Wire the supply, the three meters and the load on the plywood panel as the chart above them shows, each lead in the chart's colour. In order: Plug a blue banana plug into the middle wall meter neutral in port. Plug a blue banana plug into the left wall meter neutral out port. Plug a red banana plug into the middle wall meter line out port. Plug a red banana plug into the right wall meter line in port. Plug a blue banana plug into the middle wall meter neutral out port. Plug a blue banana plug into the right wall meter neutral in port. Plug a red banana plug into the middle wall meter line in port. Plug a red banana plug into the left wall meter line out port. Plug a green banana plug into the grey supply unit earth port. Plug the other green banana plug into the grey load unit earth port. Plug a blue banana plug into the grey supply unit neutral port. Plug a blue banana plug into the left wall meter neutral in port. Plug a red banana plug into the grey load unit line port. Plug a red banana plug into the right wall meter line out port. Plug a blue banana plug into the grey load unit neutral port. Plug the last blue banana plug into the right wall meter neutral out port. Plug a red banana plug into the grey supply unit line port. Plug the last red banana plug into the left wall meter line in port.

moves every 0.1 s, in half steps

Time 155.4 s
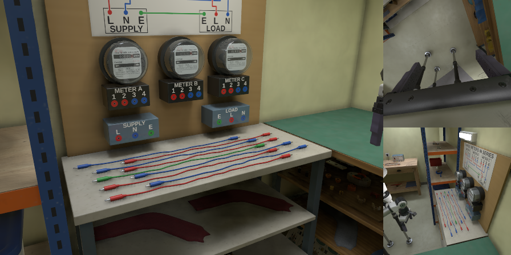C518 R616562408500600500598500520110e678528346

hold
B503503500
B510511500
B519521500
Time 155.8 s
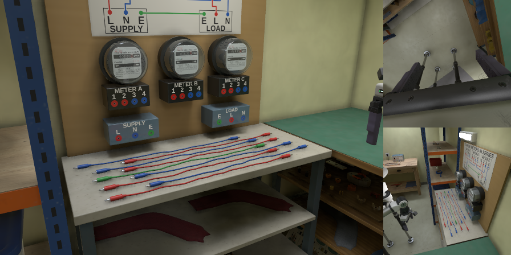C518 R613562409500600500598500520110e676528347

B525528500
B528531500
B527529500
B521523500
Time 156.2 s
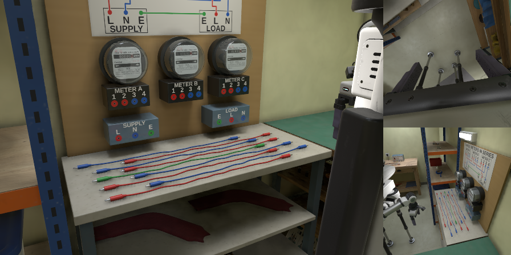C518 R600562417500600500598500520110e662528356

B512514500
hold
hold
hold
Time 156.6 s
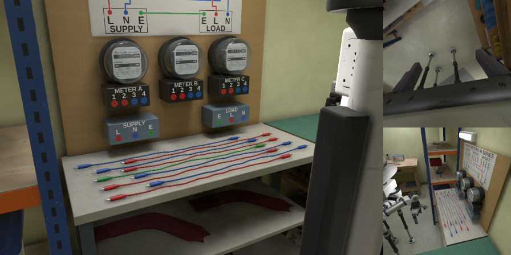C518 R596562420500600500598500520110e658528358

hold
hold
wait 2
R498500501
R491500502501502504500
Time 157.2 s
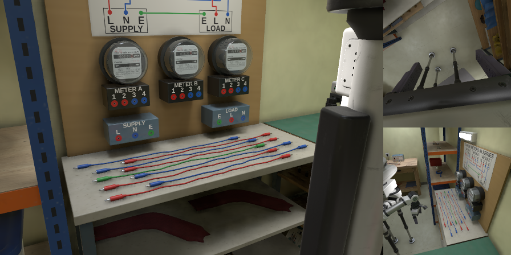C518 R596562420500600500598500520110e658528358

R479500501502506509500
R469498503501508515500e499500504
R456496504502510519500e499498504
R445494506500514525500e501504506
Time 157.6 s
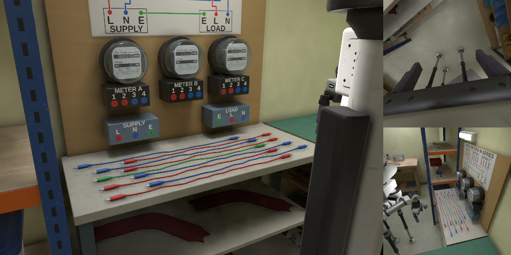C518 R589561420491600501598509515110e658528359

R433490505499516531500e500504508
R425484505498520534500e500504508
R415476502495524540500e500506508
R407468501491526545500e500508510
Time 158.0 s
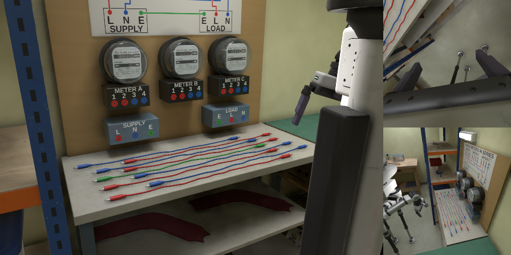C518 R573558421467594502594533500110e657529361

R402456499486530550500e500508510
R396444496479534555500e499510514
R396430496474536559500e497510514
R400416499467536562500e499510514
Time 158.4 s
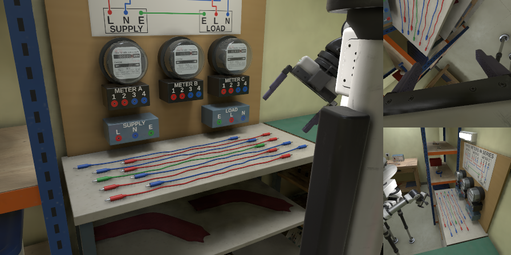C518 R552547420434575502572563472110e657530364

R403404500458536564500e497512520
R411392502449536566500e499516520
R424382507441536568500e500516516
R439374514434536571500e498514516
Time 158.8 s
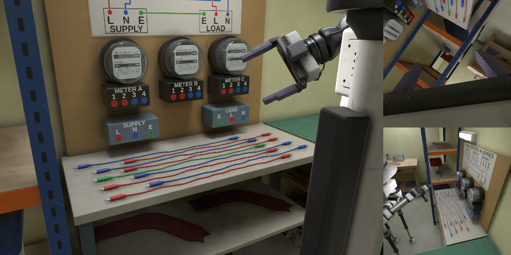C518 R533524421408538502527569433110e656531368

R455370524425534573500e498516518
R473372535419528573500
R491378545413524574500
R507388557408522575500
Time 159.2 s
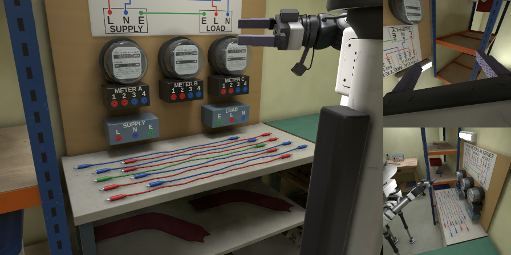C518 R526501426401498512488529405110e656534372

R521404567404520576500
R535424576402516575500
R546448585402514575500
R551472588402514575500e494516523
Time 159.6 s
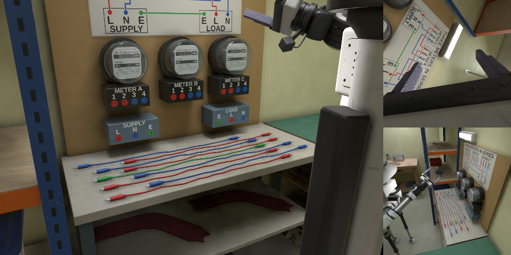C518 R531481441415466539481450415110e655536377

R553498587404514574500e493512523
R555522581407514572500e493514523
R556544575407516570500e493514523
R552564566410518569500e493508521
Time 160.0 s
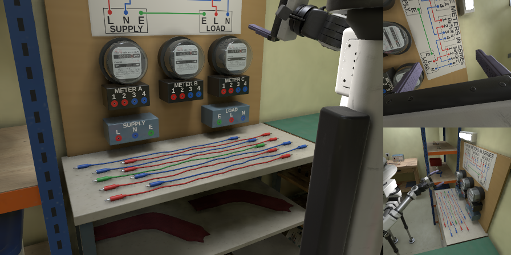C518 R542482459439467572516406470110e653539381

R549580553414522566500e491504520
R547594538418524561500e492504517
R542600524423526556500
R535598510427528548500
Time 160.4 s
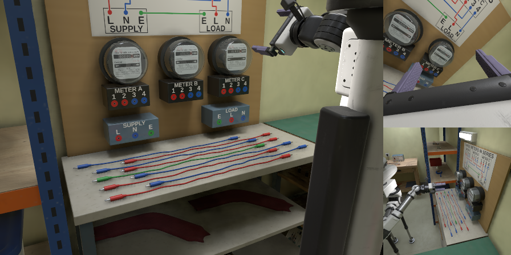C518 R552500469460496592558422522110e652541385

R518584500431526541500e491476520
R506568493436522534500e488454518
R501556486442520529500e486454517
R501550480447520524500e486462517
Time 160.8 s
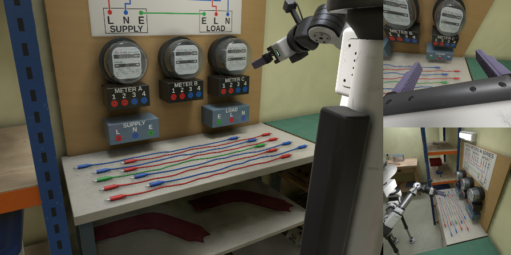C518 R555518468473537589584463541110e649535389

R500544473452520519500e487462513
R499536471455520516500e487462513
R499530469460520513500e487468513
R499524469467518511500e487474511
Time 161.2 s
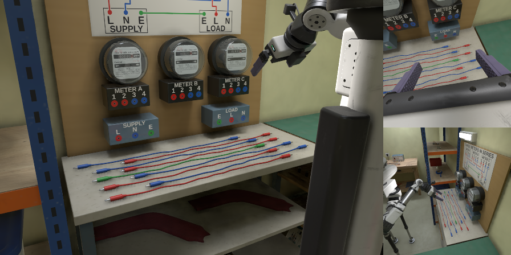C518 R555526463478559577592486537110e646528392

R499520471471514508500e490478508
R500514473476512505500
R499510477481510504500
R500506484485508503500
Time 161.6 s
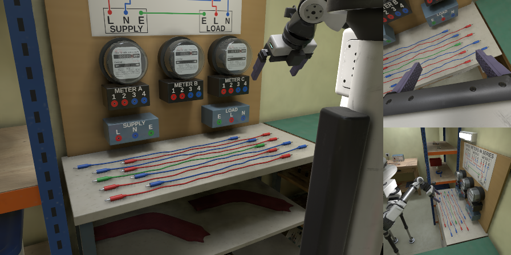C518 R555530457482574565596498528110e645524393

R500504490491506502500
R501502494496504501500
hold
hold
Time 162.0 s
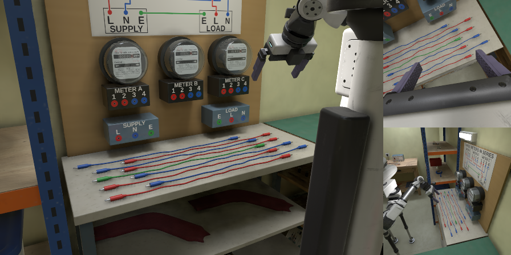C518 R555530455484576562597500525110e644523394

R495502511500504500500
R492504525500508500500
R485518544500516500500
R479534561500522500500
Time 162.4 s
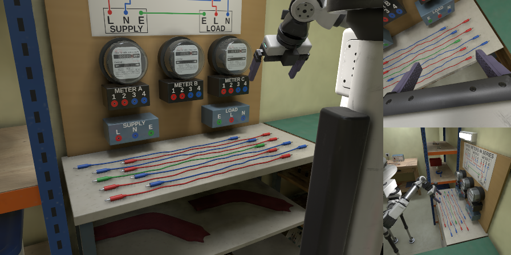C518 R553532460488577563598500519110e641521397

R475552570500522500500e463488545
R475564572502520500500e463496545
R477570571502520500500
R478574569502520500460
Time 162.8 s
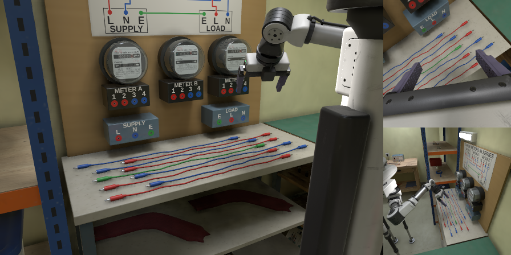C518 R548545475498577564600500503110e633520407

R476576568502520500460
R476576568500522500460e449518552
R476576568500522500460
R478574569502520499460
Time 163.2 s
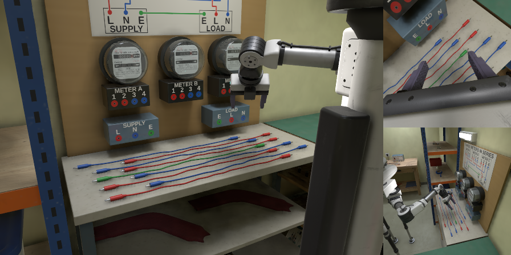C518 R544559488507577563599500489082e622525418

R478576567502520500467
R478576567502520500500e440534543
R478576567500520500500e437532541
R481572563500520500500e438536537
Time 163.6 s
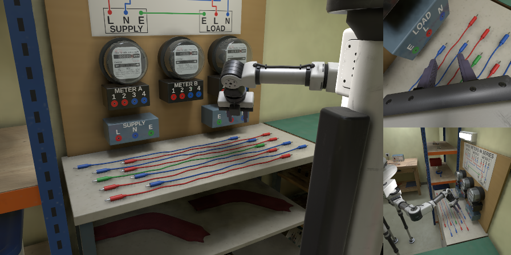C518 R538577504518577561596500472041e610532428

R488562549502516500500e453532526
R494546534502512500500e467526517
R498526518
R500512508
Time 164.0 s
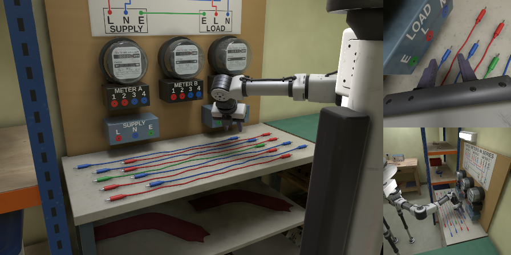C518 R536587512523577560593500464041e602538432

hold
hold
hold
R502500509500502500495
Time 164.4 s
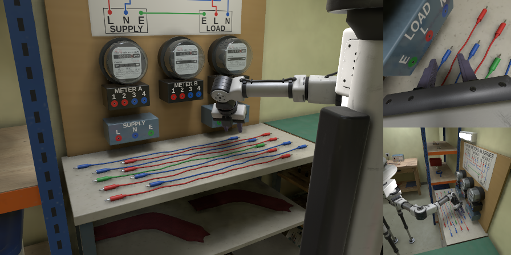C518 R537588513523577560593500464041e602538432

R506502518
R509510525500504500500
R510518529500506500500
R507530522
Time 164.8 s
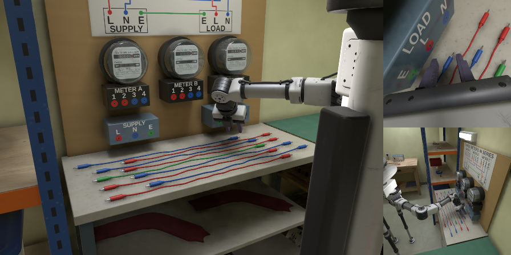C518 R538590518526577559592500460036e600540433

R503538513500502500500
R501532504
R500522500e499506504
R500512500
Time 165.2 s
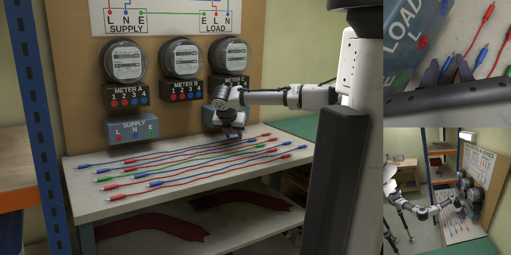C518 R539597519526577559592500460036e599543433

R500506500
hold
hold
R500500500500500500464
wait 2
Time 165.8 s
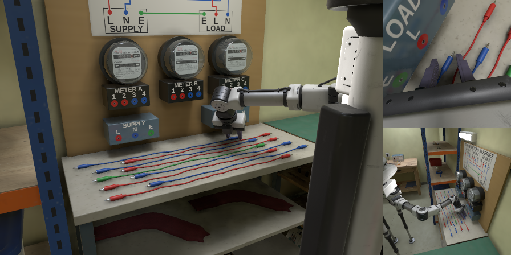C518 R539597519526577559592500460036e599543433

hold
hold
hold
hold
hold
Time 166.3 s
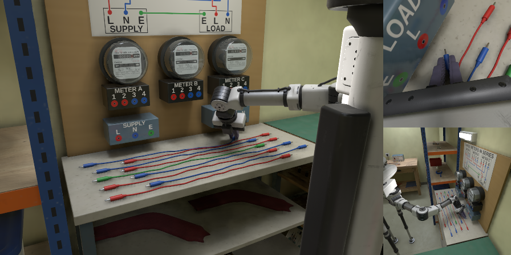C518 R538597519526577559592500460010e599543433

R503492497
R505478489
R506456473500494500500
R504442456500488500500e541462481
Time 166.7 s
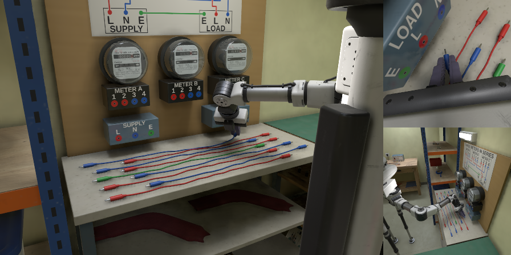C518 R540590515524576560593500463010e602541432

R498432440500480500500
R488430429498472500500
R476426428498468500500
R466422436498468500500e532460477
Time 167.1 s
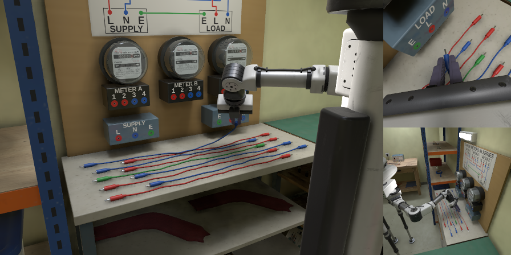C518 R536575500511576564598500482010e612533426

R452418450498466500500e514458485
R445416462498464500500e502460490
R439422469500464502500e495468495
R439430473500464502500e490472498
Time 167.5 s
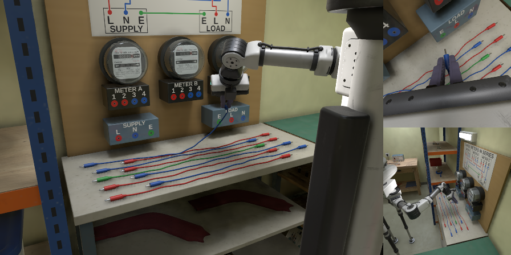C518 R525558492495577564600500508010e614524424

R436448475500464500500
R436470477500464500500
R435490489500464500500
R436500501500464500500
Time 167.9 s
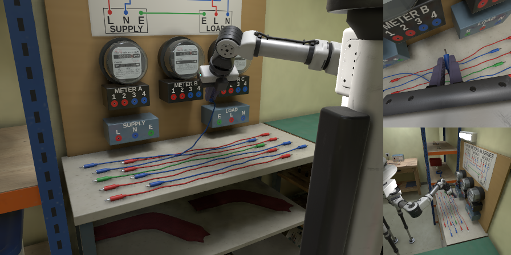C518 R511552488478577560594500534010e610524426

R445506514500472500500e478514515
R462506520500482502500e481510512
R480504516500490502500e488508507
R491502510500496500500e493504504
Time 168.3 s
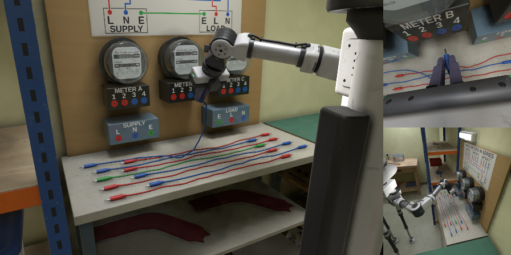C518 R504553491471577557589500546010e606526428

R497502505e498502501
Re498496500
hold
hold
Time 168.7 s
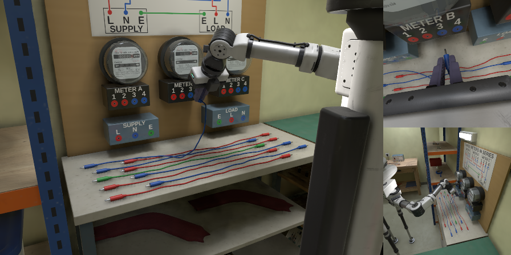C518 R503553492471577557589500545010e605526428

hold
hold
R496496507
R492490517
R488490526
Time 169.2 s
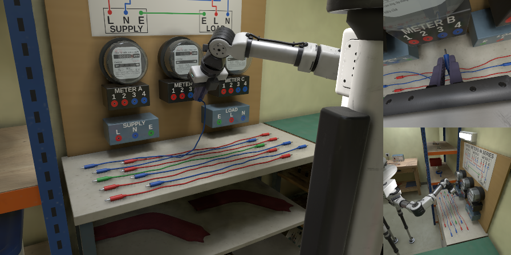C518 R503552493471577557589500545010e604525429

R487492530
R487496528
R488498526
R486500523
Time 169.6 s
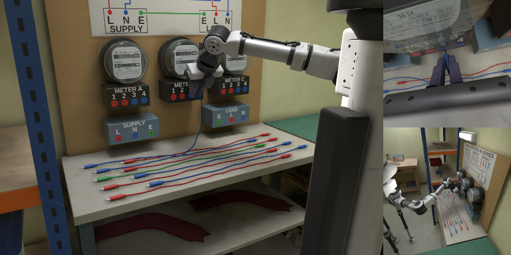C518 R500551499471577557589500545010e599526431

R489500522
R489500520
R491500519
hold
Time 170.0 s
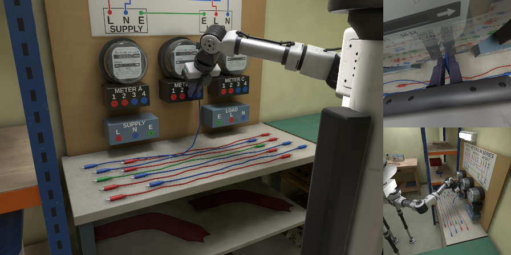C518 R498551502472578556589500545010e596526432

R495500511
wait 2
R496500507
R499500504
R500500500
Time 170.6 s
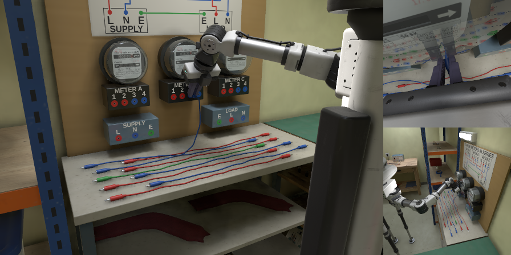C518 R498551502471577557589500545010e596526432

R503500497
hold
hold
R501498496498500500514
R501498496498500500512
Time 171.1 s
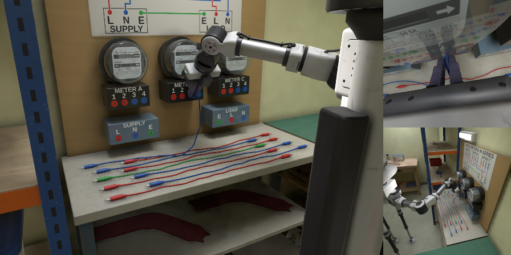C518 R498551502471576557589500545010e597527432

hold
hold
hold
hold
hold
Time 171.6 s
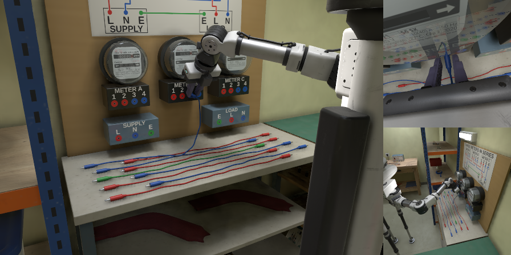C518 R499551502471577557589500545022e597527432

hold
R506496491e510488494
R509490478
R507482454500494500500
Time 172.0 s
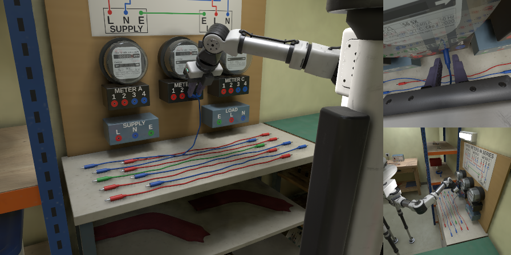C518 R500550498471577557589500546022e599525431

R498480432500488500500
R484486412500482500500e526492488
R467494398500476500500e516494492
R458498391500474500500e507496496
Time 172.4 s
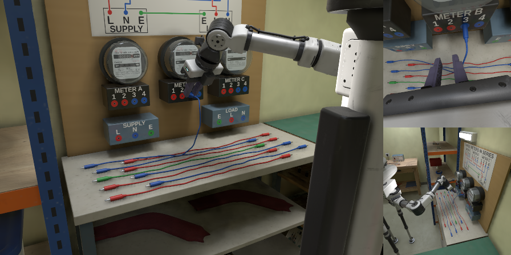C518 R495547479462576553581500558022e604524428

R456500393500476500510e498496500
R451500394498476500500e489494504
R447502395498474500500e480496508
R435504409498472500500e464500514
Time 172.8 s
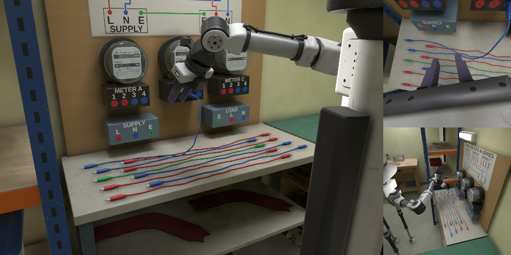C518 R485547456454577545569500572032e602522429

R422510428500472500500e448506521
R407528457500472500500e434516526
R401546485498472500500e428526526
R402558506498476500500e428534524
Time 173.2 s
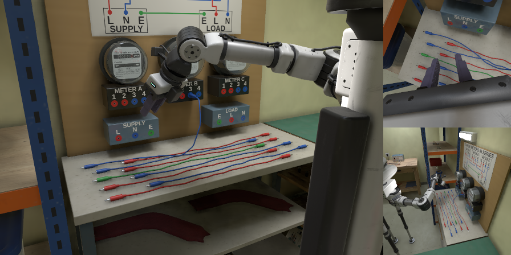C518 R465554448446577534553500585032e589525434

R406562517500478502500e425544521
R407564521500480502500e426548517
R409566521500480500500e427542512
R408564523500480500500e424542507
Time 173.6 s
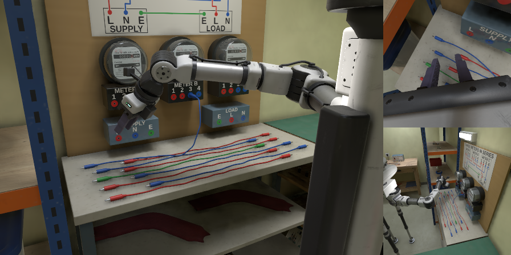C518 R445568452442577525540500592032e573534437

R408564523500480502500e423544502
R410566524501478502500
R414566523502478500500
R428560518500482500500
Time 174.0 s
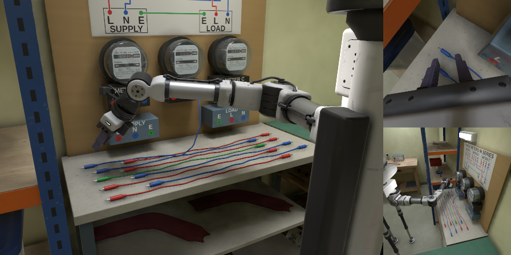C518 R427582456438577516525500597032e555544437

R445552514500486500500
R471532510
R491514504
R500504502
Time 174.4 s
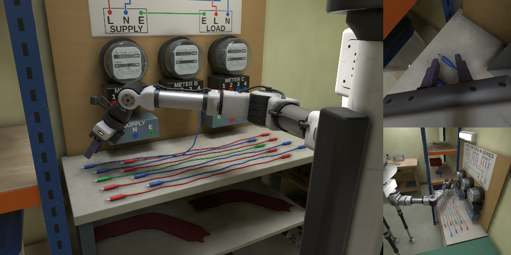C518 R421587458437577513521500598032e548549435

hold
hold
hold
R498498500500494500497
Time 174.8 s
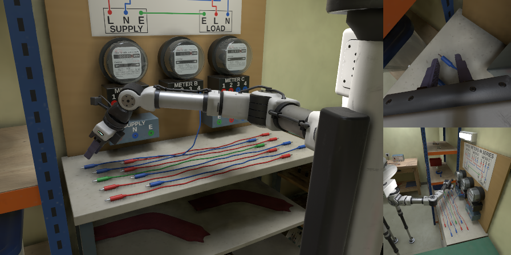C518 R421588458437577513521500598032e548549435

R492500498500488500500e499500498
R489510495500484500500e488504497
R489520495500482500500
R491532496500486500500
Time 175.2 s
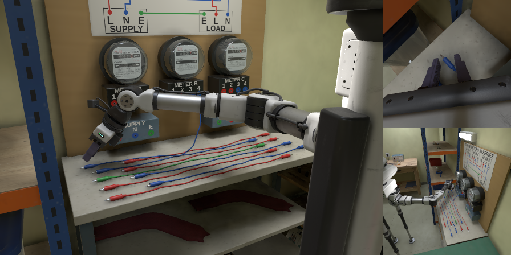C518 R419590457436577507510500599029e546551435

R495538497500492500500
R499532498
R500524500
R500514500
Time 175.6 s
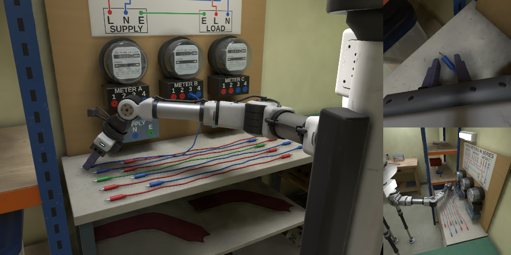C518 R418597457436577504507500600029e545555434

hold
R500502500
R500502502500500500471
hold
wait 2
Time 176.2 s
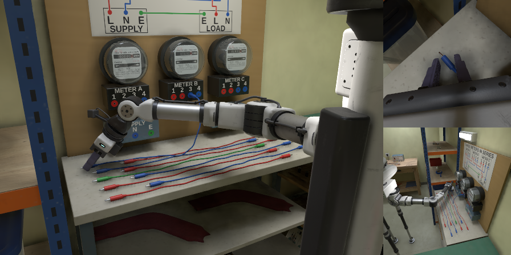C518 R418597457436577504506500600027e545556434

hold
R500500500
R500500500500500500500
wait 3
R501490496
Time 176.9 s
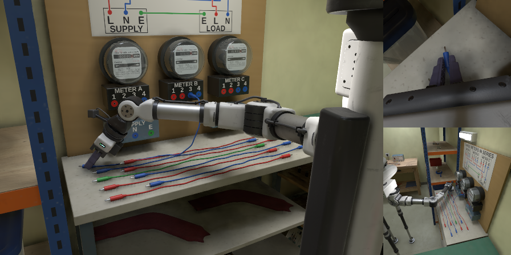C518 R418597457436577504507500600010e545556434

R506474493500502500500
R518452486500508500500e520468509
R530434478500514500500e540452512
R550428471500522500500e552444514
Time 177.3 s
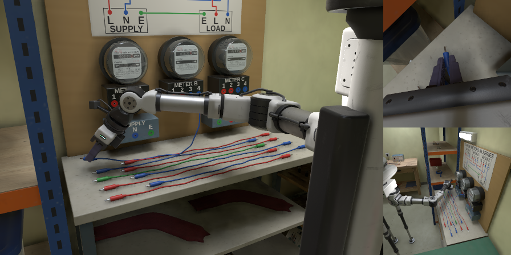C518 R421590455436577507510500599010e550549436

R566428466500528500500
R572430466500530500500
R573426468500530500500
R573424478500532500500e554440498
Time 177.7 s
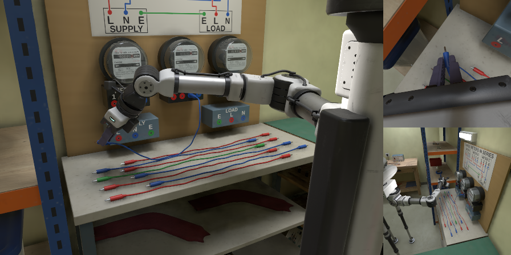C518 R437572447439576521533500594010e564538438

R572418492500534500500e547438495
R568420510500536498500e541438491
R562428523499536498500e531444489
R561448531498538500500e529454488
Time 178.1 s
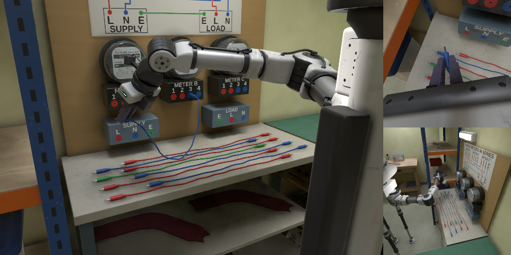C518 R450558447445576535553500585010e573525436

R560470533500538500500
R557486538502538500500
R551496547500538500500
R541502563500538500500
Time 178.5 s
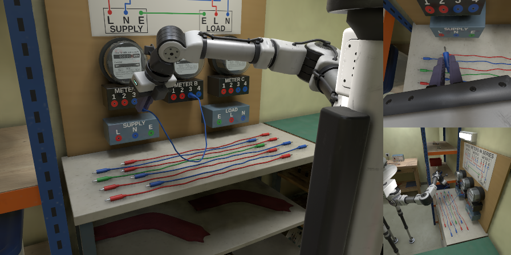C518 R463552456458576549576501564010e578521434

R529502577500536498500e492490498
R514504571500528498500e480490499
R501504556502520500500e477496501
R496504534502510500500
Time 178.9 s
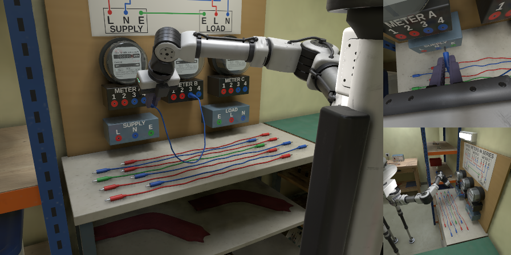C518 R467553469469577556588500548010e575519434

R496504516
hold
R498500501
hold
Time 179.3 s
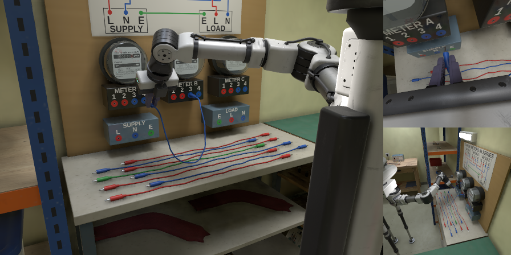C518 R466553473471577557589500545010e574520435

hold
hold
R497498505
R491494512
R487494520
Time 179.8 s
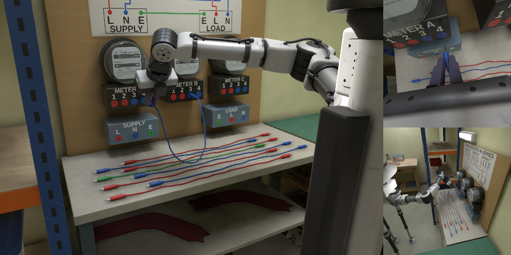C518 R466553474471577557589500546010e573520435

R486496523
R486498525
R486500523
R488500524
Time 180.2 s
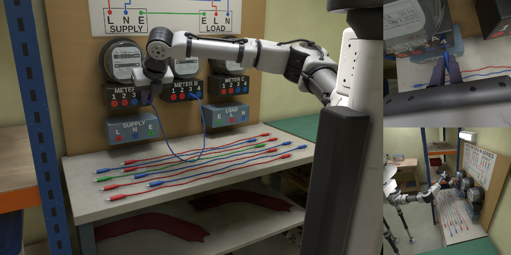C518 R462552479471577557589500545010e569521435

R488500524
R489500520e488498499
R490500518e492494498
Re496498499
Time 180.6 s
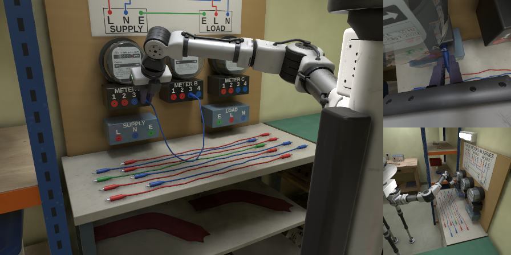C518 R461552482472578557589499545010e567521435

hold
hold
hold
R496500507
R497500503
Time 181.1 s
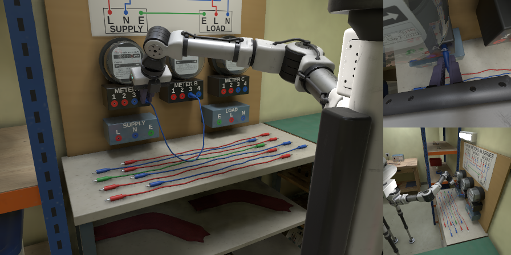C518 R461552482472577557589499545010e567521435

R500500498
R501500494501500502500
hold
hold
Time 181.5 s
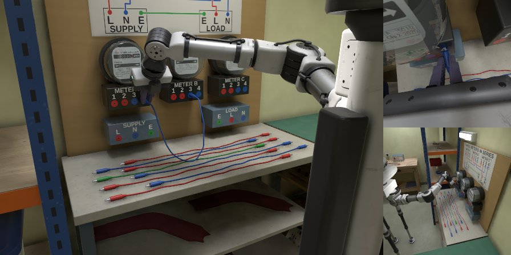C518 R461553482471576558589500545010e568521435

R501498494498500500514
R501498494498500500512
hold
hold
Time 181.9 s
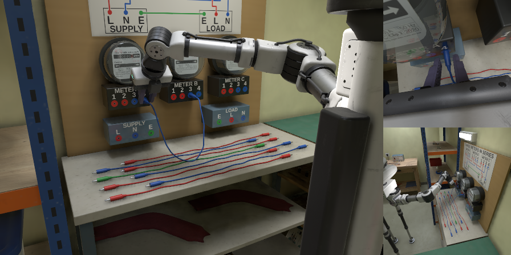C518 R461552481471577557589500545024e568521435

hold
hold
hold
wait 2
R504496491
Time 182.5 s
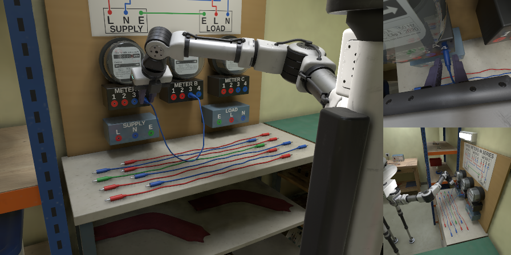C518 R461552481471577557589500545022e568521435

R511488478
R520482459500496500500
R526482444500490500500
R527488428500480500500e553490494
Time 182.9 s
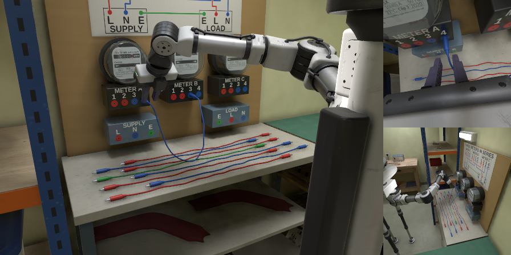C518 R466549471468577556587500550022e574519434

R527494420500470500500e561496494
R526498416500464500500e561506494
R522502417498464500500e555514494
R510512432498464500500e542522498
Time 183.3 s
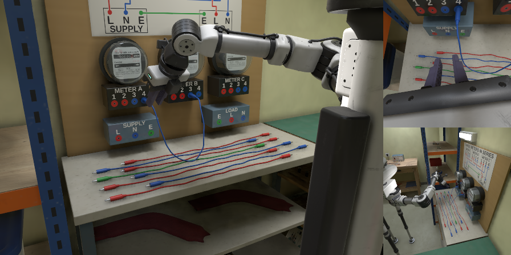C518 R471549454455576546572500570022e586520433

R501526453498462500500
R490550473498462500500
R485570484498462500500
R482580488500462500500e513562507
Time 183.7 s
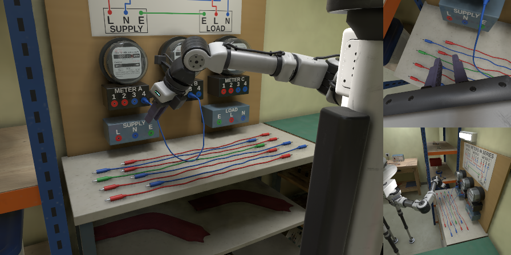C518 R469560448444577532550500587022e591530434

R483582492500464500500e511560505
R479584503500464500500e503564505
R471582518498464500500e488566507
R460572538498464500500e471558508
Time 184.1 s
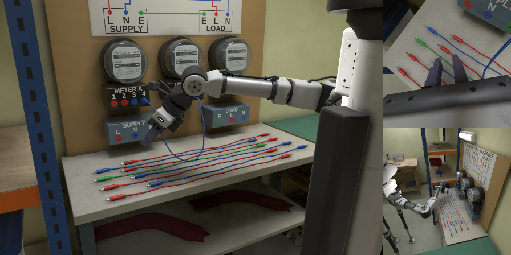C518 R464578451438577516525500597022e591543435

R452558554500462500500e453548509
R450538562500464500500e442538509
R452522563500466500500e432526509
R464514549500474500500
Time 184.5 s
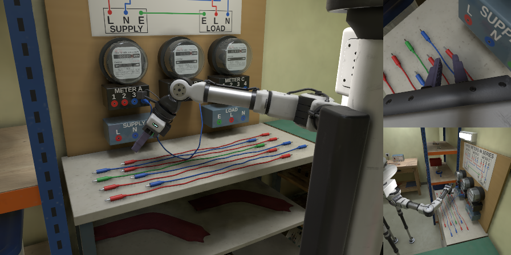C518 R453585464436577500500500600022e579552437

R476514531500486502500
R489512514500494500500
R495508505
R498504500502500500500
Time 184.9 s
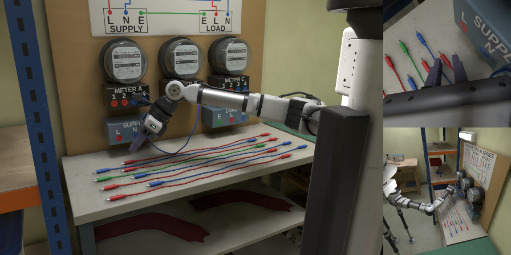C518 R451587466436577497495500600022e574554437

R500502500
hold
hold
R493506496500492500500
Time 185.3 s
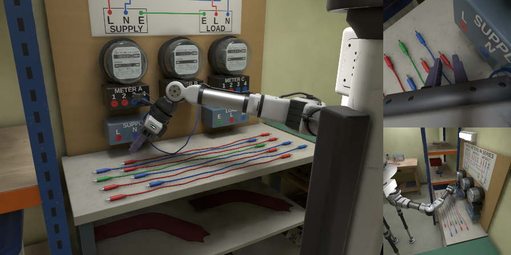C518 R451588466436577497495500600022e574555437

R486516490500484500500
R486530490498484500500
R491538496500488500500
R495534497500494500500
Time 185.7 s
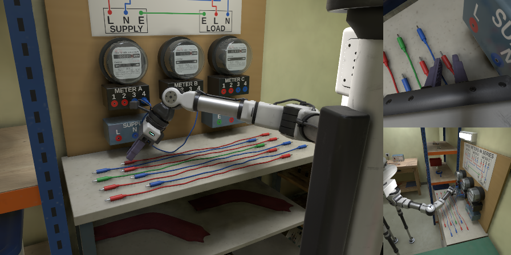C518 R448593465436577490485500599022e570559437

R498526500e496510499
R500516500e502498500
Re502498500
hold
R500500500
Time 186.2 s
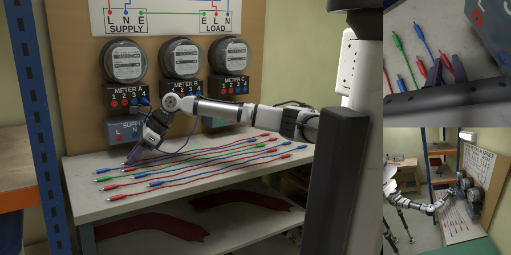C518 R448597465437577490485500599022e570560437

R500500500500500500478
hold
hold
hold
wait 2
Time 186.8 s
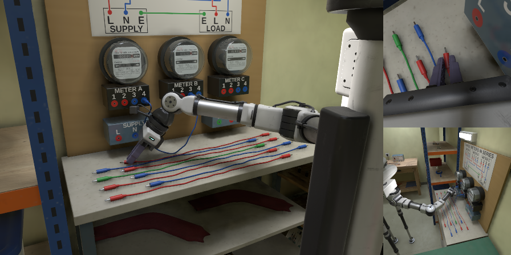C518 R448597465437577490485500599010e570560437

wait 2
R502488499
R505474495
R515450489500508500500
R526432486500516500500
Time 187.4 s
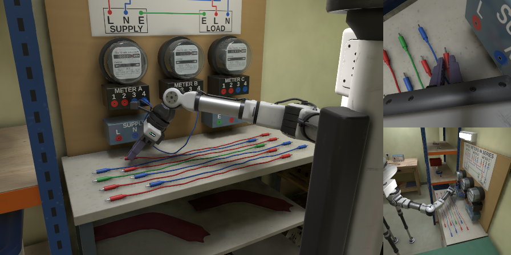C518 R449593464436577490485500599010e572557437

R543420482500526500500e557448501
R558416479500532500500e573436497
R569416479500534500500
R570416482500534500500
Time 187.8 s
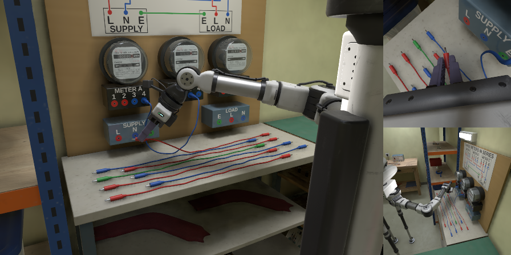C518 R461574459436576506509500600010e587545436

R567412493500536500500
R563412505500538498500e550430481
R558414516500538498500e538426480
R554418525500538500500e532434479
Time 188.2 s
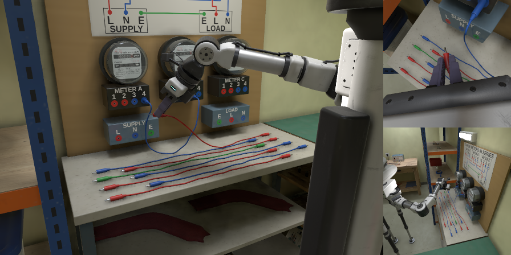C518 R475555460440577523535499594010e598531432

R555440529500538500500e530448478
R554460531500540500500
R550480532500540500500
R546494540500538500500
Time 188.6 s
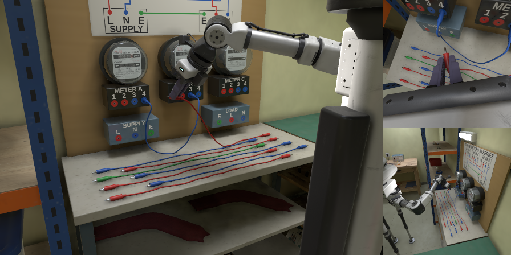C518 R486545466449577539561500580010e604522428

R538500558500538500500
R531502577500538498500e488478499
R522506589502538499500e474480504
R516512590502538500500e467492511
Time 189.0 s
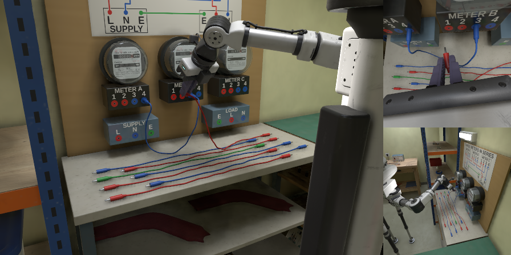C518 R493546481462577551580500560010e602518428

R510524570502530500500e471500512
R506532545500522500500
R504526519
R501518504
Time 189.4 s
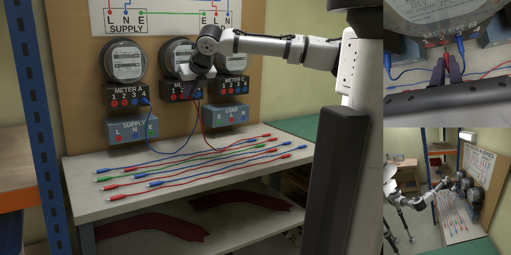C518 R494551492471577557589500545010e597519430

hold
hold
hold
R498500501
R497500505
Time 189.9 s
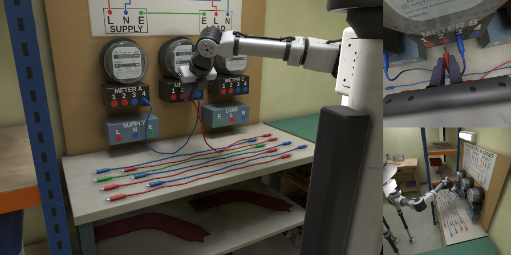C518 R494552492471577557589500546010e598520430

R494500507
R494498509
R493498513
R492500517
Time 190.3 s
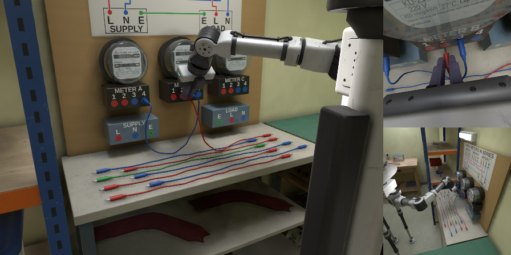C518 R493552494471577557589500546010e596520431

R489502520
R489500522
R489502520502500500500
R490502518
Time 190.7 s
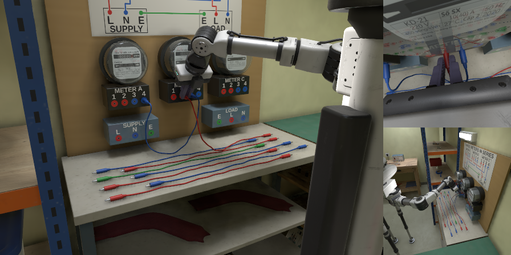C518 R492552498471577557589500545010e593521432

hold
hold
hold
R496502507
R497502503e503492497
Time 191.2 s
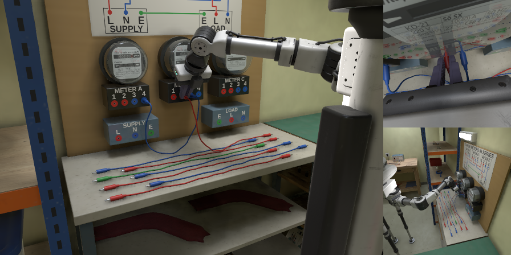C518 R491552498472577557589500545010e592521432

R498502500e505494497
R501502496
hold
hold
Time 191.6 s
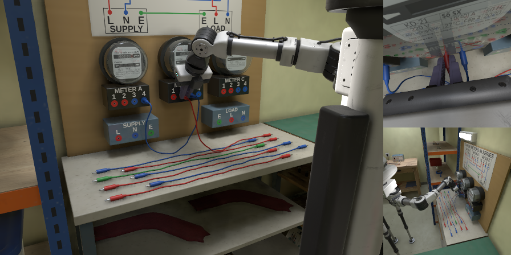C518 R491552498471576558589500545010e593520432

R499502496498500500514
R501502496498500500512
hold
R501500496
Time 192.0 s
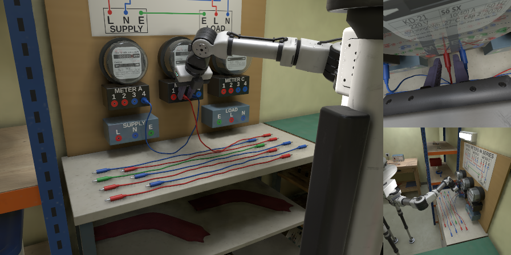C518 R491553498471576557589500545024e593520432

hold
hold
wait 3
R504494493
R510490482500502500500
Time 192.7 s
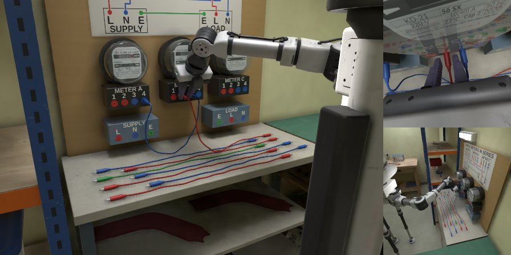C518 R492552497471577557589500545022e594520431

R526484469500506500500
R545480459500514500500
R568484455500524500500e550470471
R587492453500532500500e558468464
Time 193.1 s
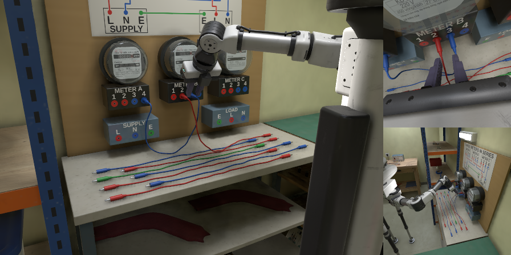C518 R501549489476576560593500536022e601516427

R599498456500534500500e561494469
R603500457500536500500e562516474
R603502463500538500500e556508470
R602500469500538498500e551494465
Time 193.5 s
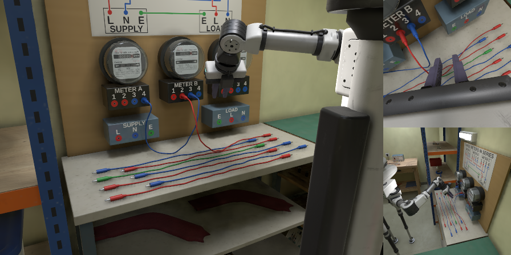C518 R522548480492576564599501511022e615516421

R593498487499536498500e538488470
R583500505498536500500e526490477
R577508522500538500500e513494487
R573516530500538500500e508498492
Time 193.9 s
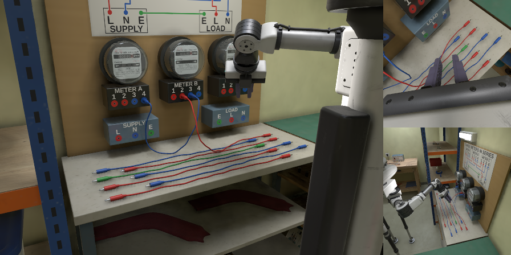C518 R541549480510576564599500484022e621514415

R570532533500538500500e504506499
R568550535500538498500e503516505
R561564545500536498500e495524513
R552568558500534500500e484530523
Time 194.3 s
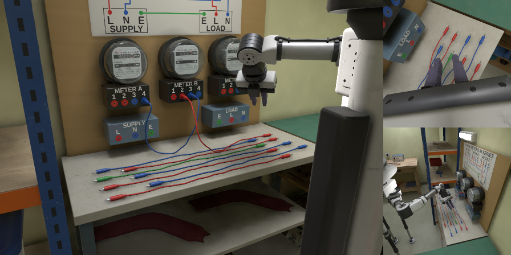C518 R555559489527576558591500458022e622517416

R543564570500532500500e474532531
R532560580500530500500e460532538
R525558584500530500500
R523558584500530500500
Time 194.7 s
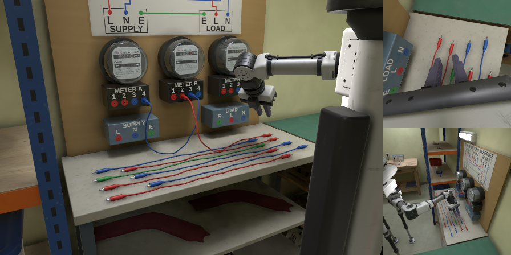C518 R563572505540577550578500437022e614525424

R523560584502530499500
R523560577502528499500
R517552559502522500500e446536530
R513540540502516500500e458522521
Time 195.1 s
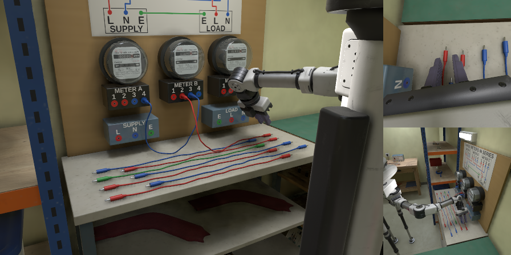C518 R568585521550577540563499423022e602534432

R505522522502508500500
R500512508
hold
R500500500
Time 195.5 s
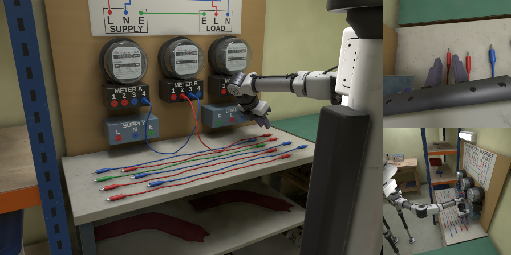C518 R568588524551577539560500420022e599536433

R500500500500500500500
hold
R500500500
R505506505500502500500
R510516509500504500500
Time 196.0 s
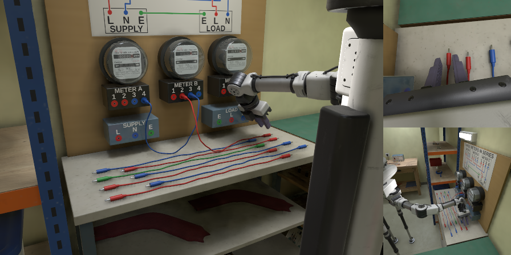C518 R569588524552577539560500420022e598536433

R510530509500504500500
R509538506
R505536503
R501526502
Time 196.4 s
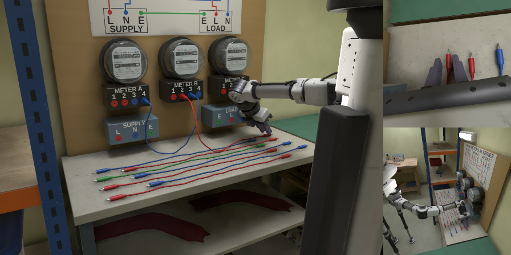C518 R571595526552577537558500419022e598540433

R500516500
R500508500
hold
hold
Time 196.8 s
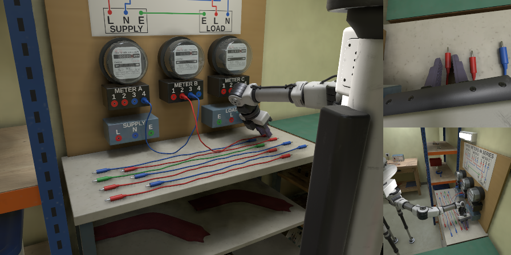C518 R571598526552577538558500419022e598542434

R500500500500500500478
hold
hold
hold
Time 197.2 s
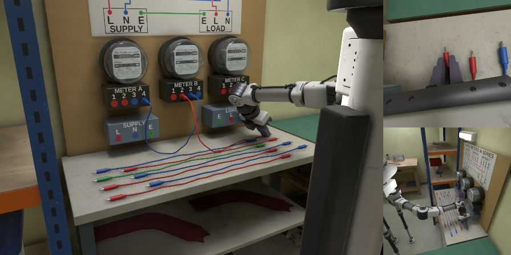C518 R571598526552577538558500419010e598542434

hold
hold
R500488498
R501472494
R502452484500494500500e526466488
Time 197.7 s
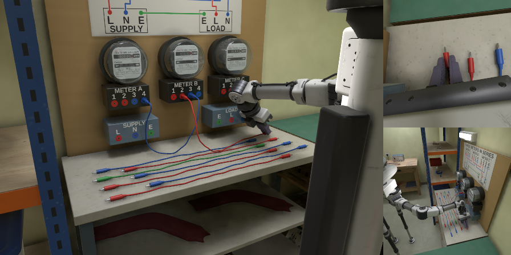C518 R571594525552577538559500419010e598541433

R500438473500484500500e541454481
R495428462500474500500e559448469
R491426451498468500500
R487426443498464500500
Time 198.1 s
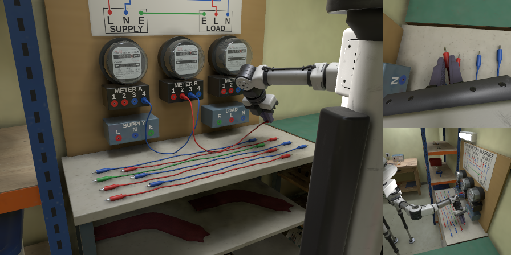C518 R570578516544576548574500433010e610530427

R485426443498462501500
R481426450498462501500e554454453
R475426457498462500500
R469428468498462500500
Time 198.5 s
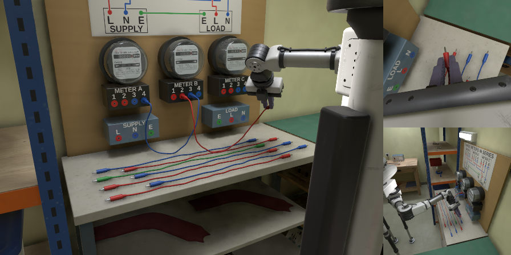C518 R565562505528576558590500456010e621521418

R466436478500462502500
R465450483500462502500
R462468485500460500500e519494482
R462484485500460500500e518500484
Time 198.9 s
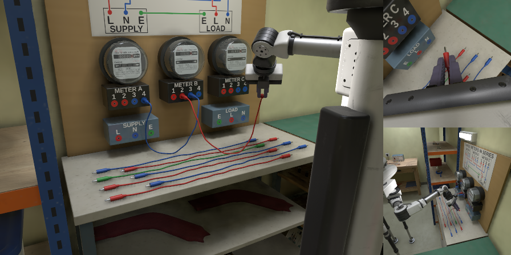C518 R557553502511576564599500484010e626518413

R462496485500462500500e517508488
R460500486498462501500
R457500492498462501500
R453500499500462502500
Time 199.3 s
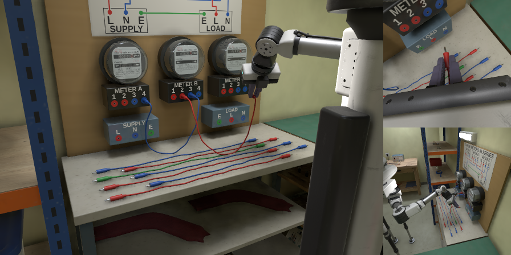C518 R549552499492577564599500512010e629521412

R451502509500462500500
R446504518500462500500e485518519
R447504524500462500500e480518522
R454504528500470500500e478518524
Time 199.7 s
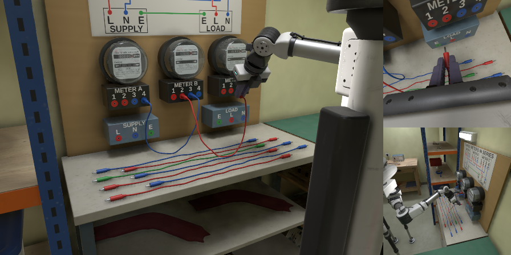C518 R538553503475577559592500539010e626525416

R466506529500478500500e478516522
R480504522
R491502512
R497500505500500500500
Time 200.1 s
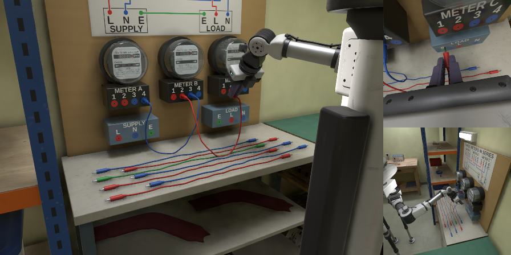C518 R534554507471577558589500545010e622527419

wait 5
R502500500
hold
hold
hold
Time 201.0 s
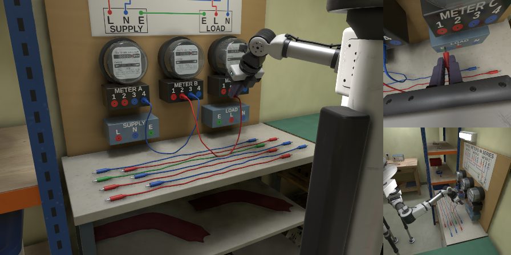C518 R534554507471577557589500545010e622528419

R496496507
R494494517
R490492524
R487494528
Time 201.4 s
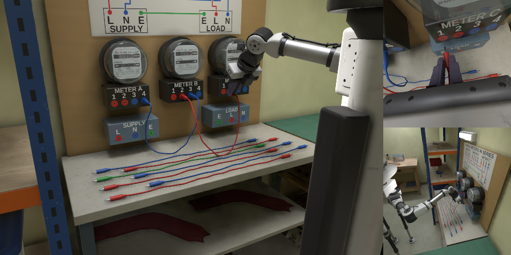C518 R532552511471577557589500545010e619528421

R487496528
R488498526
R488500524
R488500524
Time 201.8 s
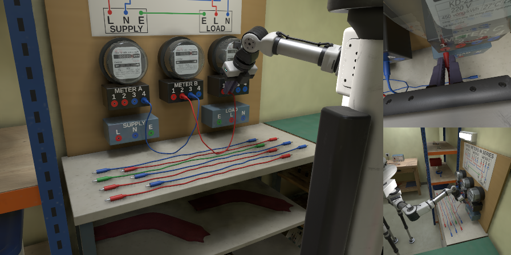C518 R530552515471577557589500545010e615528424

R490502524e484496508
R491502520
hold
hold
R498502510
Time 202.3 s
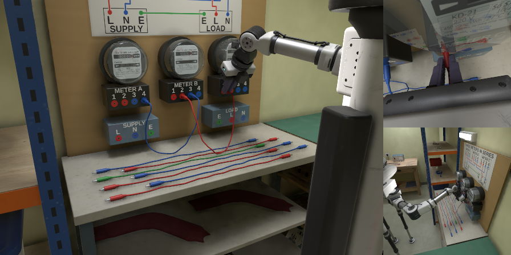C518 R529552517472578556589500545010e612527425

R499502504
R502502500
R503502497
R503502495
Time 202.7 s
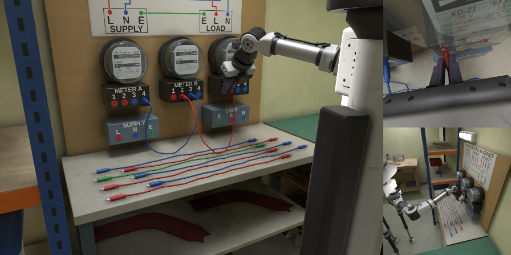C518 R529552517471576558589500545010e614527425

hold
hold
R503500497498500500514
R503500495498500500512
hold
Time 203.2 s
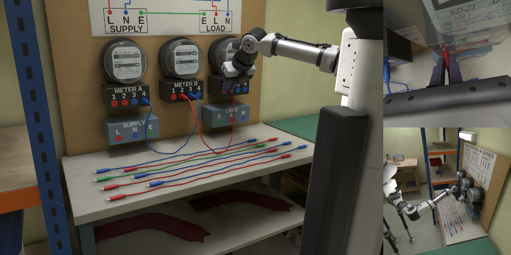C518 R529552517471576558589500545010e614528425

hold
hold
hold
hold
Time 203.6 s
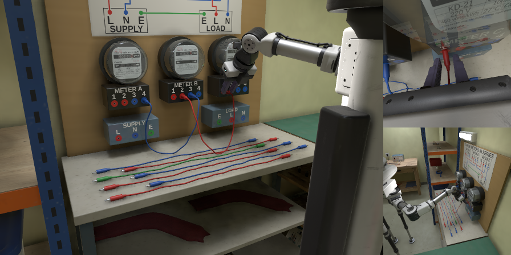C518 R530552516471576558589500545024e614528424

hold
hold
hold
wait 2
R504496493
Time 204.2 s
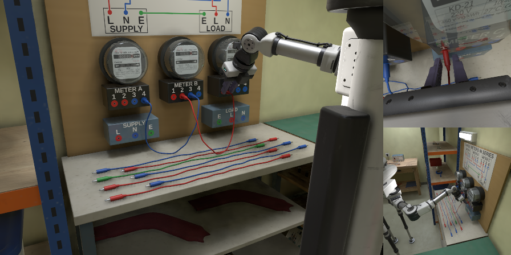C518 R530552516471576558589500545022e614528424

R509490481
R519484465
R524482450500496500500e540488470
R520486435500488500500e548494464
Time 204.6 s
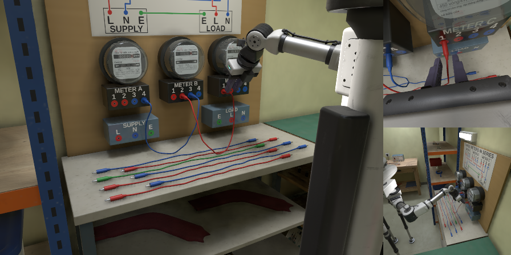C518 R533549509470576557589500546022e620526420

R510492422498482500500e548502464
R490500411498478500500e540510470
R469500404500474502500e530510476
R456504399498474501500e523506481
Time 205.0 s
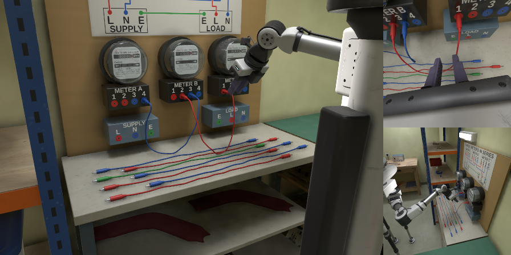C518 R532548491462576552581500559022e629527414

R452506400498474500500
R447516401498474500500
R446526405500474500500
R438538415500474500500e496518509
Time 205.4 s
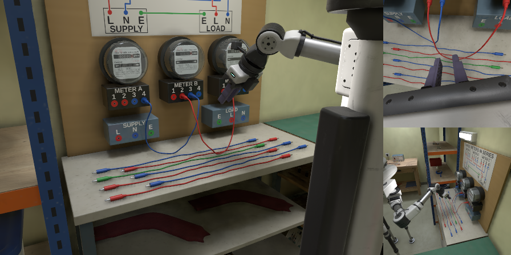C518 R521551470453576544568499573022e631530412

R429546428498474501500e481514520
R419552442498474501500
R415552451500472500500
R412552454500472500500
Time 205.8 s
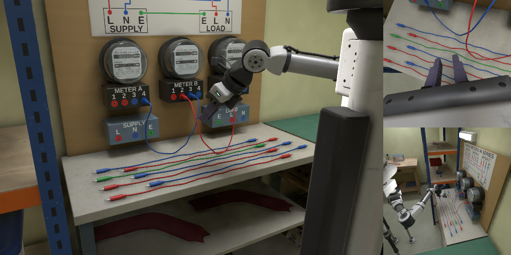C518 R505562457446576534553500585022e625534418

R412552456500472500500e445522542
R412552456500472500500e443518540
R414552455500472500500
R414552457498474501500
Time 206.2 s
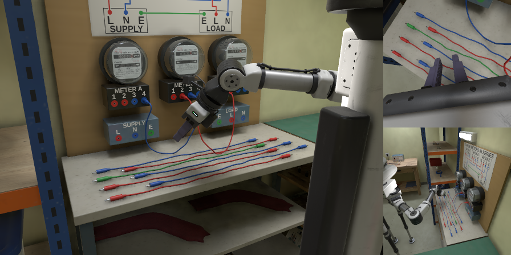C518 R486573447440577523534499594022e612539427

R411550458498474500500e428530536
R407546468500472500500e420524534
R402538481500472500500e413520531
R398524498500474500500e405516527
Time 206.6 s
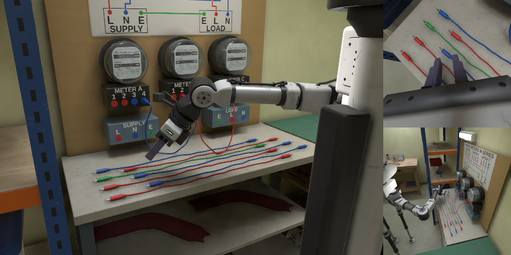C518 R466583440437577509515500599022e594545435

R396510512500476500500e400512522
R396502521500476502500e400510515
R401500528500476502500
R419502536500476500500
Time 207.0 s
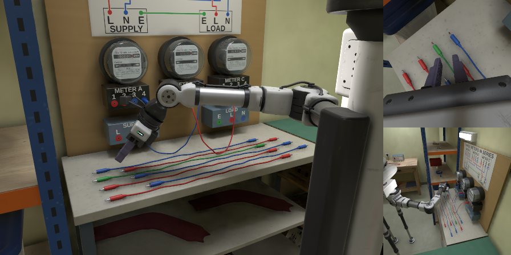C518 R444584443436577498497500600022e573548438

R439506541500478500500
R463510536501486502500
R480512524501494502500
R493510513
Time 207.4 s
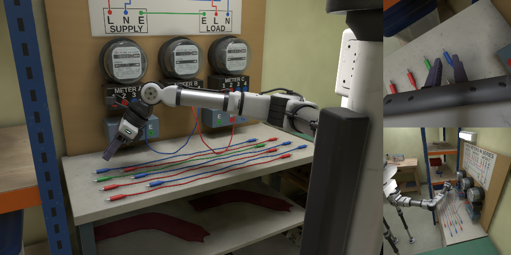C518 R435587450436577491485500599022e561552437

R497508505
hold
hold
hold
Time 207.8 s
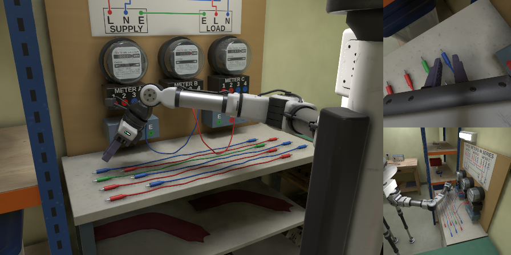C518 R434588451436577491485500599022e561552437

R491506496500502500500
R483516492500504500500
R481530491500504500500e490504498
R487538495500504500500
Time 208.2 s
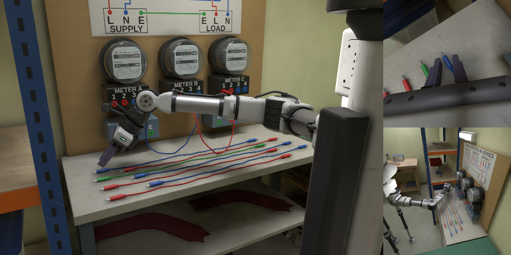C518 R431592449436577492488500599022e559553437

R494536499
R499528498
R500516500
hold
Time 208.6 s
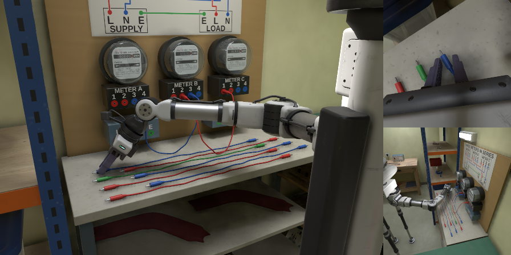C518 R431597449436577493488500599022e558556437

hold
R500504500500500500478
hold
hold
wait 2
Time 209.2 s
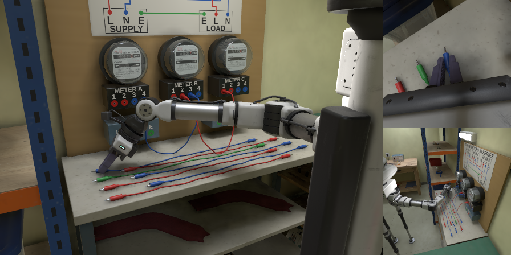C518 R431597449436576493488500599011e558556437

hold
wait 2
R502492500
R504476499500502500500
R515452495500508500500
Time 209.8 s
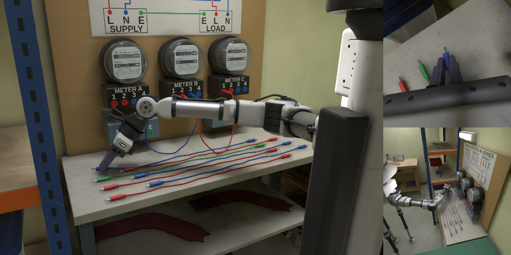C518 R431595449436576493489500599010e559555437

R532434495500514500500e537456507
R555424501500522500500e556444507
R572424507500528500500
R582428511500530500500
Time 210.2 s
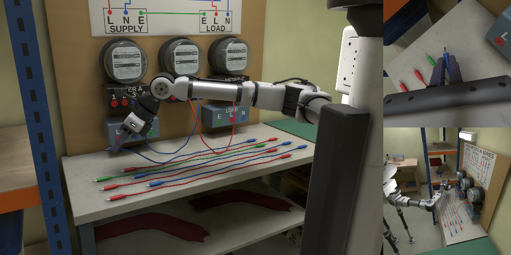C518 R444578449435576505507500600010e570545438

R584430512500530498500e576448493
R583428516500530498500e571440488
R581428521500528500500e570446484
R579426529500530500500e564450480
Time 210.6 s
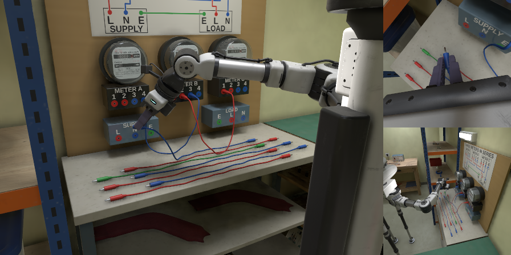C518 R462563453438576519529500596010e586533436

R578426533500530500500e557452478
R578430537498530500500e553452476
R581436542500532500500
R586452545500534498500
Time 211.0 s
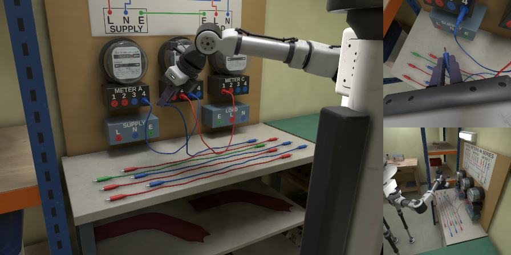C518 R479548462444576532550500587010e599524431

R589468548500536498500
R586486555500538500500e548480472
R581496566500538500500e539482476
R569500582500536500500e522490487
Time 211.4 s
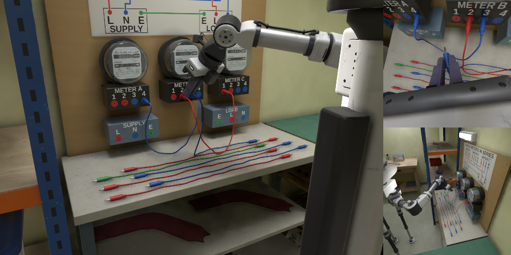C518 R497545475455577546572500570010e609520425

R558502594500534500500e505494495
R550508600500534498500e493498503
R545514597502532499500e486500507
R532524573502526500500e488504507
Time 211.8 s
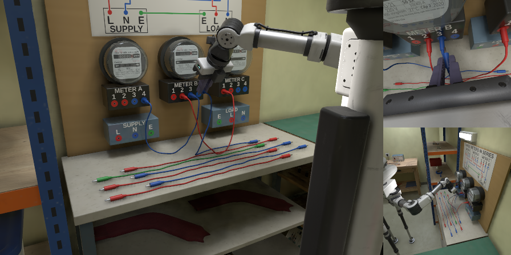C518 R507548495467577555586500551010e608519425

R520530546502518500500
R509526521502510500500
R503516507
R500506500
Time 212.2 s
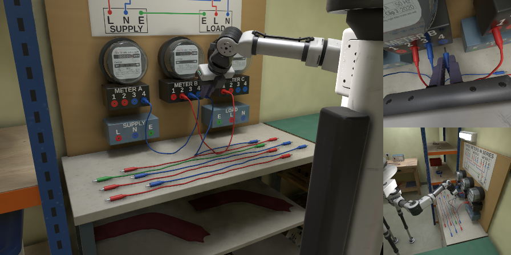C518 R509552500471576558589500545010e607521426

hold
R500502500
hold
hold
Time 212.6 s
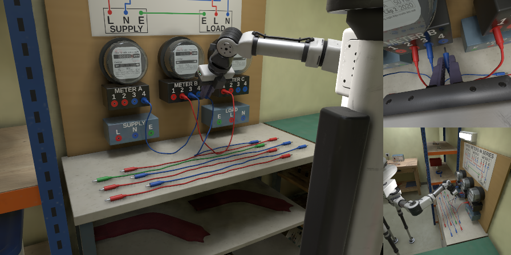C518 R509552500471576558589500545010e607521426

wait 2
R498498501
R497498503
R497498505
R496500509
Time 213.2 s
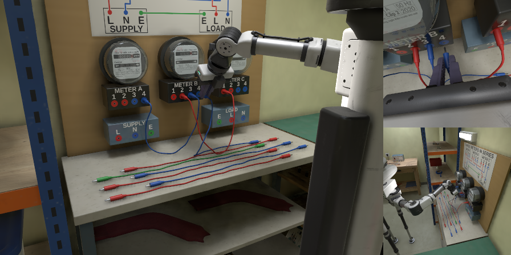C518 R508552500471576558589500545010e607521427

R493500513
R492500517
R489500520
R489500522
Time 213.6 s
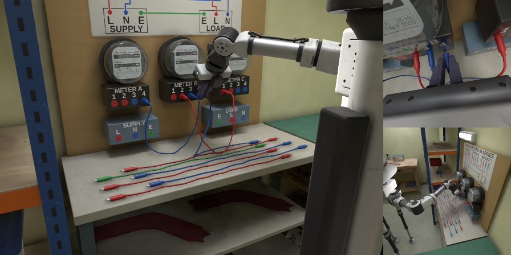C518 R507552503471577557589500545010e604522428

R489498520
R490498516502500500500
R492500515
hold
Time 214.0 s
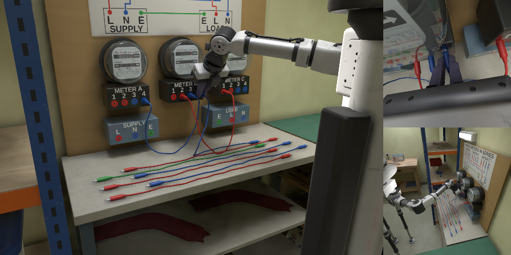C518 R506552505472577557589500545010e601522429

hold
R497500505
R498500501e502496499
R500500498e505494497
R501498496
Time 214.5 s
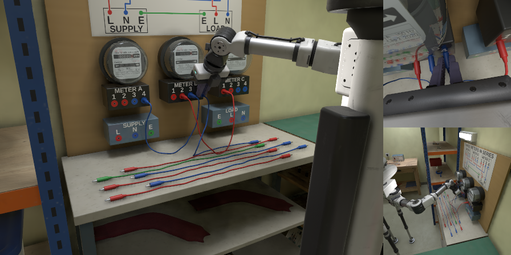C518 R506552505471577557589500545010e602522429

hold
R501498496
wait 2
R501498494498500500514
R501498494498500500512
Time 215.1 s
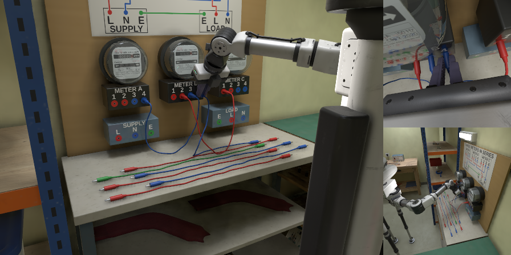C518 R506552505471577557589500545013e602522429

hold
hold
hold
hold
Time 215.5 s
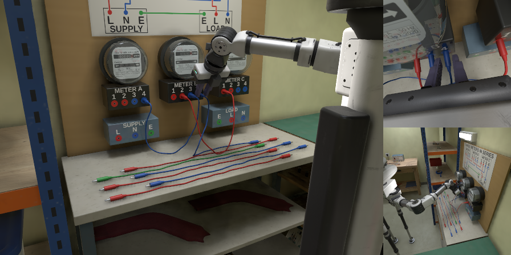C518 R506552505471577557589500545022e603521428

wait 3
R504496493
R511490480
R521482462502504500500
R531480448500510500500e537474474
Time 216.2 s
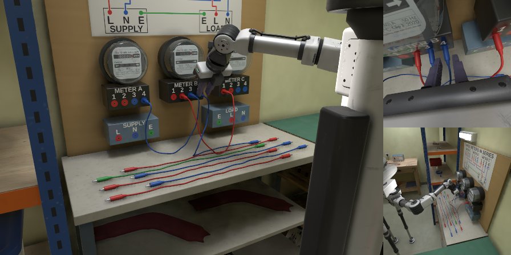C518 R508550500471576558590500544022e606520427

R543486438500520500500e540468468
R556492435500528500500e543470465
R569498434500534500500e544490469
R575498436500536500500e543506473
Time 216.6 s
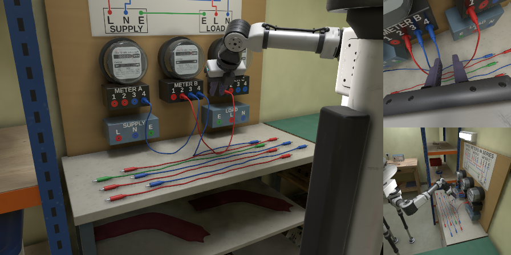C518 R520548487483576562596500527022e616515420

R575500442500538500500
R571502451500538498500
R561510469499536498500
R552524490498536500500
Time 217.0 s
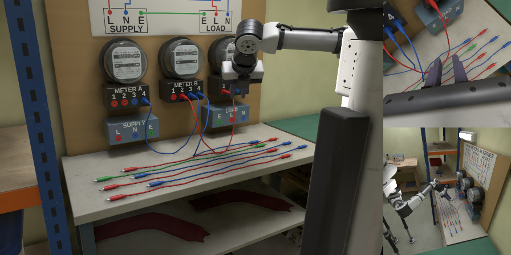C518 R533548477498576565600500503022e622514414

R544544506500538500500
R538558513500538500500e489504512
R535564517500536500500e486510515
R537564517500536500500e486516517
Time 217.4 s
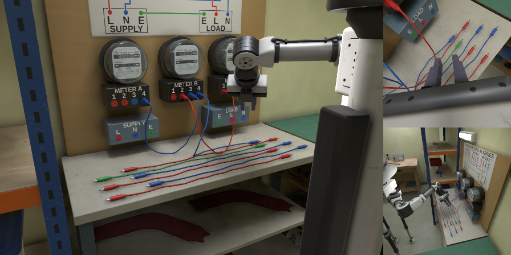C518 R542558479515576563597500476022e621515416

R537566517500536500500
R535566519500536498500e483522521
R530566528500536498500e472514524
R523564540500536500500e464518529
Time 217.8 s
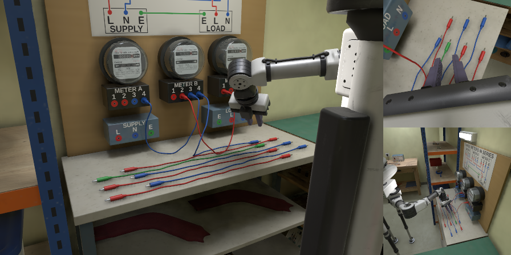C518 R550573483532576556587500451022e617520421

R515556557500536500500e454528536
R508546570500534500500e445538540
R501528572500534500500e437532539
R496516567500532500500e434524534
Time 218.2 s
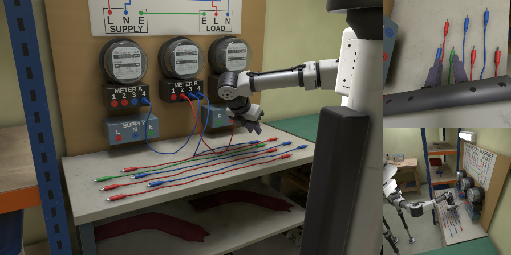C518 R553584496545577546571500430022e605527429

R494512550502524500500
R497514532502514500500
R498512516
R499508506
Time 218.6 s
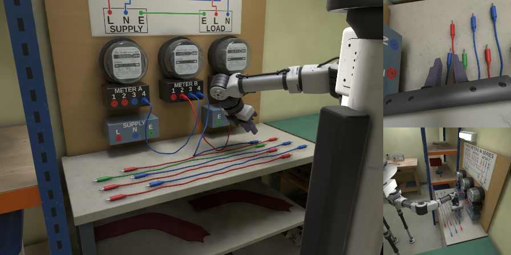C518 R552587506552577538559500419022e597530433

R500504500
hold
hold
hold
R505506505500504500500
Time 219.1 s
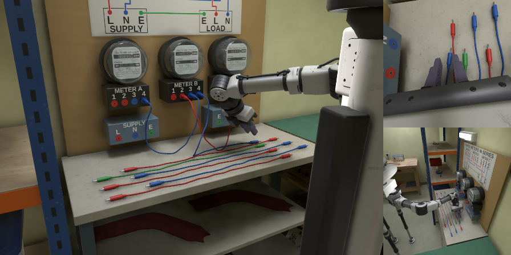C518 R552588506551577538560500420022e597531433

R510514509500508500500
R510528509500510500500
R506538508
R503536505500504498500
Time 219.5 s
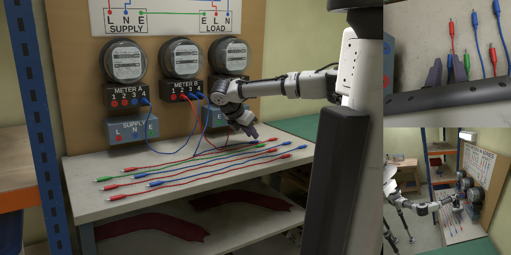C518 R554593507553577535555500416022e596534434

R502526500e493506503
R500514498500500500500e498502501
R500506500e500500500
Re500502500
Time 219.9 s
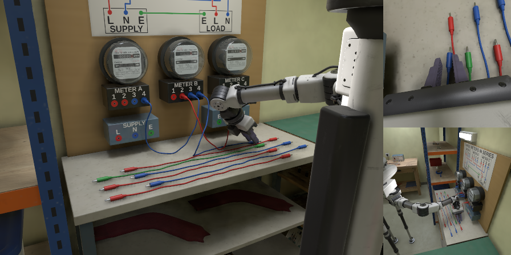C518 R554597508554576535554500416022e595536434

R500502500
R500502500500500500478
hold
hold
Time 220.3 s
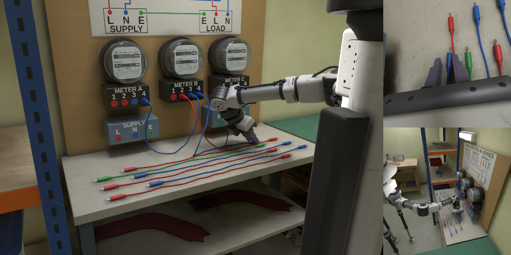C518 R554597508554576535554500416020e595536434

hold
hold
hold
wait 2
R500492498
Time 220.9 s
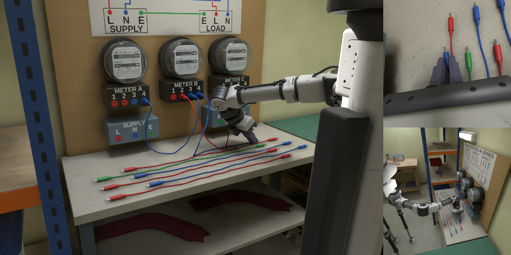C518 R554597507554576535554500416010e595536434

R503478497
R506454491500494500500
R507436487500486500500
R505424487500476500500e540450477
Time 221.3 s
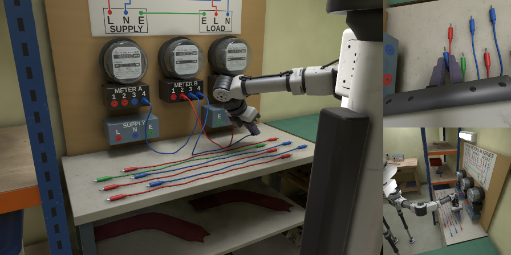C518 R555586505551576539560500420010e599531432

R507422487498470500500e544444471
R508420485498466500500e550444464
R506420485498464501500e550452463
R505418487500464502500e549458460
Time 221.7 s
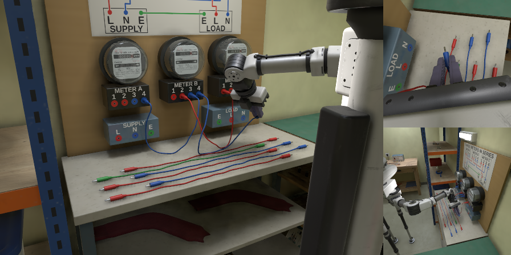C518 R556571503541577549577500436010e609520425

R505418489500464500500e545460459
R503420495500464500500e541474465
R500422498498464500500e539500474
R498430500498464500500e534508479
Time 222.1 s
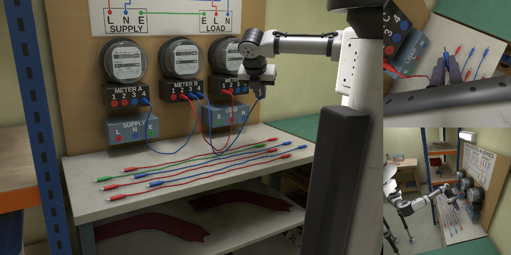C518 R557552501525577559593500462010e618515418

R498442501500464500500e530502478
R498464501500464500500e530500476
R498484501500464500500
R498496501500464502500
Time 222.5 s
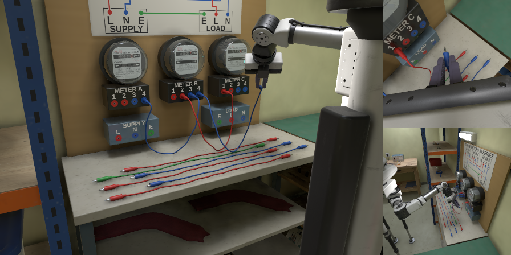C518 R556545501508576564599500488010e625516413

R497500503500464502500
R491500512500464500500
R484502525500464500500
R475502543500464502500e492524517
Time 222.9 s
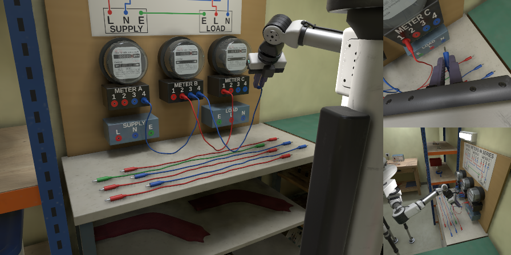C518 R554545505491576564599500515010e629522412

R468502556500464502500e477522527
R467508560500464500500e472528532
R470516557500464500500e472530530
R478526540500472500500
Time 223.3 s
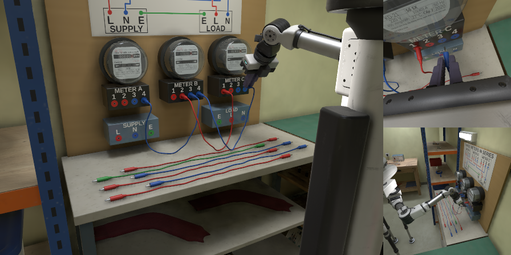C518 R548547517474577559592500540010e624527418

R486530523500482500500
R493524511
R499516504500498500500
hold
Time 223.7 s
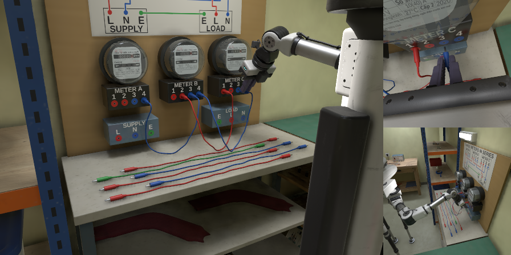C518 R546552519471577557589500545010e622531420

hold
hold
R498500501
R497498503
R497498505
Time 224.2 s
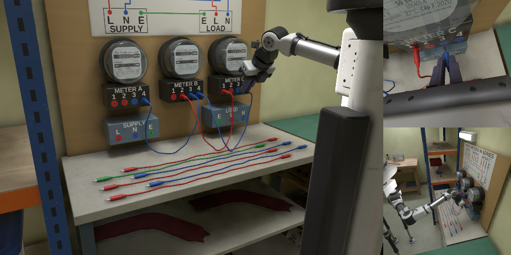C518 R546552519471577557589500545010e622531420

R496498507
R493500513
R490500518
R489500520
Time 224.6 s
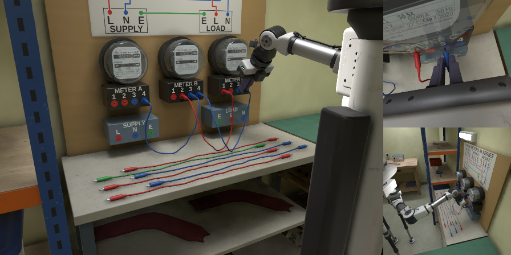C518 R545551522471577557590500545010e619531422

R486502525502498500500
R489502522
R489502520
hold
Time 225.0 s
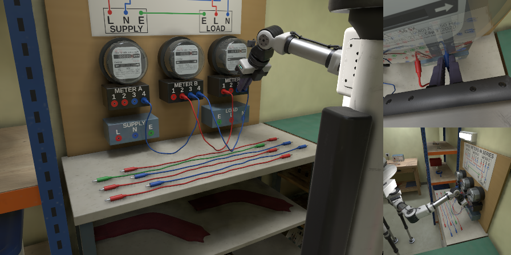C518 R544551524472578556589500545010e616531424

hold
R494502509
R497502505
R498502500
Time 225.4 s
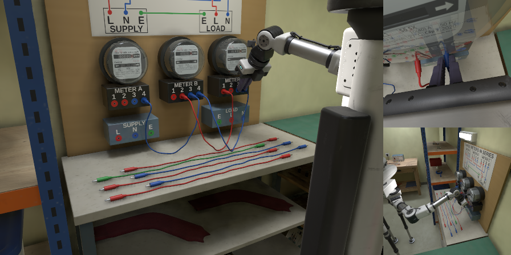C518 R544551524471577557589500545010e617532424

R501502496
R499502494e510496492
hold
hold
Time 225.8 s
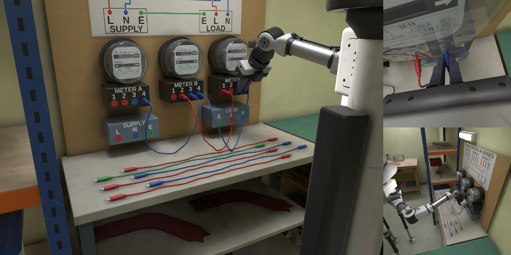C518 R544551524471576559589500545010e618531423

hold
R501500494496500499515
R501500494496500499512
hold
hold
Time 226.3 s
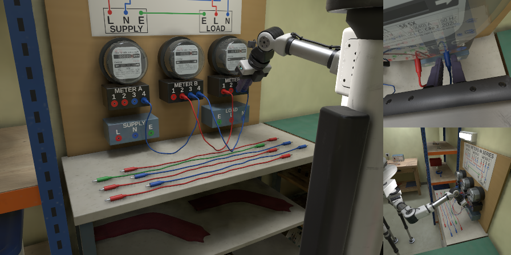C518 R544551523471576558589500545024e618531423

hold
hold
hold
hold
R504496493
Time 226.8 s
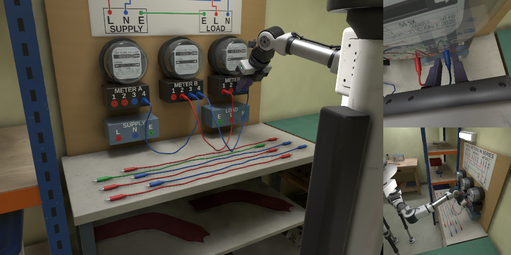C518 R544551523471577557589500545022e618531423

R509490481
R518484467502506500500
R527482457502514500500
R537486449500522500500
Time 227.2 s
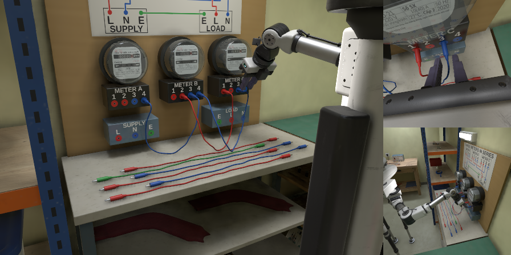C518 R548549517474576559591500541022e624530419

R544492447498530500500e538472462
R547496448500536500500
R547498449500538500500
R543500459500536500500
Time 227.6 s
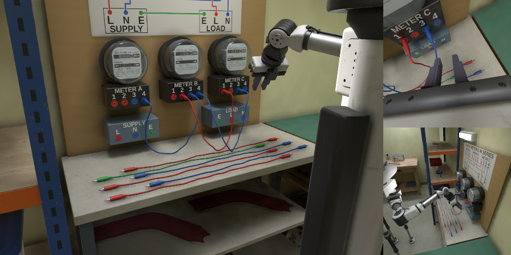C518 R557547506489576564599500517022e631525410

R536500469500536500500
R528500484500536500500e495472495
R521502497500536500500e485472505
R519510507500536498500e478480513
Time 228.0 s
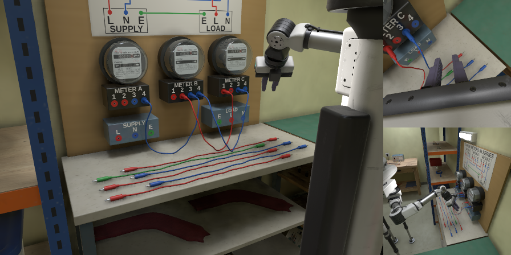C518 R564547502506576565600501490022e631520409

R519524509498536500500e477492519
R517544506500536500500e478502522
R517562506500536500500e480514524
R514574510500536498500e477520527
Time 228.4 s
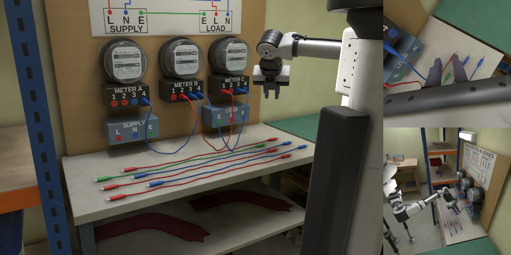C518 R567554503521576561595501467022e627520413

R514576511500536498500
R510578517500536500500
R509578523500536500500
R506578526500536500500e456536539
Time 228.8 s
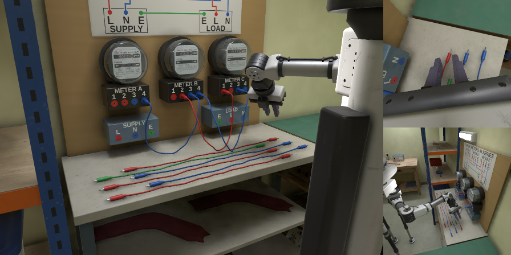C518 R570571507536577553582500443022e620527421

R504574526500534500500e455532534
R506560520502526499500
R505544514500516498500
R503524507500508500500
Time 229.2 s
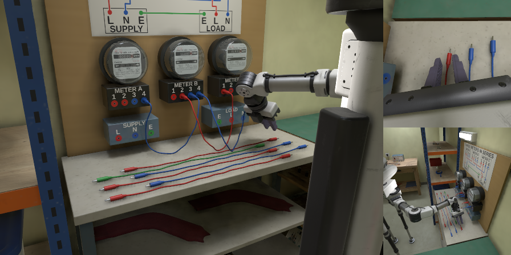C518 R571586511548576544568500426022e612534427

R501510502
hold
hold
hold
R505508505500504500500
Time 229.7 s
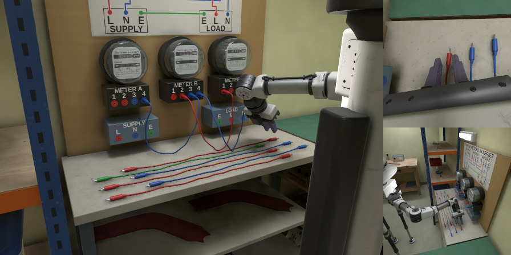C518 R572588512548577543566500425022e612535427

R508516510500506500500
R508530510500506500500
R506538508500504500500
R503536503
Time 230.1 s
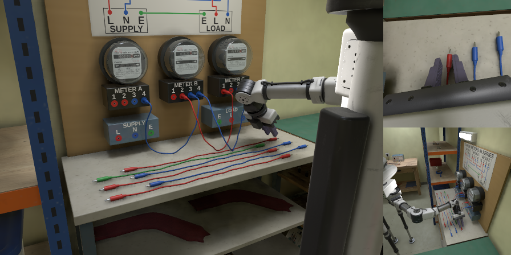C518 R573594514550577540563500422022e610539428

R502526500
R500514500
R500508500e498498501
hold
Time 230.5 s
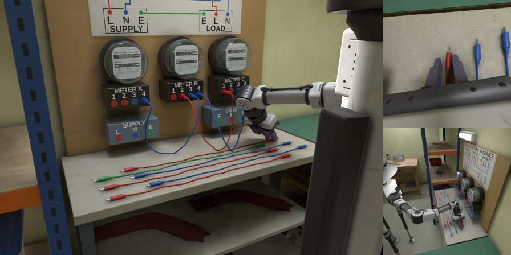C518 R573597514550577540563500422022e610540428

hold
hold
R500500500500502500478
hold
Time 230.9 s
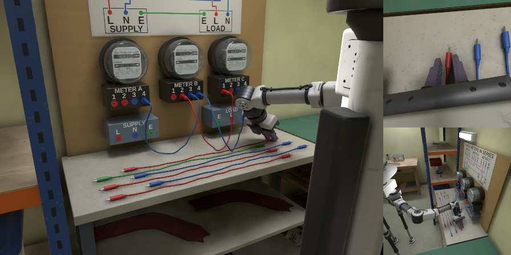C518 R573598514550577540562500422022e610540428

hold
hold
hold
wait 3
R500488498
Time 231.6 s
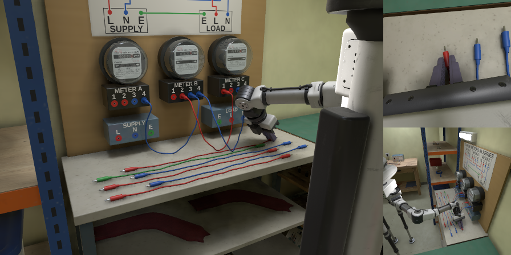C518 R573598514550577540562500422010e610540429

R499472494500498500500
R493448486500492500500
R483430477500484500500e523456483
R464422469500474500500e523450481
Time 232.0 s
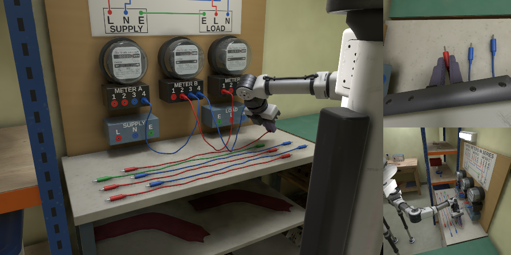C518 R571586510547576544569500427010e613535426

R445418462500468500500e519454482
R435418460500466500500e510456486
R434420460498468500500e503452486
R431420461498468501500e501456488
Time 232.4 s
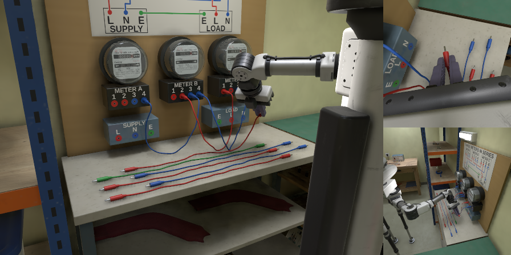C518 R559570503536576554583500444010e615525423

R429418461500466502500e498460489
R429418463500466500500e494464492
R426422464500466500500e489464493
R422436465498464500500
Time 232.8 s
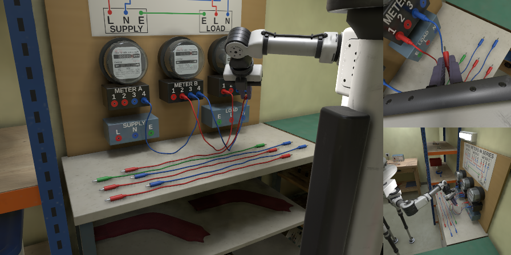C518 R543553494521576561594500467010e614516421

R420452465498462500500
R419474462500462500500e486494505
R416490464500462500500e486500509
R413498467500460500500e481502512
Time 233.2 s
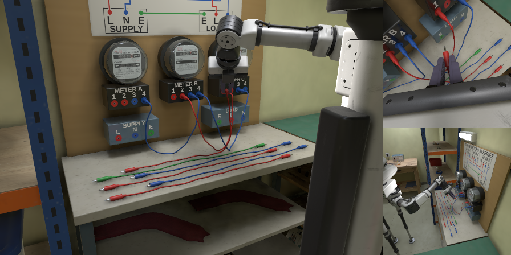C518 R526546486504576564600500494010e610514422

R411500477500462502500
R402502495500462502500
R394502514500462500500e443516532
R391508527500462500500e437516530
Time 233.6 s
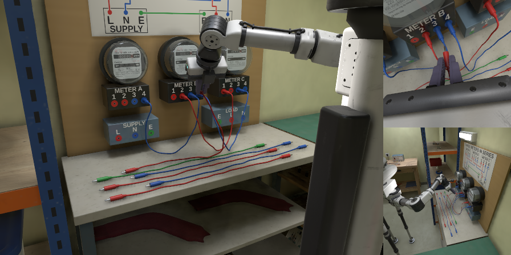C518 R502546484483577562597500526010e602517428

R396512531500464500500e438522528
R422524525500470502500e456528522
R451532515500478502500
R477528509500488500500
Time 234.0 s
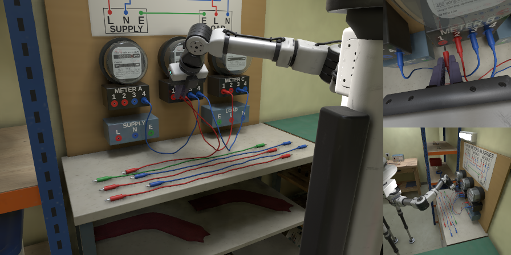C518 R488550488472577558590500544010e592522432

R493518503
R500508500
hold
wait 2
R500500502
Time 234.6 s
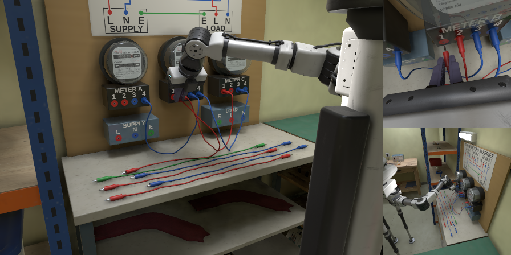C518 R487553489471577557589500545010e591523433

R499498504
R499498506
R498498508
R495498511
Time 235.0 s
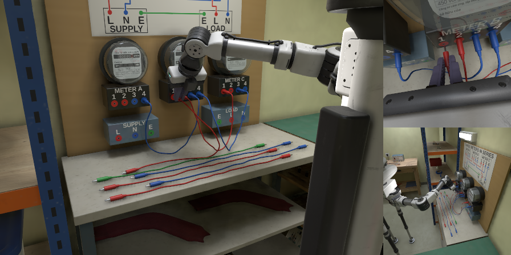C518 R487552490471577557589500545010e591523433

R492500515
R489500520
R490502524
R491502522
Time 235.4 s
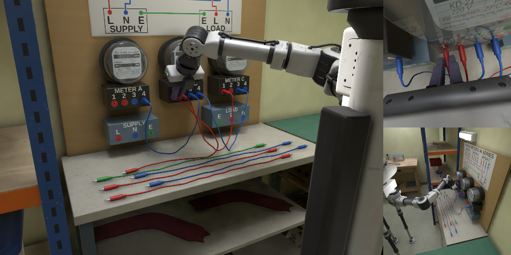C518 R485552493471577557589500545010e588524434

R491502520
R494502515
R494502515503500503500
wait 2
R497502512
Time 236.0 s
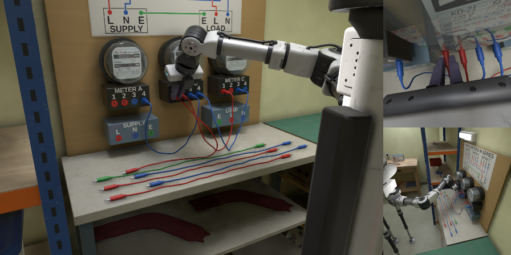C518 R485552494472578556589500545010e587524434

R499502506e507494497
R502502500
R503502497
hold
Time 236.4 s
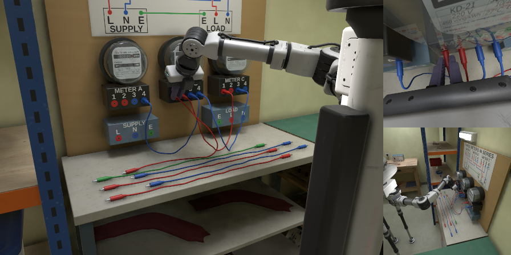C518 R485552494470576558589500545010e588524434

hold
R503500497499500498515
R503500497499500498512
hold
hold
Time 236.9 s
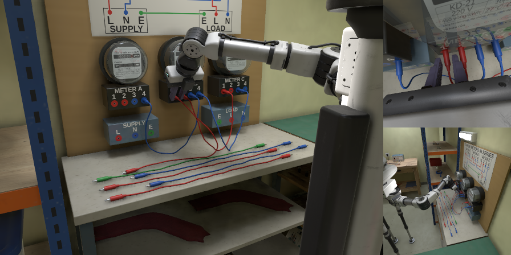C518 R485552493471576557589500546025e588524434

hold
hold
hold
hold
R504496491
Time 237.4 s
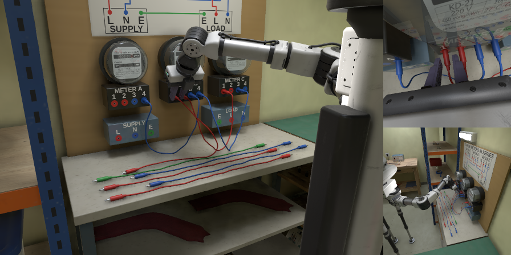C518 R485552493471577557589500545022e588523434

R511490478
R519482461500496500500
R524482444500490500500
R520486425500480500500e554496482
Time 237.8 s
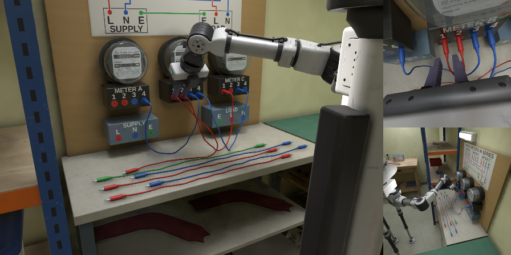C518 R488550487470577557588500547022e594522432

R514494413500470500500e556502480
R506498405498464500500e551510483
R501502402498464500500e546516486
R498502405498464500500e535520490
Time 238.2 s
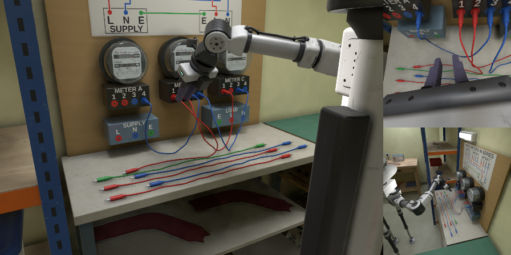C518 R491548468458576549576500565022e605524428

R492504412498462500500e527518492
R481512432498462500500
R472524452498462500500
R465542467498462501500
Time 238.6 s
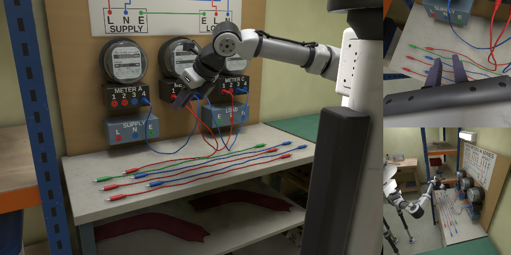C518 R489550452447577536556499583022e608529428

R463556475500462502500
R462564479500462500500
R460566478500462500500e481546512
R462566479498464500500e479548511
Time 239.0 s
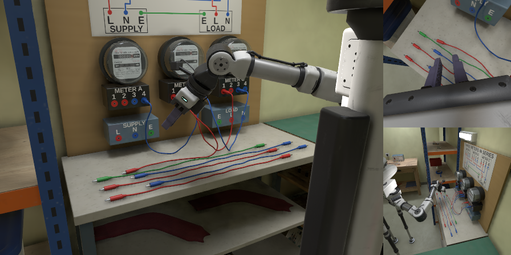C518 R480564446438576518527500596022e605541431

R461566481498464500500e472552512
R458566488500462500500e464554512
R453564499500462500500e458546513
R446554512500464500500
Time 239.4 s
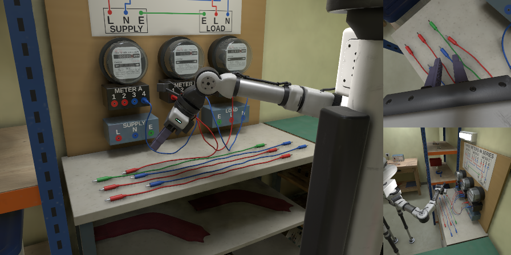C518 R470578443436577500500500600022e597551433

R443546522500464500500
R446530528500464500500
R452518528500466500500
R466514523500476500500
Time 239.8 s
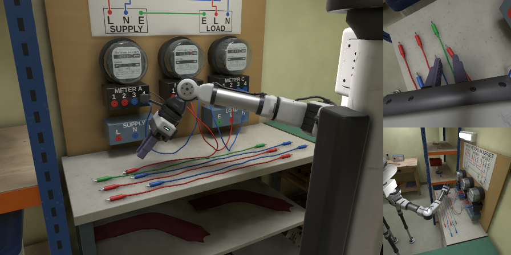C518 R460585448438577485477500597022e582557436

R480516516500486500500
R490512508
R495508503
hold
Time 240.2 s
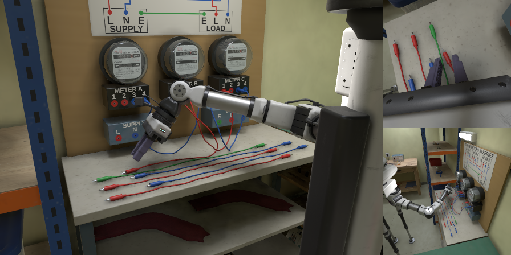C518 R456588451439577479468500595022e578559437

hold
hold
R493506496500498500500
R484516490
R482528490
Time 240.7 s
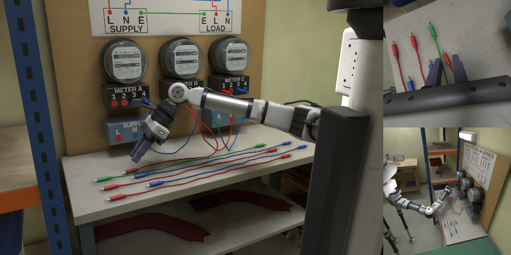C518 R454589450439577479467500594022e576560437

R487536493e494510499
R495534497
R498524500
R500516500
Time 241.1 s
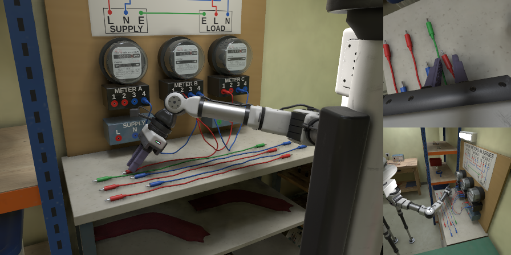C518 R452596449439577479467500595022e575562436

hold
R500504500
R500504500500500500478
hold
hold
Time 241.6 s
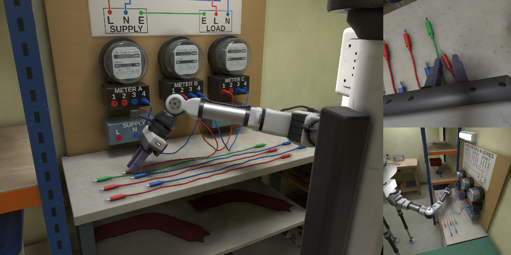C518 R452596449439576479467500595018e576563436

hold
hold
hold
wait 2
R502492500
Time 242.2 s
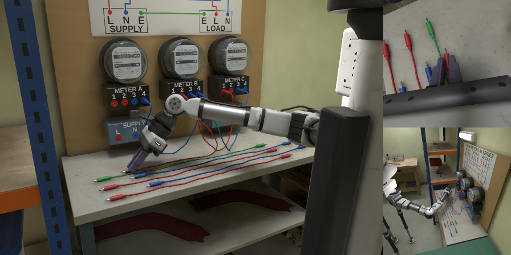C518 R453596449439576479467500595010e575563436

R503476497
R504452493502508500500
R506432493502516500500e517454506
R505418497500526500500
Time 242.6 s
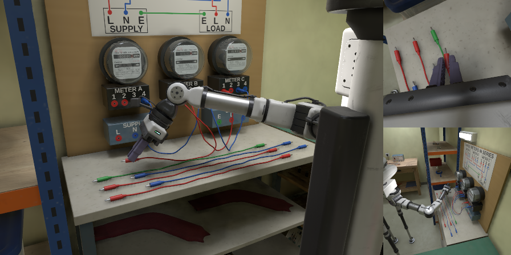C518 R454585448438577485475499597010e578558437

R504414501500534500500
R505414505500538500500
R505412505500540500500
R505410505500540500500e509422498
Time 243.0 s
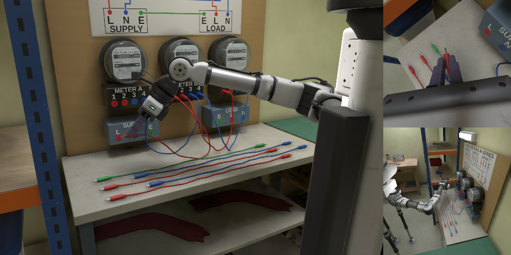C518 R455566448436577502503500600010e581545437

R505412505500538500500e505420495
R505414505500538500500e496424493
R505422505500540500500e492428490
R505438505502540500500e488434489
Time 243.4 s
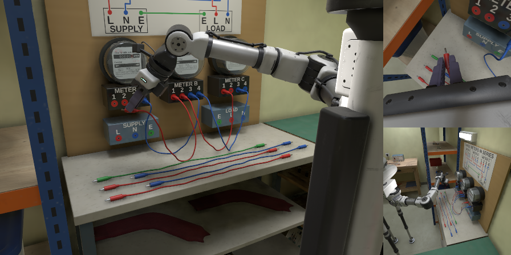C518 R456549449439577520532500595010e580528436

R505460505502538500500e490446489
R505480505502538500500e488458491
R504494507500538500500e486462490
R501498513500540500500
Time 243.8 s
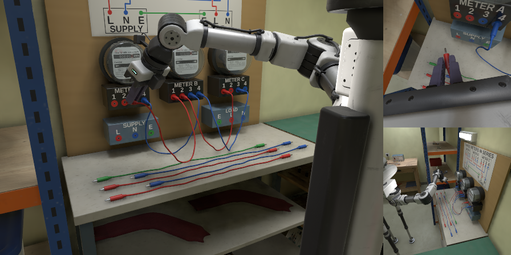C518 R456545450447576537557500582010e578518434

R499498522500540500500
R488500540500538500500
R480500557502538500500e444500501
R476506568502538500500e435516505
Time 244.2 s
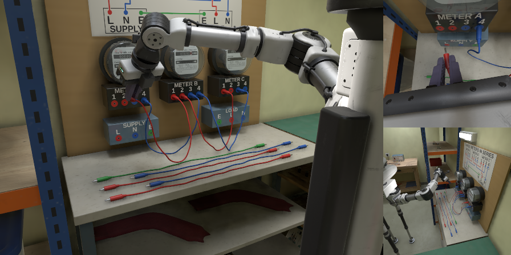C518 R453545460460576550578500563010e569515433

R474512566502538500500
R480524551502532500500
R486530532502522500500
R494528517
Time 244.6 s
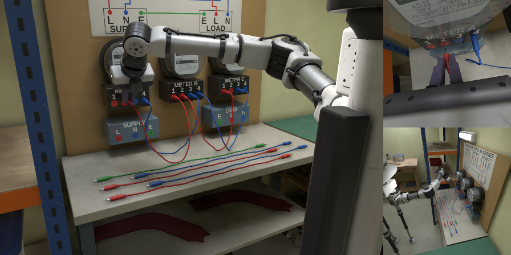C518 R450550469471576558589500546010e558518433

R499518506500502500500
R500508500
hold
hold
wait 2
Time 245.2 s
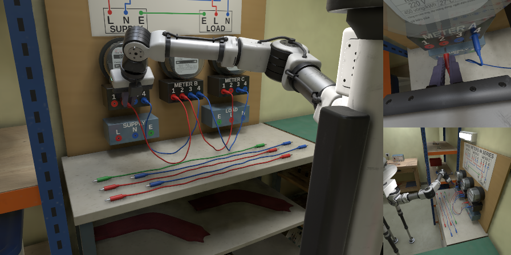C518 R449552470471576558589500546010e557519434

R498500501
R497500503
R494500507
R493498511
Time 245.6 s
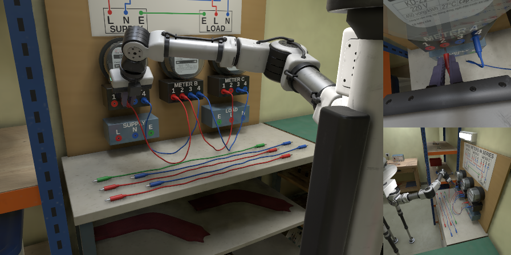C518 R449552471471576557589500546010e557519434

R492500515
R491500520
R491500522
R489500520
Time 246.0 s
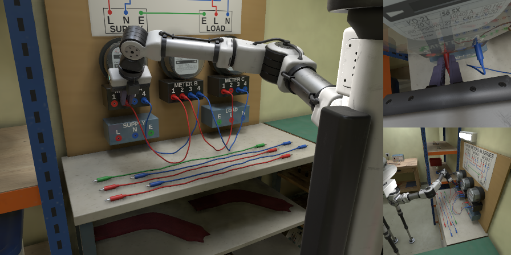C518 R447552474471577557589500545010e554520433

R490500518
hold
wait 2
R497500505
R500500502
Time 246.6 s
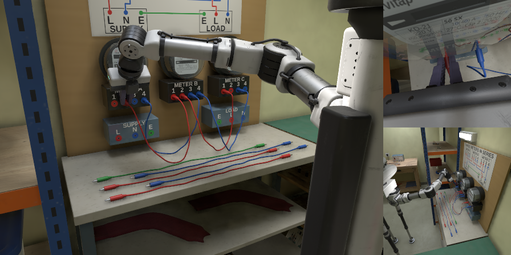C518 R447552475471577557589500545010e553521433

R500500498e506492499
R501500494
hold
hold
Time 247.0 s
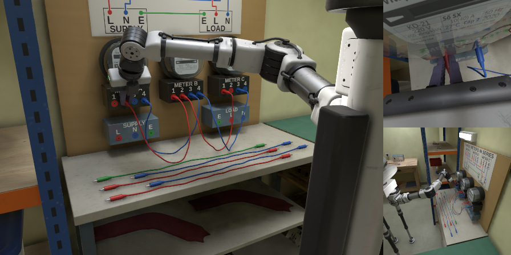C518 R447552475470576558589500545010e554520433

R501500494498500500514
R501500494498500500512
hold
hold
hold
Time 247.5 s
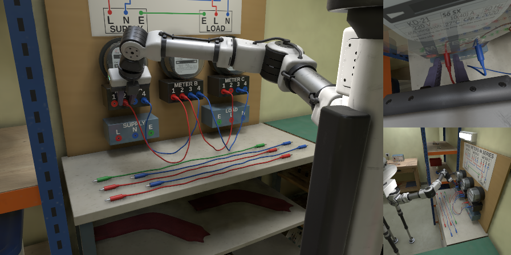C518 R447552474470576557589500545024e554520433

hold
hold
hold
R504494491
R509488480
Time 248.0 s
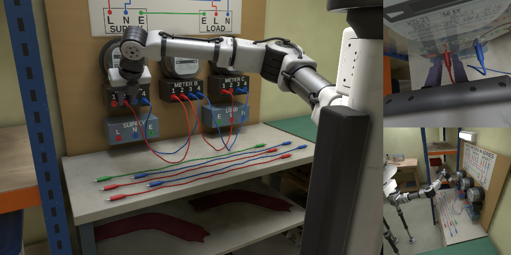C518 R447551474471577557589500545022e555519433

R515482462500494500500
R519482445500484500500
R520488433500474500500e549488501
R516494424500466500500
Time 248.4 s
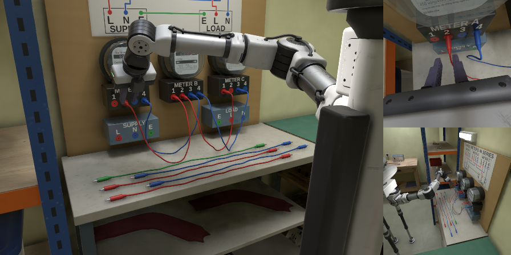C518 R451548463464576554584500555022e562517434

R511498420498462500500
R508500424498462500500
R500502440498462500500
R492502457499462498500e519516505
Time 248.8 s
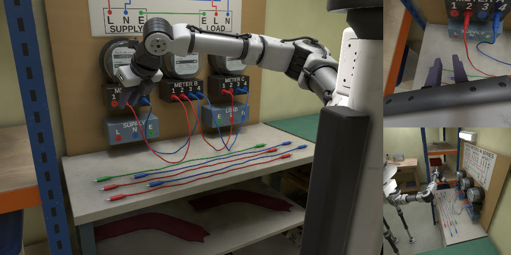C518 R453548448452576544568500573022e570520435

R484504474498460500500e511520505
R479510483500460500500
R478528489500462500500
R477550486498462500500
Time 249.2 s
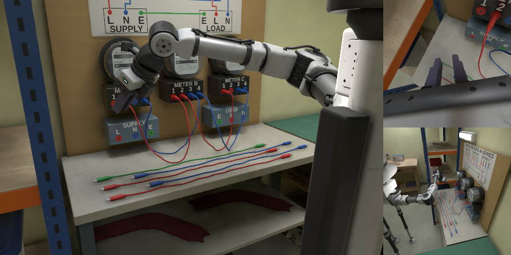C518 R449550443441576527541499591022e572526436

R477570486498462500500
R478582487500462500500e500564508
R478586487500460500500e497560505
R478584489500460500500
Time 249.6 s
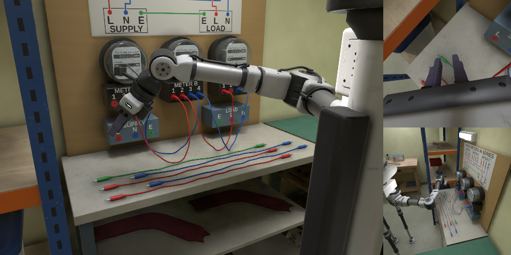C518 R444567440436577509514499599022e571539438

R478586489498462500500
R478584489498464500500
R481568491500470502500
R487550493500478500500e486532497
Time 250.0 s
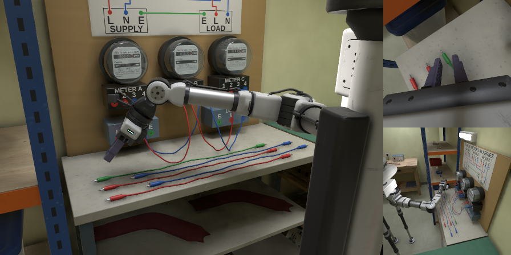C518 R439584438436576492488500599022e567553438

R495530497500488500500e494512499
R498514500e498504500
Re500502500
hold
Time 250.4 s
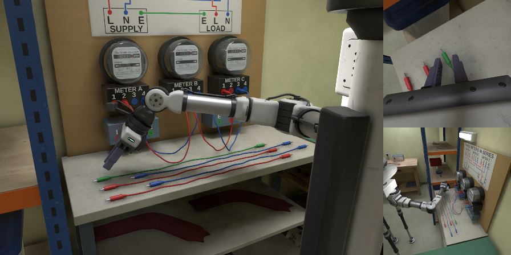C518 R439588438436576489483500598022e567555437

hold
hold
R490506498500502500500
R481516493
R480530491500502500500
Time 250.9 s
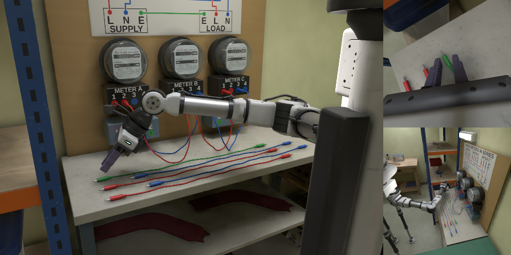C518 R436590437436576489484500599022e565556437

R485538494
R494534499500502500500
R498526500
R500516498
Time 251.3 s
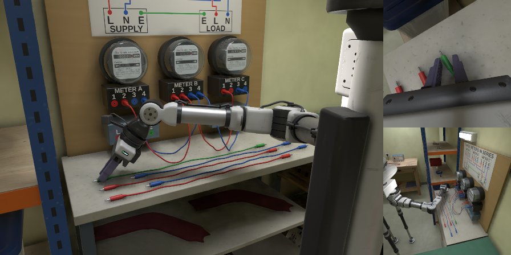C518 R435597436436577490485500599022e563559437

hold
R500502500
R500502500500500500478
hold
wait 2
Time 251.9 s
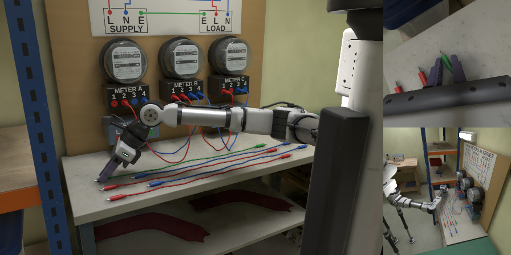C518 R435597436436576490485500599019e563560437

hold
hold
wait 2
R500490500
R502476499
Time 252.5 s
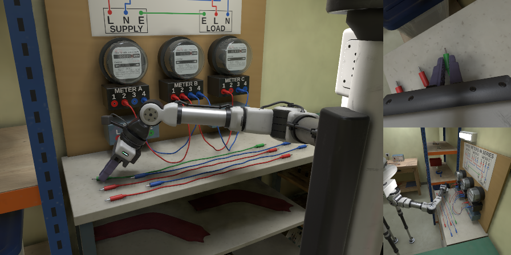C518 R435597436436576490485500599010e563560437

R505460495500508500500e509470504
R509452496500516500500e515460506
R514458501502526500500
R517470506500534500500
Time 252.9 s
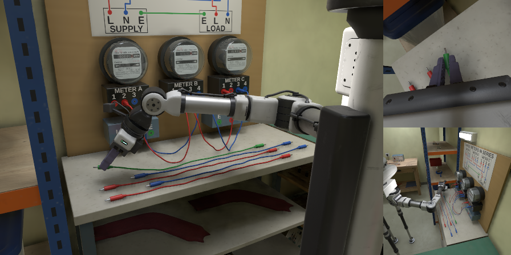C518 R437588436436576498496500600010e566553438

R518478510500538500500
R520480511500538500500
R520480513500538500500
R520482513500538500500e504474501
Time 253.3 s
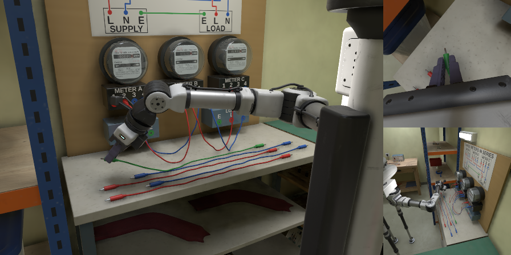C518 R441583438438576517527500596010e568548438

R520484513502538500500
R520486511502538500500
R520492511500538500500
R517496514500538500500
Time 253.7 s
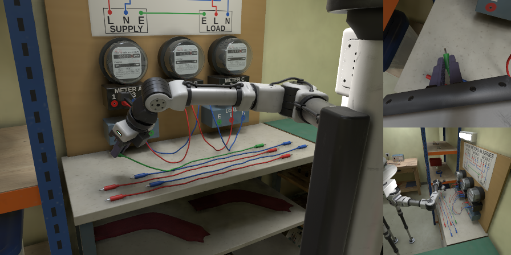C518 R446580441445576534553500585010e568544438

R512500526500538500500e480488499
R507500541500538500500e478482499
R498500561500538500500
R490500578502538499500
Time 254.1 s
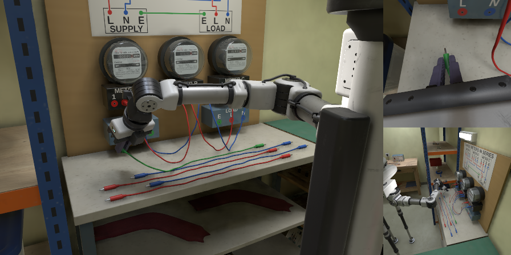C518 R447581449455577546572501570010e563542438

R494498587502538499500
R506500586500536500500e476494496
R531502577500528500500
R551502563502520500500
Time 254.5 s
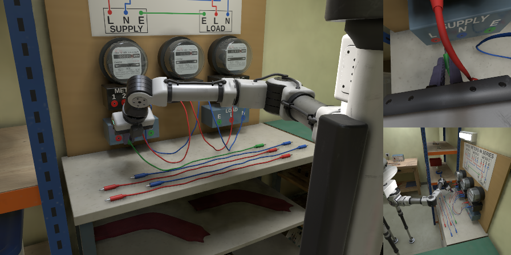C518 R450581468469577556588500548010e558541437

R563500548
R565502536500504500500e561502504
R562502531e559496502
R556504526
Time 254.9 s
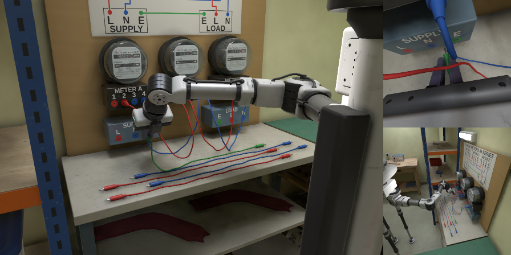C518 R463581476471576558589500545010e570542438

R541506518
R524500512
R511500505
R504500501
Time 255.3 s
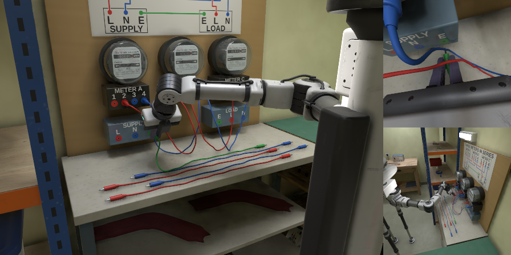C518 R468581478471576558589500545010e576543438

hold
hold
hold
R499498504
R499498506
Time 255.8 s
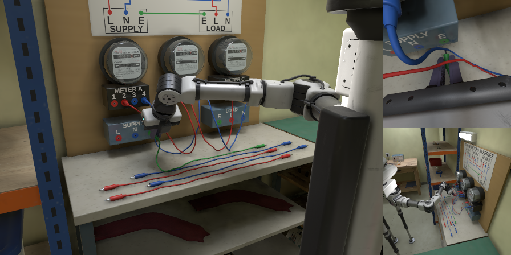C518 R468581479471576558589500545010e576543438

R496498507
R495500511
R494500515
R492500517
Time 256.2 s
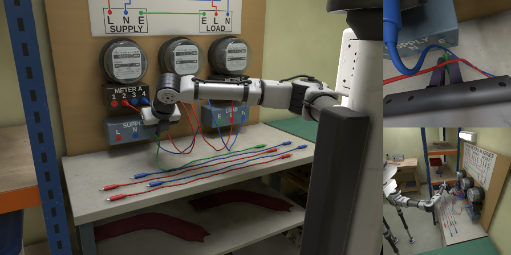C518 R467581481471576558589500545010e574543438

R489500520
R489500522
R489498520e485494501
R491498519e492494500
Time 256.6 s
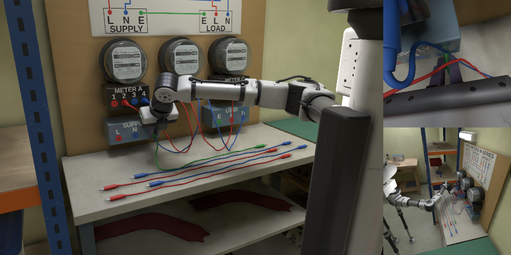C518 R465581484471577557589500545010e572543438

Re492494500
hold
hold
hold
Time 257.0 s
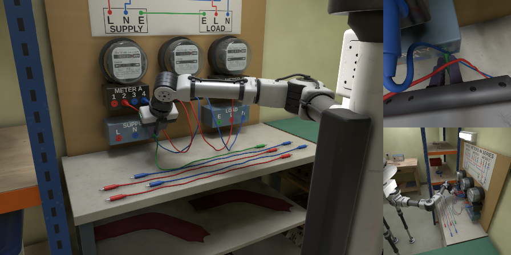C518 R465581484472577557589500545010e572542438

R496498509
R497498505
R500498502
R500498498
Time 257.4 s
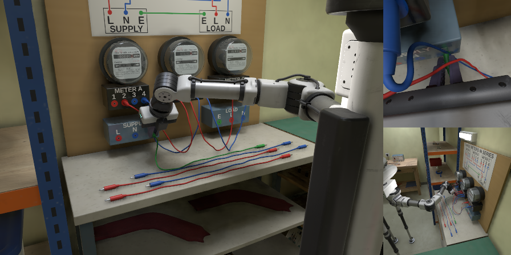C518 R465581484471576558589500545010e572542438

R501498496
hold
hold
R505498487
R512498476
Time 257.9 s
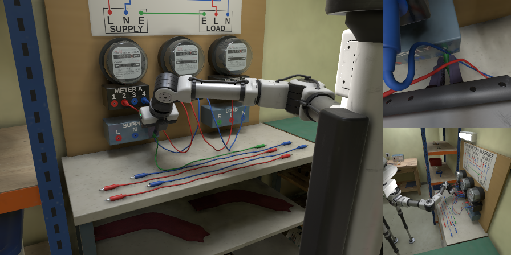C518 R465581484471576558589500545010e573543438

R520498459
R524498450
R527500447e531494497
R527500449e530490497
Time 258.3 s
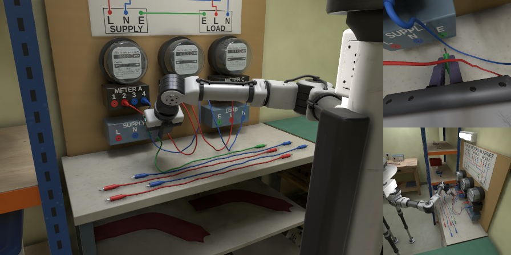C518 R470581474471576558589500545010e579542438

R526500451
R521502454
R516502467
R509502478
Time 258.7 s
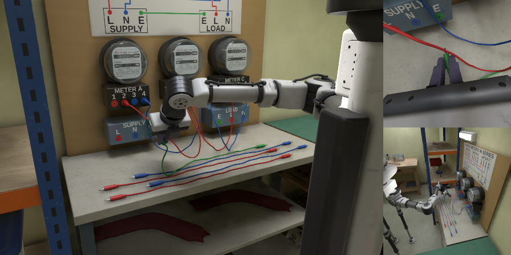C518 R475581465471576558589500545010e583542437

hold
hold
hold
R500498500
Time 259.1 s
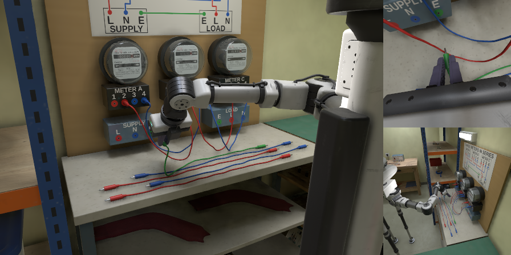C518 R475581463471576558589500545010e583542437

hold
hold
hold
R503500505
R507500512
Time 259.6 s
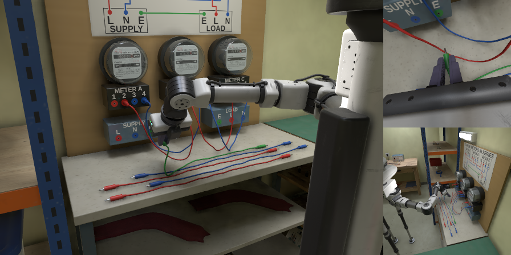C518 R476581464471576558589500545010e584542437

R508500529
R504500544e504496499
R495500554e499498504
R487500556e485502503
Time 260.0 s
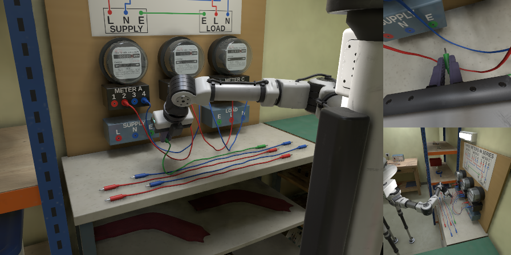C518 R476581472471577558589500545010e584542437

R482502551e479500503
R482502541
R485498527
R492498517
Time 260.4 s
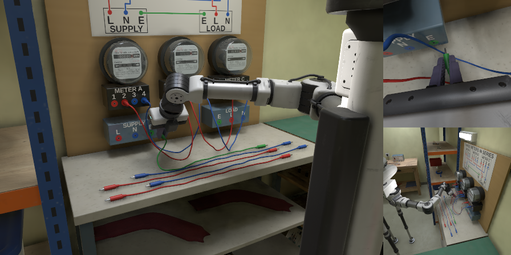C518 R473581481471577558589500545010e580542437

R496500507
R498500501
hold
hold
hold
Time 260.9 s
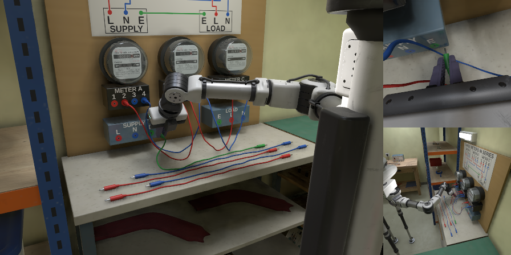C518 R472581482471576558589500545010e580543438

hold
hold
R500502500
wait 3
R498500501
R493500503
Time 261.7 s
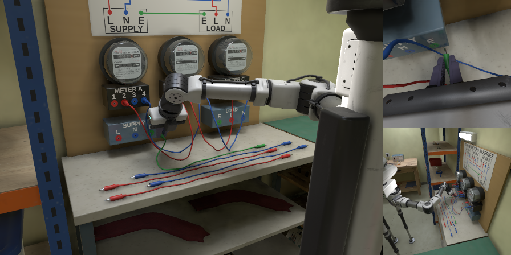C518 R472581482471576558589500545010e579543438

R482500500
R473500494
R468500488
R468500486
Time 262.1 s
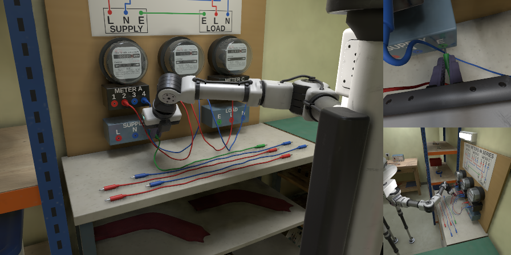C518 R467582481471576558589500545010e574543438

R476502488
R485502492e489494504
R497500497
R505498503
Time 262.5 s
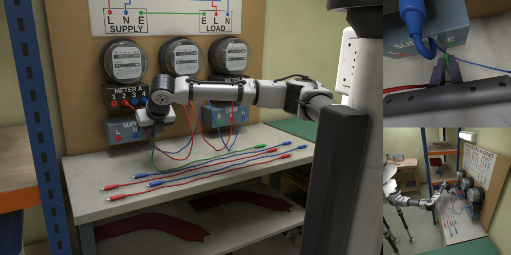C518 R463582479471576558589500545010e571542438

R513498507
R517498508
R515498506
R509498506
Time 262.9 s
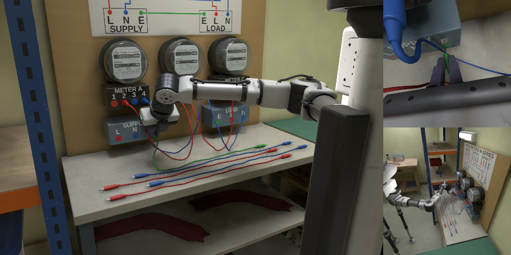C518 R466581480471576558589500545010e574543438

R502500509
R497500512
R492500517
R489500522
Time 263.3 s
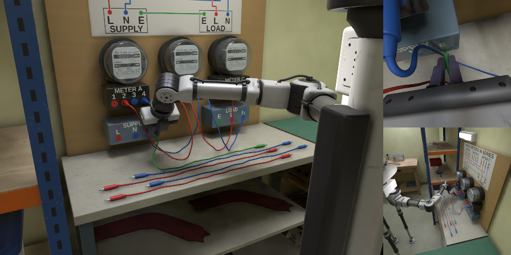C518 R466581483471577557589500545010e573543438

R489498522
R491500519
R492500517
hold
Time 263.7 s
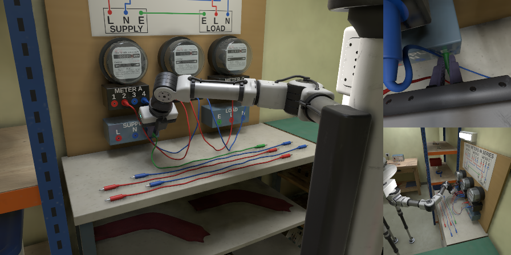C518 R465581485471577557589500545010e572543438

hold
R497500505
R499500504
R500500500
R501498496
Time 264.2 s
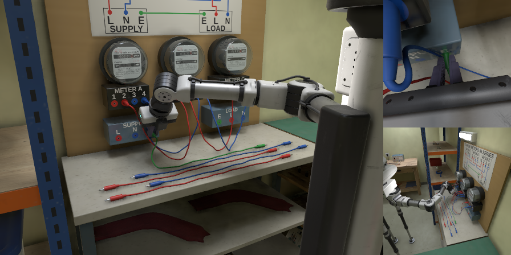C518 R465581485471576558589500545010e572543438

Re504492499
R501498496
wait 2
R501498496498500500514
R501498496498500500512
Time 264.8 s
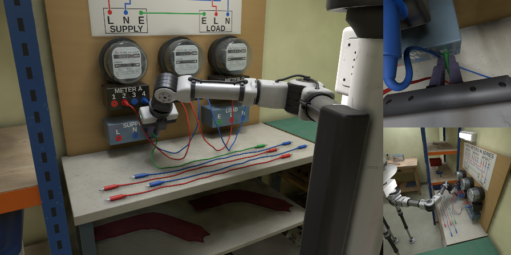C518 R465581485471576558589500545010e572543438

hold
hold
hold
hold
hold
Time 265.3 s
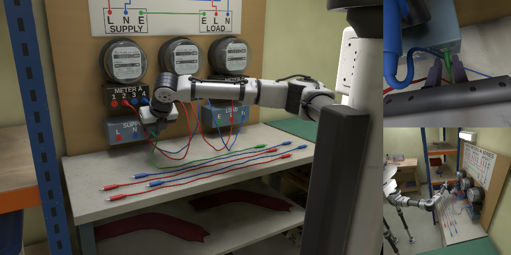C518 R465581484471576558589500545022e572543438

hold
R506494491
R513490480
R528484468500506500500
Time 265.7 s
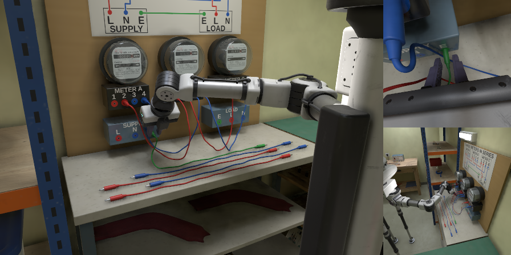C518 R467580482471576558589500545022e574542438

R547482458500516500500
R573486454500526500500e547482495
R595492457500532500500e553486492
R606498459500536500500e560492490
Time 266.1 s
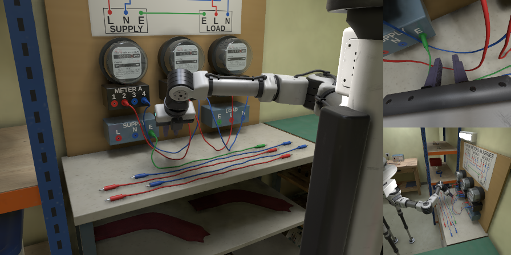C518 R481577473481576562595500530022e583539437

R608500460500536500500e559492487
R609500464498536500500e557494485
R609500473498538500500e559496483
R603502492500538498500e547500484
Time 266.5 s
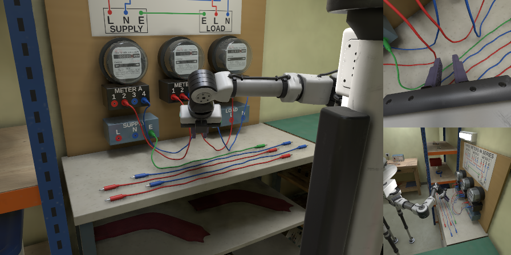C518 R506577466499576565600501500022e597538434

R592502510500538498500e543478483
R585504524498538500500e533452481
R582504534498540500500e527438480
R580508535500540500500e525462483
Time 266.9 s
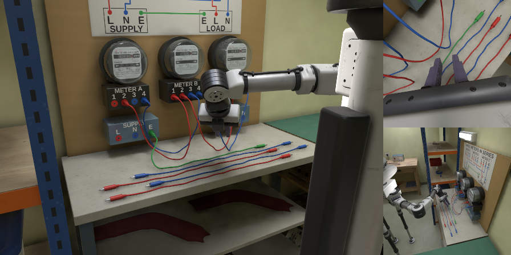C518 R524578472518576562596500472022e605530430

R578512537500538500500e524486487
R577514539500538500500e517480488
R576514543500538498500e513474489
R573514548500538498500e510492494
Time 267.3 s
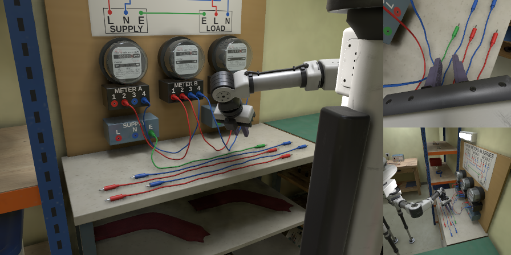C518 R541581481534576555584500446022e608526427

R568516553500538500500e504512501
R563518556500536500500e497516505
R557520555500536500500e490516508
R541522543500528500500
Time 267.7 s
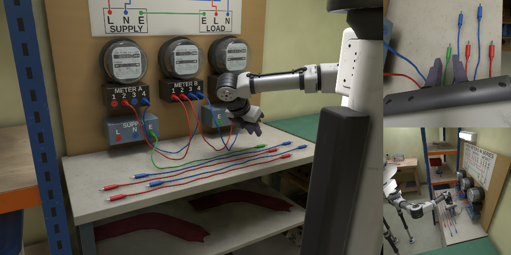C518 R554585493547577543567500426022e608529428

R528522527500520500500
R515514514
R505508505
R500504500
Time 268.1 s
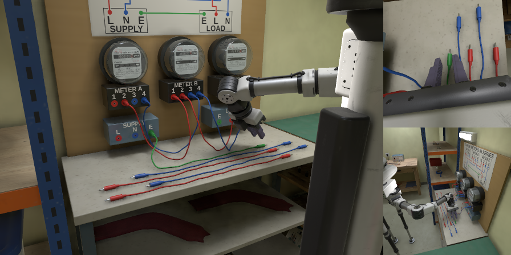C518 R556588496550577540562500422022e607531429

hold
hold
R503506503
R507516506500496500500
R509530506
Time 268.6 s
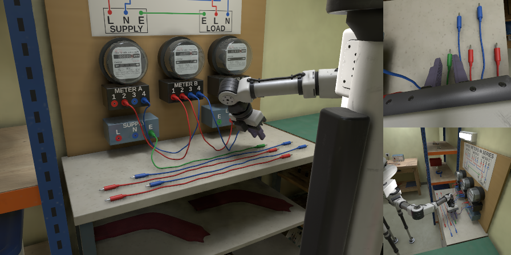C518 R557589496550577540563500422022e608532429

R507540506500496500500
R503536503e502510500
R502526500e498504501
R500514500e498504501
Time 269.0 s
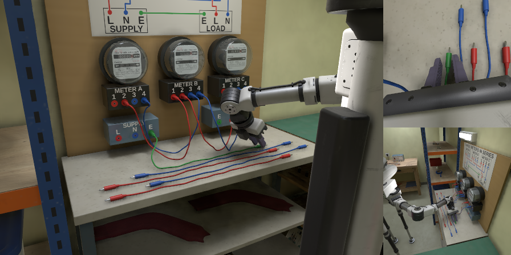C518 R558597497549577541565500424022e608535429

R500508500e502508500
hold
hold
hold
R500500500500500500478
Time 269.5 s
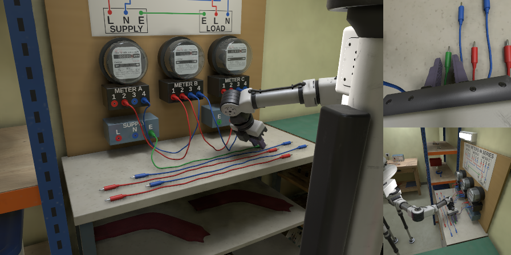C518 R558598497549577542565500424022e608536429

hold
hold
hold
hold
hold
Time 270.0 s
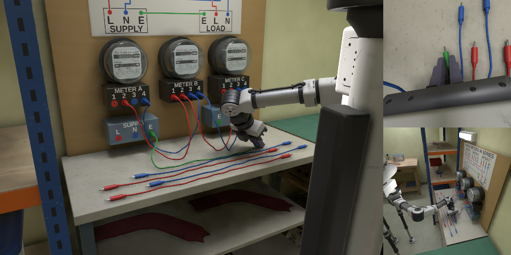C518 R558598497549577542565500424010e608536429

hold
hold
R500488498
R501476494500498500500
R504462493500494500500
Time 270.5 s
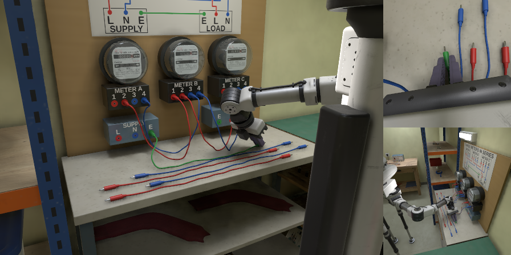C518 R558595496549577542565500424010e609535429

R506454493500486500500
R507460497500476500500e530468478
R506470501500468500500e535468473
R505480503500464500500
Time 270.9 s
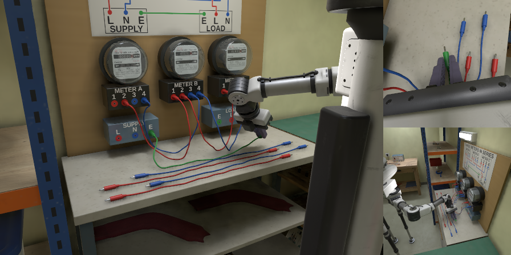C518 R559588496543577548574500433010e615529424

R505482503500464500500
R505482505500464500500
R505482505500464500500
R507486506498464500500
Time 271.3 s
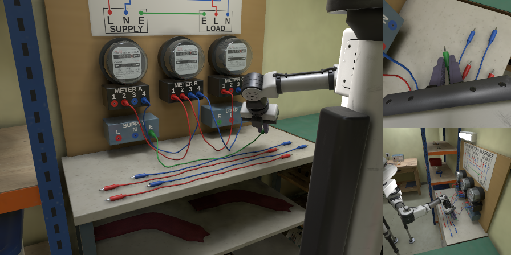C518 R561583497527576559591500458010e624527418

R505486505500462502500e539492464
R505490503500462502500
R505494503500464500500
R503498507500464500500
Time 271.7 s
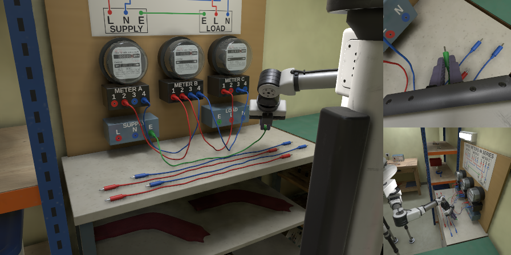C518 R562581497512576564598500481010e632526410

R499500514500462502500
R493500529498462501500e513510489
R485502548498464500500e496512507
R475502564500464500500e482514523
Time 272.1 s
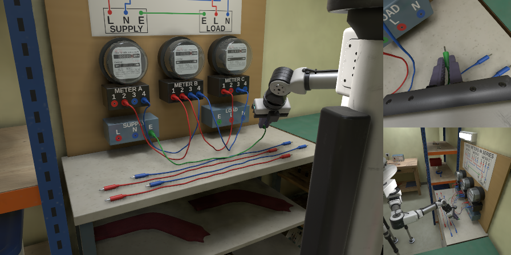C518 R560580504492577564599500512010e635529408

R466502572500462500500e474520531
R458500566500462500500e466522537
R447502551500466500500e465522537
R437502524500474500500e468512529
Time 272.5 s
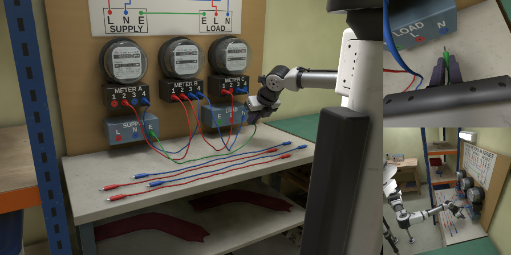C518 R553581516477577560594500535010e628533416

R431502496500484500500e472504524
R431502478500492500500e477498517
R435502472e478492515
R441502472
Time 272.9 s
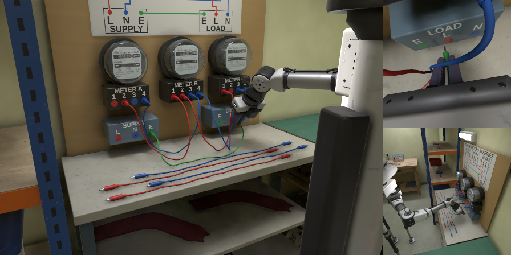C518 R537581514471577557589500545010e623533420

R447502473
R461502481502500500500
R476500488
R491500496
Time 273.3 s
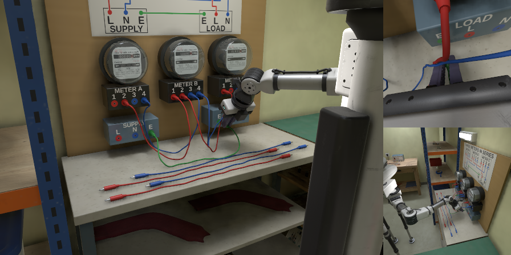C518 R528582510471576558589500545010e619533422

hold
hold
hold
hold
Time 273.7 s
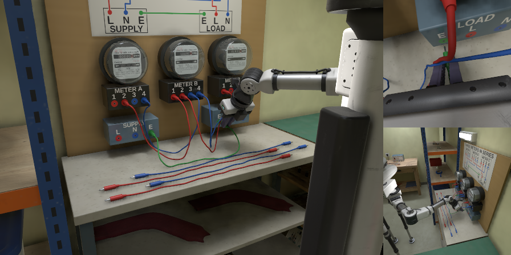C518 R528581510471576558589500545010e619533422

hold
hold
hold
hold
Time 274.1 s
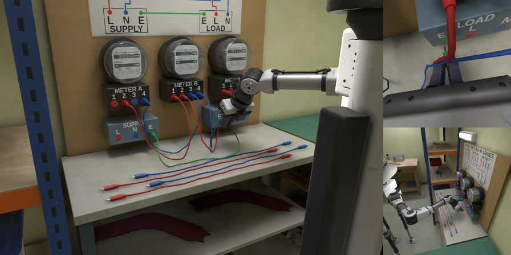C518 R528581510471576558589500545010e619533422

hold
R498498501
R497498503
R494498507
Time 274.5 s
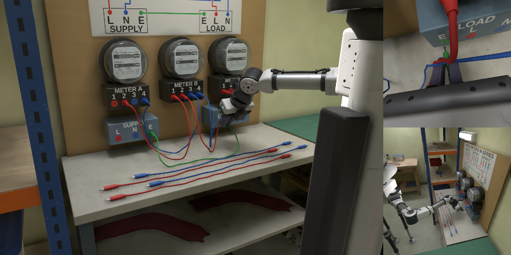C518 R528581510471576558589500545010e619533422

R494498509
R493498513
R492498517
R489500520e481498512
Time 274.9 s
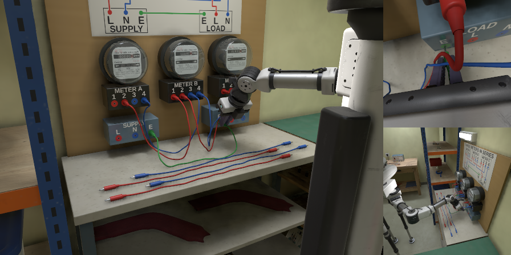C518 R526581512471577557589500545010e617533424

R487500528e478498513
R484500531
R487502520
R490500514
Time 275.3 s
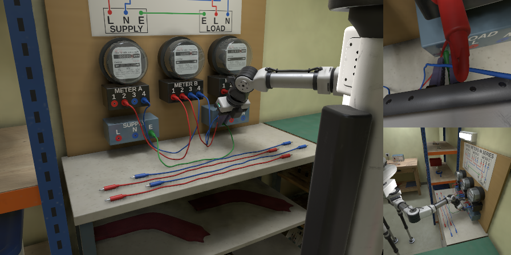C518 R525581515472576558590499544010e614533425

hold
hold
hold
hold
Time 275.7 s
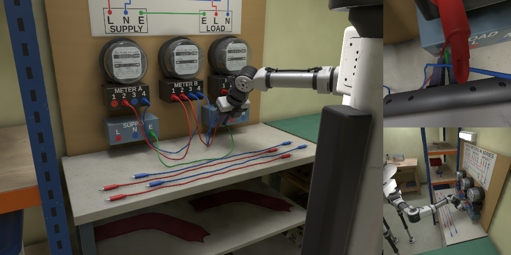C518 R525581515472577558589499545010e614533425

hold
R492500508
R495500505
R496500499
R499500496
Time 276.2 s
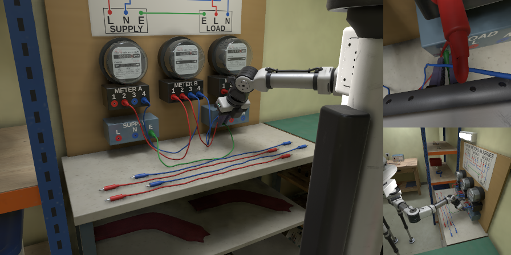C518 R525581515471576558589499545010e615533425

hold
R497500493
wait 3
R499500494496498499514
R499500494496498499512
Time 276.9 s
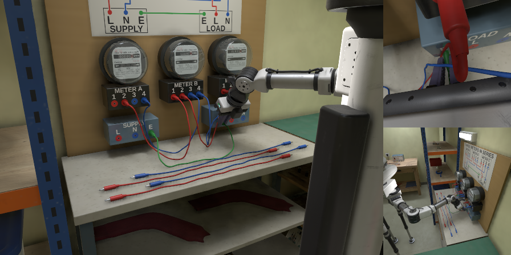C518 R525581515471576559589499545010e615533425

hold
hold
hold
hold
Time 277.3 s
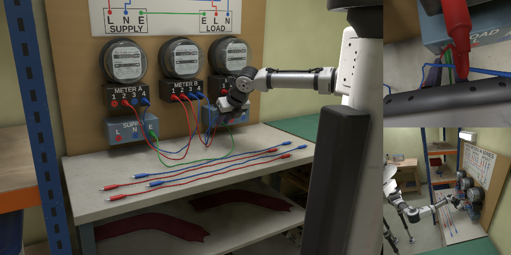C518 R525581514471576558589500545022e615533425

hold
hold
hold
R504494491
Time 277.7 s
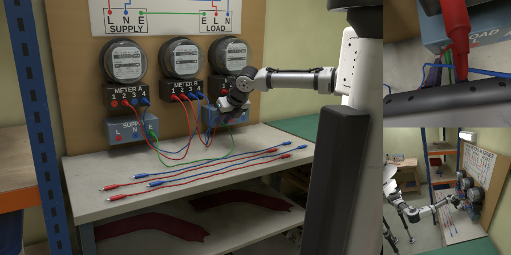C518 R525581514471577557589500545022e615533425

R509488478
R518482459500496500500e532486477
R518482441500490500500e545482466
R505486419500480500500e550488461
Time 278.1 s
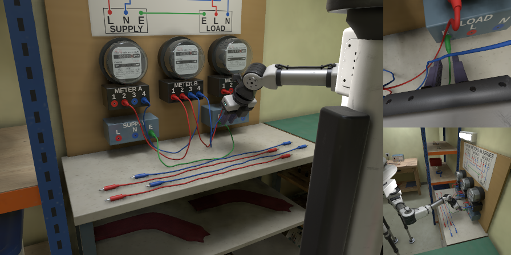C518 R529577504468576556587500550022e621530420

R489494401500470502500e546494462
R473500391500468502500
R463500388498468500500
R456500389498466500500e521500480
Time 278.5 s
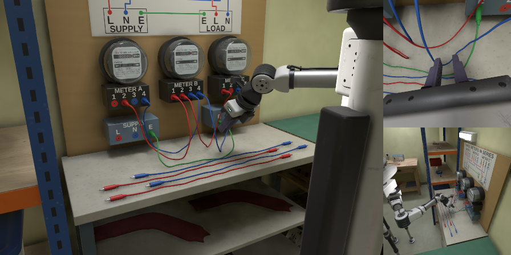C518 R523577481456576547573499568022e630530413

R454502390498466500500e516500485
R446506399500464500500e502506499
R433510410500462502500e487508513
R422514430498462501500
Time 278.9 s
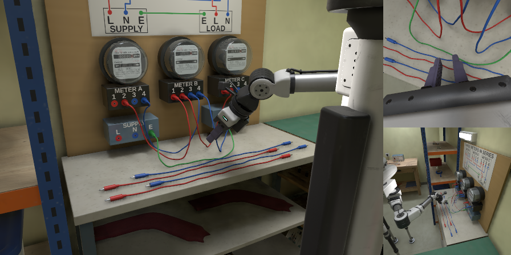C518 R511578460445576535553499585022e631530412

R416516445498464500500
R412516454498464500500
R412516454500462500500e439520547
R412514456500462500500e438514545
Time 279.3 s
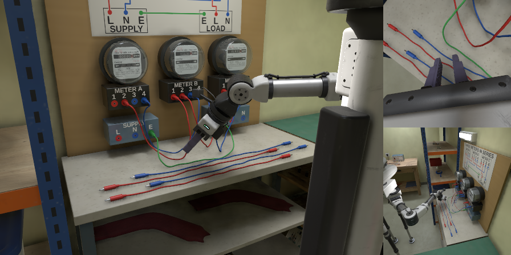C518 R495581451439577520531500595022e620535422

R411514460500462500500e430520545
R409514468500464500500e424524544
R408512474500464500500e414526541
R416510482500464500500e420526534
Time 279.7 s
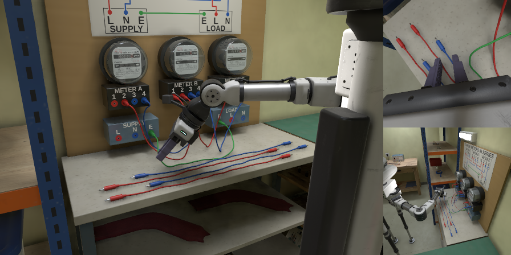C518 R473584443436577501501499600022e603539431

R429508487498466501500e428526526
R452512495500476502500e450524519
R473516500500486500500
R489512504500494500500
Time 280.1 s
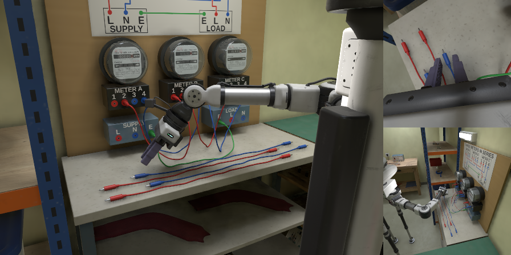C518 R464587442437577491485500599022e592544435

R498510501
hold
hold
hold
R493506496500498500500
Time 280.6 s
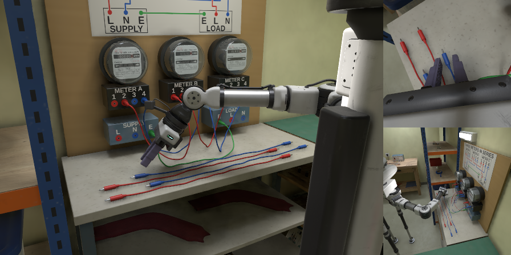C518 R463588442436577490485500599022e591545435

R485516492500496500500
R486530490500496500500
R491538494
R495534497
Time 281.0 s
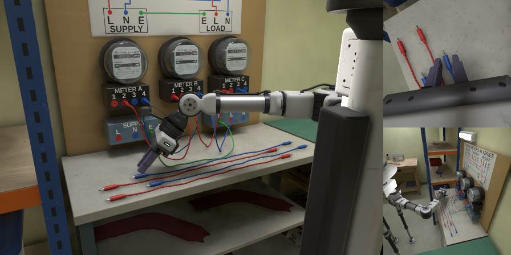C518 R461594441437577489483500598022e589549436

R499526498e500506500
R500514498
R500506500
R500502500
R500502500500500500478
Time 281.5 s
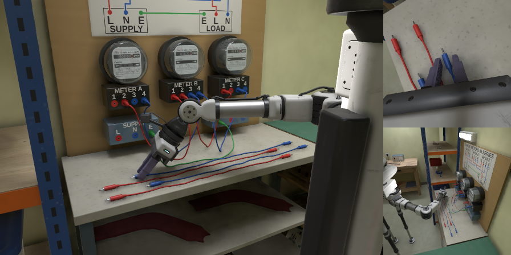C518 R461597441437577489483500598022e589550436

hold
hold
hold
hold
hold
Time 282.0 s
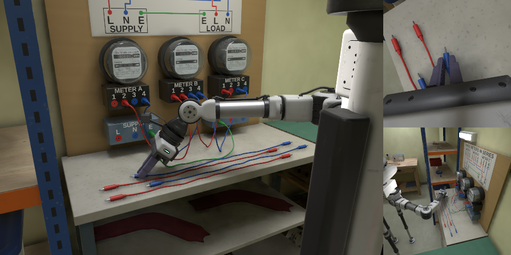C518 R461597441437576489483500598010e589550436

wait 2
R500492498
R501478496
R503462495500506500500
R504454493500514500500
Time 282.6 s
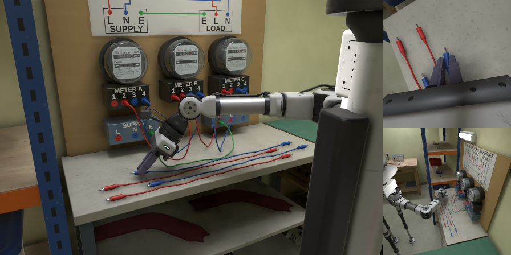C518 R461593440437577490484500599010e589548436

R499458494500524500500e509450498
R497470497500532500500
R496478499502534500500
R496482501502536500500
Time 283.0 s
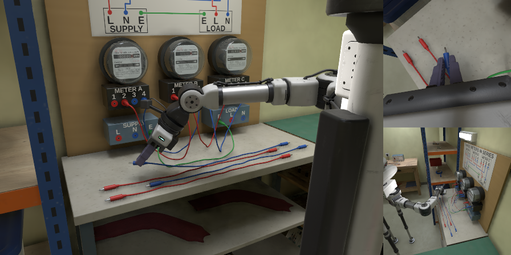C518 R461586439436577501502500600010e590537435

R496482501500538500500
R496482501500538500500e482464500
R494484499500536500500e477466501
R494486501502536500500e471474501
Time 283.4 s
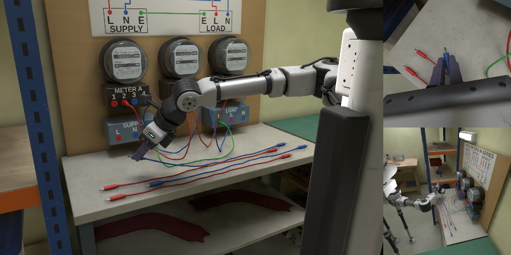C518 R460582439439577519529500596010e586530435

R495490505502538500500e467484502
R491492510502538500500e462488503
R481496526500536500500e454488503
R473500545500536500500e446494504
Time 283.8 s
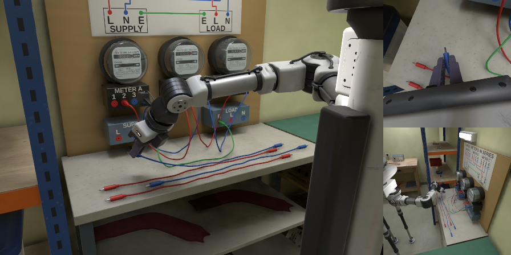C518 R457581441447576536556500583010e578527436

R467500560500538500500e437500504
R463500569502538500500e434504503
R462498573502536500500e434500499
R466500574502536500500e433504496
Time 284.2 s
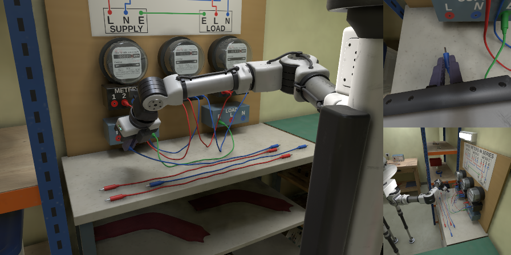C518 R449581455459577549576500565010e564527436

R486500575500534500500e451506497
R510502570500530500500e478504499
R530504554502520500500e506502501
R541504536502510500500e528498503
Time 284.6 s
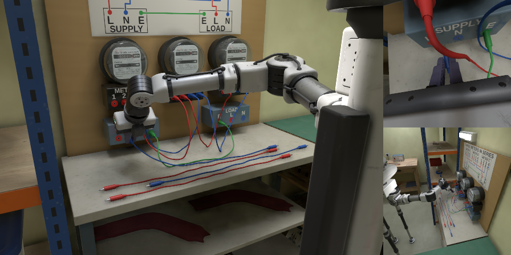C518 R450581469470576557588500547010e559528436

R536504523500504500500
R522500511
R509500504
hold
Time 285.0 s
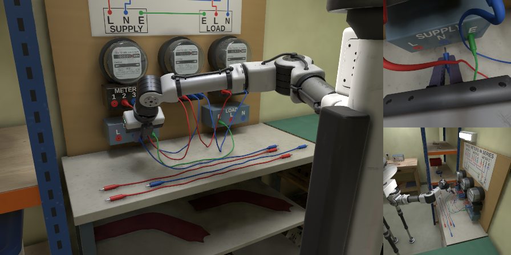C518 R455581473471576558589500545010e563528436

hold
R500500502
R497498503
R497498503
R497498505
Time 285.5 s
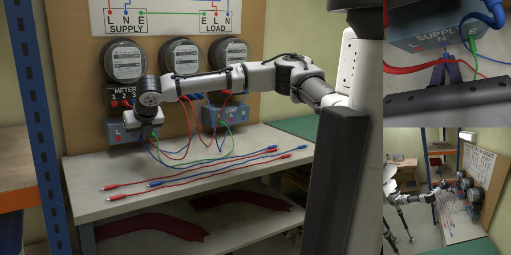C518 R455581473471576558589500545010e563528436

R493500511
R490500516
R489500520
R491500522
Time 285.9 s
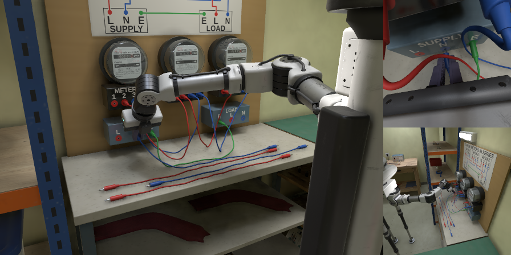C518 R453581476471577557589500545010e561529436

R491500520
R491500519
R492500517
hold
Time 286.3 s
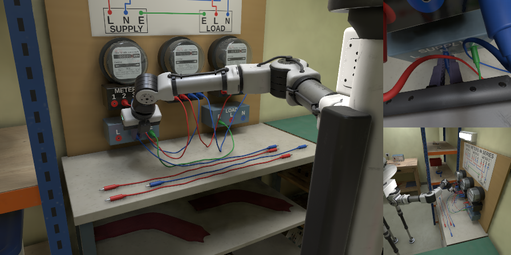C518 R452581478471577557589500546010e560530436

hold
R498500508
R499500504
R500500500
R503500497
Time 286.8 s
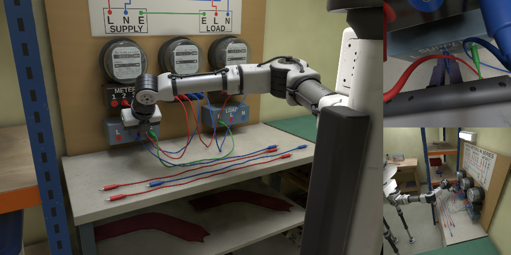C518 R452581478470576557589500546010e561530437

hold
hold
R503500497498502500514
R503500497498502500512e500490498
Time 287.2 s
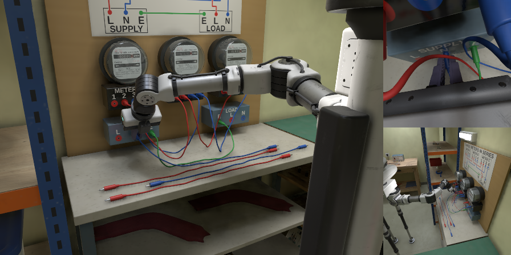C518 R452581478470576558589501545010e561530437

Re500490498
hold
hold
R500498498
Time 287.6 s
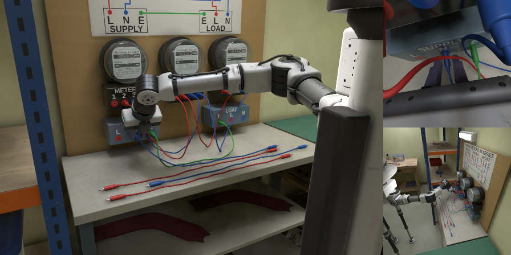C518 R453581478471576558589500545022e561529436

hold
hold
hold
R504494491
R512490482
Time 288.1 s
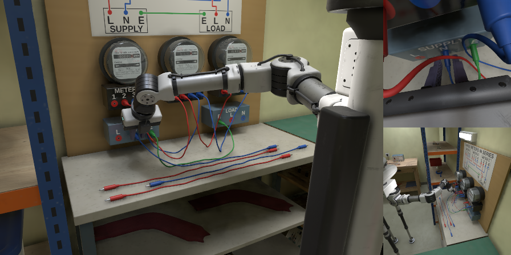C518 R453581477471576557589500545022e561528436

R530484470500506498500
R550482463500512500500
R573484460500520500500e548472495
R595492465500526500500e559472493
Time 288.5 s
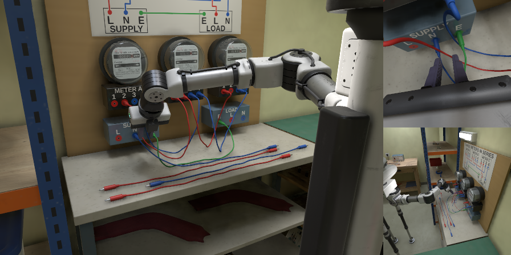C518 R463577470475576560593500538022e569524436

R606498468500528500500e563480492
R610500471500528500500e568482489
R611500473500528498500e565484487
R610500477500530498500e565484485
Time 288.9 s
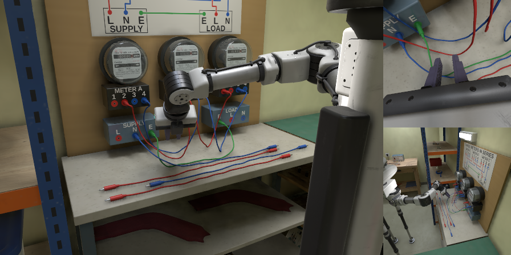C518 R483577464486576563598501521022e583520434

R610500489500532500500e566488483
R608500505498534500500e564490480
R602502522498534500500e558494481
R594502537500534500500e552496481
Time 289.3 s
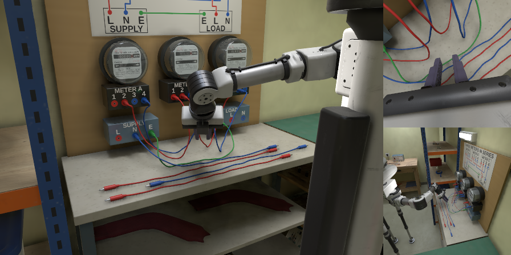C518 R508577464503576564600501495022e597518430

R593504543500534498500e545502484
R593506543500532498500e541502483
R591510542500532500500e541504483
R591512542500534500500e539506485
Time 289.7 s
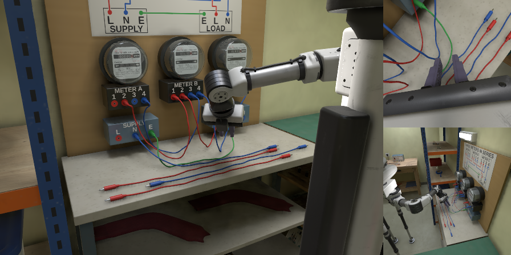C518 R526578472517576562597500474022e607519426

R591514542500534500500e534508486
R591516542500532500500e532508485
R591516542500532500500e528510486
R589514542500532500500e526512488
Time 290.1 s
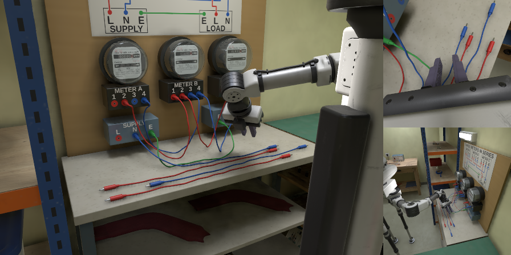C518 R547582483533577555586501448022e614521423

R585516541500532498500e520516492
R580518537500532498500e515516495
R559522528500524500500e506512499
R537522517500516500500
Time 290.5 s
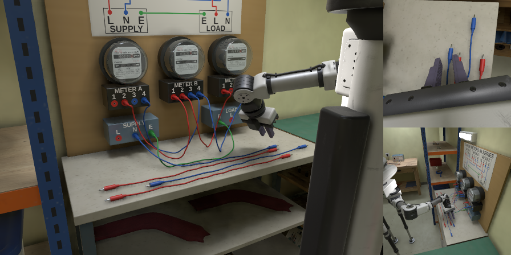C518 R564586491544577546572500431022e617524422

R517514508500508500500
R505508503
hold
hold
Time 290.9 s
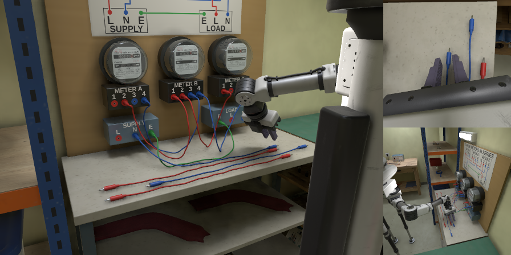C518 R566588492546577545570500428022e617525422

R500500500
hold
R500500500500502500494
R501500502502510500500
R505500505502520500500
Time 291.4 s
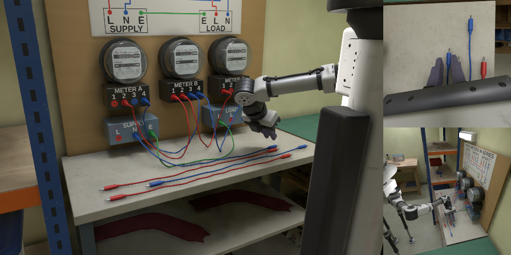C518 R566588493548577543566501425016e617526422

R506506508500528500500
R506516510500532500500
R506530508500526498500e471518520
R505536505500516498500
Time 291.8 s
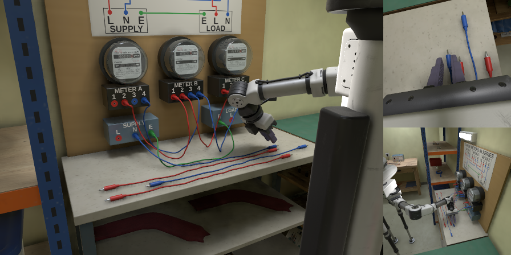C518 R568593494556576532550500413016e611529427

R502532500500508500500
R500524500
R500514500
R500508500
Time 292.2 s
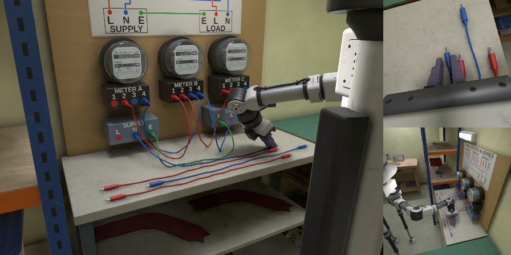C518 R568597495556577531548500412016e610532428

hold
hold
R500500500500500500484
hold
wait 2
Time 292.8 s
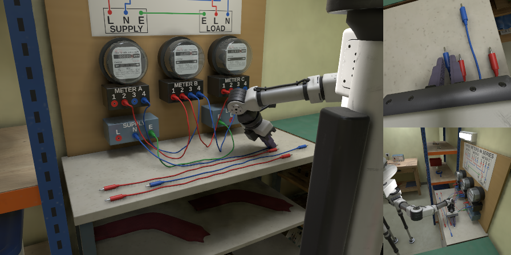C518 R568597495556577531548500412011e610533428

hold
hold
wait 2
R500488498
R499474494500498500500
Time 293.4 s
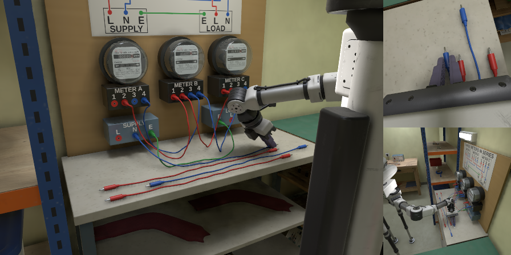C518 R568596494556577531548500412010e610532428

R493454488500494500500e509468490
R482438481500486500500e507456487
R461430474500476500500
R441428470498470500500
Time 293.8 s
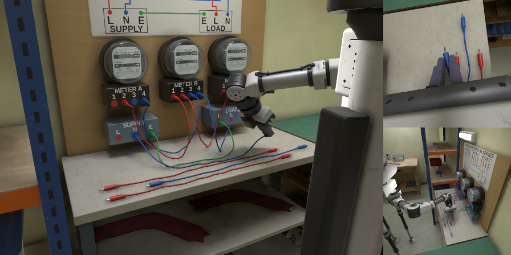C518 R564585490553577537557501418010e612525425

R430430467498468500500
R424432465500468500500e485458494
R424432465500466500500e481456495
R422430465500466500500e481460495
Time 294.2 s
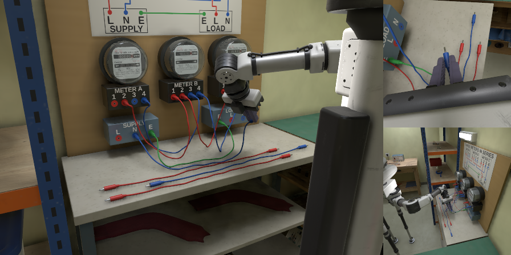C518 R546567482541576550578500437010e609516424

R422430465500468500500e478466497
R422432465498468500500e476468498
R422432465498466500500e474468498
R422436463500466500500e474470498
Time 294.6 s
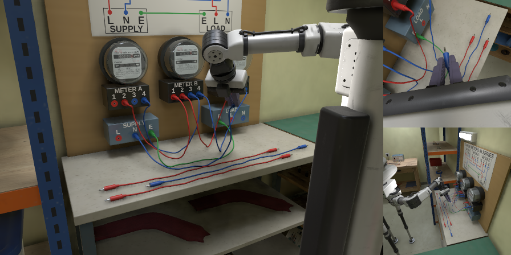C518 R529553474527577558591500458010e604509423

R419448462500466500500e471478501
R415462461500464500500e468486507
R412480463500462500500e467494511
R411494467500462500500e464500514
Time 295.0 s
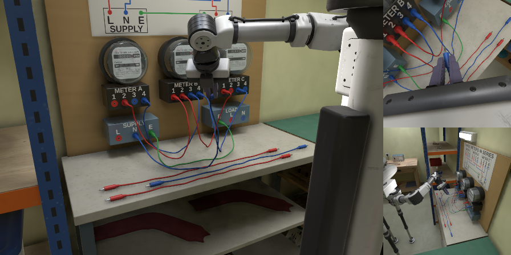C518 R511546465511576564599500484010e597505424

R404500481500464502500e453524526
R396502496500464502500e445542534
R392502513500464500500
R389500525500466500500
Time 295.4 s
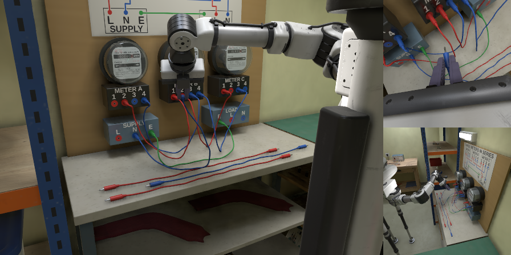C518 R489546465494577564599500510010e585511430

R390500529500466500500
R392502532500466500500e433518513
R394508530500466500500e440516508
R401514528501466502500e445520507
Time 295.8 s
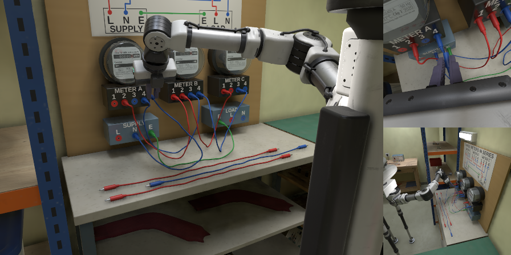C518 R465547471479577560594499534010e570515433

R425524521501472502500
R454532514500482502500
R478526507500490500500
R495516503
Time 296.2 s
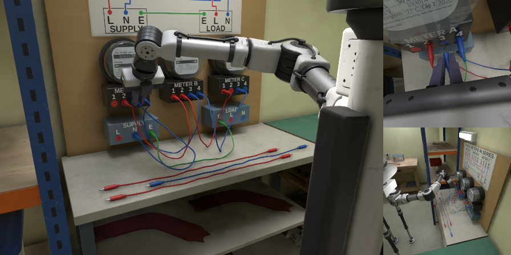C518 R456552473471577557589500545010e564520435

R502508500
hold
hold
hold
R500498502
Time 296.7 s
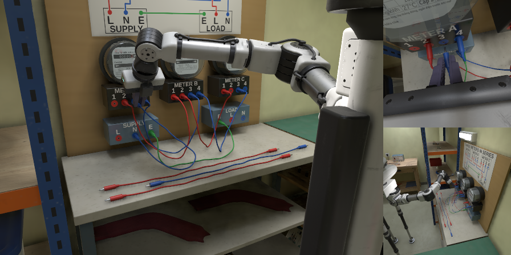C518 R457553473471577558589500545010e564521435

R499496504
R497496505
R496498507
R493500511
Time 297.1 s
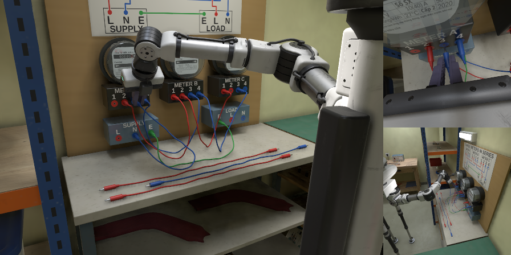C518 R456552474471577558589500545010e563521435

R492500517
R491500520
R489502522
R491502522
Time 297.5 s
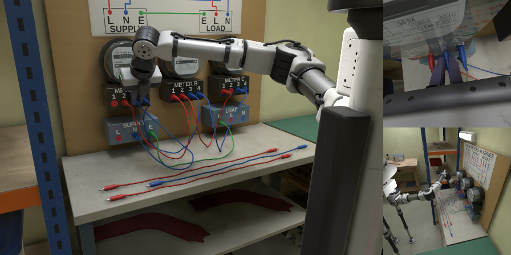C518 R454552478472577557589499545010e561521435

R491502520
hold
R495502513
R495502513503500503500
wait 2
R496502509
R499502504e506494499
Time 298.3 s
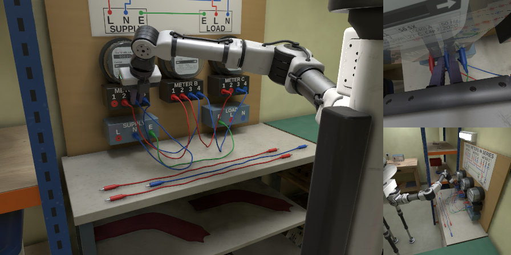C518 R454552478472578556589499545010e560522435

R500502500
R503502497
hold
hold
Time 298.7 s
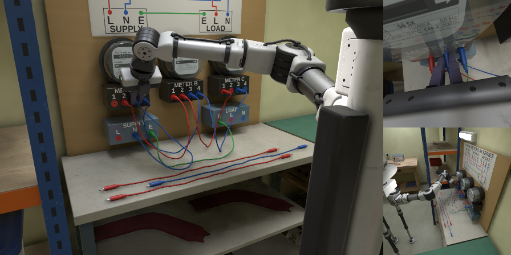C518 R454552478471576558589500545010e561521435

R503500497498500500515
R503500497498500500512
hold
hold
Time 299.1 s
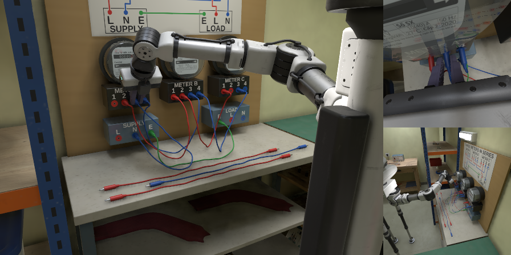C518 R454552478470576558589500546021e561521435

hold
R500500500
hold
hold
hold
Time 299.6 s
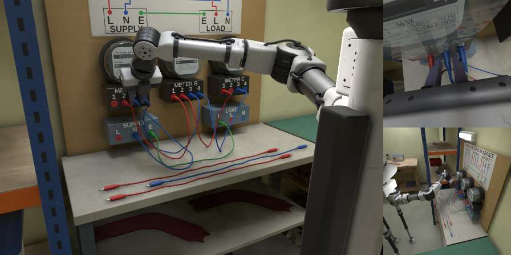C518 R454552478471576557589500545022e561521435

R504496491
R512490482500502500500
R528482470500506500500
R549480460500512500500
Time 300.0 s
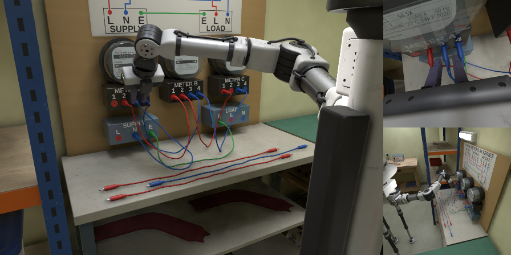C518 R457550474472576558590500544022e564520434

R575486460500522500500e551472492
R595492465500530500500e562472490
R606498468500532500500e568478489
R610500469500530500500e571484488
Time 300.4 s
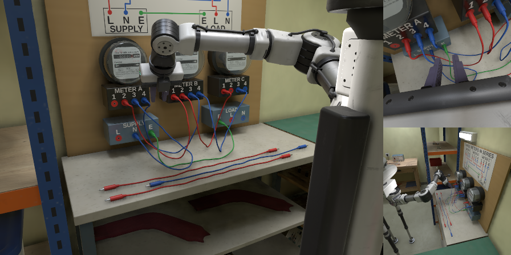C518 R476548466483576562597501526022e577515433

R610500471500530498500e569488486
R609500473500530498500e568488481
R610500477498532500500e567488479
R613500484498534500500e569490477
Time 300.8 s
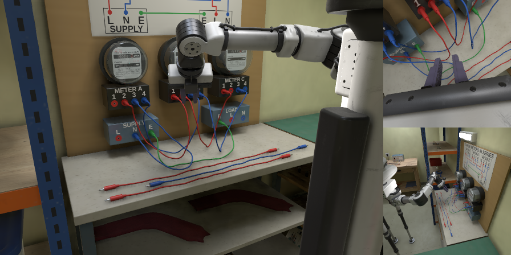C518 R499548461497576565600501505022e592512429

R609502501500534500500e563494476
R603508518500536500500e557500478
R597524533498536500500e549510483
R592542538499534498500e542518487
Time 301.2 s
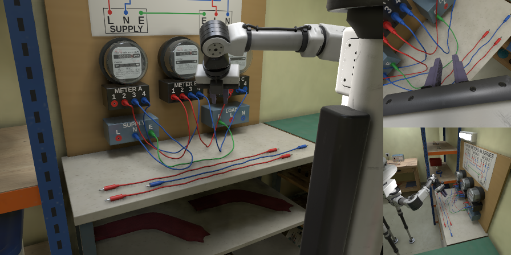C518 R519549463511576564598501482022e605512424

R585556539500534498500e537524490
R581562538500532500500e535528492
R580566537500530500500e532530493
R578566535500530500500e528532494
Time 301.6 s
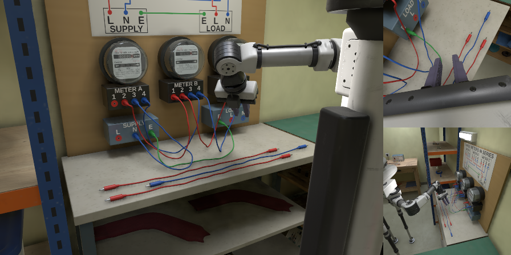C518 R539564473528577558590500457022e613518423

R578566535500530500500e526532494
R578566537500532500500e528536494
R576566536502532500500e521536497
R570566533500530498500e513518497
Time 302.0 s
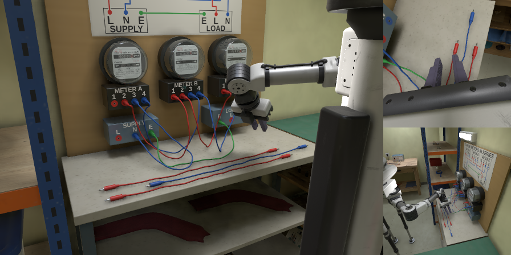C518 R556578481540577550578501437022e618526422

R554556523500524500500e503496497
R535542517500516500500e498494500
R519524509500508500500
R505512503
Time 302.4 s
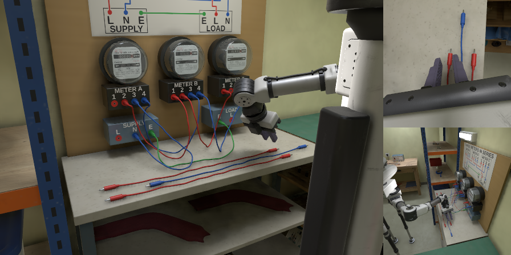C518 R564587485547577544569500427022e618526421

hold
hold
hold
R503506505500502500500
R506516508500504500500
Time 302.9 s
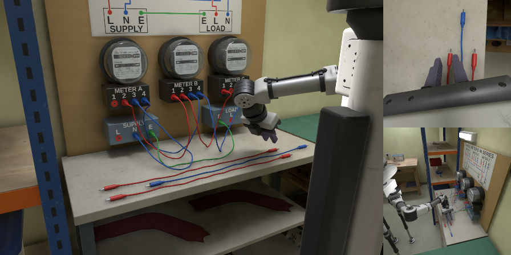C518 R565588486547577544568500427022e618527422

R509530506500504500500
R507538504
R503536503500502500500
R500526502
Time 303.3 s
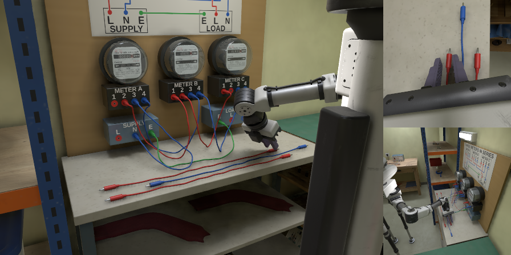C518 R566595487548577543566500425022e618531423

R498514500
R500508500
hold
hold
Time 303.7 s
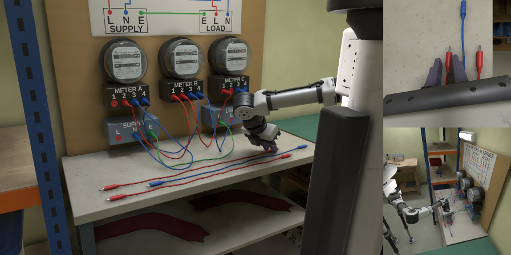C518 R566598487548577543566500425022e618533423

R500498500500500500478
Re498490500
R500500500
hold
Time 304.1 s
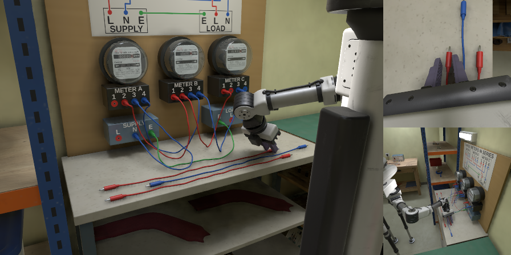C518 R566597487548577543566500425022e618531423

hold
hold
hold
hold
R501488496
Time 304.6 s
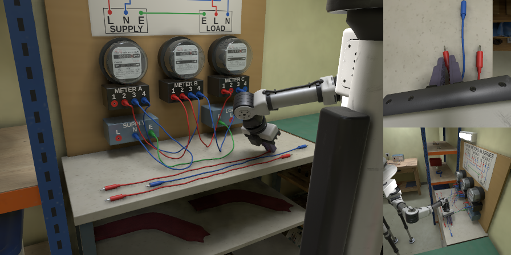C518 R566597487548577543566500425010e618531423

R503476495500498500500
R506460493500494500500
R505454495500486500500
R502460500500476500500
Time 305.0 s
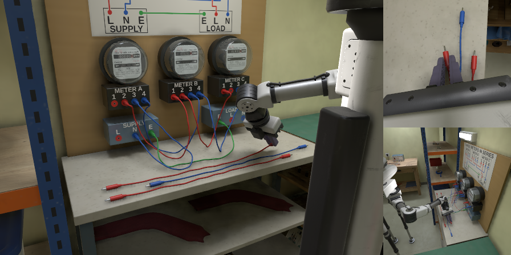C518 R567590486546577545570500429010e621528420

R501470504500468500500e530472470
R501478506500464500500
R502482509500462500500
R502484509500462500500
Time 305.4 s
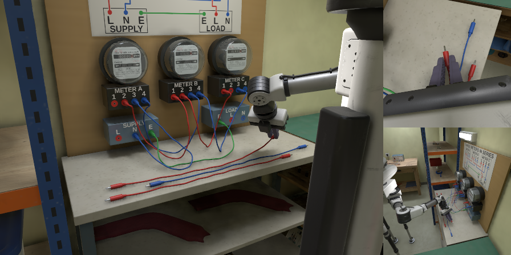C518 R567585487533576556586500449010e628523413

R501482506500462500500
R501482504500464502500e536494461
R501486504500464502500e534494461
R499492514500462500500e528500468
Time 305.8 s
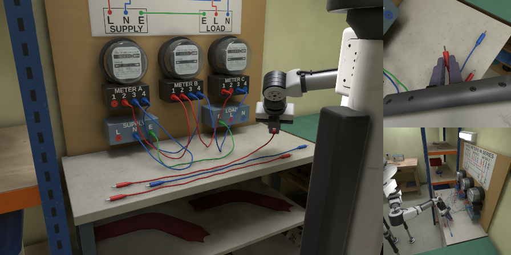C518 R567581488517576562597500474010e635522405

R492496527500462500500e519508480
R481498547498462500500e504516501
R473500563498464500500e492518517
R468500575500464502500e484516525
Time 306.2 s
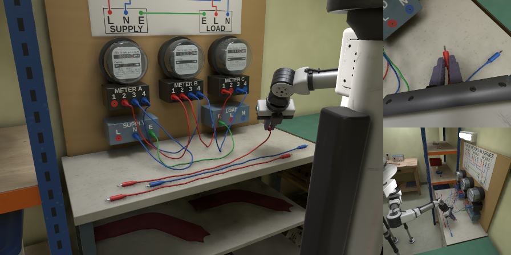C518 R564580497499577564600500502010e636525405

R465500578500462502500
R463500578500462500500
R460502573500462500500
R449502558500464500500e464522539
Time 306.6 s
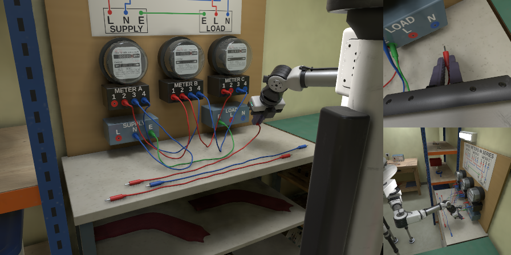C518 R556580514481577561596500529010e631530413

R440504537502468500500e465518535
R436504511500478500500e471510526
R444504493500488500500e479506518
R460502486e487498509
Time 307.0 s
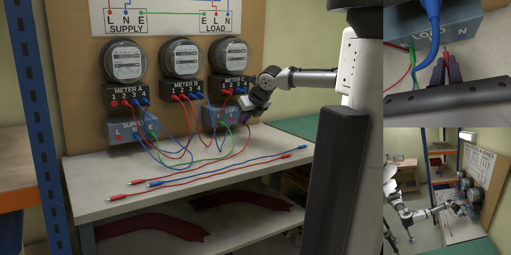C518 R544581518472577558590500544010e624532419

R478502489e493496504
R489500495
hold
hold
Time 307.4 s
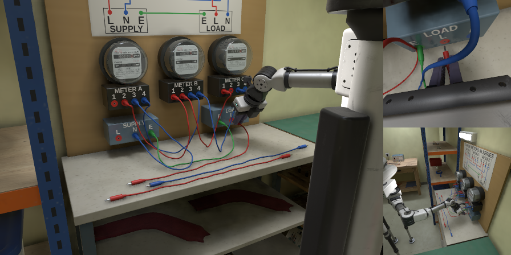C518 R540581516471576558589500545010e623532419

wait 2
R499498504
R498498508
R498498510
R495498511
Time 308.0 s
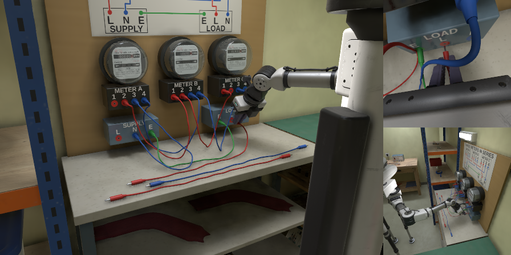C518 R540581517471576558589500545010e622532420

R492498517
R491500520
R486502523
R489502522
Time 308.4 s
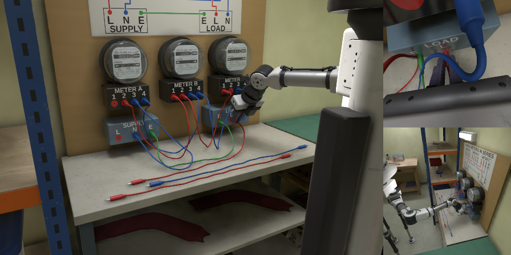C518 R538580520471577557589500545010e619533422

R489502520
R492500517
hold
hold
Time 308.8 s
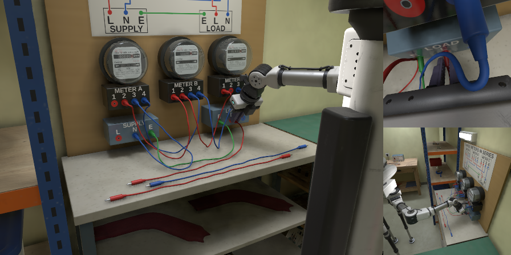C518 R538581521472578556589500545010e618533423

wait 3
R493500511
R497500505
R498500500e508494494
R501500496
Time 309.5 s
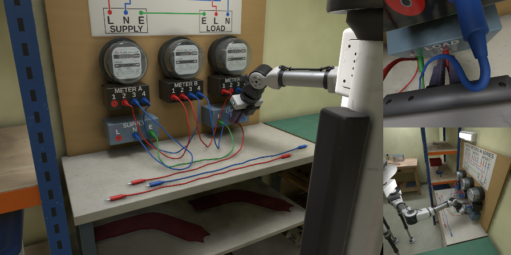C518 R538581521472577557589500545010e619533422

R501500494
hold
hold
hold
R501500494498500500514
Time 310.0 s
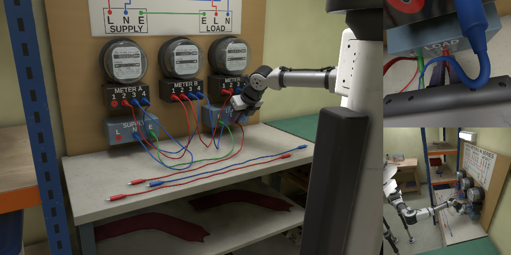C518 R538581521471576558589500545010e619532422

R501500494498500500512
hold
hold
hold
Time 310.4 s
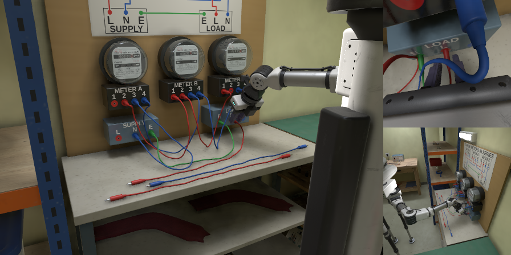C518 R538581520471576558589500545022e620532422

R500500500
hold
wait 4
R504494491
R509490480500498500500
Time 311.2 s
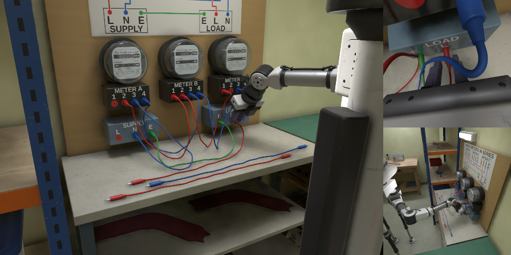C518 R539580519471577557589500545022e620532421

R508484459500494500500
R500482438500488502500
R486486419500478502500e539488466
R471494405500472500500e539490464
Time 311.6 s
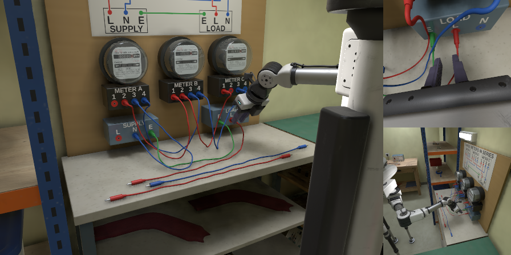C518 R538577505464576554583500555022e628530415

R461498396500470500500e532494469
R457500395498470500500
R457500397498470500500
R455500397500470502500e519502480
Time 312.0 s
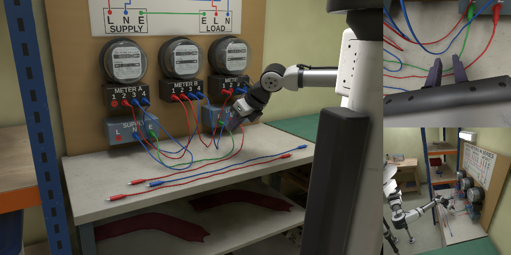C518 R529577482454576545570499572022e634530409

R453500396500468502500
R447500401498468500500
R436502415498466500500e489506514
R422502430500464500500e475506529
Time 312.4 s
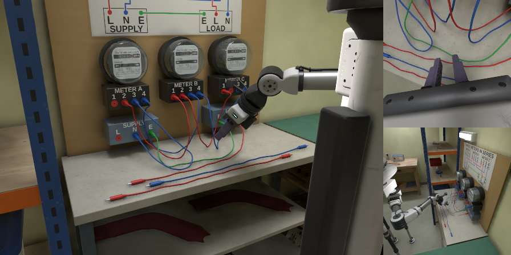C518 R517577463445576533550499586022e635530408

R415504443500464500500e464510541
R411508450498464500500e454514549
R410512454498464500500e447516551
R412514454500464500500e441520550
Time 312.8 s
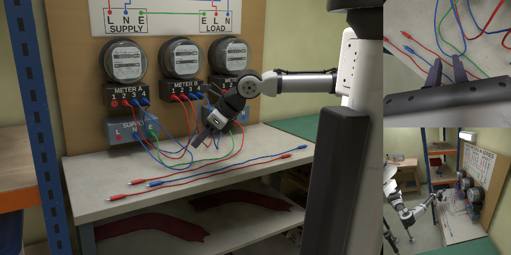C518 R498579452438577517526499597022e625533418

R412514454500466500500e435520548
R412514454500466502500e427520546
R410514454500464502500e426522544
R412516454500464500500
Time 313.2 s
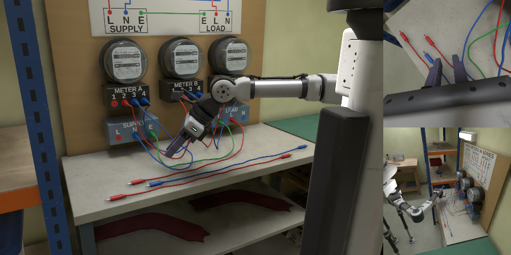C518 R479582442435576500500500600022e610537428

R416520457500466500500
R423520461500468500500
R443522470500474500500e441522523
R463520481500482500500e460518513
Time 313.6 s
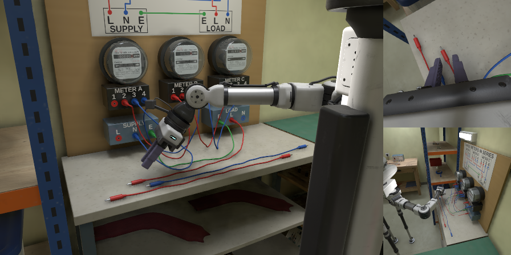C518 R465586434437577488480500598022e594543435

R483514492e480510506
R494508499e493506503
R500502502
hold
R500500500
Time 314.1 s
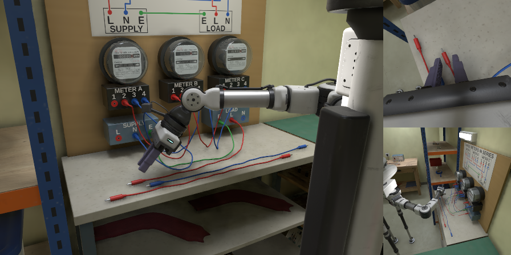C518 R463588434438577486477500597022e591545435

hold
R498500500
R491506496
R484516490
R484528490500502500500
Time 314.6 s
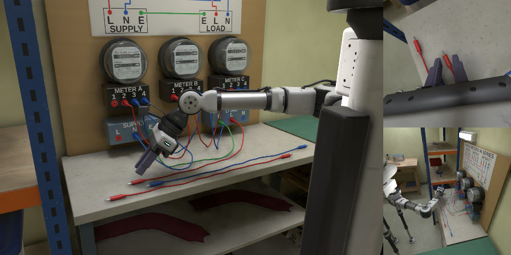C518 R461589432438577485477500597022e589545436

R489536493e491508502
R495534497
R498526500
R500516500
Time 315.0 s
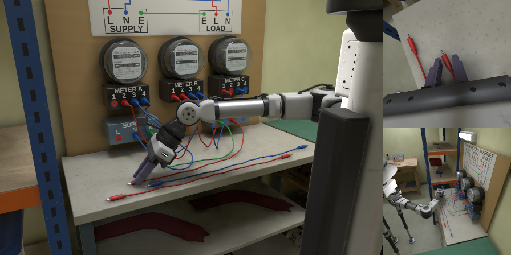C518 R460597432437577486478500598022e588548436

hold
R500502500
R500500500500500500478
hold
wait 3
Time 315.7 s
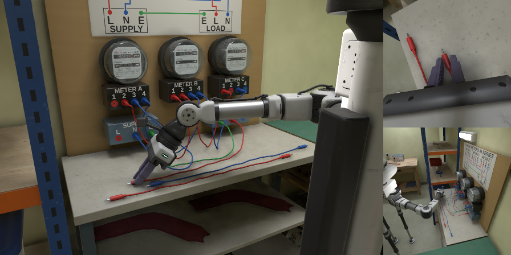C518 R460597432437577486478500598015e588548436

hold
hold
hold
R500490498
R503476497
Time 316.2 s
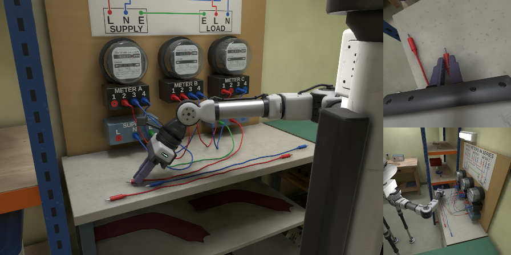C518 R460596431437577486478500598010e588548436

R513454499500506500500e517470498
R525438506500512500500e530456493
R544430521500520500500e551448485
R560428535500528500500
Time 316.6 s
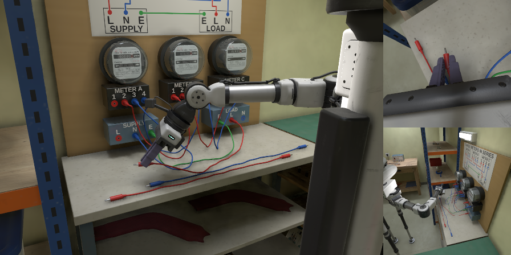C518 R467583434436577493489499599010e594540435

R568428543500530500500
R570430543500528500500
R570432543500528500500e564456466
R571432546500528500500e560456463
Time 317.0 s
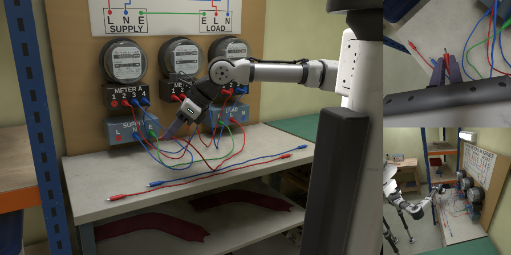C518 R482567444436576507511499599010e608530428

R572432544500528500500e557458460
R572432542500528500500e553460457
R574432542500528500500e549462456
R577434541500530500500e546466455
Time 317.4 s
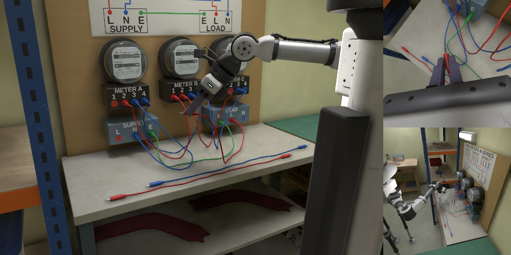C518 R496554452438576519528500596010e620522419

R582448544500532500500e544470453
R583462548500532500500e544476453
R580480560500532500500e534484461
R573494575500532498500e522490475
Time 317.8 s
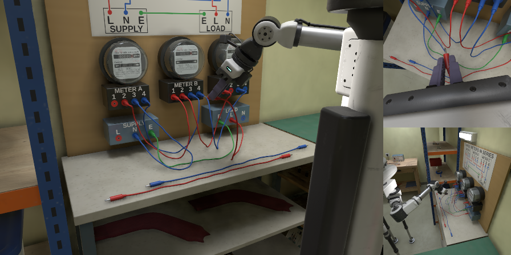C518 R515545464445576534553500585010e629517409

R561500589500532498500e507492489
R553500597500530500500e494490501
R548500602500530500500
R545500603500530500500
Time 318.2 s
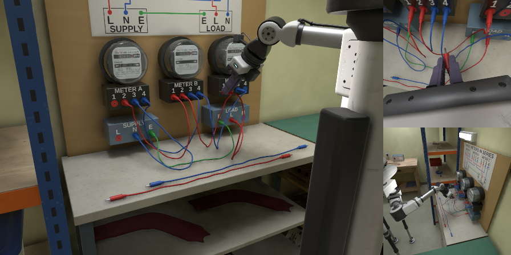C518 R526545486454577545570501571010e629516409

R543500603502530499500e477492519
R544502601502530499500e475490519
R542506598502530500500e472494522
R540516592502530500500e472502524
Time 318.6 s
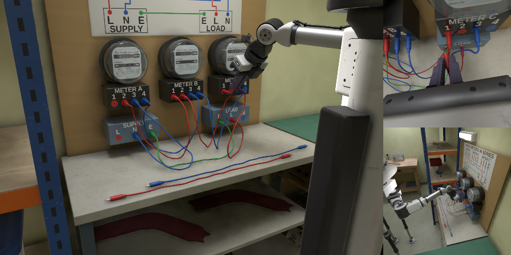C518 R536546507465576554584501554010e624515413

R531524569500524500500e476506521
R518530543500516498500e484508515
R508526520502508499500e494506507
R501518506
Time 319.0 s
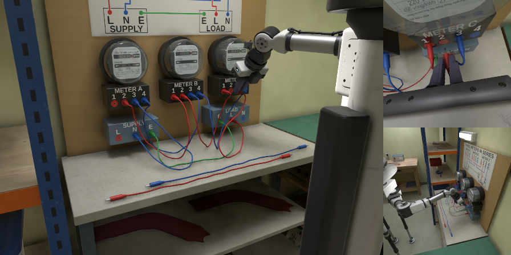C518 R539552515471576558589500545010e620516417

hold
hold
hold
R498498501
R497498503
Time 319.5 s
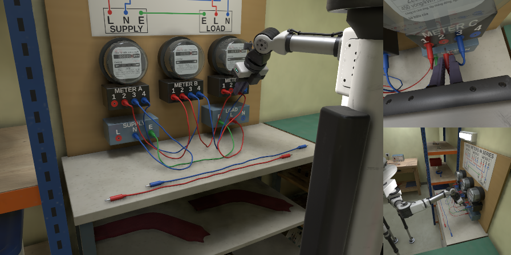C518 R539552516471576558589500545010e620516417

R496498507
R494498509
R493498513
R492500517
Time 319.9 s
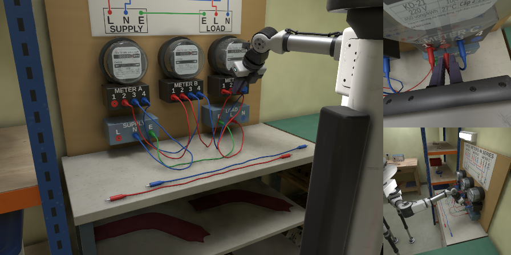C518 R538552517471576558589500545010e618517418

R489500520
R489500522
R489500520
R492500517
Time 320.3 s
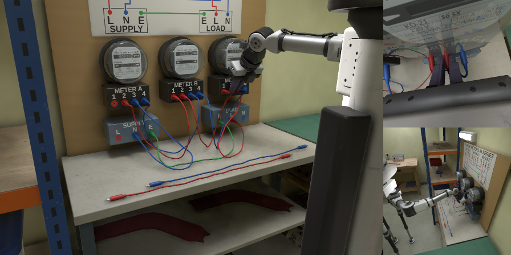C518 R536552521471577557589500545010e615518421

R492500515
hold
hold
R497500505
R498500501
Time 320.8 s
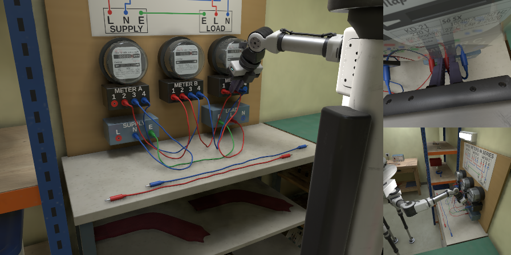C518 R536552521471577557589500545010e614518422

R500500498
R501500496e505494495
hold
hold
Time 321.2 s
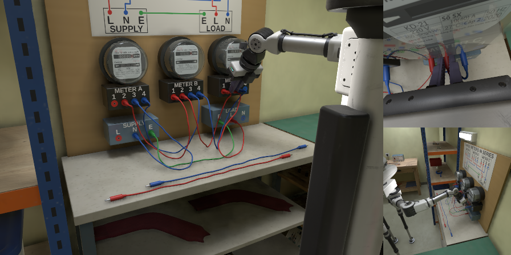C518 R536552521471576558589500545010e615518421

hold
R501500494498500500514
R501498494498500500512
hold
R500498498
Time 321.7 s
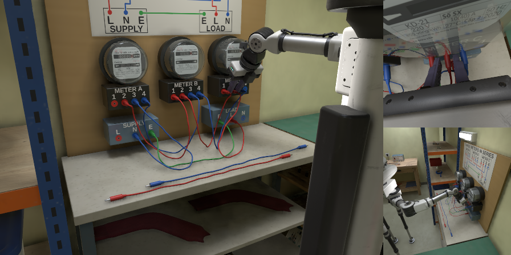C518 R536552521471576558589500545022e615517421

hold
hold
hold
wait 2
R504496491
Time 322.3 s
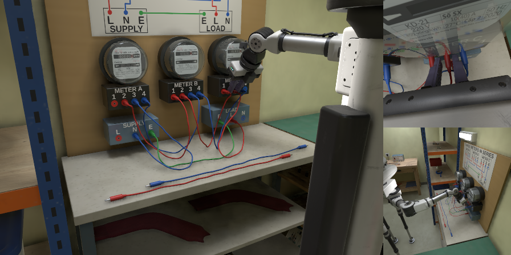C518 R536552521471577557589500545022e615517421

R511490478
R521482462
R527480447e542482461
R532486434e552488453
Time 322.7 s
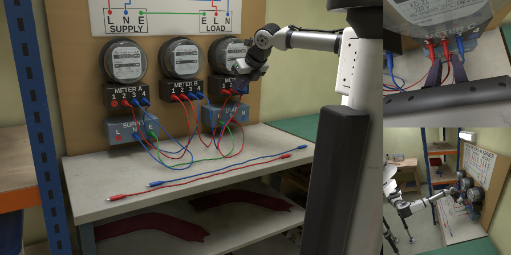C518 R539549515471576558589500545022e622515415

R536494426500504500500e559508452
R539498423500512500500
R541504423500520500500
R543514424500524500500e545500449
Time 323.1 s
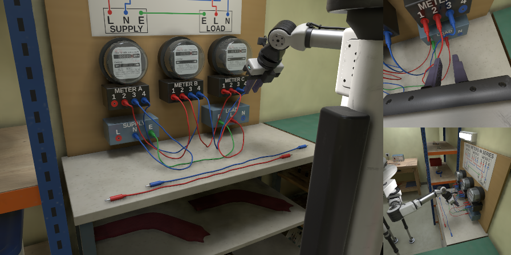C518 R548548497476576560593500538022e633514404

R549524425500526500500e546520453
R558536429500528502500
R567544436498530501500
R565546450498528500500
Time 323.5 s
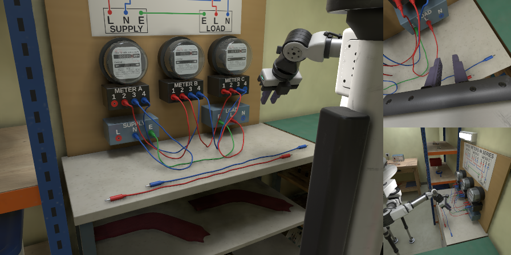C518 R561555482488576564598500518022e643518393

R561548467500528500500e524504460
R552548488500528500500
R542546504500528500500
R538546515498528500500
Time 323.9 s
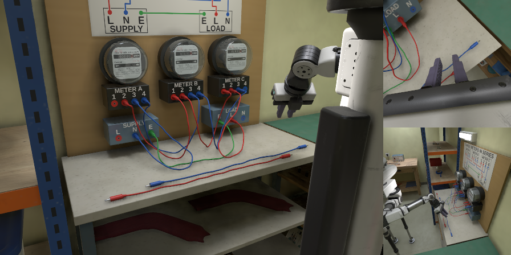C518 R572565479501576565600501498022e646519388

R537548517500528500500
R537546517500528498500e493510519
R536546515500528498500e491510520
R535546517500528500500e491514522
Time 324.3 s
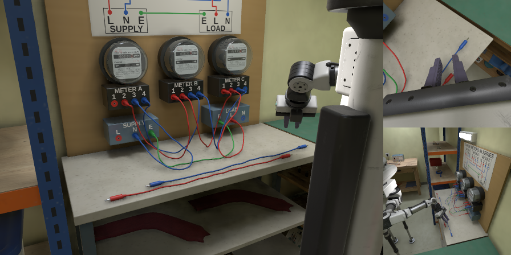C518 R580575482515576563597500477022e645522392

R537546517500528500500
R537536517500528500500
R535528517500528500500
R531516518500528500500
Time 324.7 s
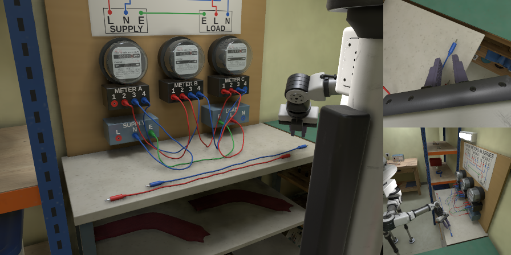C518 R588584486527577558590501457022e643526396

R528506519500528498500e481502526
R521500515500528498500e479494526
R509498513500528500500e477496529
R502498511500526500500
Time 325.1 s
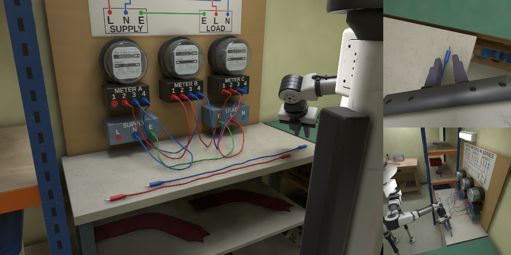C518 R592585490539577551580500440022e639526402

R498500508500522500500
R498504508500514500500
R498506508500508500500
R501512506
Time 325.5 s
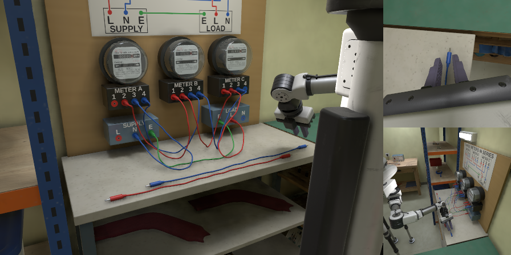C518 R592585491544577547572500431022e636528407

R501516506
R501514504
R501508502
hold
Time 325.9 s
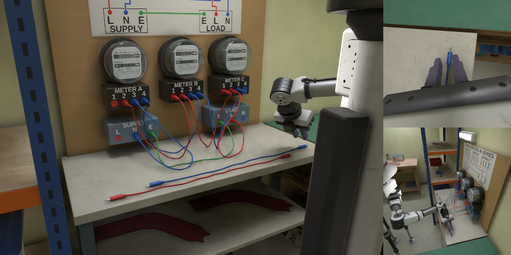C518 R592588492545577546572500430022e635529408

hold
hold
R505506505500496500500
R510516511500494500500
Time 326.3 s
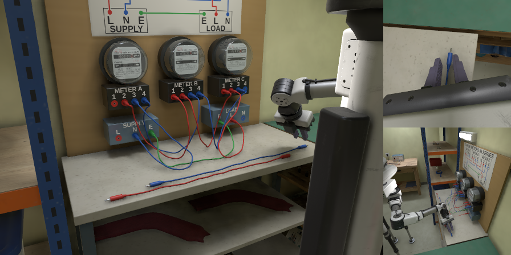C518 R593589493544577547573500432022e636530407

R512530511500494500500e505508497
R508538508
R505534505
R501526502
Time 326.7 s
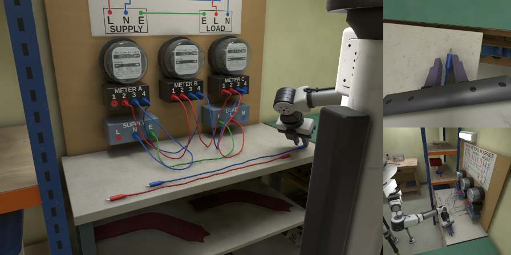C518 R594596495543577548574500433022e636533407

R500514500
R498506500
hold
R500502500
R502500500500500500478
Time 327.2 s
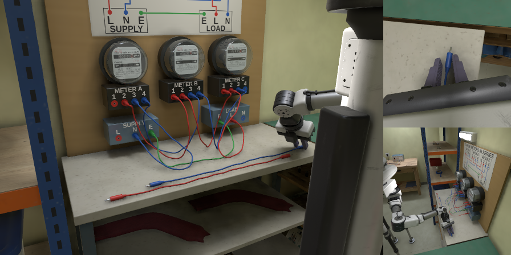C518 R594597495543577548574500433022e636534408

R500500500
hold
hold
hold
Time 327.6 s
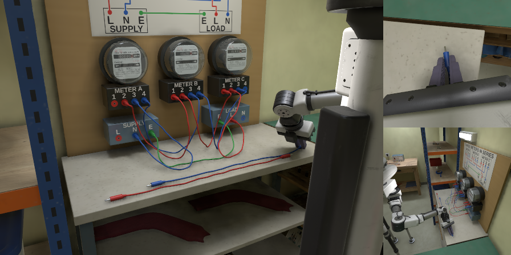C518 R594597495543577548574500433010e636534408

hold
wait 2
R502488499
R503476497500498500500
R499462494500494500500
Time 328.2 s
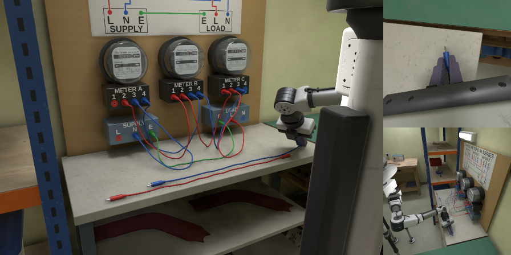C518 R594595495543577548575500433010e637533407

R495454495500486500500e511470480
R483460502500476500500e509470481
R473468510500468500500
R466478513500464500500
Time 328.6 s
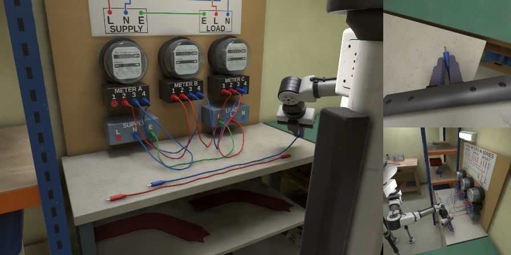C518 R590586495533576556586500449010e639528403

R464480512500464500500
R465482508500464500500
R469482501500464502500e513494480
R473486494500464502500e516492475
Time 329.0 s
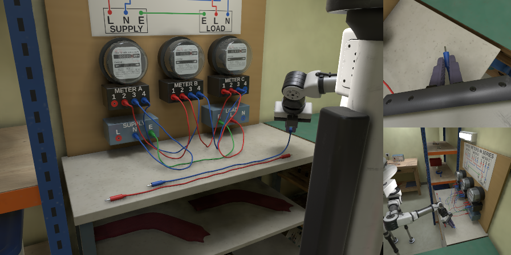C518 R583582496517576562597500474010e641527400

R473488492500462500500e516496475
R473494494500462500500e516502477
R469498499500464502500
R461500515500464502500
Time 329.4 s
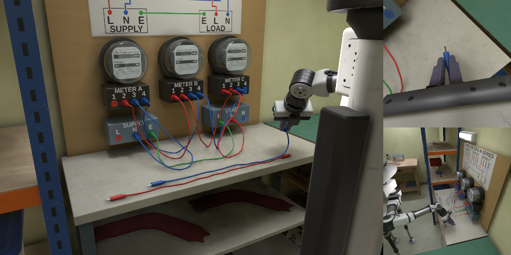C518 R578581495501576565600500498010e644527395

R451500534500464500500
R443502550500462500500
R439502559500462500500e466512549
R440502564500464500500e461512552
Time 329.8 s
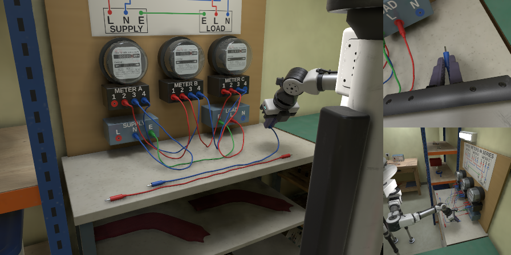C518 R564581506482576562596500528010e640530403

R442502564500466500500e459518552
R452504556500472500500
R465506543500482500500
R481504526500490500500
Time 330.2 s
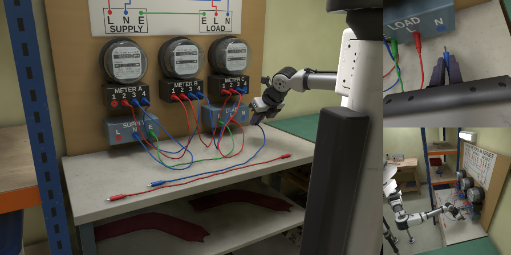C518 R555582517471577558589500545010e631534413

R492502515
R499500506
hold
hold
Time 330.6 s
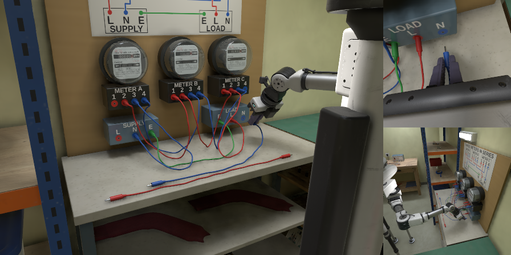C518 R555582518471577557589500546010e630535414

R498498508
R494494517
R490494526
R487496530e477494517
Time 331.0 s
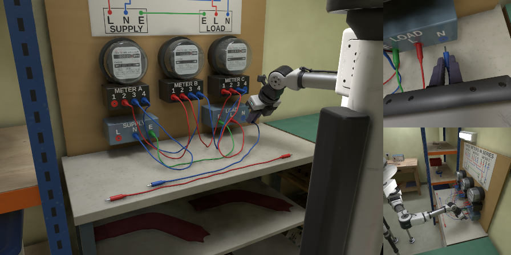C518 R553581522471577557589500546010e628536416

R487498528e477494517
R488498524e480500516
R488500524
R488500526
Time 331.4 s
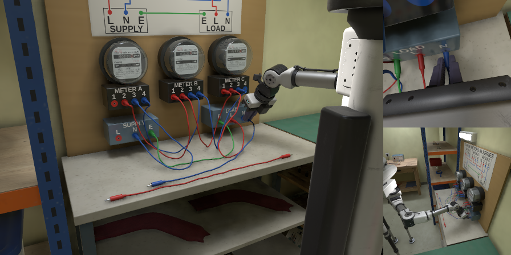C518 R551581527471577557589500546010e623535420

R491500522
R491500520
hold
hold
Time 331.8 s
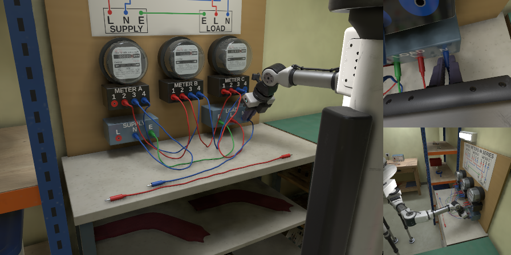C518 R550581528471578556589500546010e621536422

R495500511
R499500506
R500500502
R500500498
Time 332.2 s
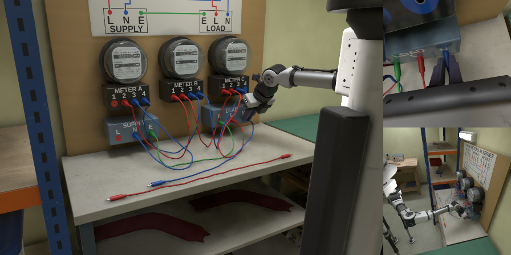C518 R550581528471577557589500545010e622536421

R501500496
hold
hold
R501500496500500500514
R501500496500500500512
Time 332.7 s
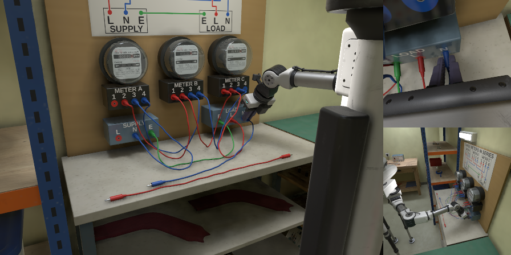C518 R550581528471576558589500545010e622536421

hold
hold
hold
hold
hold
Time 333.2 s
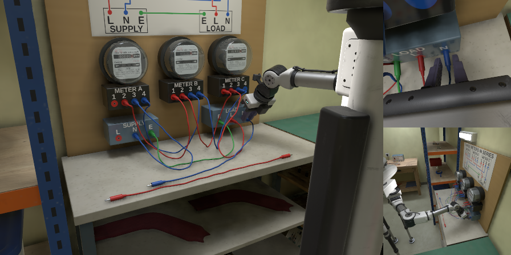C518 R550581527471576558589500545022e623536420

hold
R504494491
R509488480
R508482457500494500500e531482472
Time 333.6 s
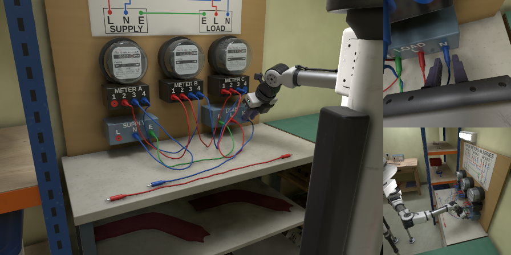C518 R552579524471576558589500546022e624535419

R501482434500486500500
R485486414500478500500
R468494400498472501500e543500459
R457500393498470501500e535500463
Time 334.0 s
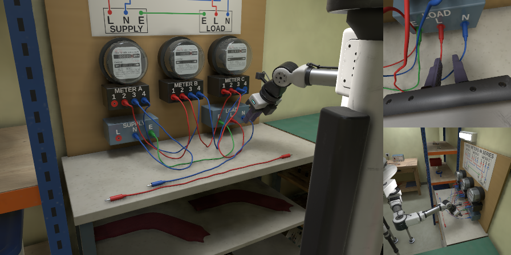C518 R548577505461576552580500560022e633533410

R456500393500470500500e533504465
R454500392500470500500e531504466
R454502392498470500500e523502473
R454502392498470500500e520506476
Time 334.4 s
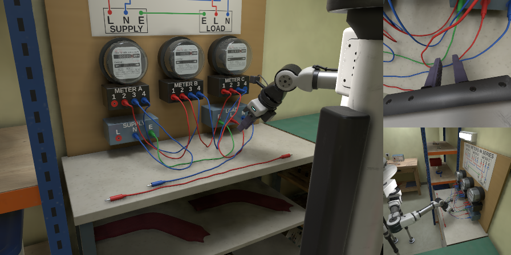C518 R538577482452576543566499575022e640533403

R454500392498470501500e518506477
R451500394498468501500e512506484
R444500398500468500500e503508497
R432504412500466500500e490510516
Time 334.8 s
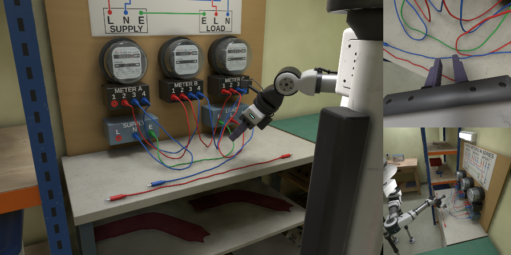C518 R529577463444576533550499587022e642534400

R421508428498464500500e475512537
R413512442498464500500e461514552
R409514450498466500500e449512560
R408514454500466502500e445512559
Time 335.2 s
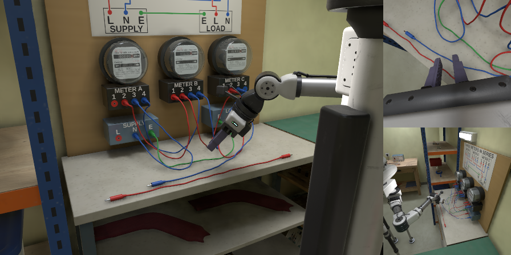C518 R512579449438577517526500597022e634537410

R408514454500466502500e434516560
R408514454500466500500e430514560
R410516454500466500500e427520557
R414518455500464500500e424522552
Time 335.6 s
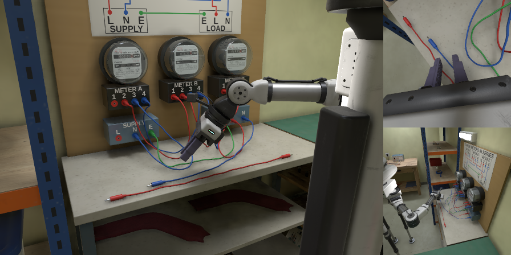C518 R490583438436577499498500600022e620540423

R419520458500466500500e425524546
R438522469500474500500e439522533
R459520480500482500500e458516521
R482516490e481512510
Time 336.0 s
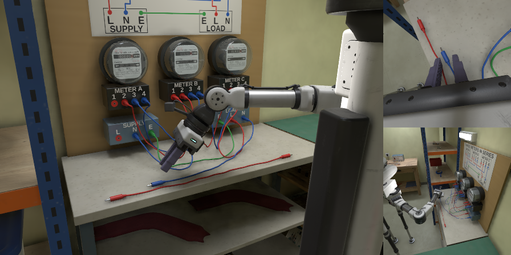C518 R478587432437577488481500598022e606544430

R493508496e493508503
R500504500500500502500e498504500
hold
R500500502500500500500
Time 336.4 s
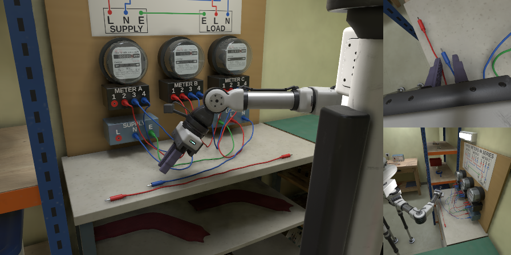C518 R478588431437577487480500598022e606545431

R500500500
R498500500
R491506494500498500500
R484514490
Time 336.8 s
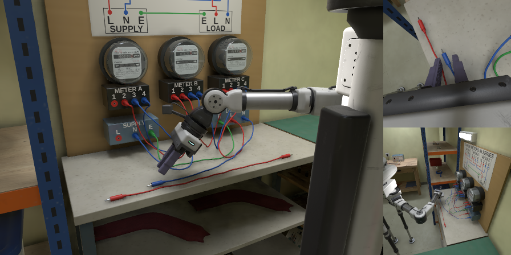C518 R477588431437577487479500598022e605545431

R481528491500498500500
R485536494500498500500
R493534496
R499524498
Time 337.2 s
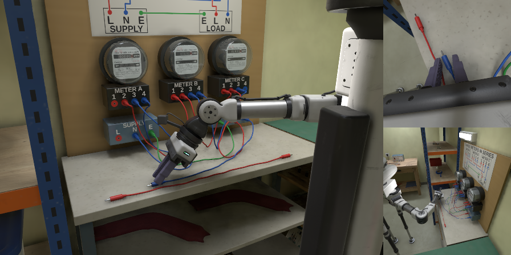C518 R474596430437577486478500598022e602549432

R500514498
R500506500e500498500
Re502492500
hold
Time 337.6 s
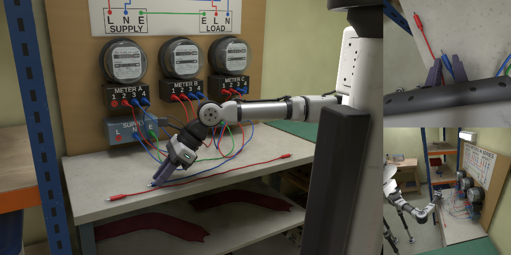C518 R474597429437576486478500598022e602549432

hold
R500504500500500500478
hold
hold
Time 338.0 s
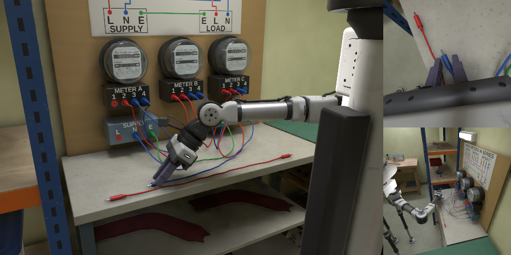C518 R474597429437576486478500598014e602549432

hold
hold
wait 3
R502492500
R504476499
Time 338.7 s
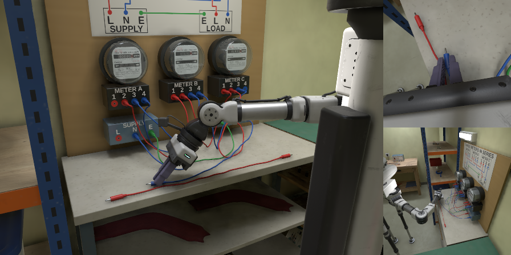C518 R474596429437576486478500598010e602549432

R514454503502506499500
R524436512500514500500
R541428534500522500500e540452481
R554428550500526500500e552454473
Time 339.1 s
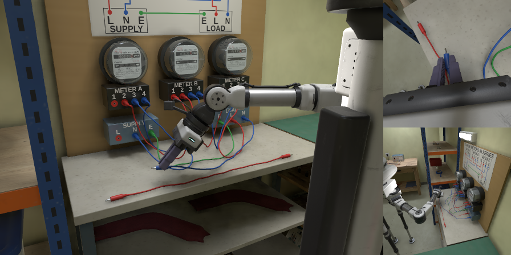C518 R478586431436576491485500599010e608542430

R562430560500528500500e555456468
R563432564500528500500
R565432565500528500500
R565432563500528500500
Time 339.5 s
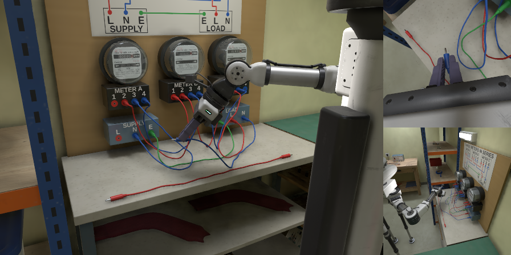C518 R491571444436577504506500600010e619534423

R568432559500528500500e542462463
R570432554500528500500e540458460
R575432549500528500500e539462458
R578436543500530500500e540464454
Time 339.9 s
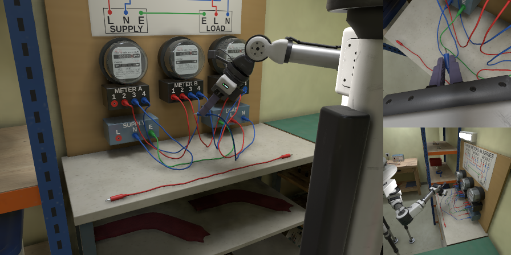C518 R508554457438576518528500596010e628526414

R584446545500532500500e538472453
R587460547500532498500e538478453
R585478559500532498500e530486462
R578492572500532500500e519488474
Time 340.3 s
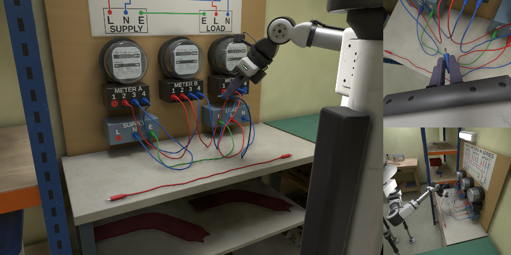C518 R526545468444576532550500587010e635521405

R566500586500532500500e504490491
R557500598500530500500e492492506
R549502604502530499500e482490516
R547502606502530499500e476490523
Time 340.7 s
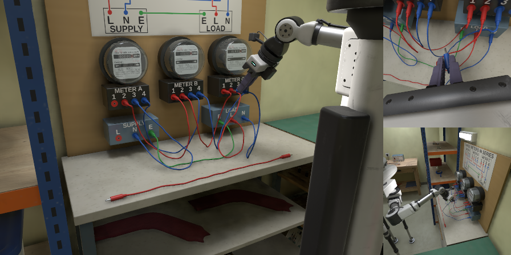C518 R539545489453577544568500573010e634519405

R545500605502528500500e473494527
R545500605500528500500e468494529
R545506603500530500500e464494532
R542514598502530499500e464498532
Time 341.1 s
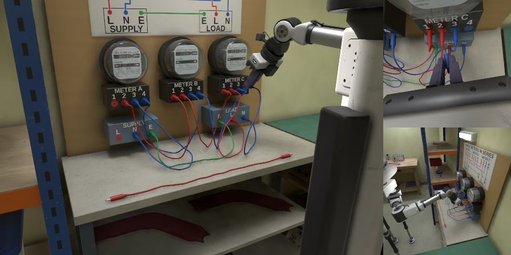C518 R548545511463577552582501557010e628518412

R531524575502524499500e471504526
R519530548502518499500
R509526523
R503518507500504500500
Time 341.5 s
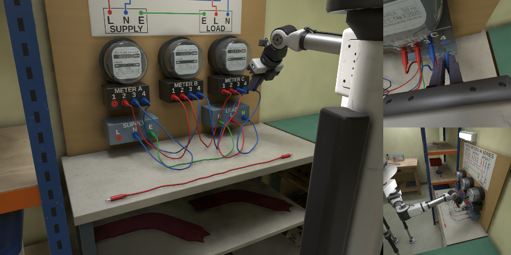C518 R553551523471576557589500546010e624520416

hold
R498502500500500500500
R498500500
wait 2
R500498502
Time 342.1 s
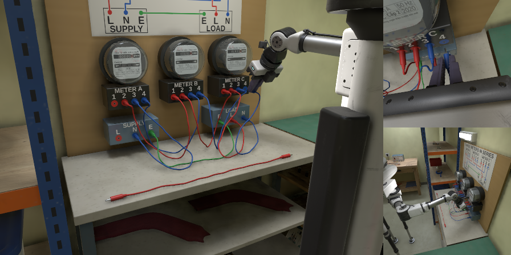C518 R553552523471576558589500545010e624520416

R497498503
R496498507
R496498509
R493498513
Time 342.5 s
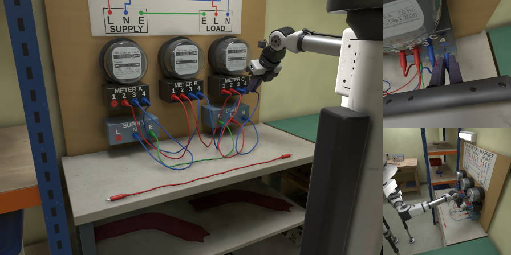C518 R553551524471577557589500545010e622520417

R490498516
R489500520
R489500522
R489498522
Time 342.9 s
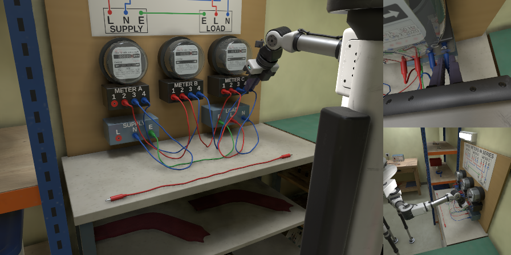C518 R551551527471577557589500545010e619521420

R490498518
hold
hold
hold
R495498505
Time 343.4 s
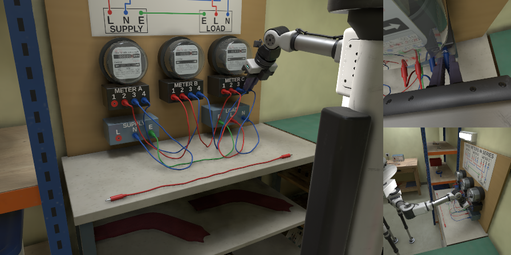C518 R550551529472578556589500545010e617521421

R498498501
R499498498
R499498496e508494492
R499498496
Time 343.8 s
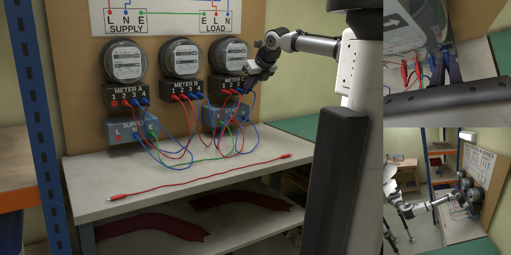C518 R550551529471576558589500545010e618521420

hold
hold
R499498496500498500515
R499498494500498500512
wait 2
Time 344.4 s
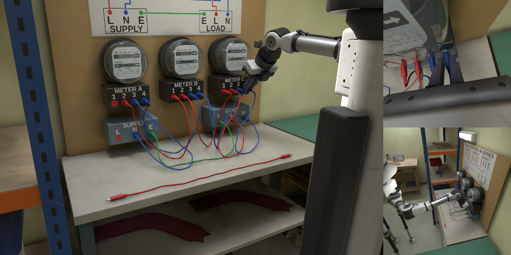C518 R550551528471576558589500545020e618521420

R501496496
hold
hold
hold
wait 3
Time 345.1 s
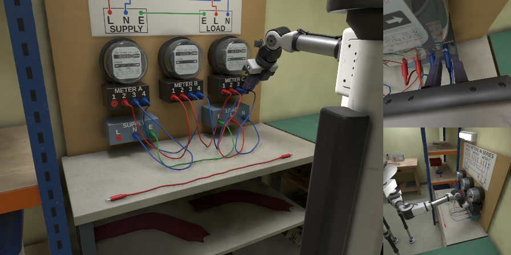C518 R550551528471576558589500546022e619521420

R504496491
R509490478
R519482461
R524480450
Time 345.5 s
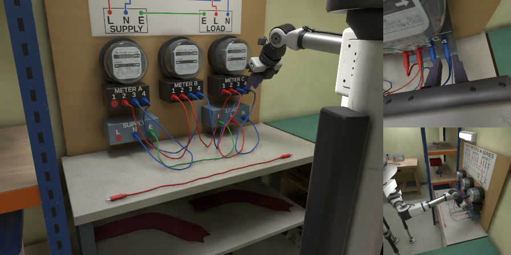C518 R553548522471576558589500545022e622519416

R530486441e546482453
R532494436498498500500e549486448
R532500434498490500500e551500448
R528500433500484502500e551512448
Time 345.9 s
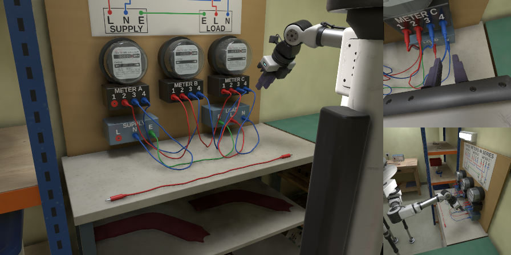C518 R560547508469576556587499549022e633517406

R519502428500480502500e546516451
R504500421498478500500e542516452
R480502411498478500500e535512457
R460506402500478502500e528508459
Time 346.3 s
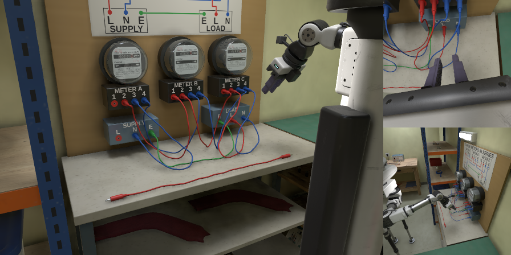C518 R559547491460576551579499562022e642520395

R450514400500478502500e523506464
R446520399498480500500
R444526400498480500500
R443532404498480500500
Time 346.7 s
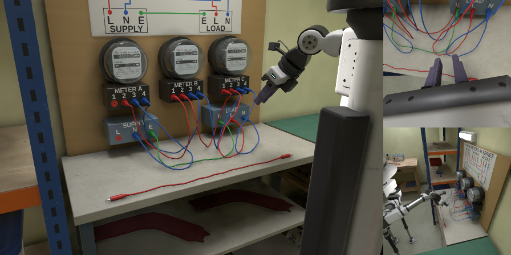C518 R548552469454576545569499572022e647522389

R434534412500480500500e505510497
R424536420500478502500e495504511
R415538435498476501500e482500533
R410538448498478500500
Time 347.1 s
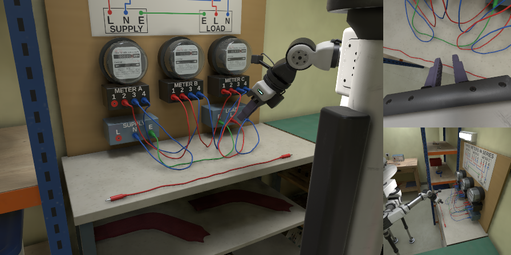C518 R532560453447577537557500582022e646522391

R406538453500478500500
R406536453500478500500e456502564
R406536453500478500500e452498565
R406536453500478500500e443498567
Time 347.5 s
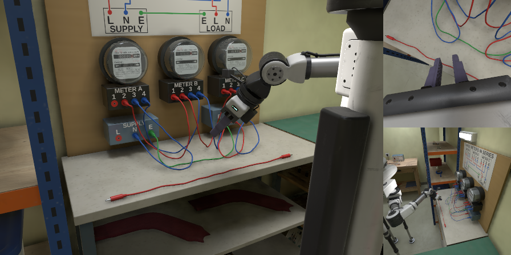C518 R511568443442577528543499590022e636522405

R406536453500478500500e439504568
R408536454500478502500e429508565
R408536454500478502500e426508562
R408538454500478500500
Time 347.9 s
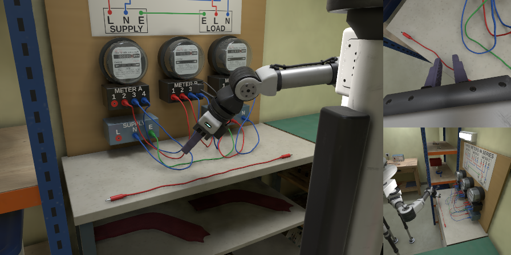C518 R494575434438576519529500596022e621523419

R408538454500478500500
R408536454500478500500e407522554
R406530453500478500500e405514547
R408522454500480500500e404510539
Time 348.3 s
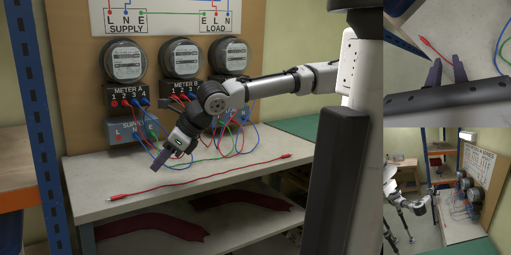C518 R471583422436577507511500599022e601527431

R412514456500480500500e408512532
R419506458500478500500e418510524
R439502469500478502500e439510514
R461500481500478502500
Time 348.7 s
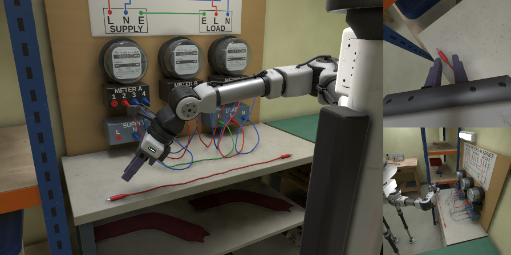C518 R456585414436577497496500600022e584529436

R484500490500480500500
R495500495500482500500
R500502500500488500500
R500506500500494500500
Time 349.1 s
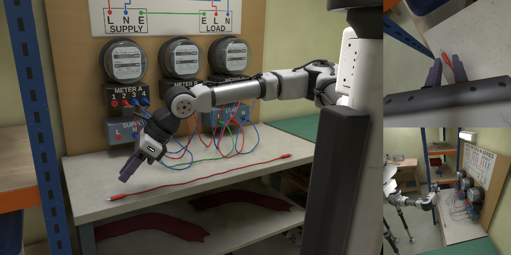C518 R455585414437577490485500599022e582532436

R498512500
R496516499
R496514501
R498508501
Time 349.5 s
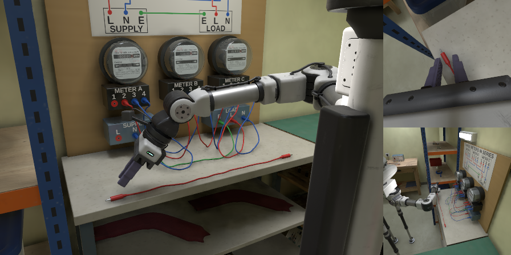C518 R454588414437577490484500599022e581534437

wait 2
R500500500
hold
R499502498
R489506493
R482514490e475502502
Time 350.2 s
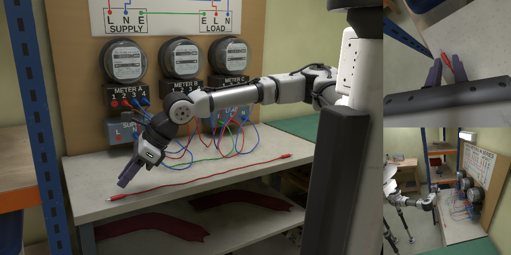C518 R454588413437577490484500599022e580535437

R482528490e479504503
R487538493
R493536496
R497526497
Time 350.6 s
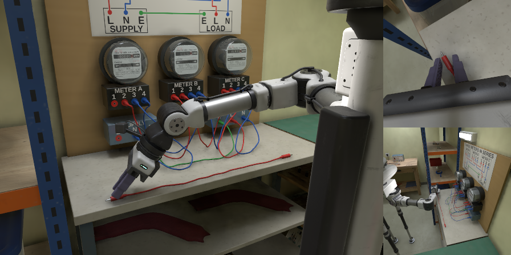C518 R450595411437577490484500599022e576537438

R500514500
R500506500
hold
R500502500500502500478
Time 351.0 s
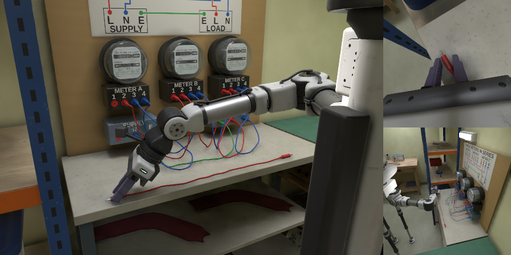C518 R450597411437577490484500599022e576538438

hold
hold
hold
hold
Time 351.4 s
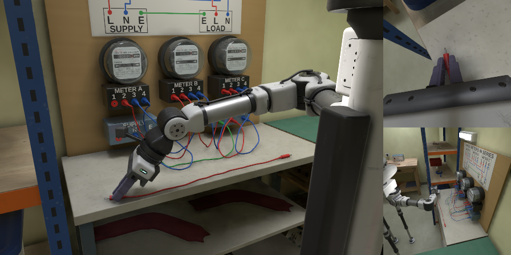C518 R450597411437577490485500599010e576538438

hold
R500490500
R502476499
R501460502500506500500e507470497
R502454511500516500500
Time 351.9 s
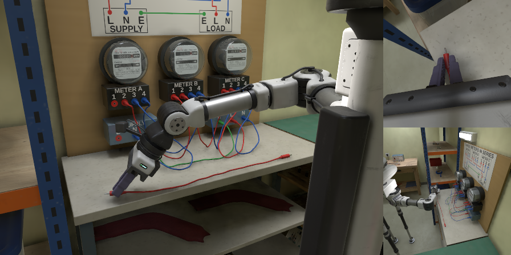C518 R451593411436577491487500599010e576535437

R497460532502526500500
R492472552502534500500
R488478561500536500500
R490482559500538500500e490478498
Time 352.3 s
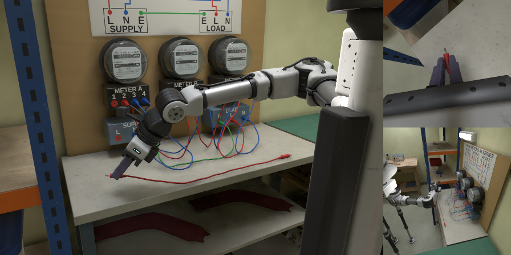C518 R449586420436577506509500600010e575530437

R499482549502538500500
R506482536502538500500
R511484523502538500500
R515488516502538500500
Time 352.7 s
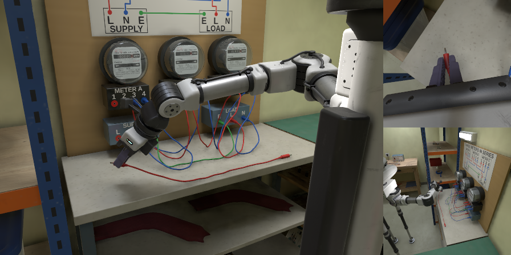C518 R450582428439577521533500594010e573526436

R516492512502538500500e486486499
R515496516500538500500e482484498
R509500531500538500500e476490498
R499500547500538500500e469496499
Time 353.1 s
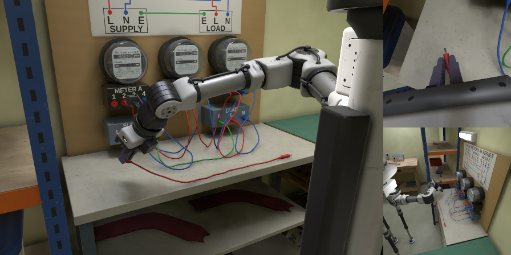C518 R453581432448577537558500582010e570524436

R490500568500538500500e464496498
R483500580502538500500
R480500586502538500500
R478502585500536500500e447510498
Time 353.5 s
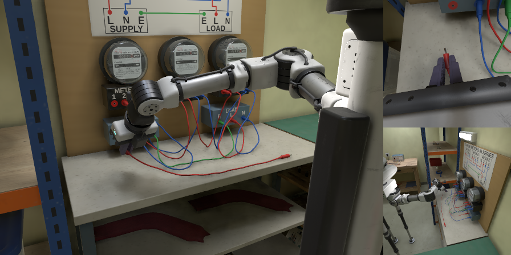C518 R449581449462576552581500559010e561525435

R481504573500530500500e456504496
R483504556502520500500
R488504534502510500500
R492504517
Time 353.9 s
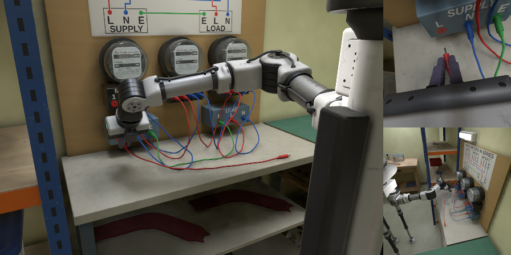C518 R446582461471576557589500545010e553526435

hold
R500500502
hold
hold
R496498507
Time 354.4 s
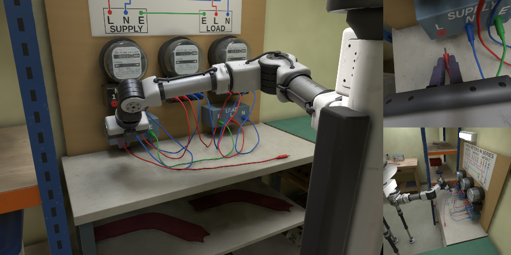C518 R445582462471576558589500545010e553527435

R492496515
R489496522
R486496525
R486496525
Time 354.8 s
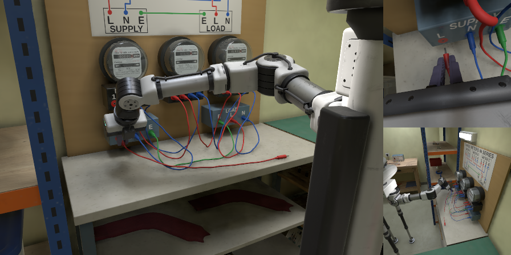C518 R443582466471577557589500545010e551528435

R486498525
R488498524e488500497
R491500522e488498497
R491500520
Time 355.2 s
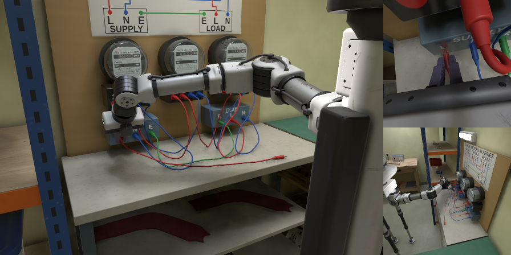C518 R441581471471577557589500545010e549528434

R491500519
hold
hold
R496500509
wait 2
R497500505
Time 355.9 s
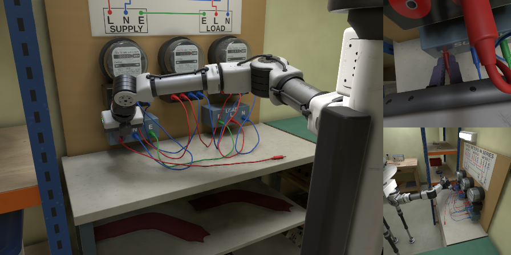C518 R440581472471577557589500545010e548529434

R500500502
R500500498
R503500497
hold
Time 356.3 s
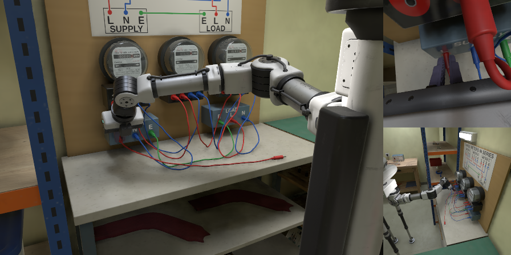C518 R440581472470576558589500546010e548529434

hold
R501498496500500500514
R501498496500500500512
hold
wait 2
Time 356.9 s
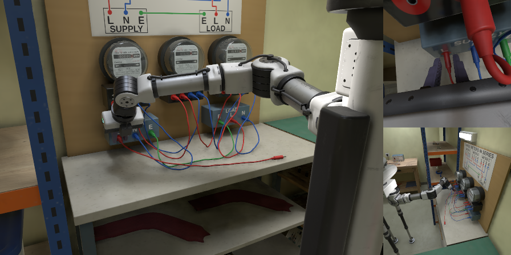C518 R440581472470576558589500546023e549528434

hold
hold
hold
R507496489
R513490478500502500500
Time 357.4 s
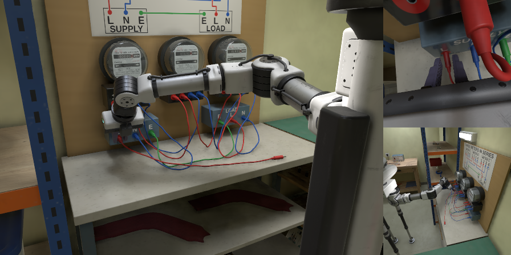C518 R441581471470576558589500546022e549528434

R533482467500508500500
R555480460500516500500e533468500
R582486460500526500500e545466500
R603494463500532500500e555472501
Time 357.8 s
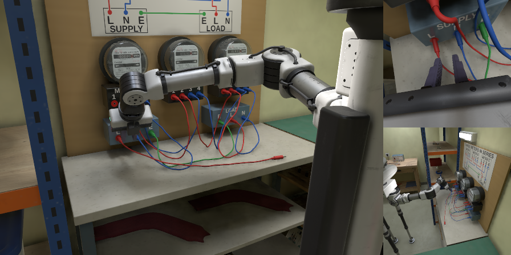C518 R452577463477576561593500536022e556523434

R613498467498534500500e562478500
R617498468498534500500e562480498
R617500468500534498500e561480496
R617500468500534498500e561482494
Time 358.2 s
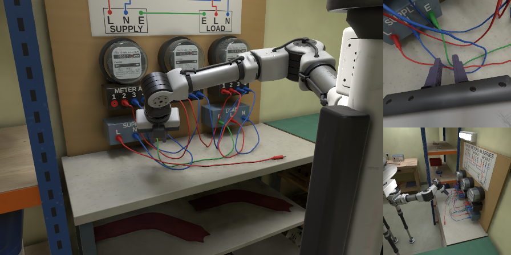C518 R473577457490576564599501515022e570518434

R617500468500534500500e562482490
R617500468500536500500e564486491
R618500470499536498500e562490488
R617500474499536498500e565490485
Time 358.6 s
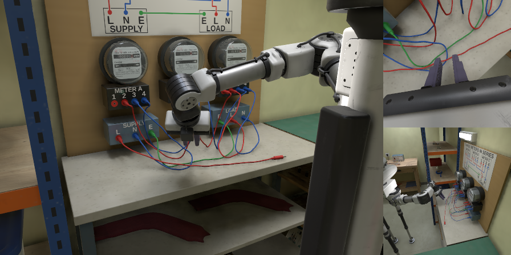C518 R497577450506576565600501490022e584515432

R615504490500538500500e568494483
R611506508500540500500e566496481
R603510526498540500500e562504482
R598514538499540498500e556508482
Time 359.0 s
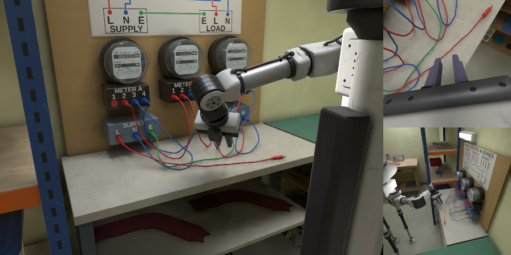C518 R521578450523576560593501464022e598515428

R595514543500540498500e551508483
R595514543500538500500e550508481
R593514543500538500500e548510481
R593516543500538500500e541510481
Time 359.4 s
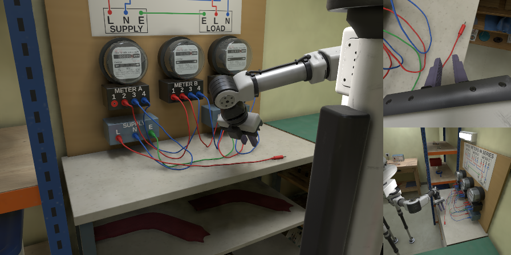C518 R544582461541577549577500436022e609517424

R589516542500540500500e537512484
R583518538500538500500e532514487
R565522530500530498500e522516493
R542522520500520498500e511514498
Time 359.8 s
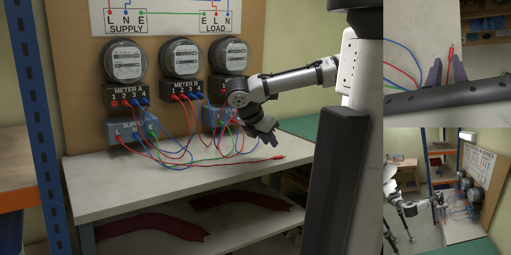C518 R561586469553577536557500418022e616520421

R520516509502510499500
R507508504502504500500
R502504500
hold
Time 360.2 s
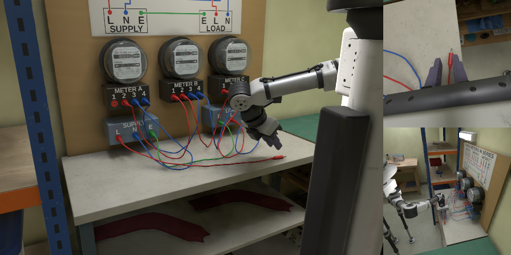C518 R564588471554577534553501415022e616521421

hold
hold
R504506501
R508516502500502500500
R510530502
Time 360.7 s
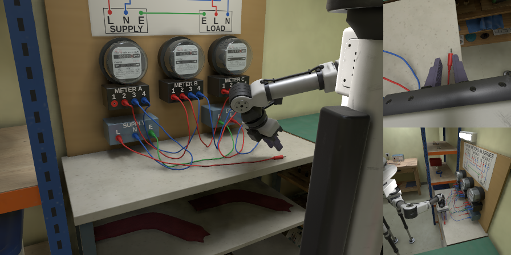C518 R565590471555577534552501415022e617522421

R508538502
R504534501
R500526500
R500514500
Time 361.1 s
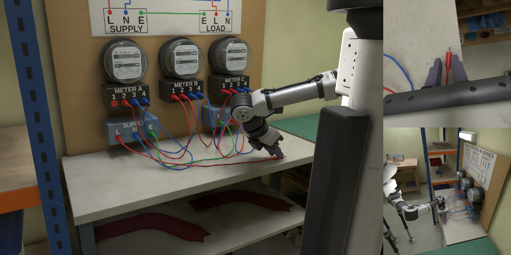C518 R566597471555576534552501415022e617527422

R500508500e496496501
Re496494501
hold
R500498500500500500478
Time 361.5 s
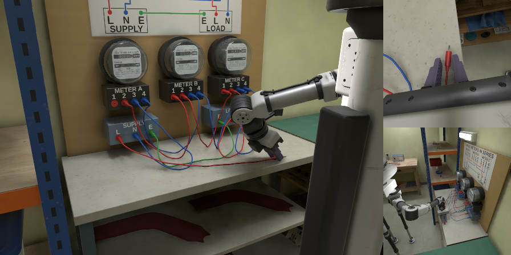C518 R566598471555576534552501415022e617526423

hold
hold
hold
hold
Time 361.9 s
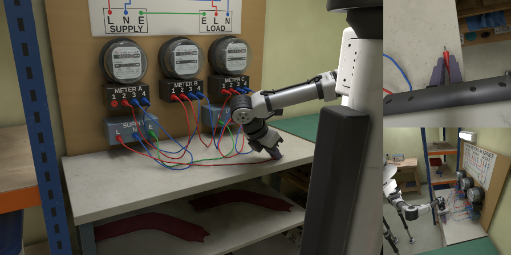C518 R566598471555576534552501415010e617526423

hold
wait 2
R500488498
R499474494
R490452491500494500500
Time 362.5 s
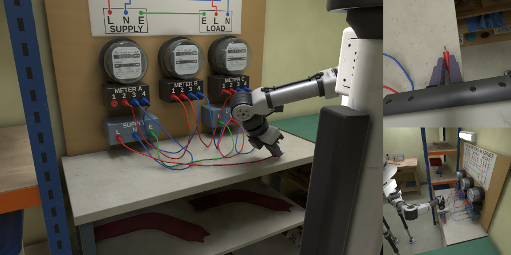C518 R566594470555577534553501415010e617525422

R475438492500486500500
R448430494498476500500e482458498
R425430497498470500500e466456506
R412432500500468500500e456460510
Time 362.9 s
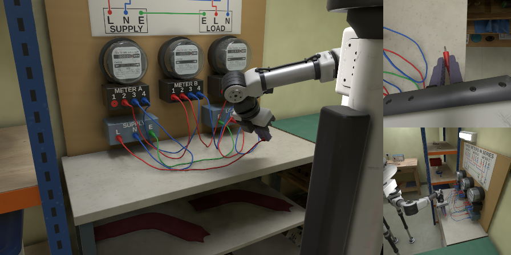C518 R553579469547577543567500426010e614517421

R407434501500470500500
R408434499500470500500
R408434497500470500500
R410432491500468500500e455468506
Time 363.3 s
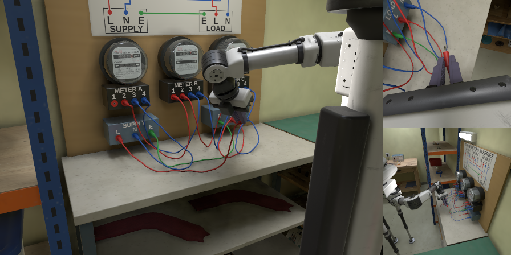C518 R534564468536577553582500443010e604511424

R412432483500468500500e456464502
R416432474500468500500e459466499
R417434468500468500500e461472499
R414446463500466500500e461478501
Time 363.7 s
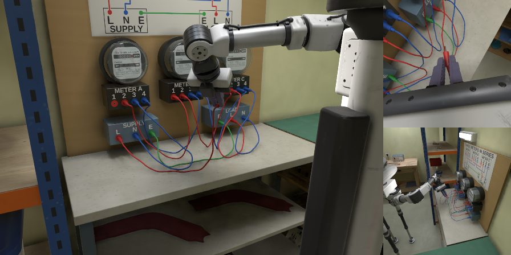C518 R518552463525577559592500462010e594504424

R409460460500464500500e456484504
R401478466500462500500e450500513
R396492477500462500500e442530529
R392500497500464500500e435538530
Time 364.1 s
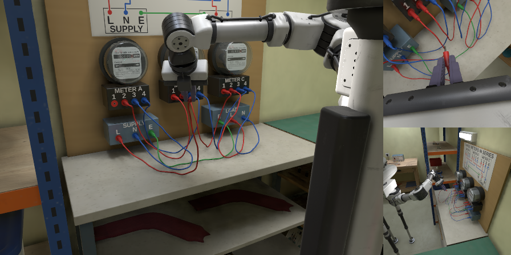C518 R494546455506577564600499492010e583504428

R388502512500466502500e433528521
R386500522500466502500e433518513
R387500527500468500500e432516509
R386500529502468500500
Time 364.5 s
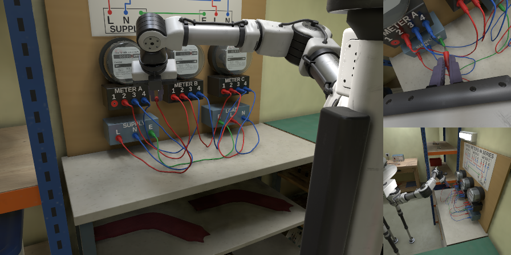C518 R470546459490577563599499516010e568509431

R386502529501466502500e431544512
R389506527500466502500e434548511
R397514527500466500500
R421524520502472500500
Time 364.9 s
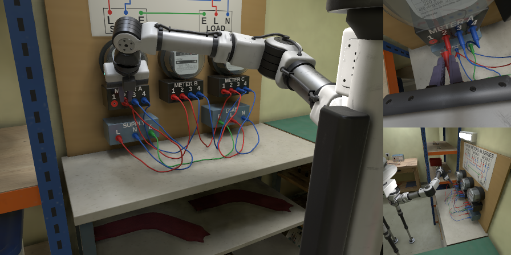C518 R447548464476577559592499539010e553517432

R449532515501480502500
R475526509
R493516504500496502500
R500508500
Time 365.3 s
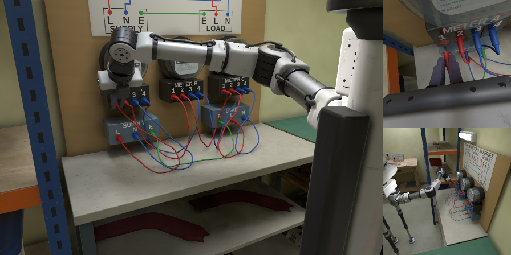C518 R442553466471576557589500545010e550522433

hold
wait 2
R500500502
R499498504
R499498506
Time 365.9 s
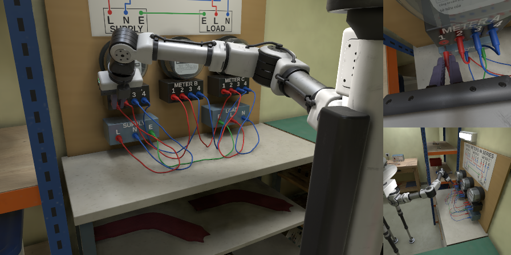C518 R442553466471576557589500545010e550522433

R496498507
R495500511
R492500517
R489500520
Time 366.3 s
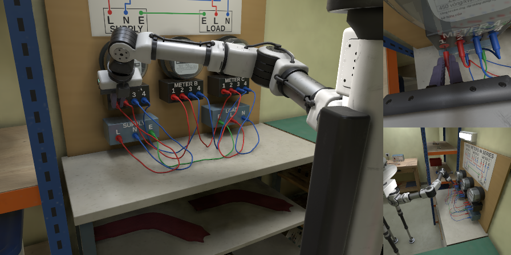C518 R441552468471577557589500545010e549523433

R487502528
R490504524
R491504520e495494497
R494504517e499494498
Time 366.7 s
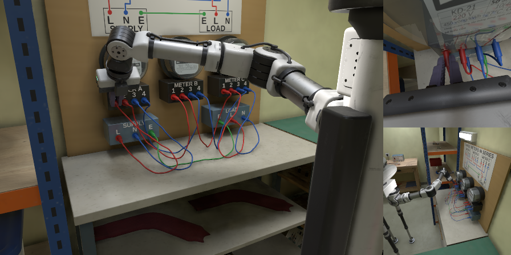C518 R440552471471577556589500545010e547522432

Re498500500
hold
hold
R495504511
R499504506
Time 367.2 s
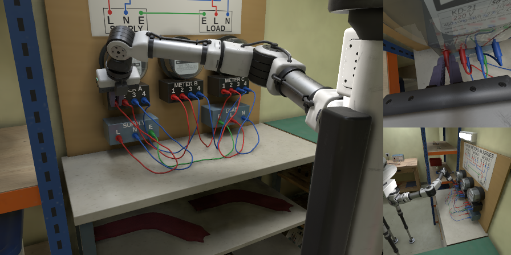C518 R440552471471577556589500545010e547522432

R502504500
R503502497502500500500
R503502497
R503502497
hold
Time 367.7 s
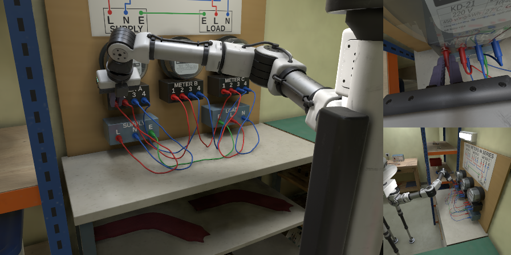C518 R440552471470576558589500546010e548522433

hold
R503502497498500500515
R503502497498500500512
hold
R503502497499502498500
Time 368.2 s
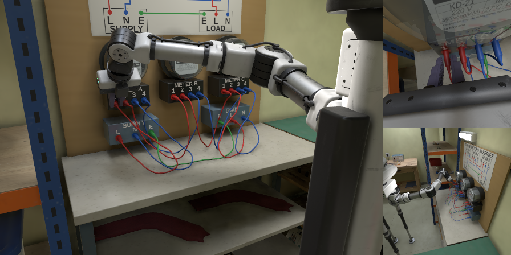C518 R440552470470576558589500546023e548522433

hold
hold
hold
hold
R505494489
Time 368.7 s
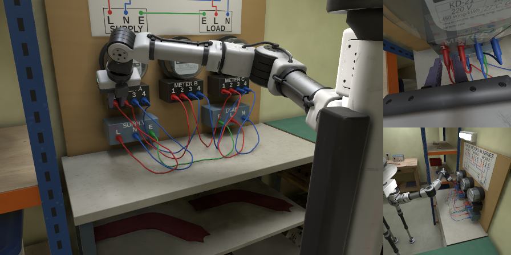C518 R440552470471576558589500545022e548522432

R514486475
R532476452
R546470435e543474502
R557468425e549470499
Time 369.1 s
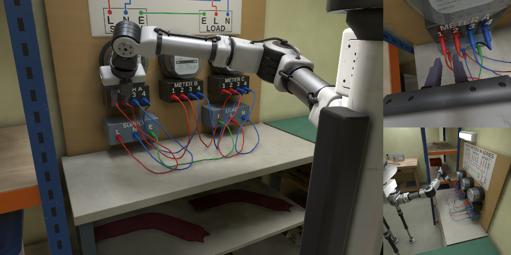C518 R446548461471576558589500545022e554519433

R559470426e550470497
R555476435
R545480447
R534486463
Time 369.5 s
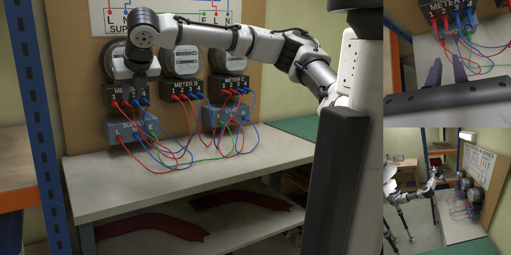C518 R458542447471576558589500545022e563514433

R520492476
R509498490
hold
R500500500
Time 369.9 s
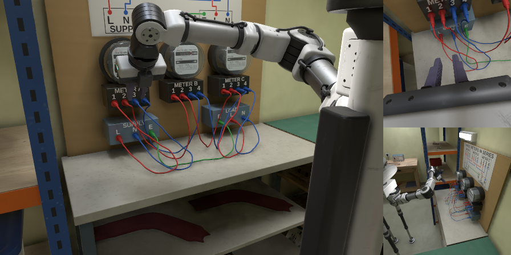C518 R461541444471576558589500545022e565513432

hold
hold
hold
hold
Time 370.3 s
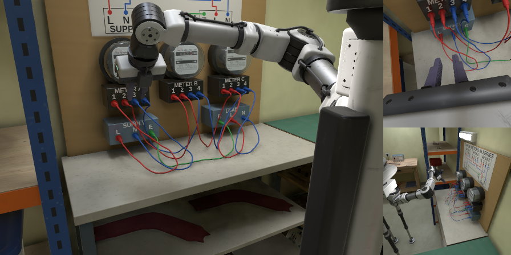C518 R461541444471576558589500545022e565513432

hold
hold
hold
hold
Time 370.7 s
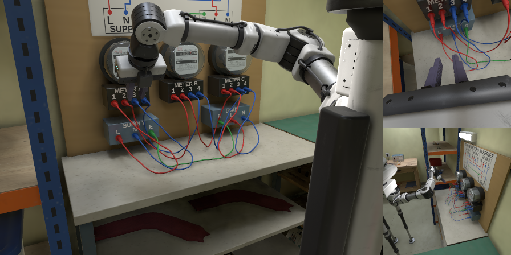C518 R461541444471576558589500545022e565513432

done
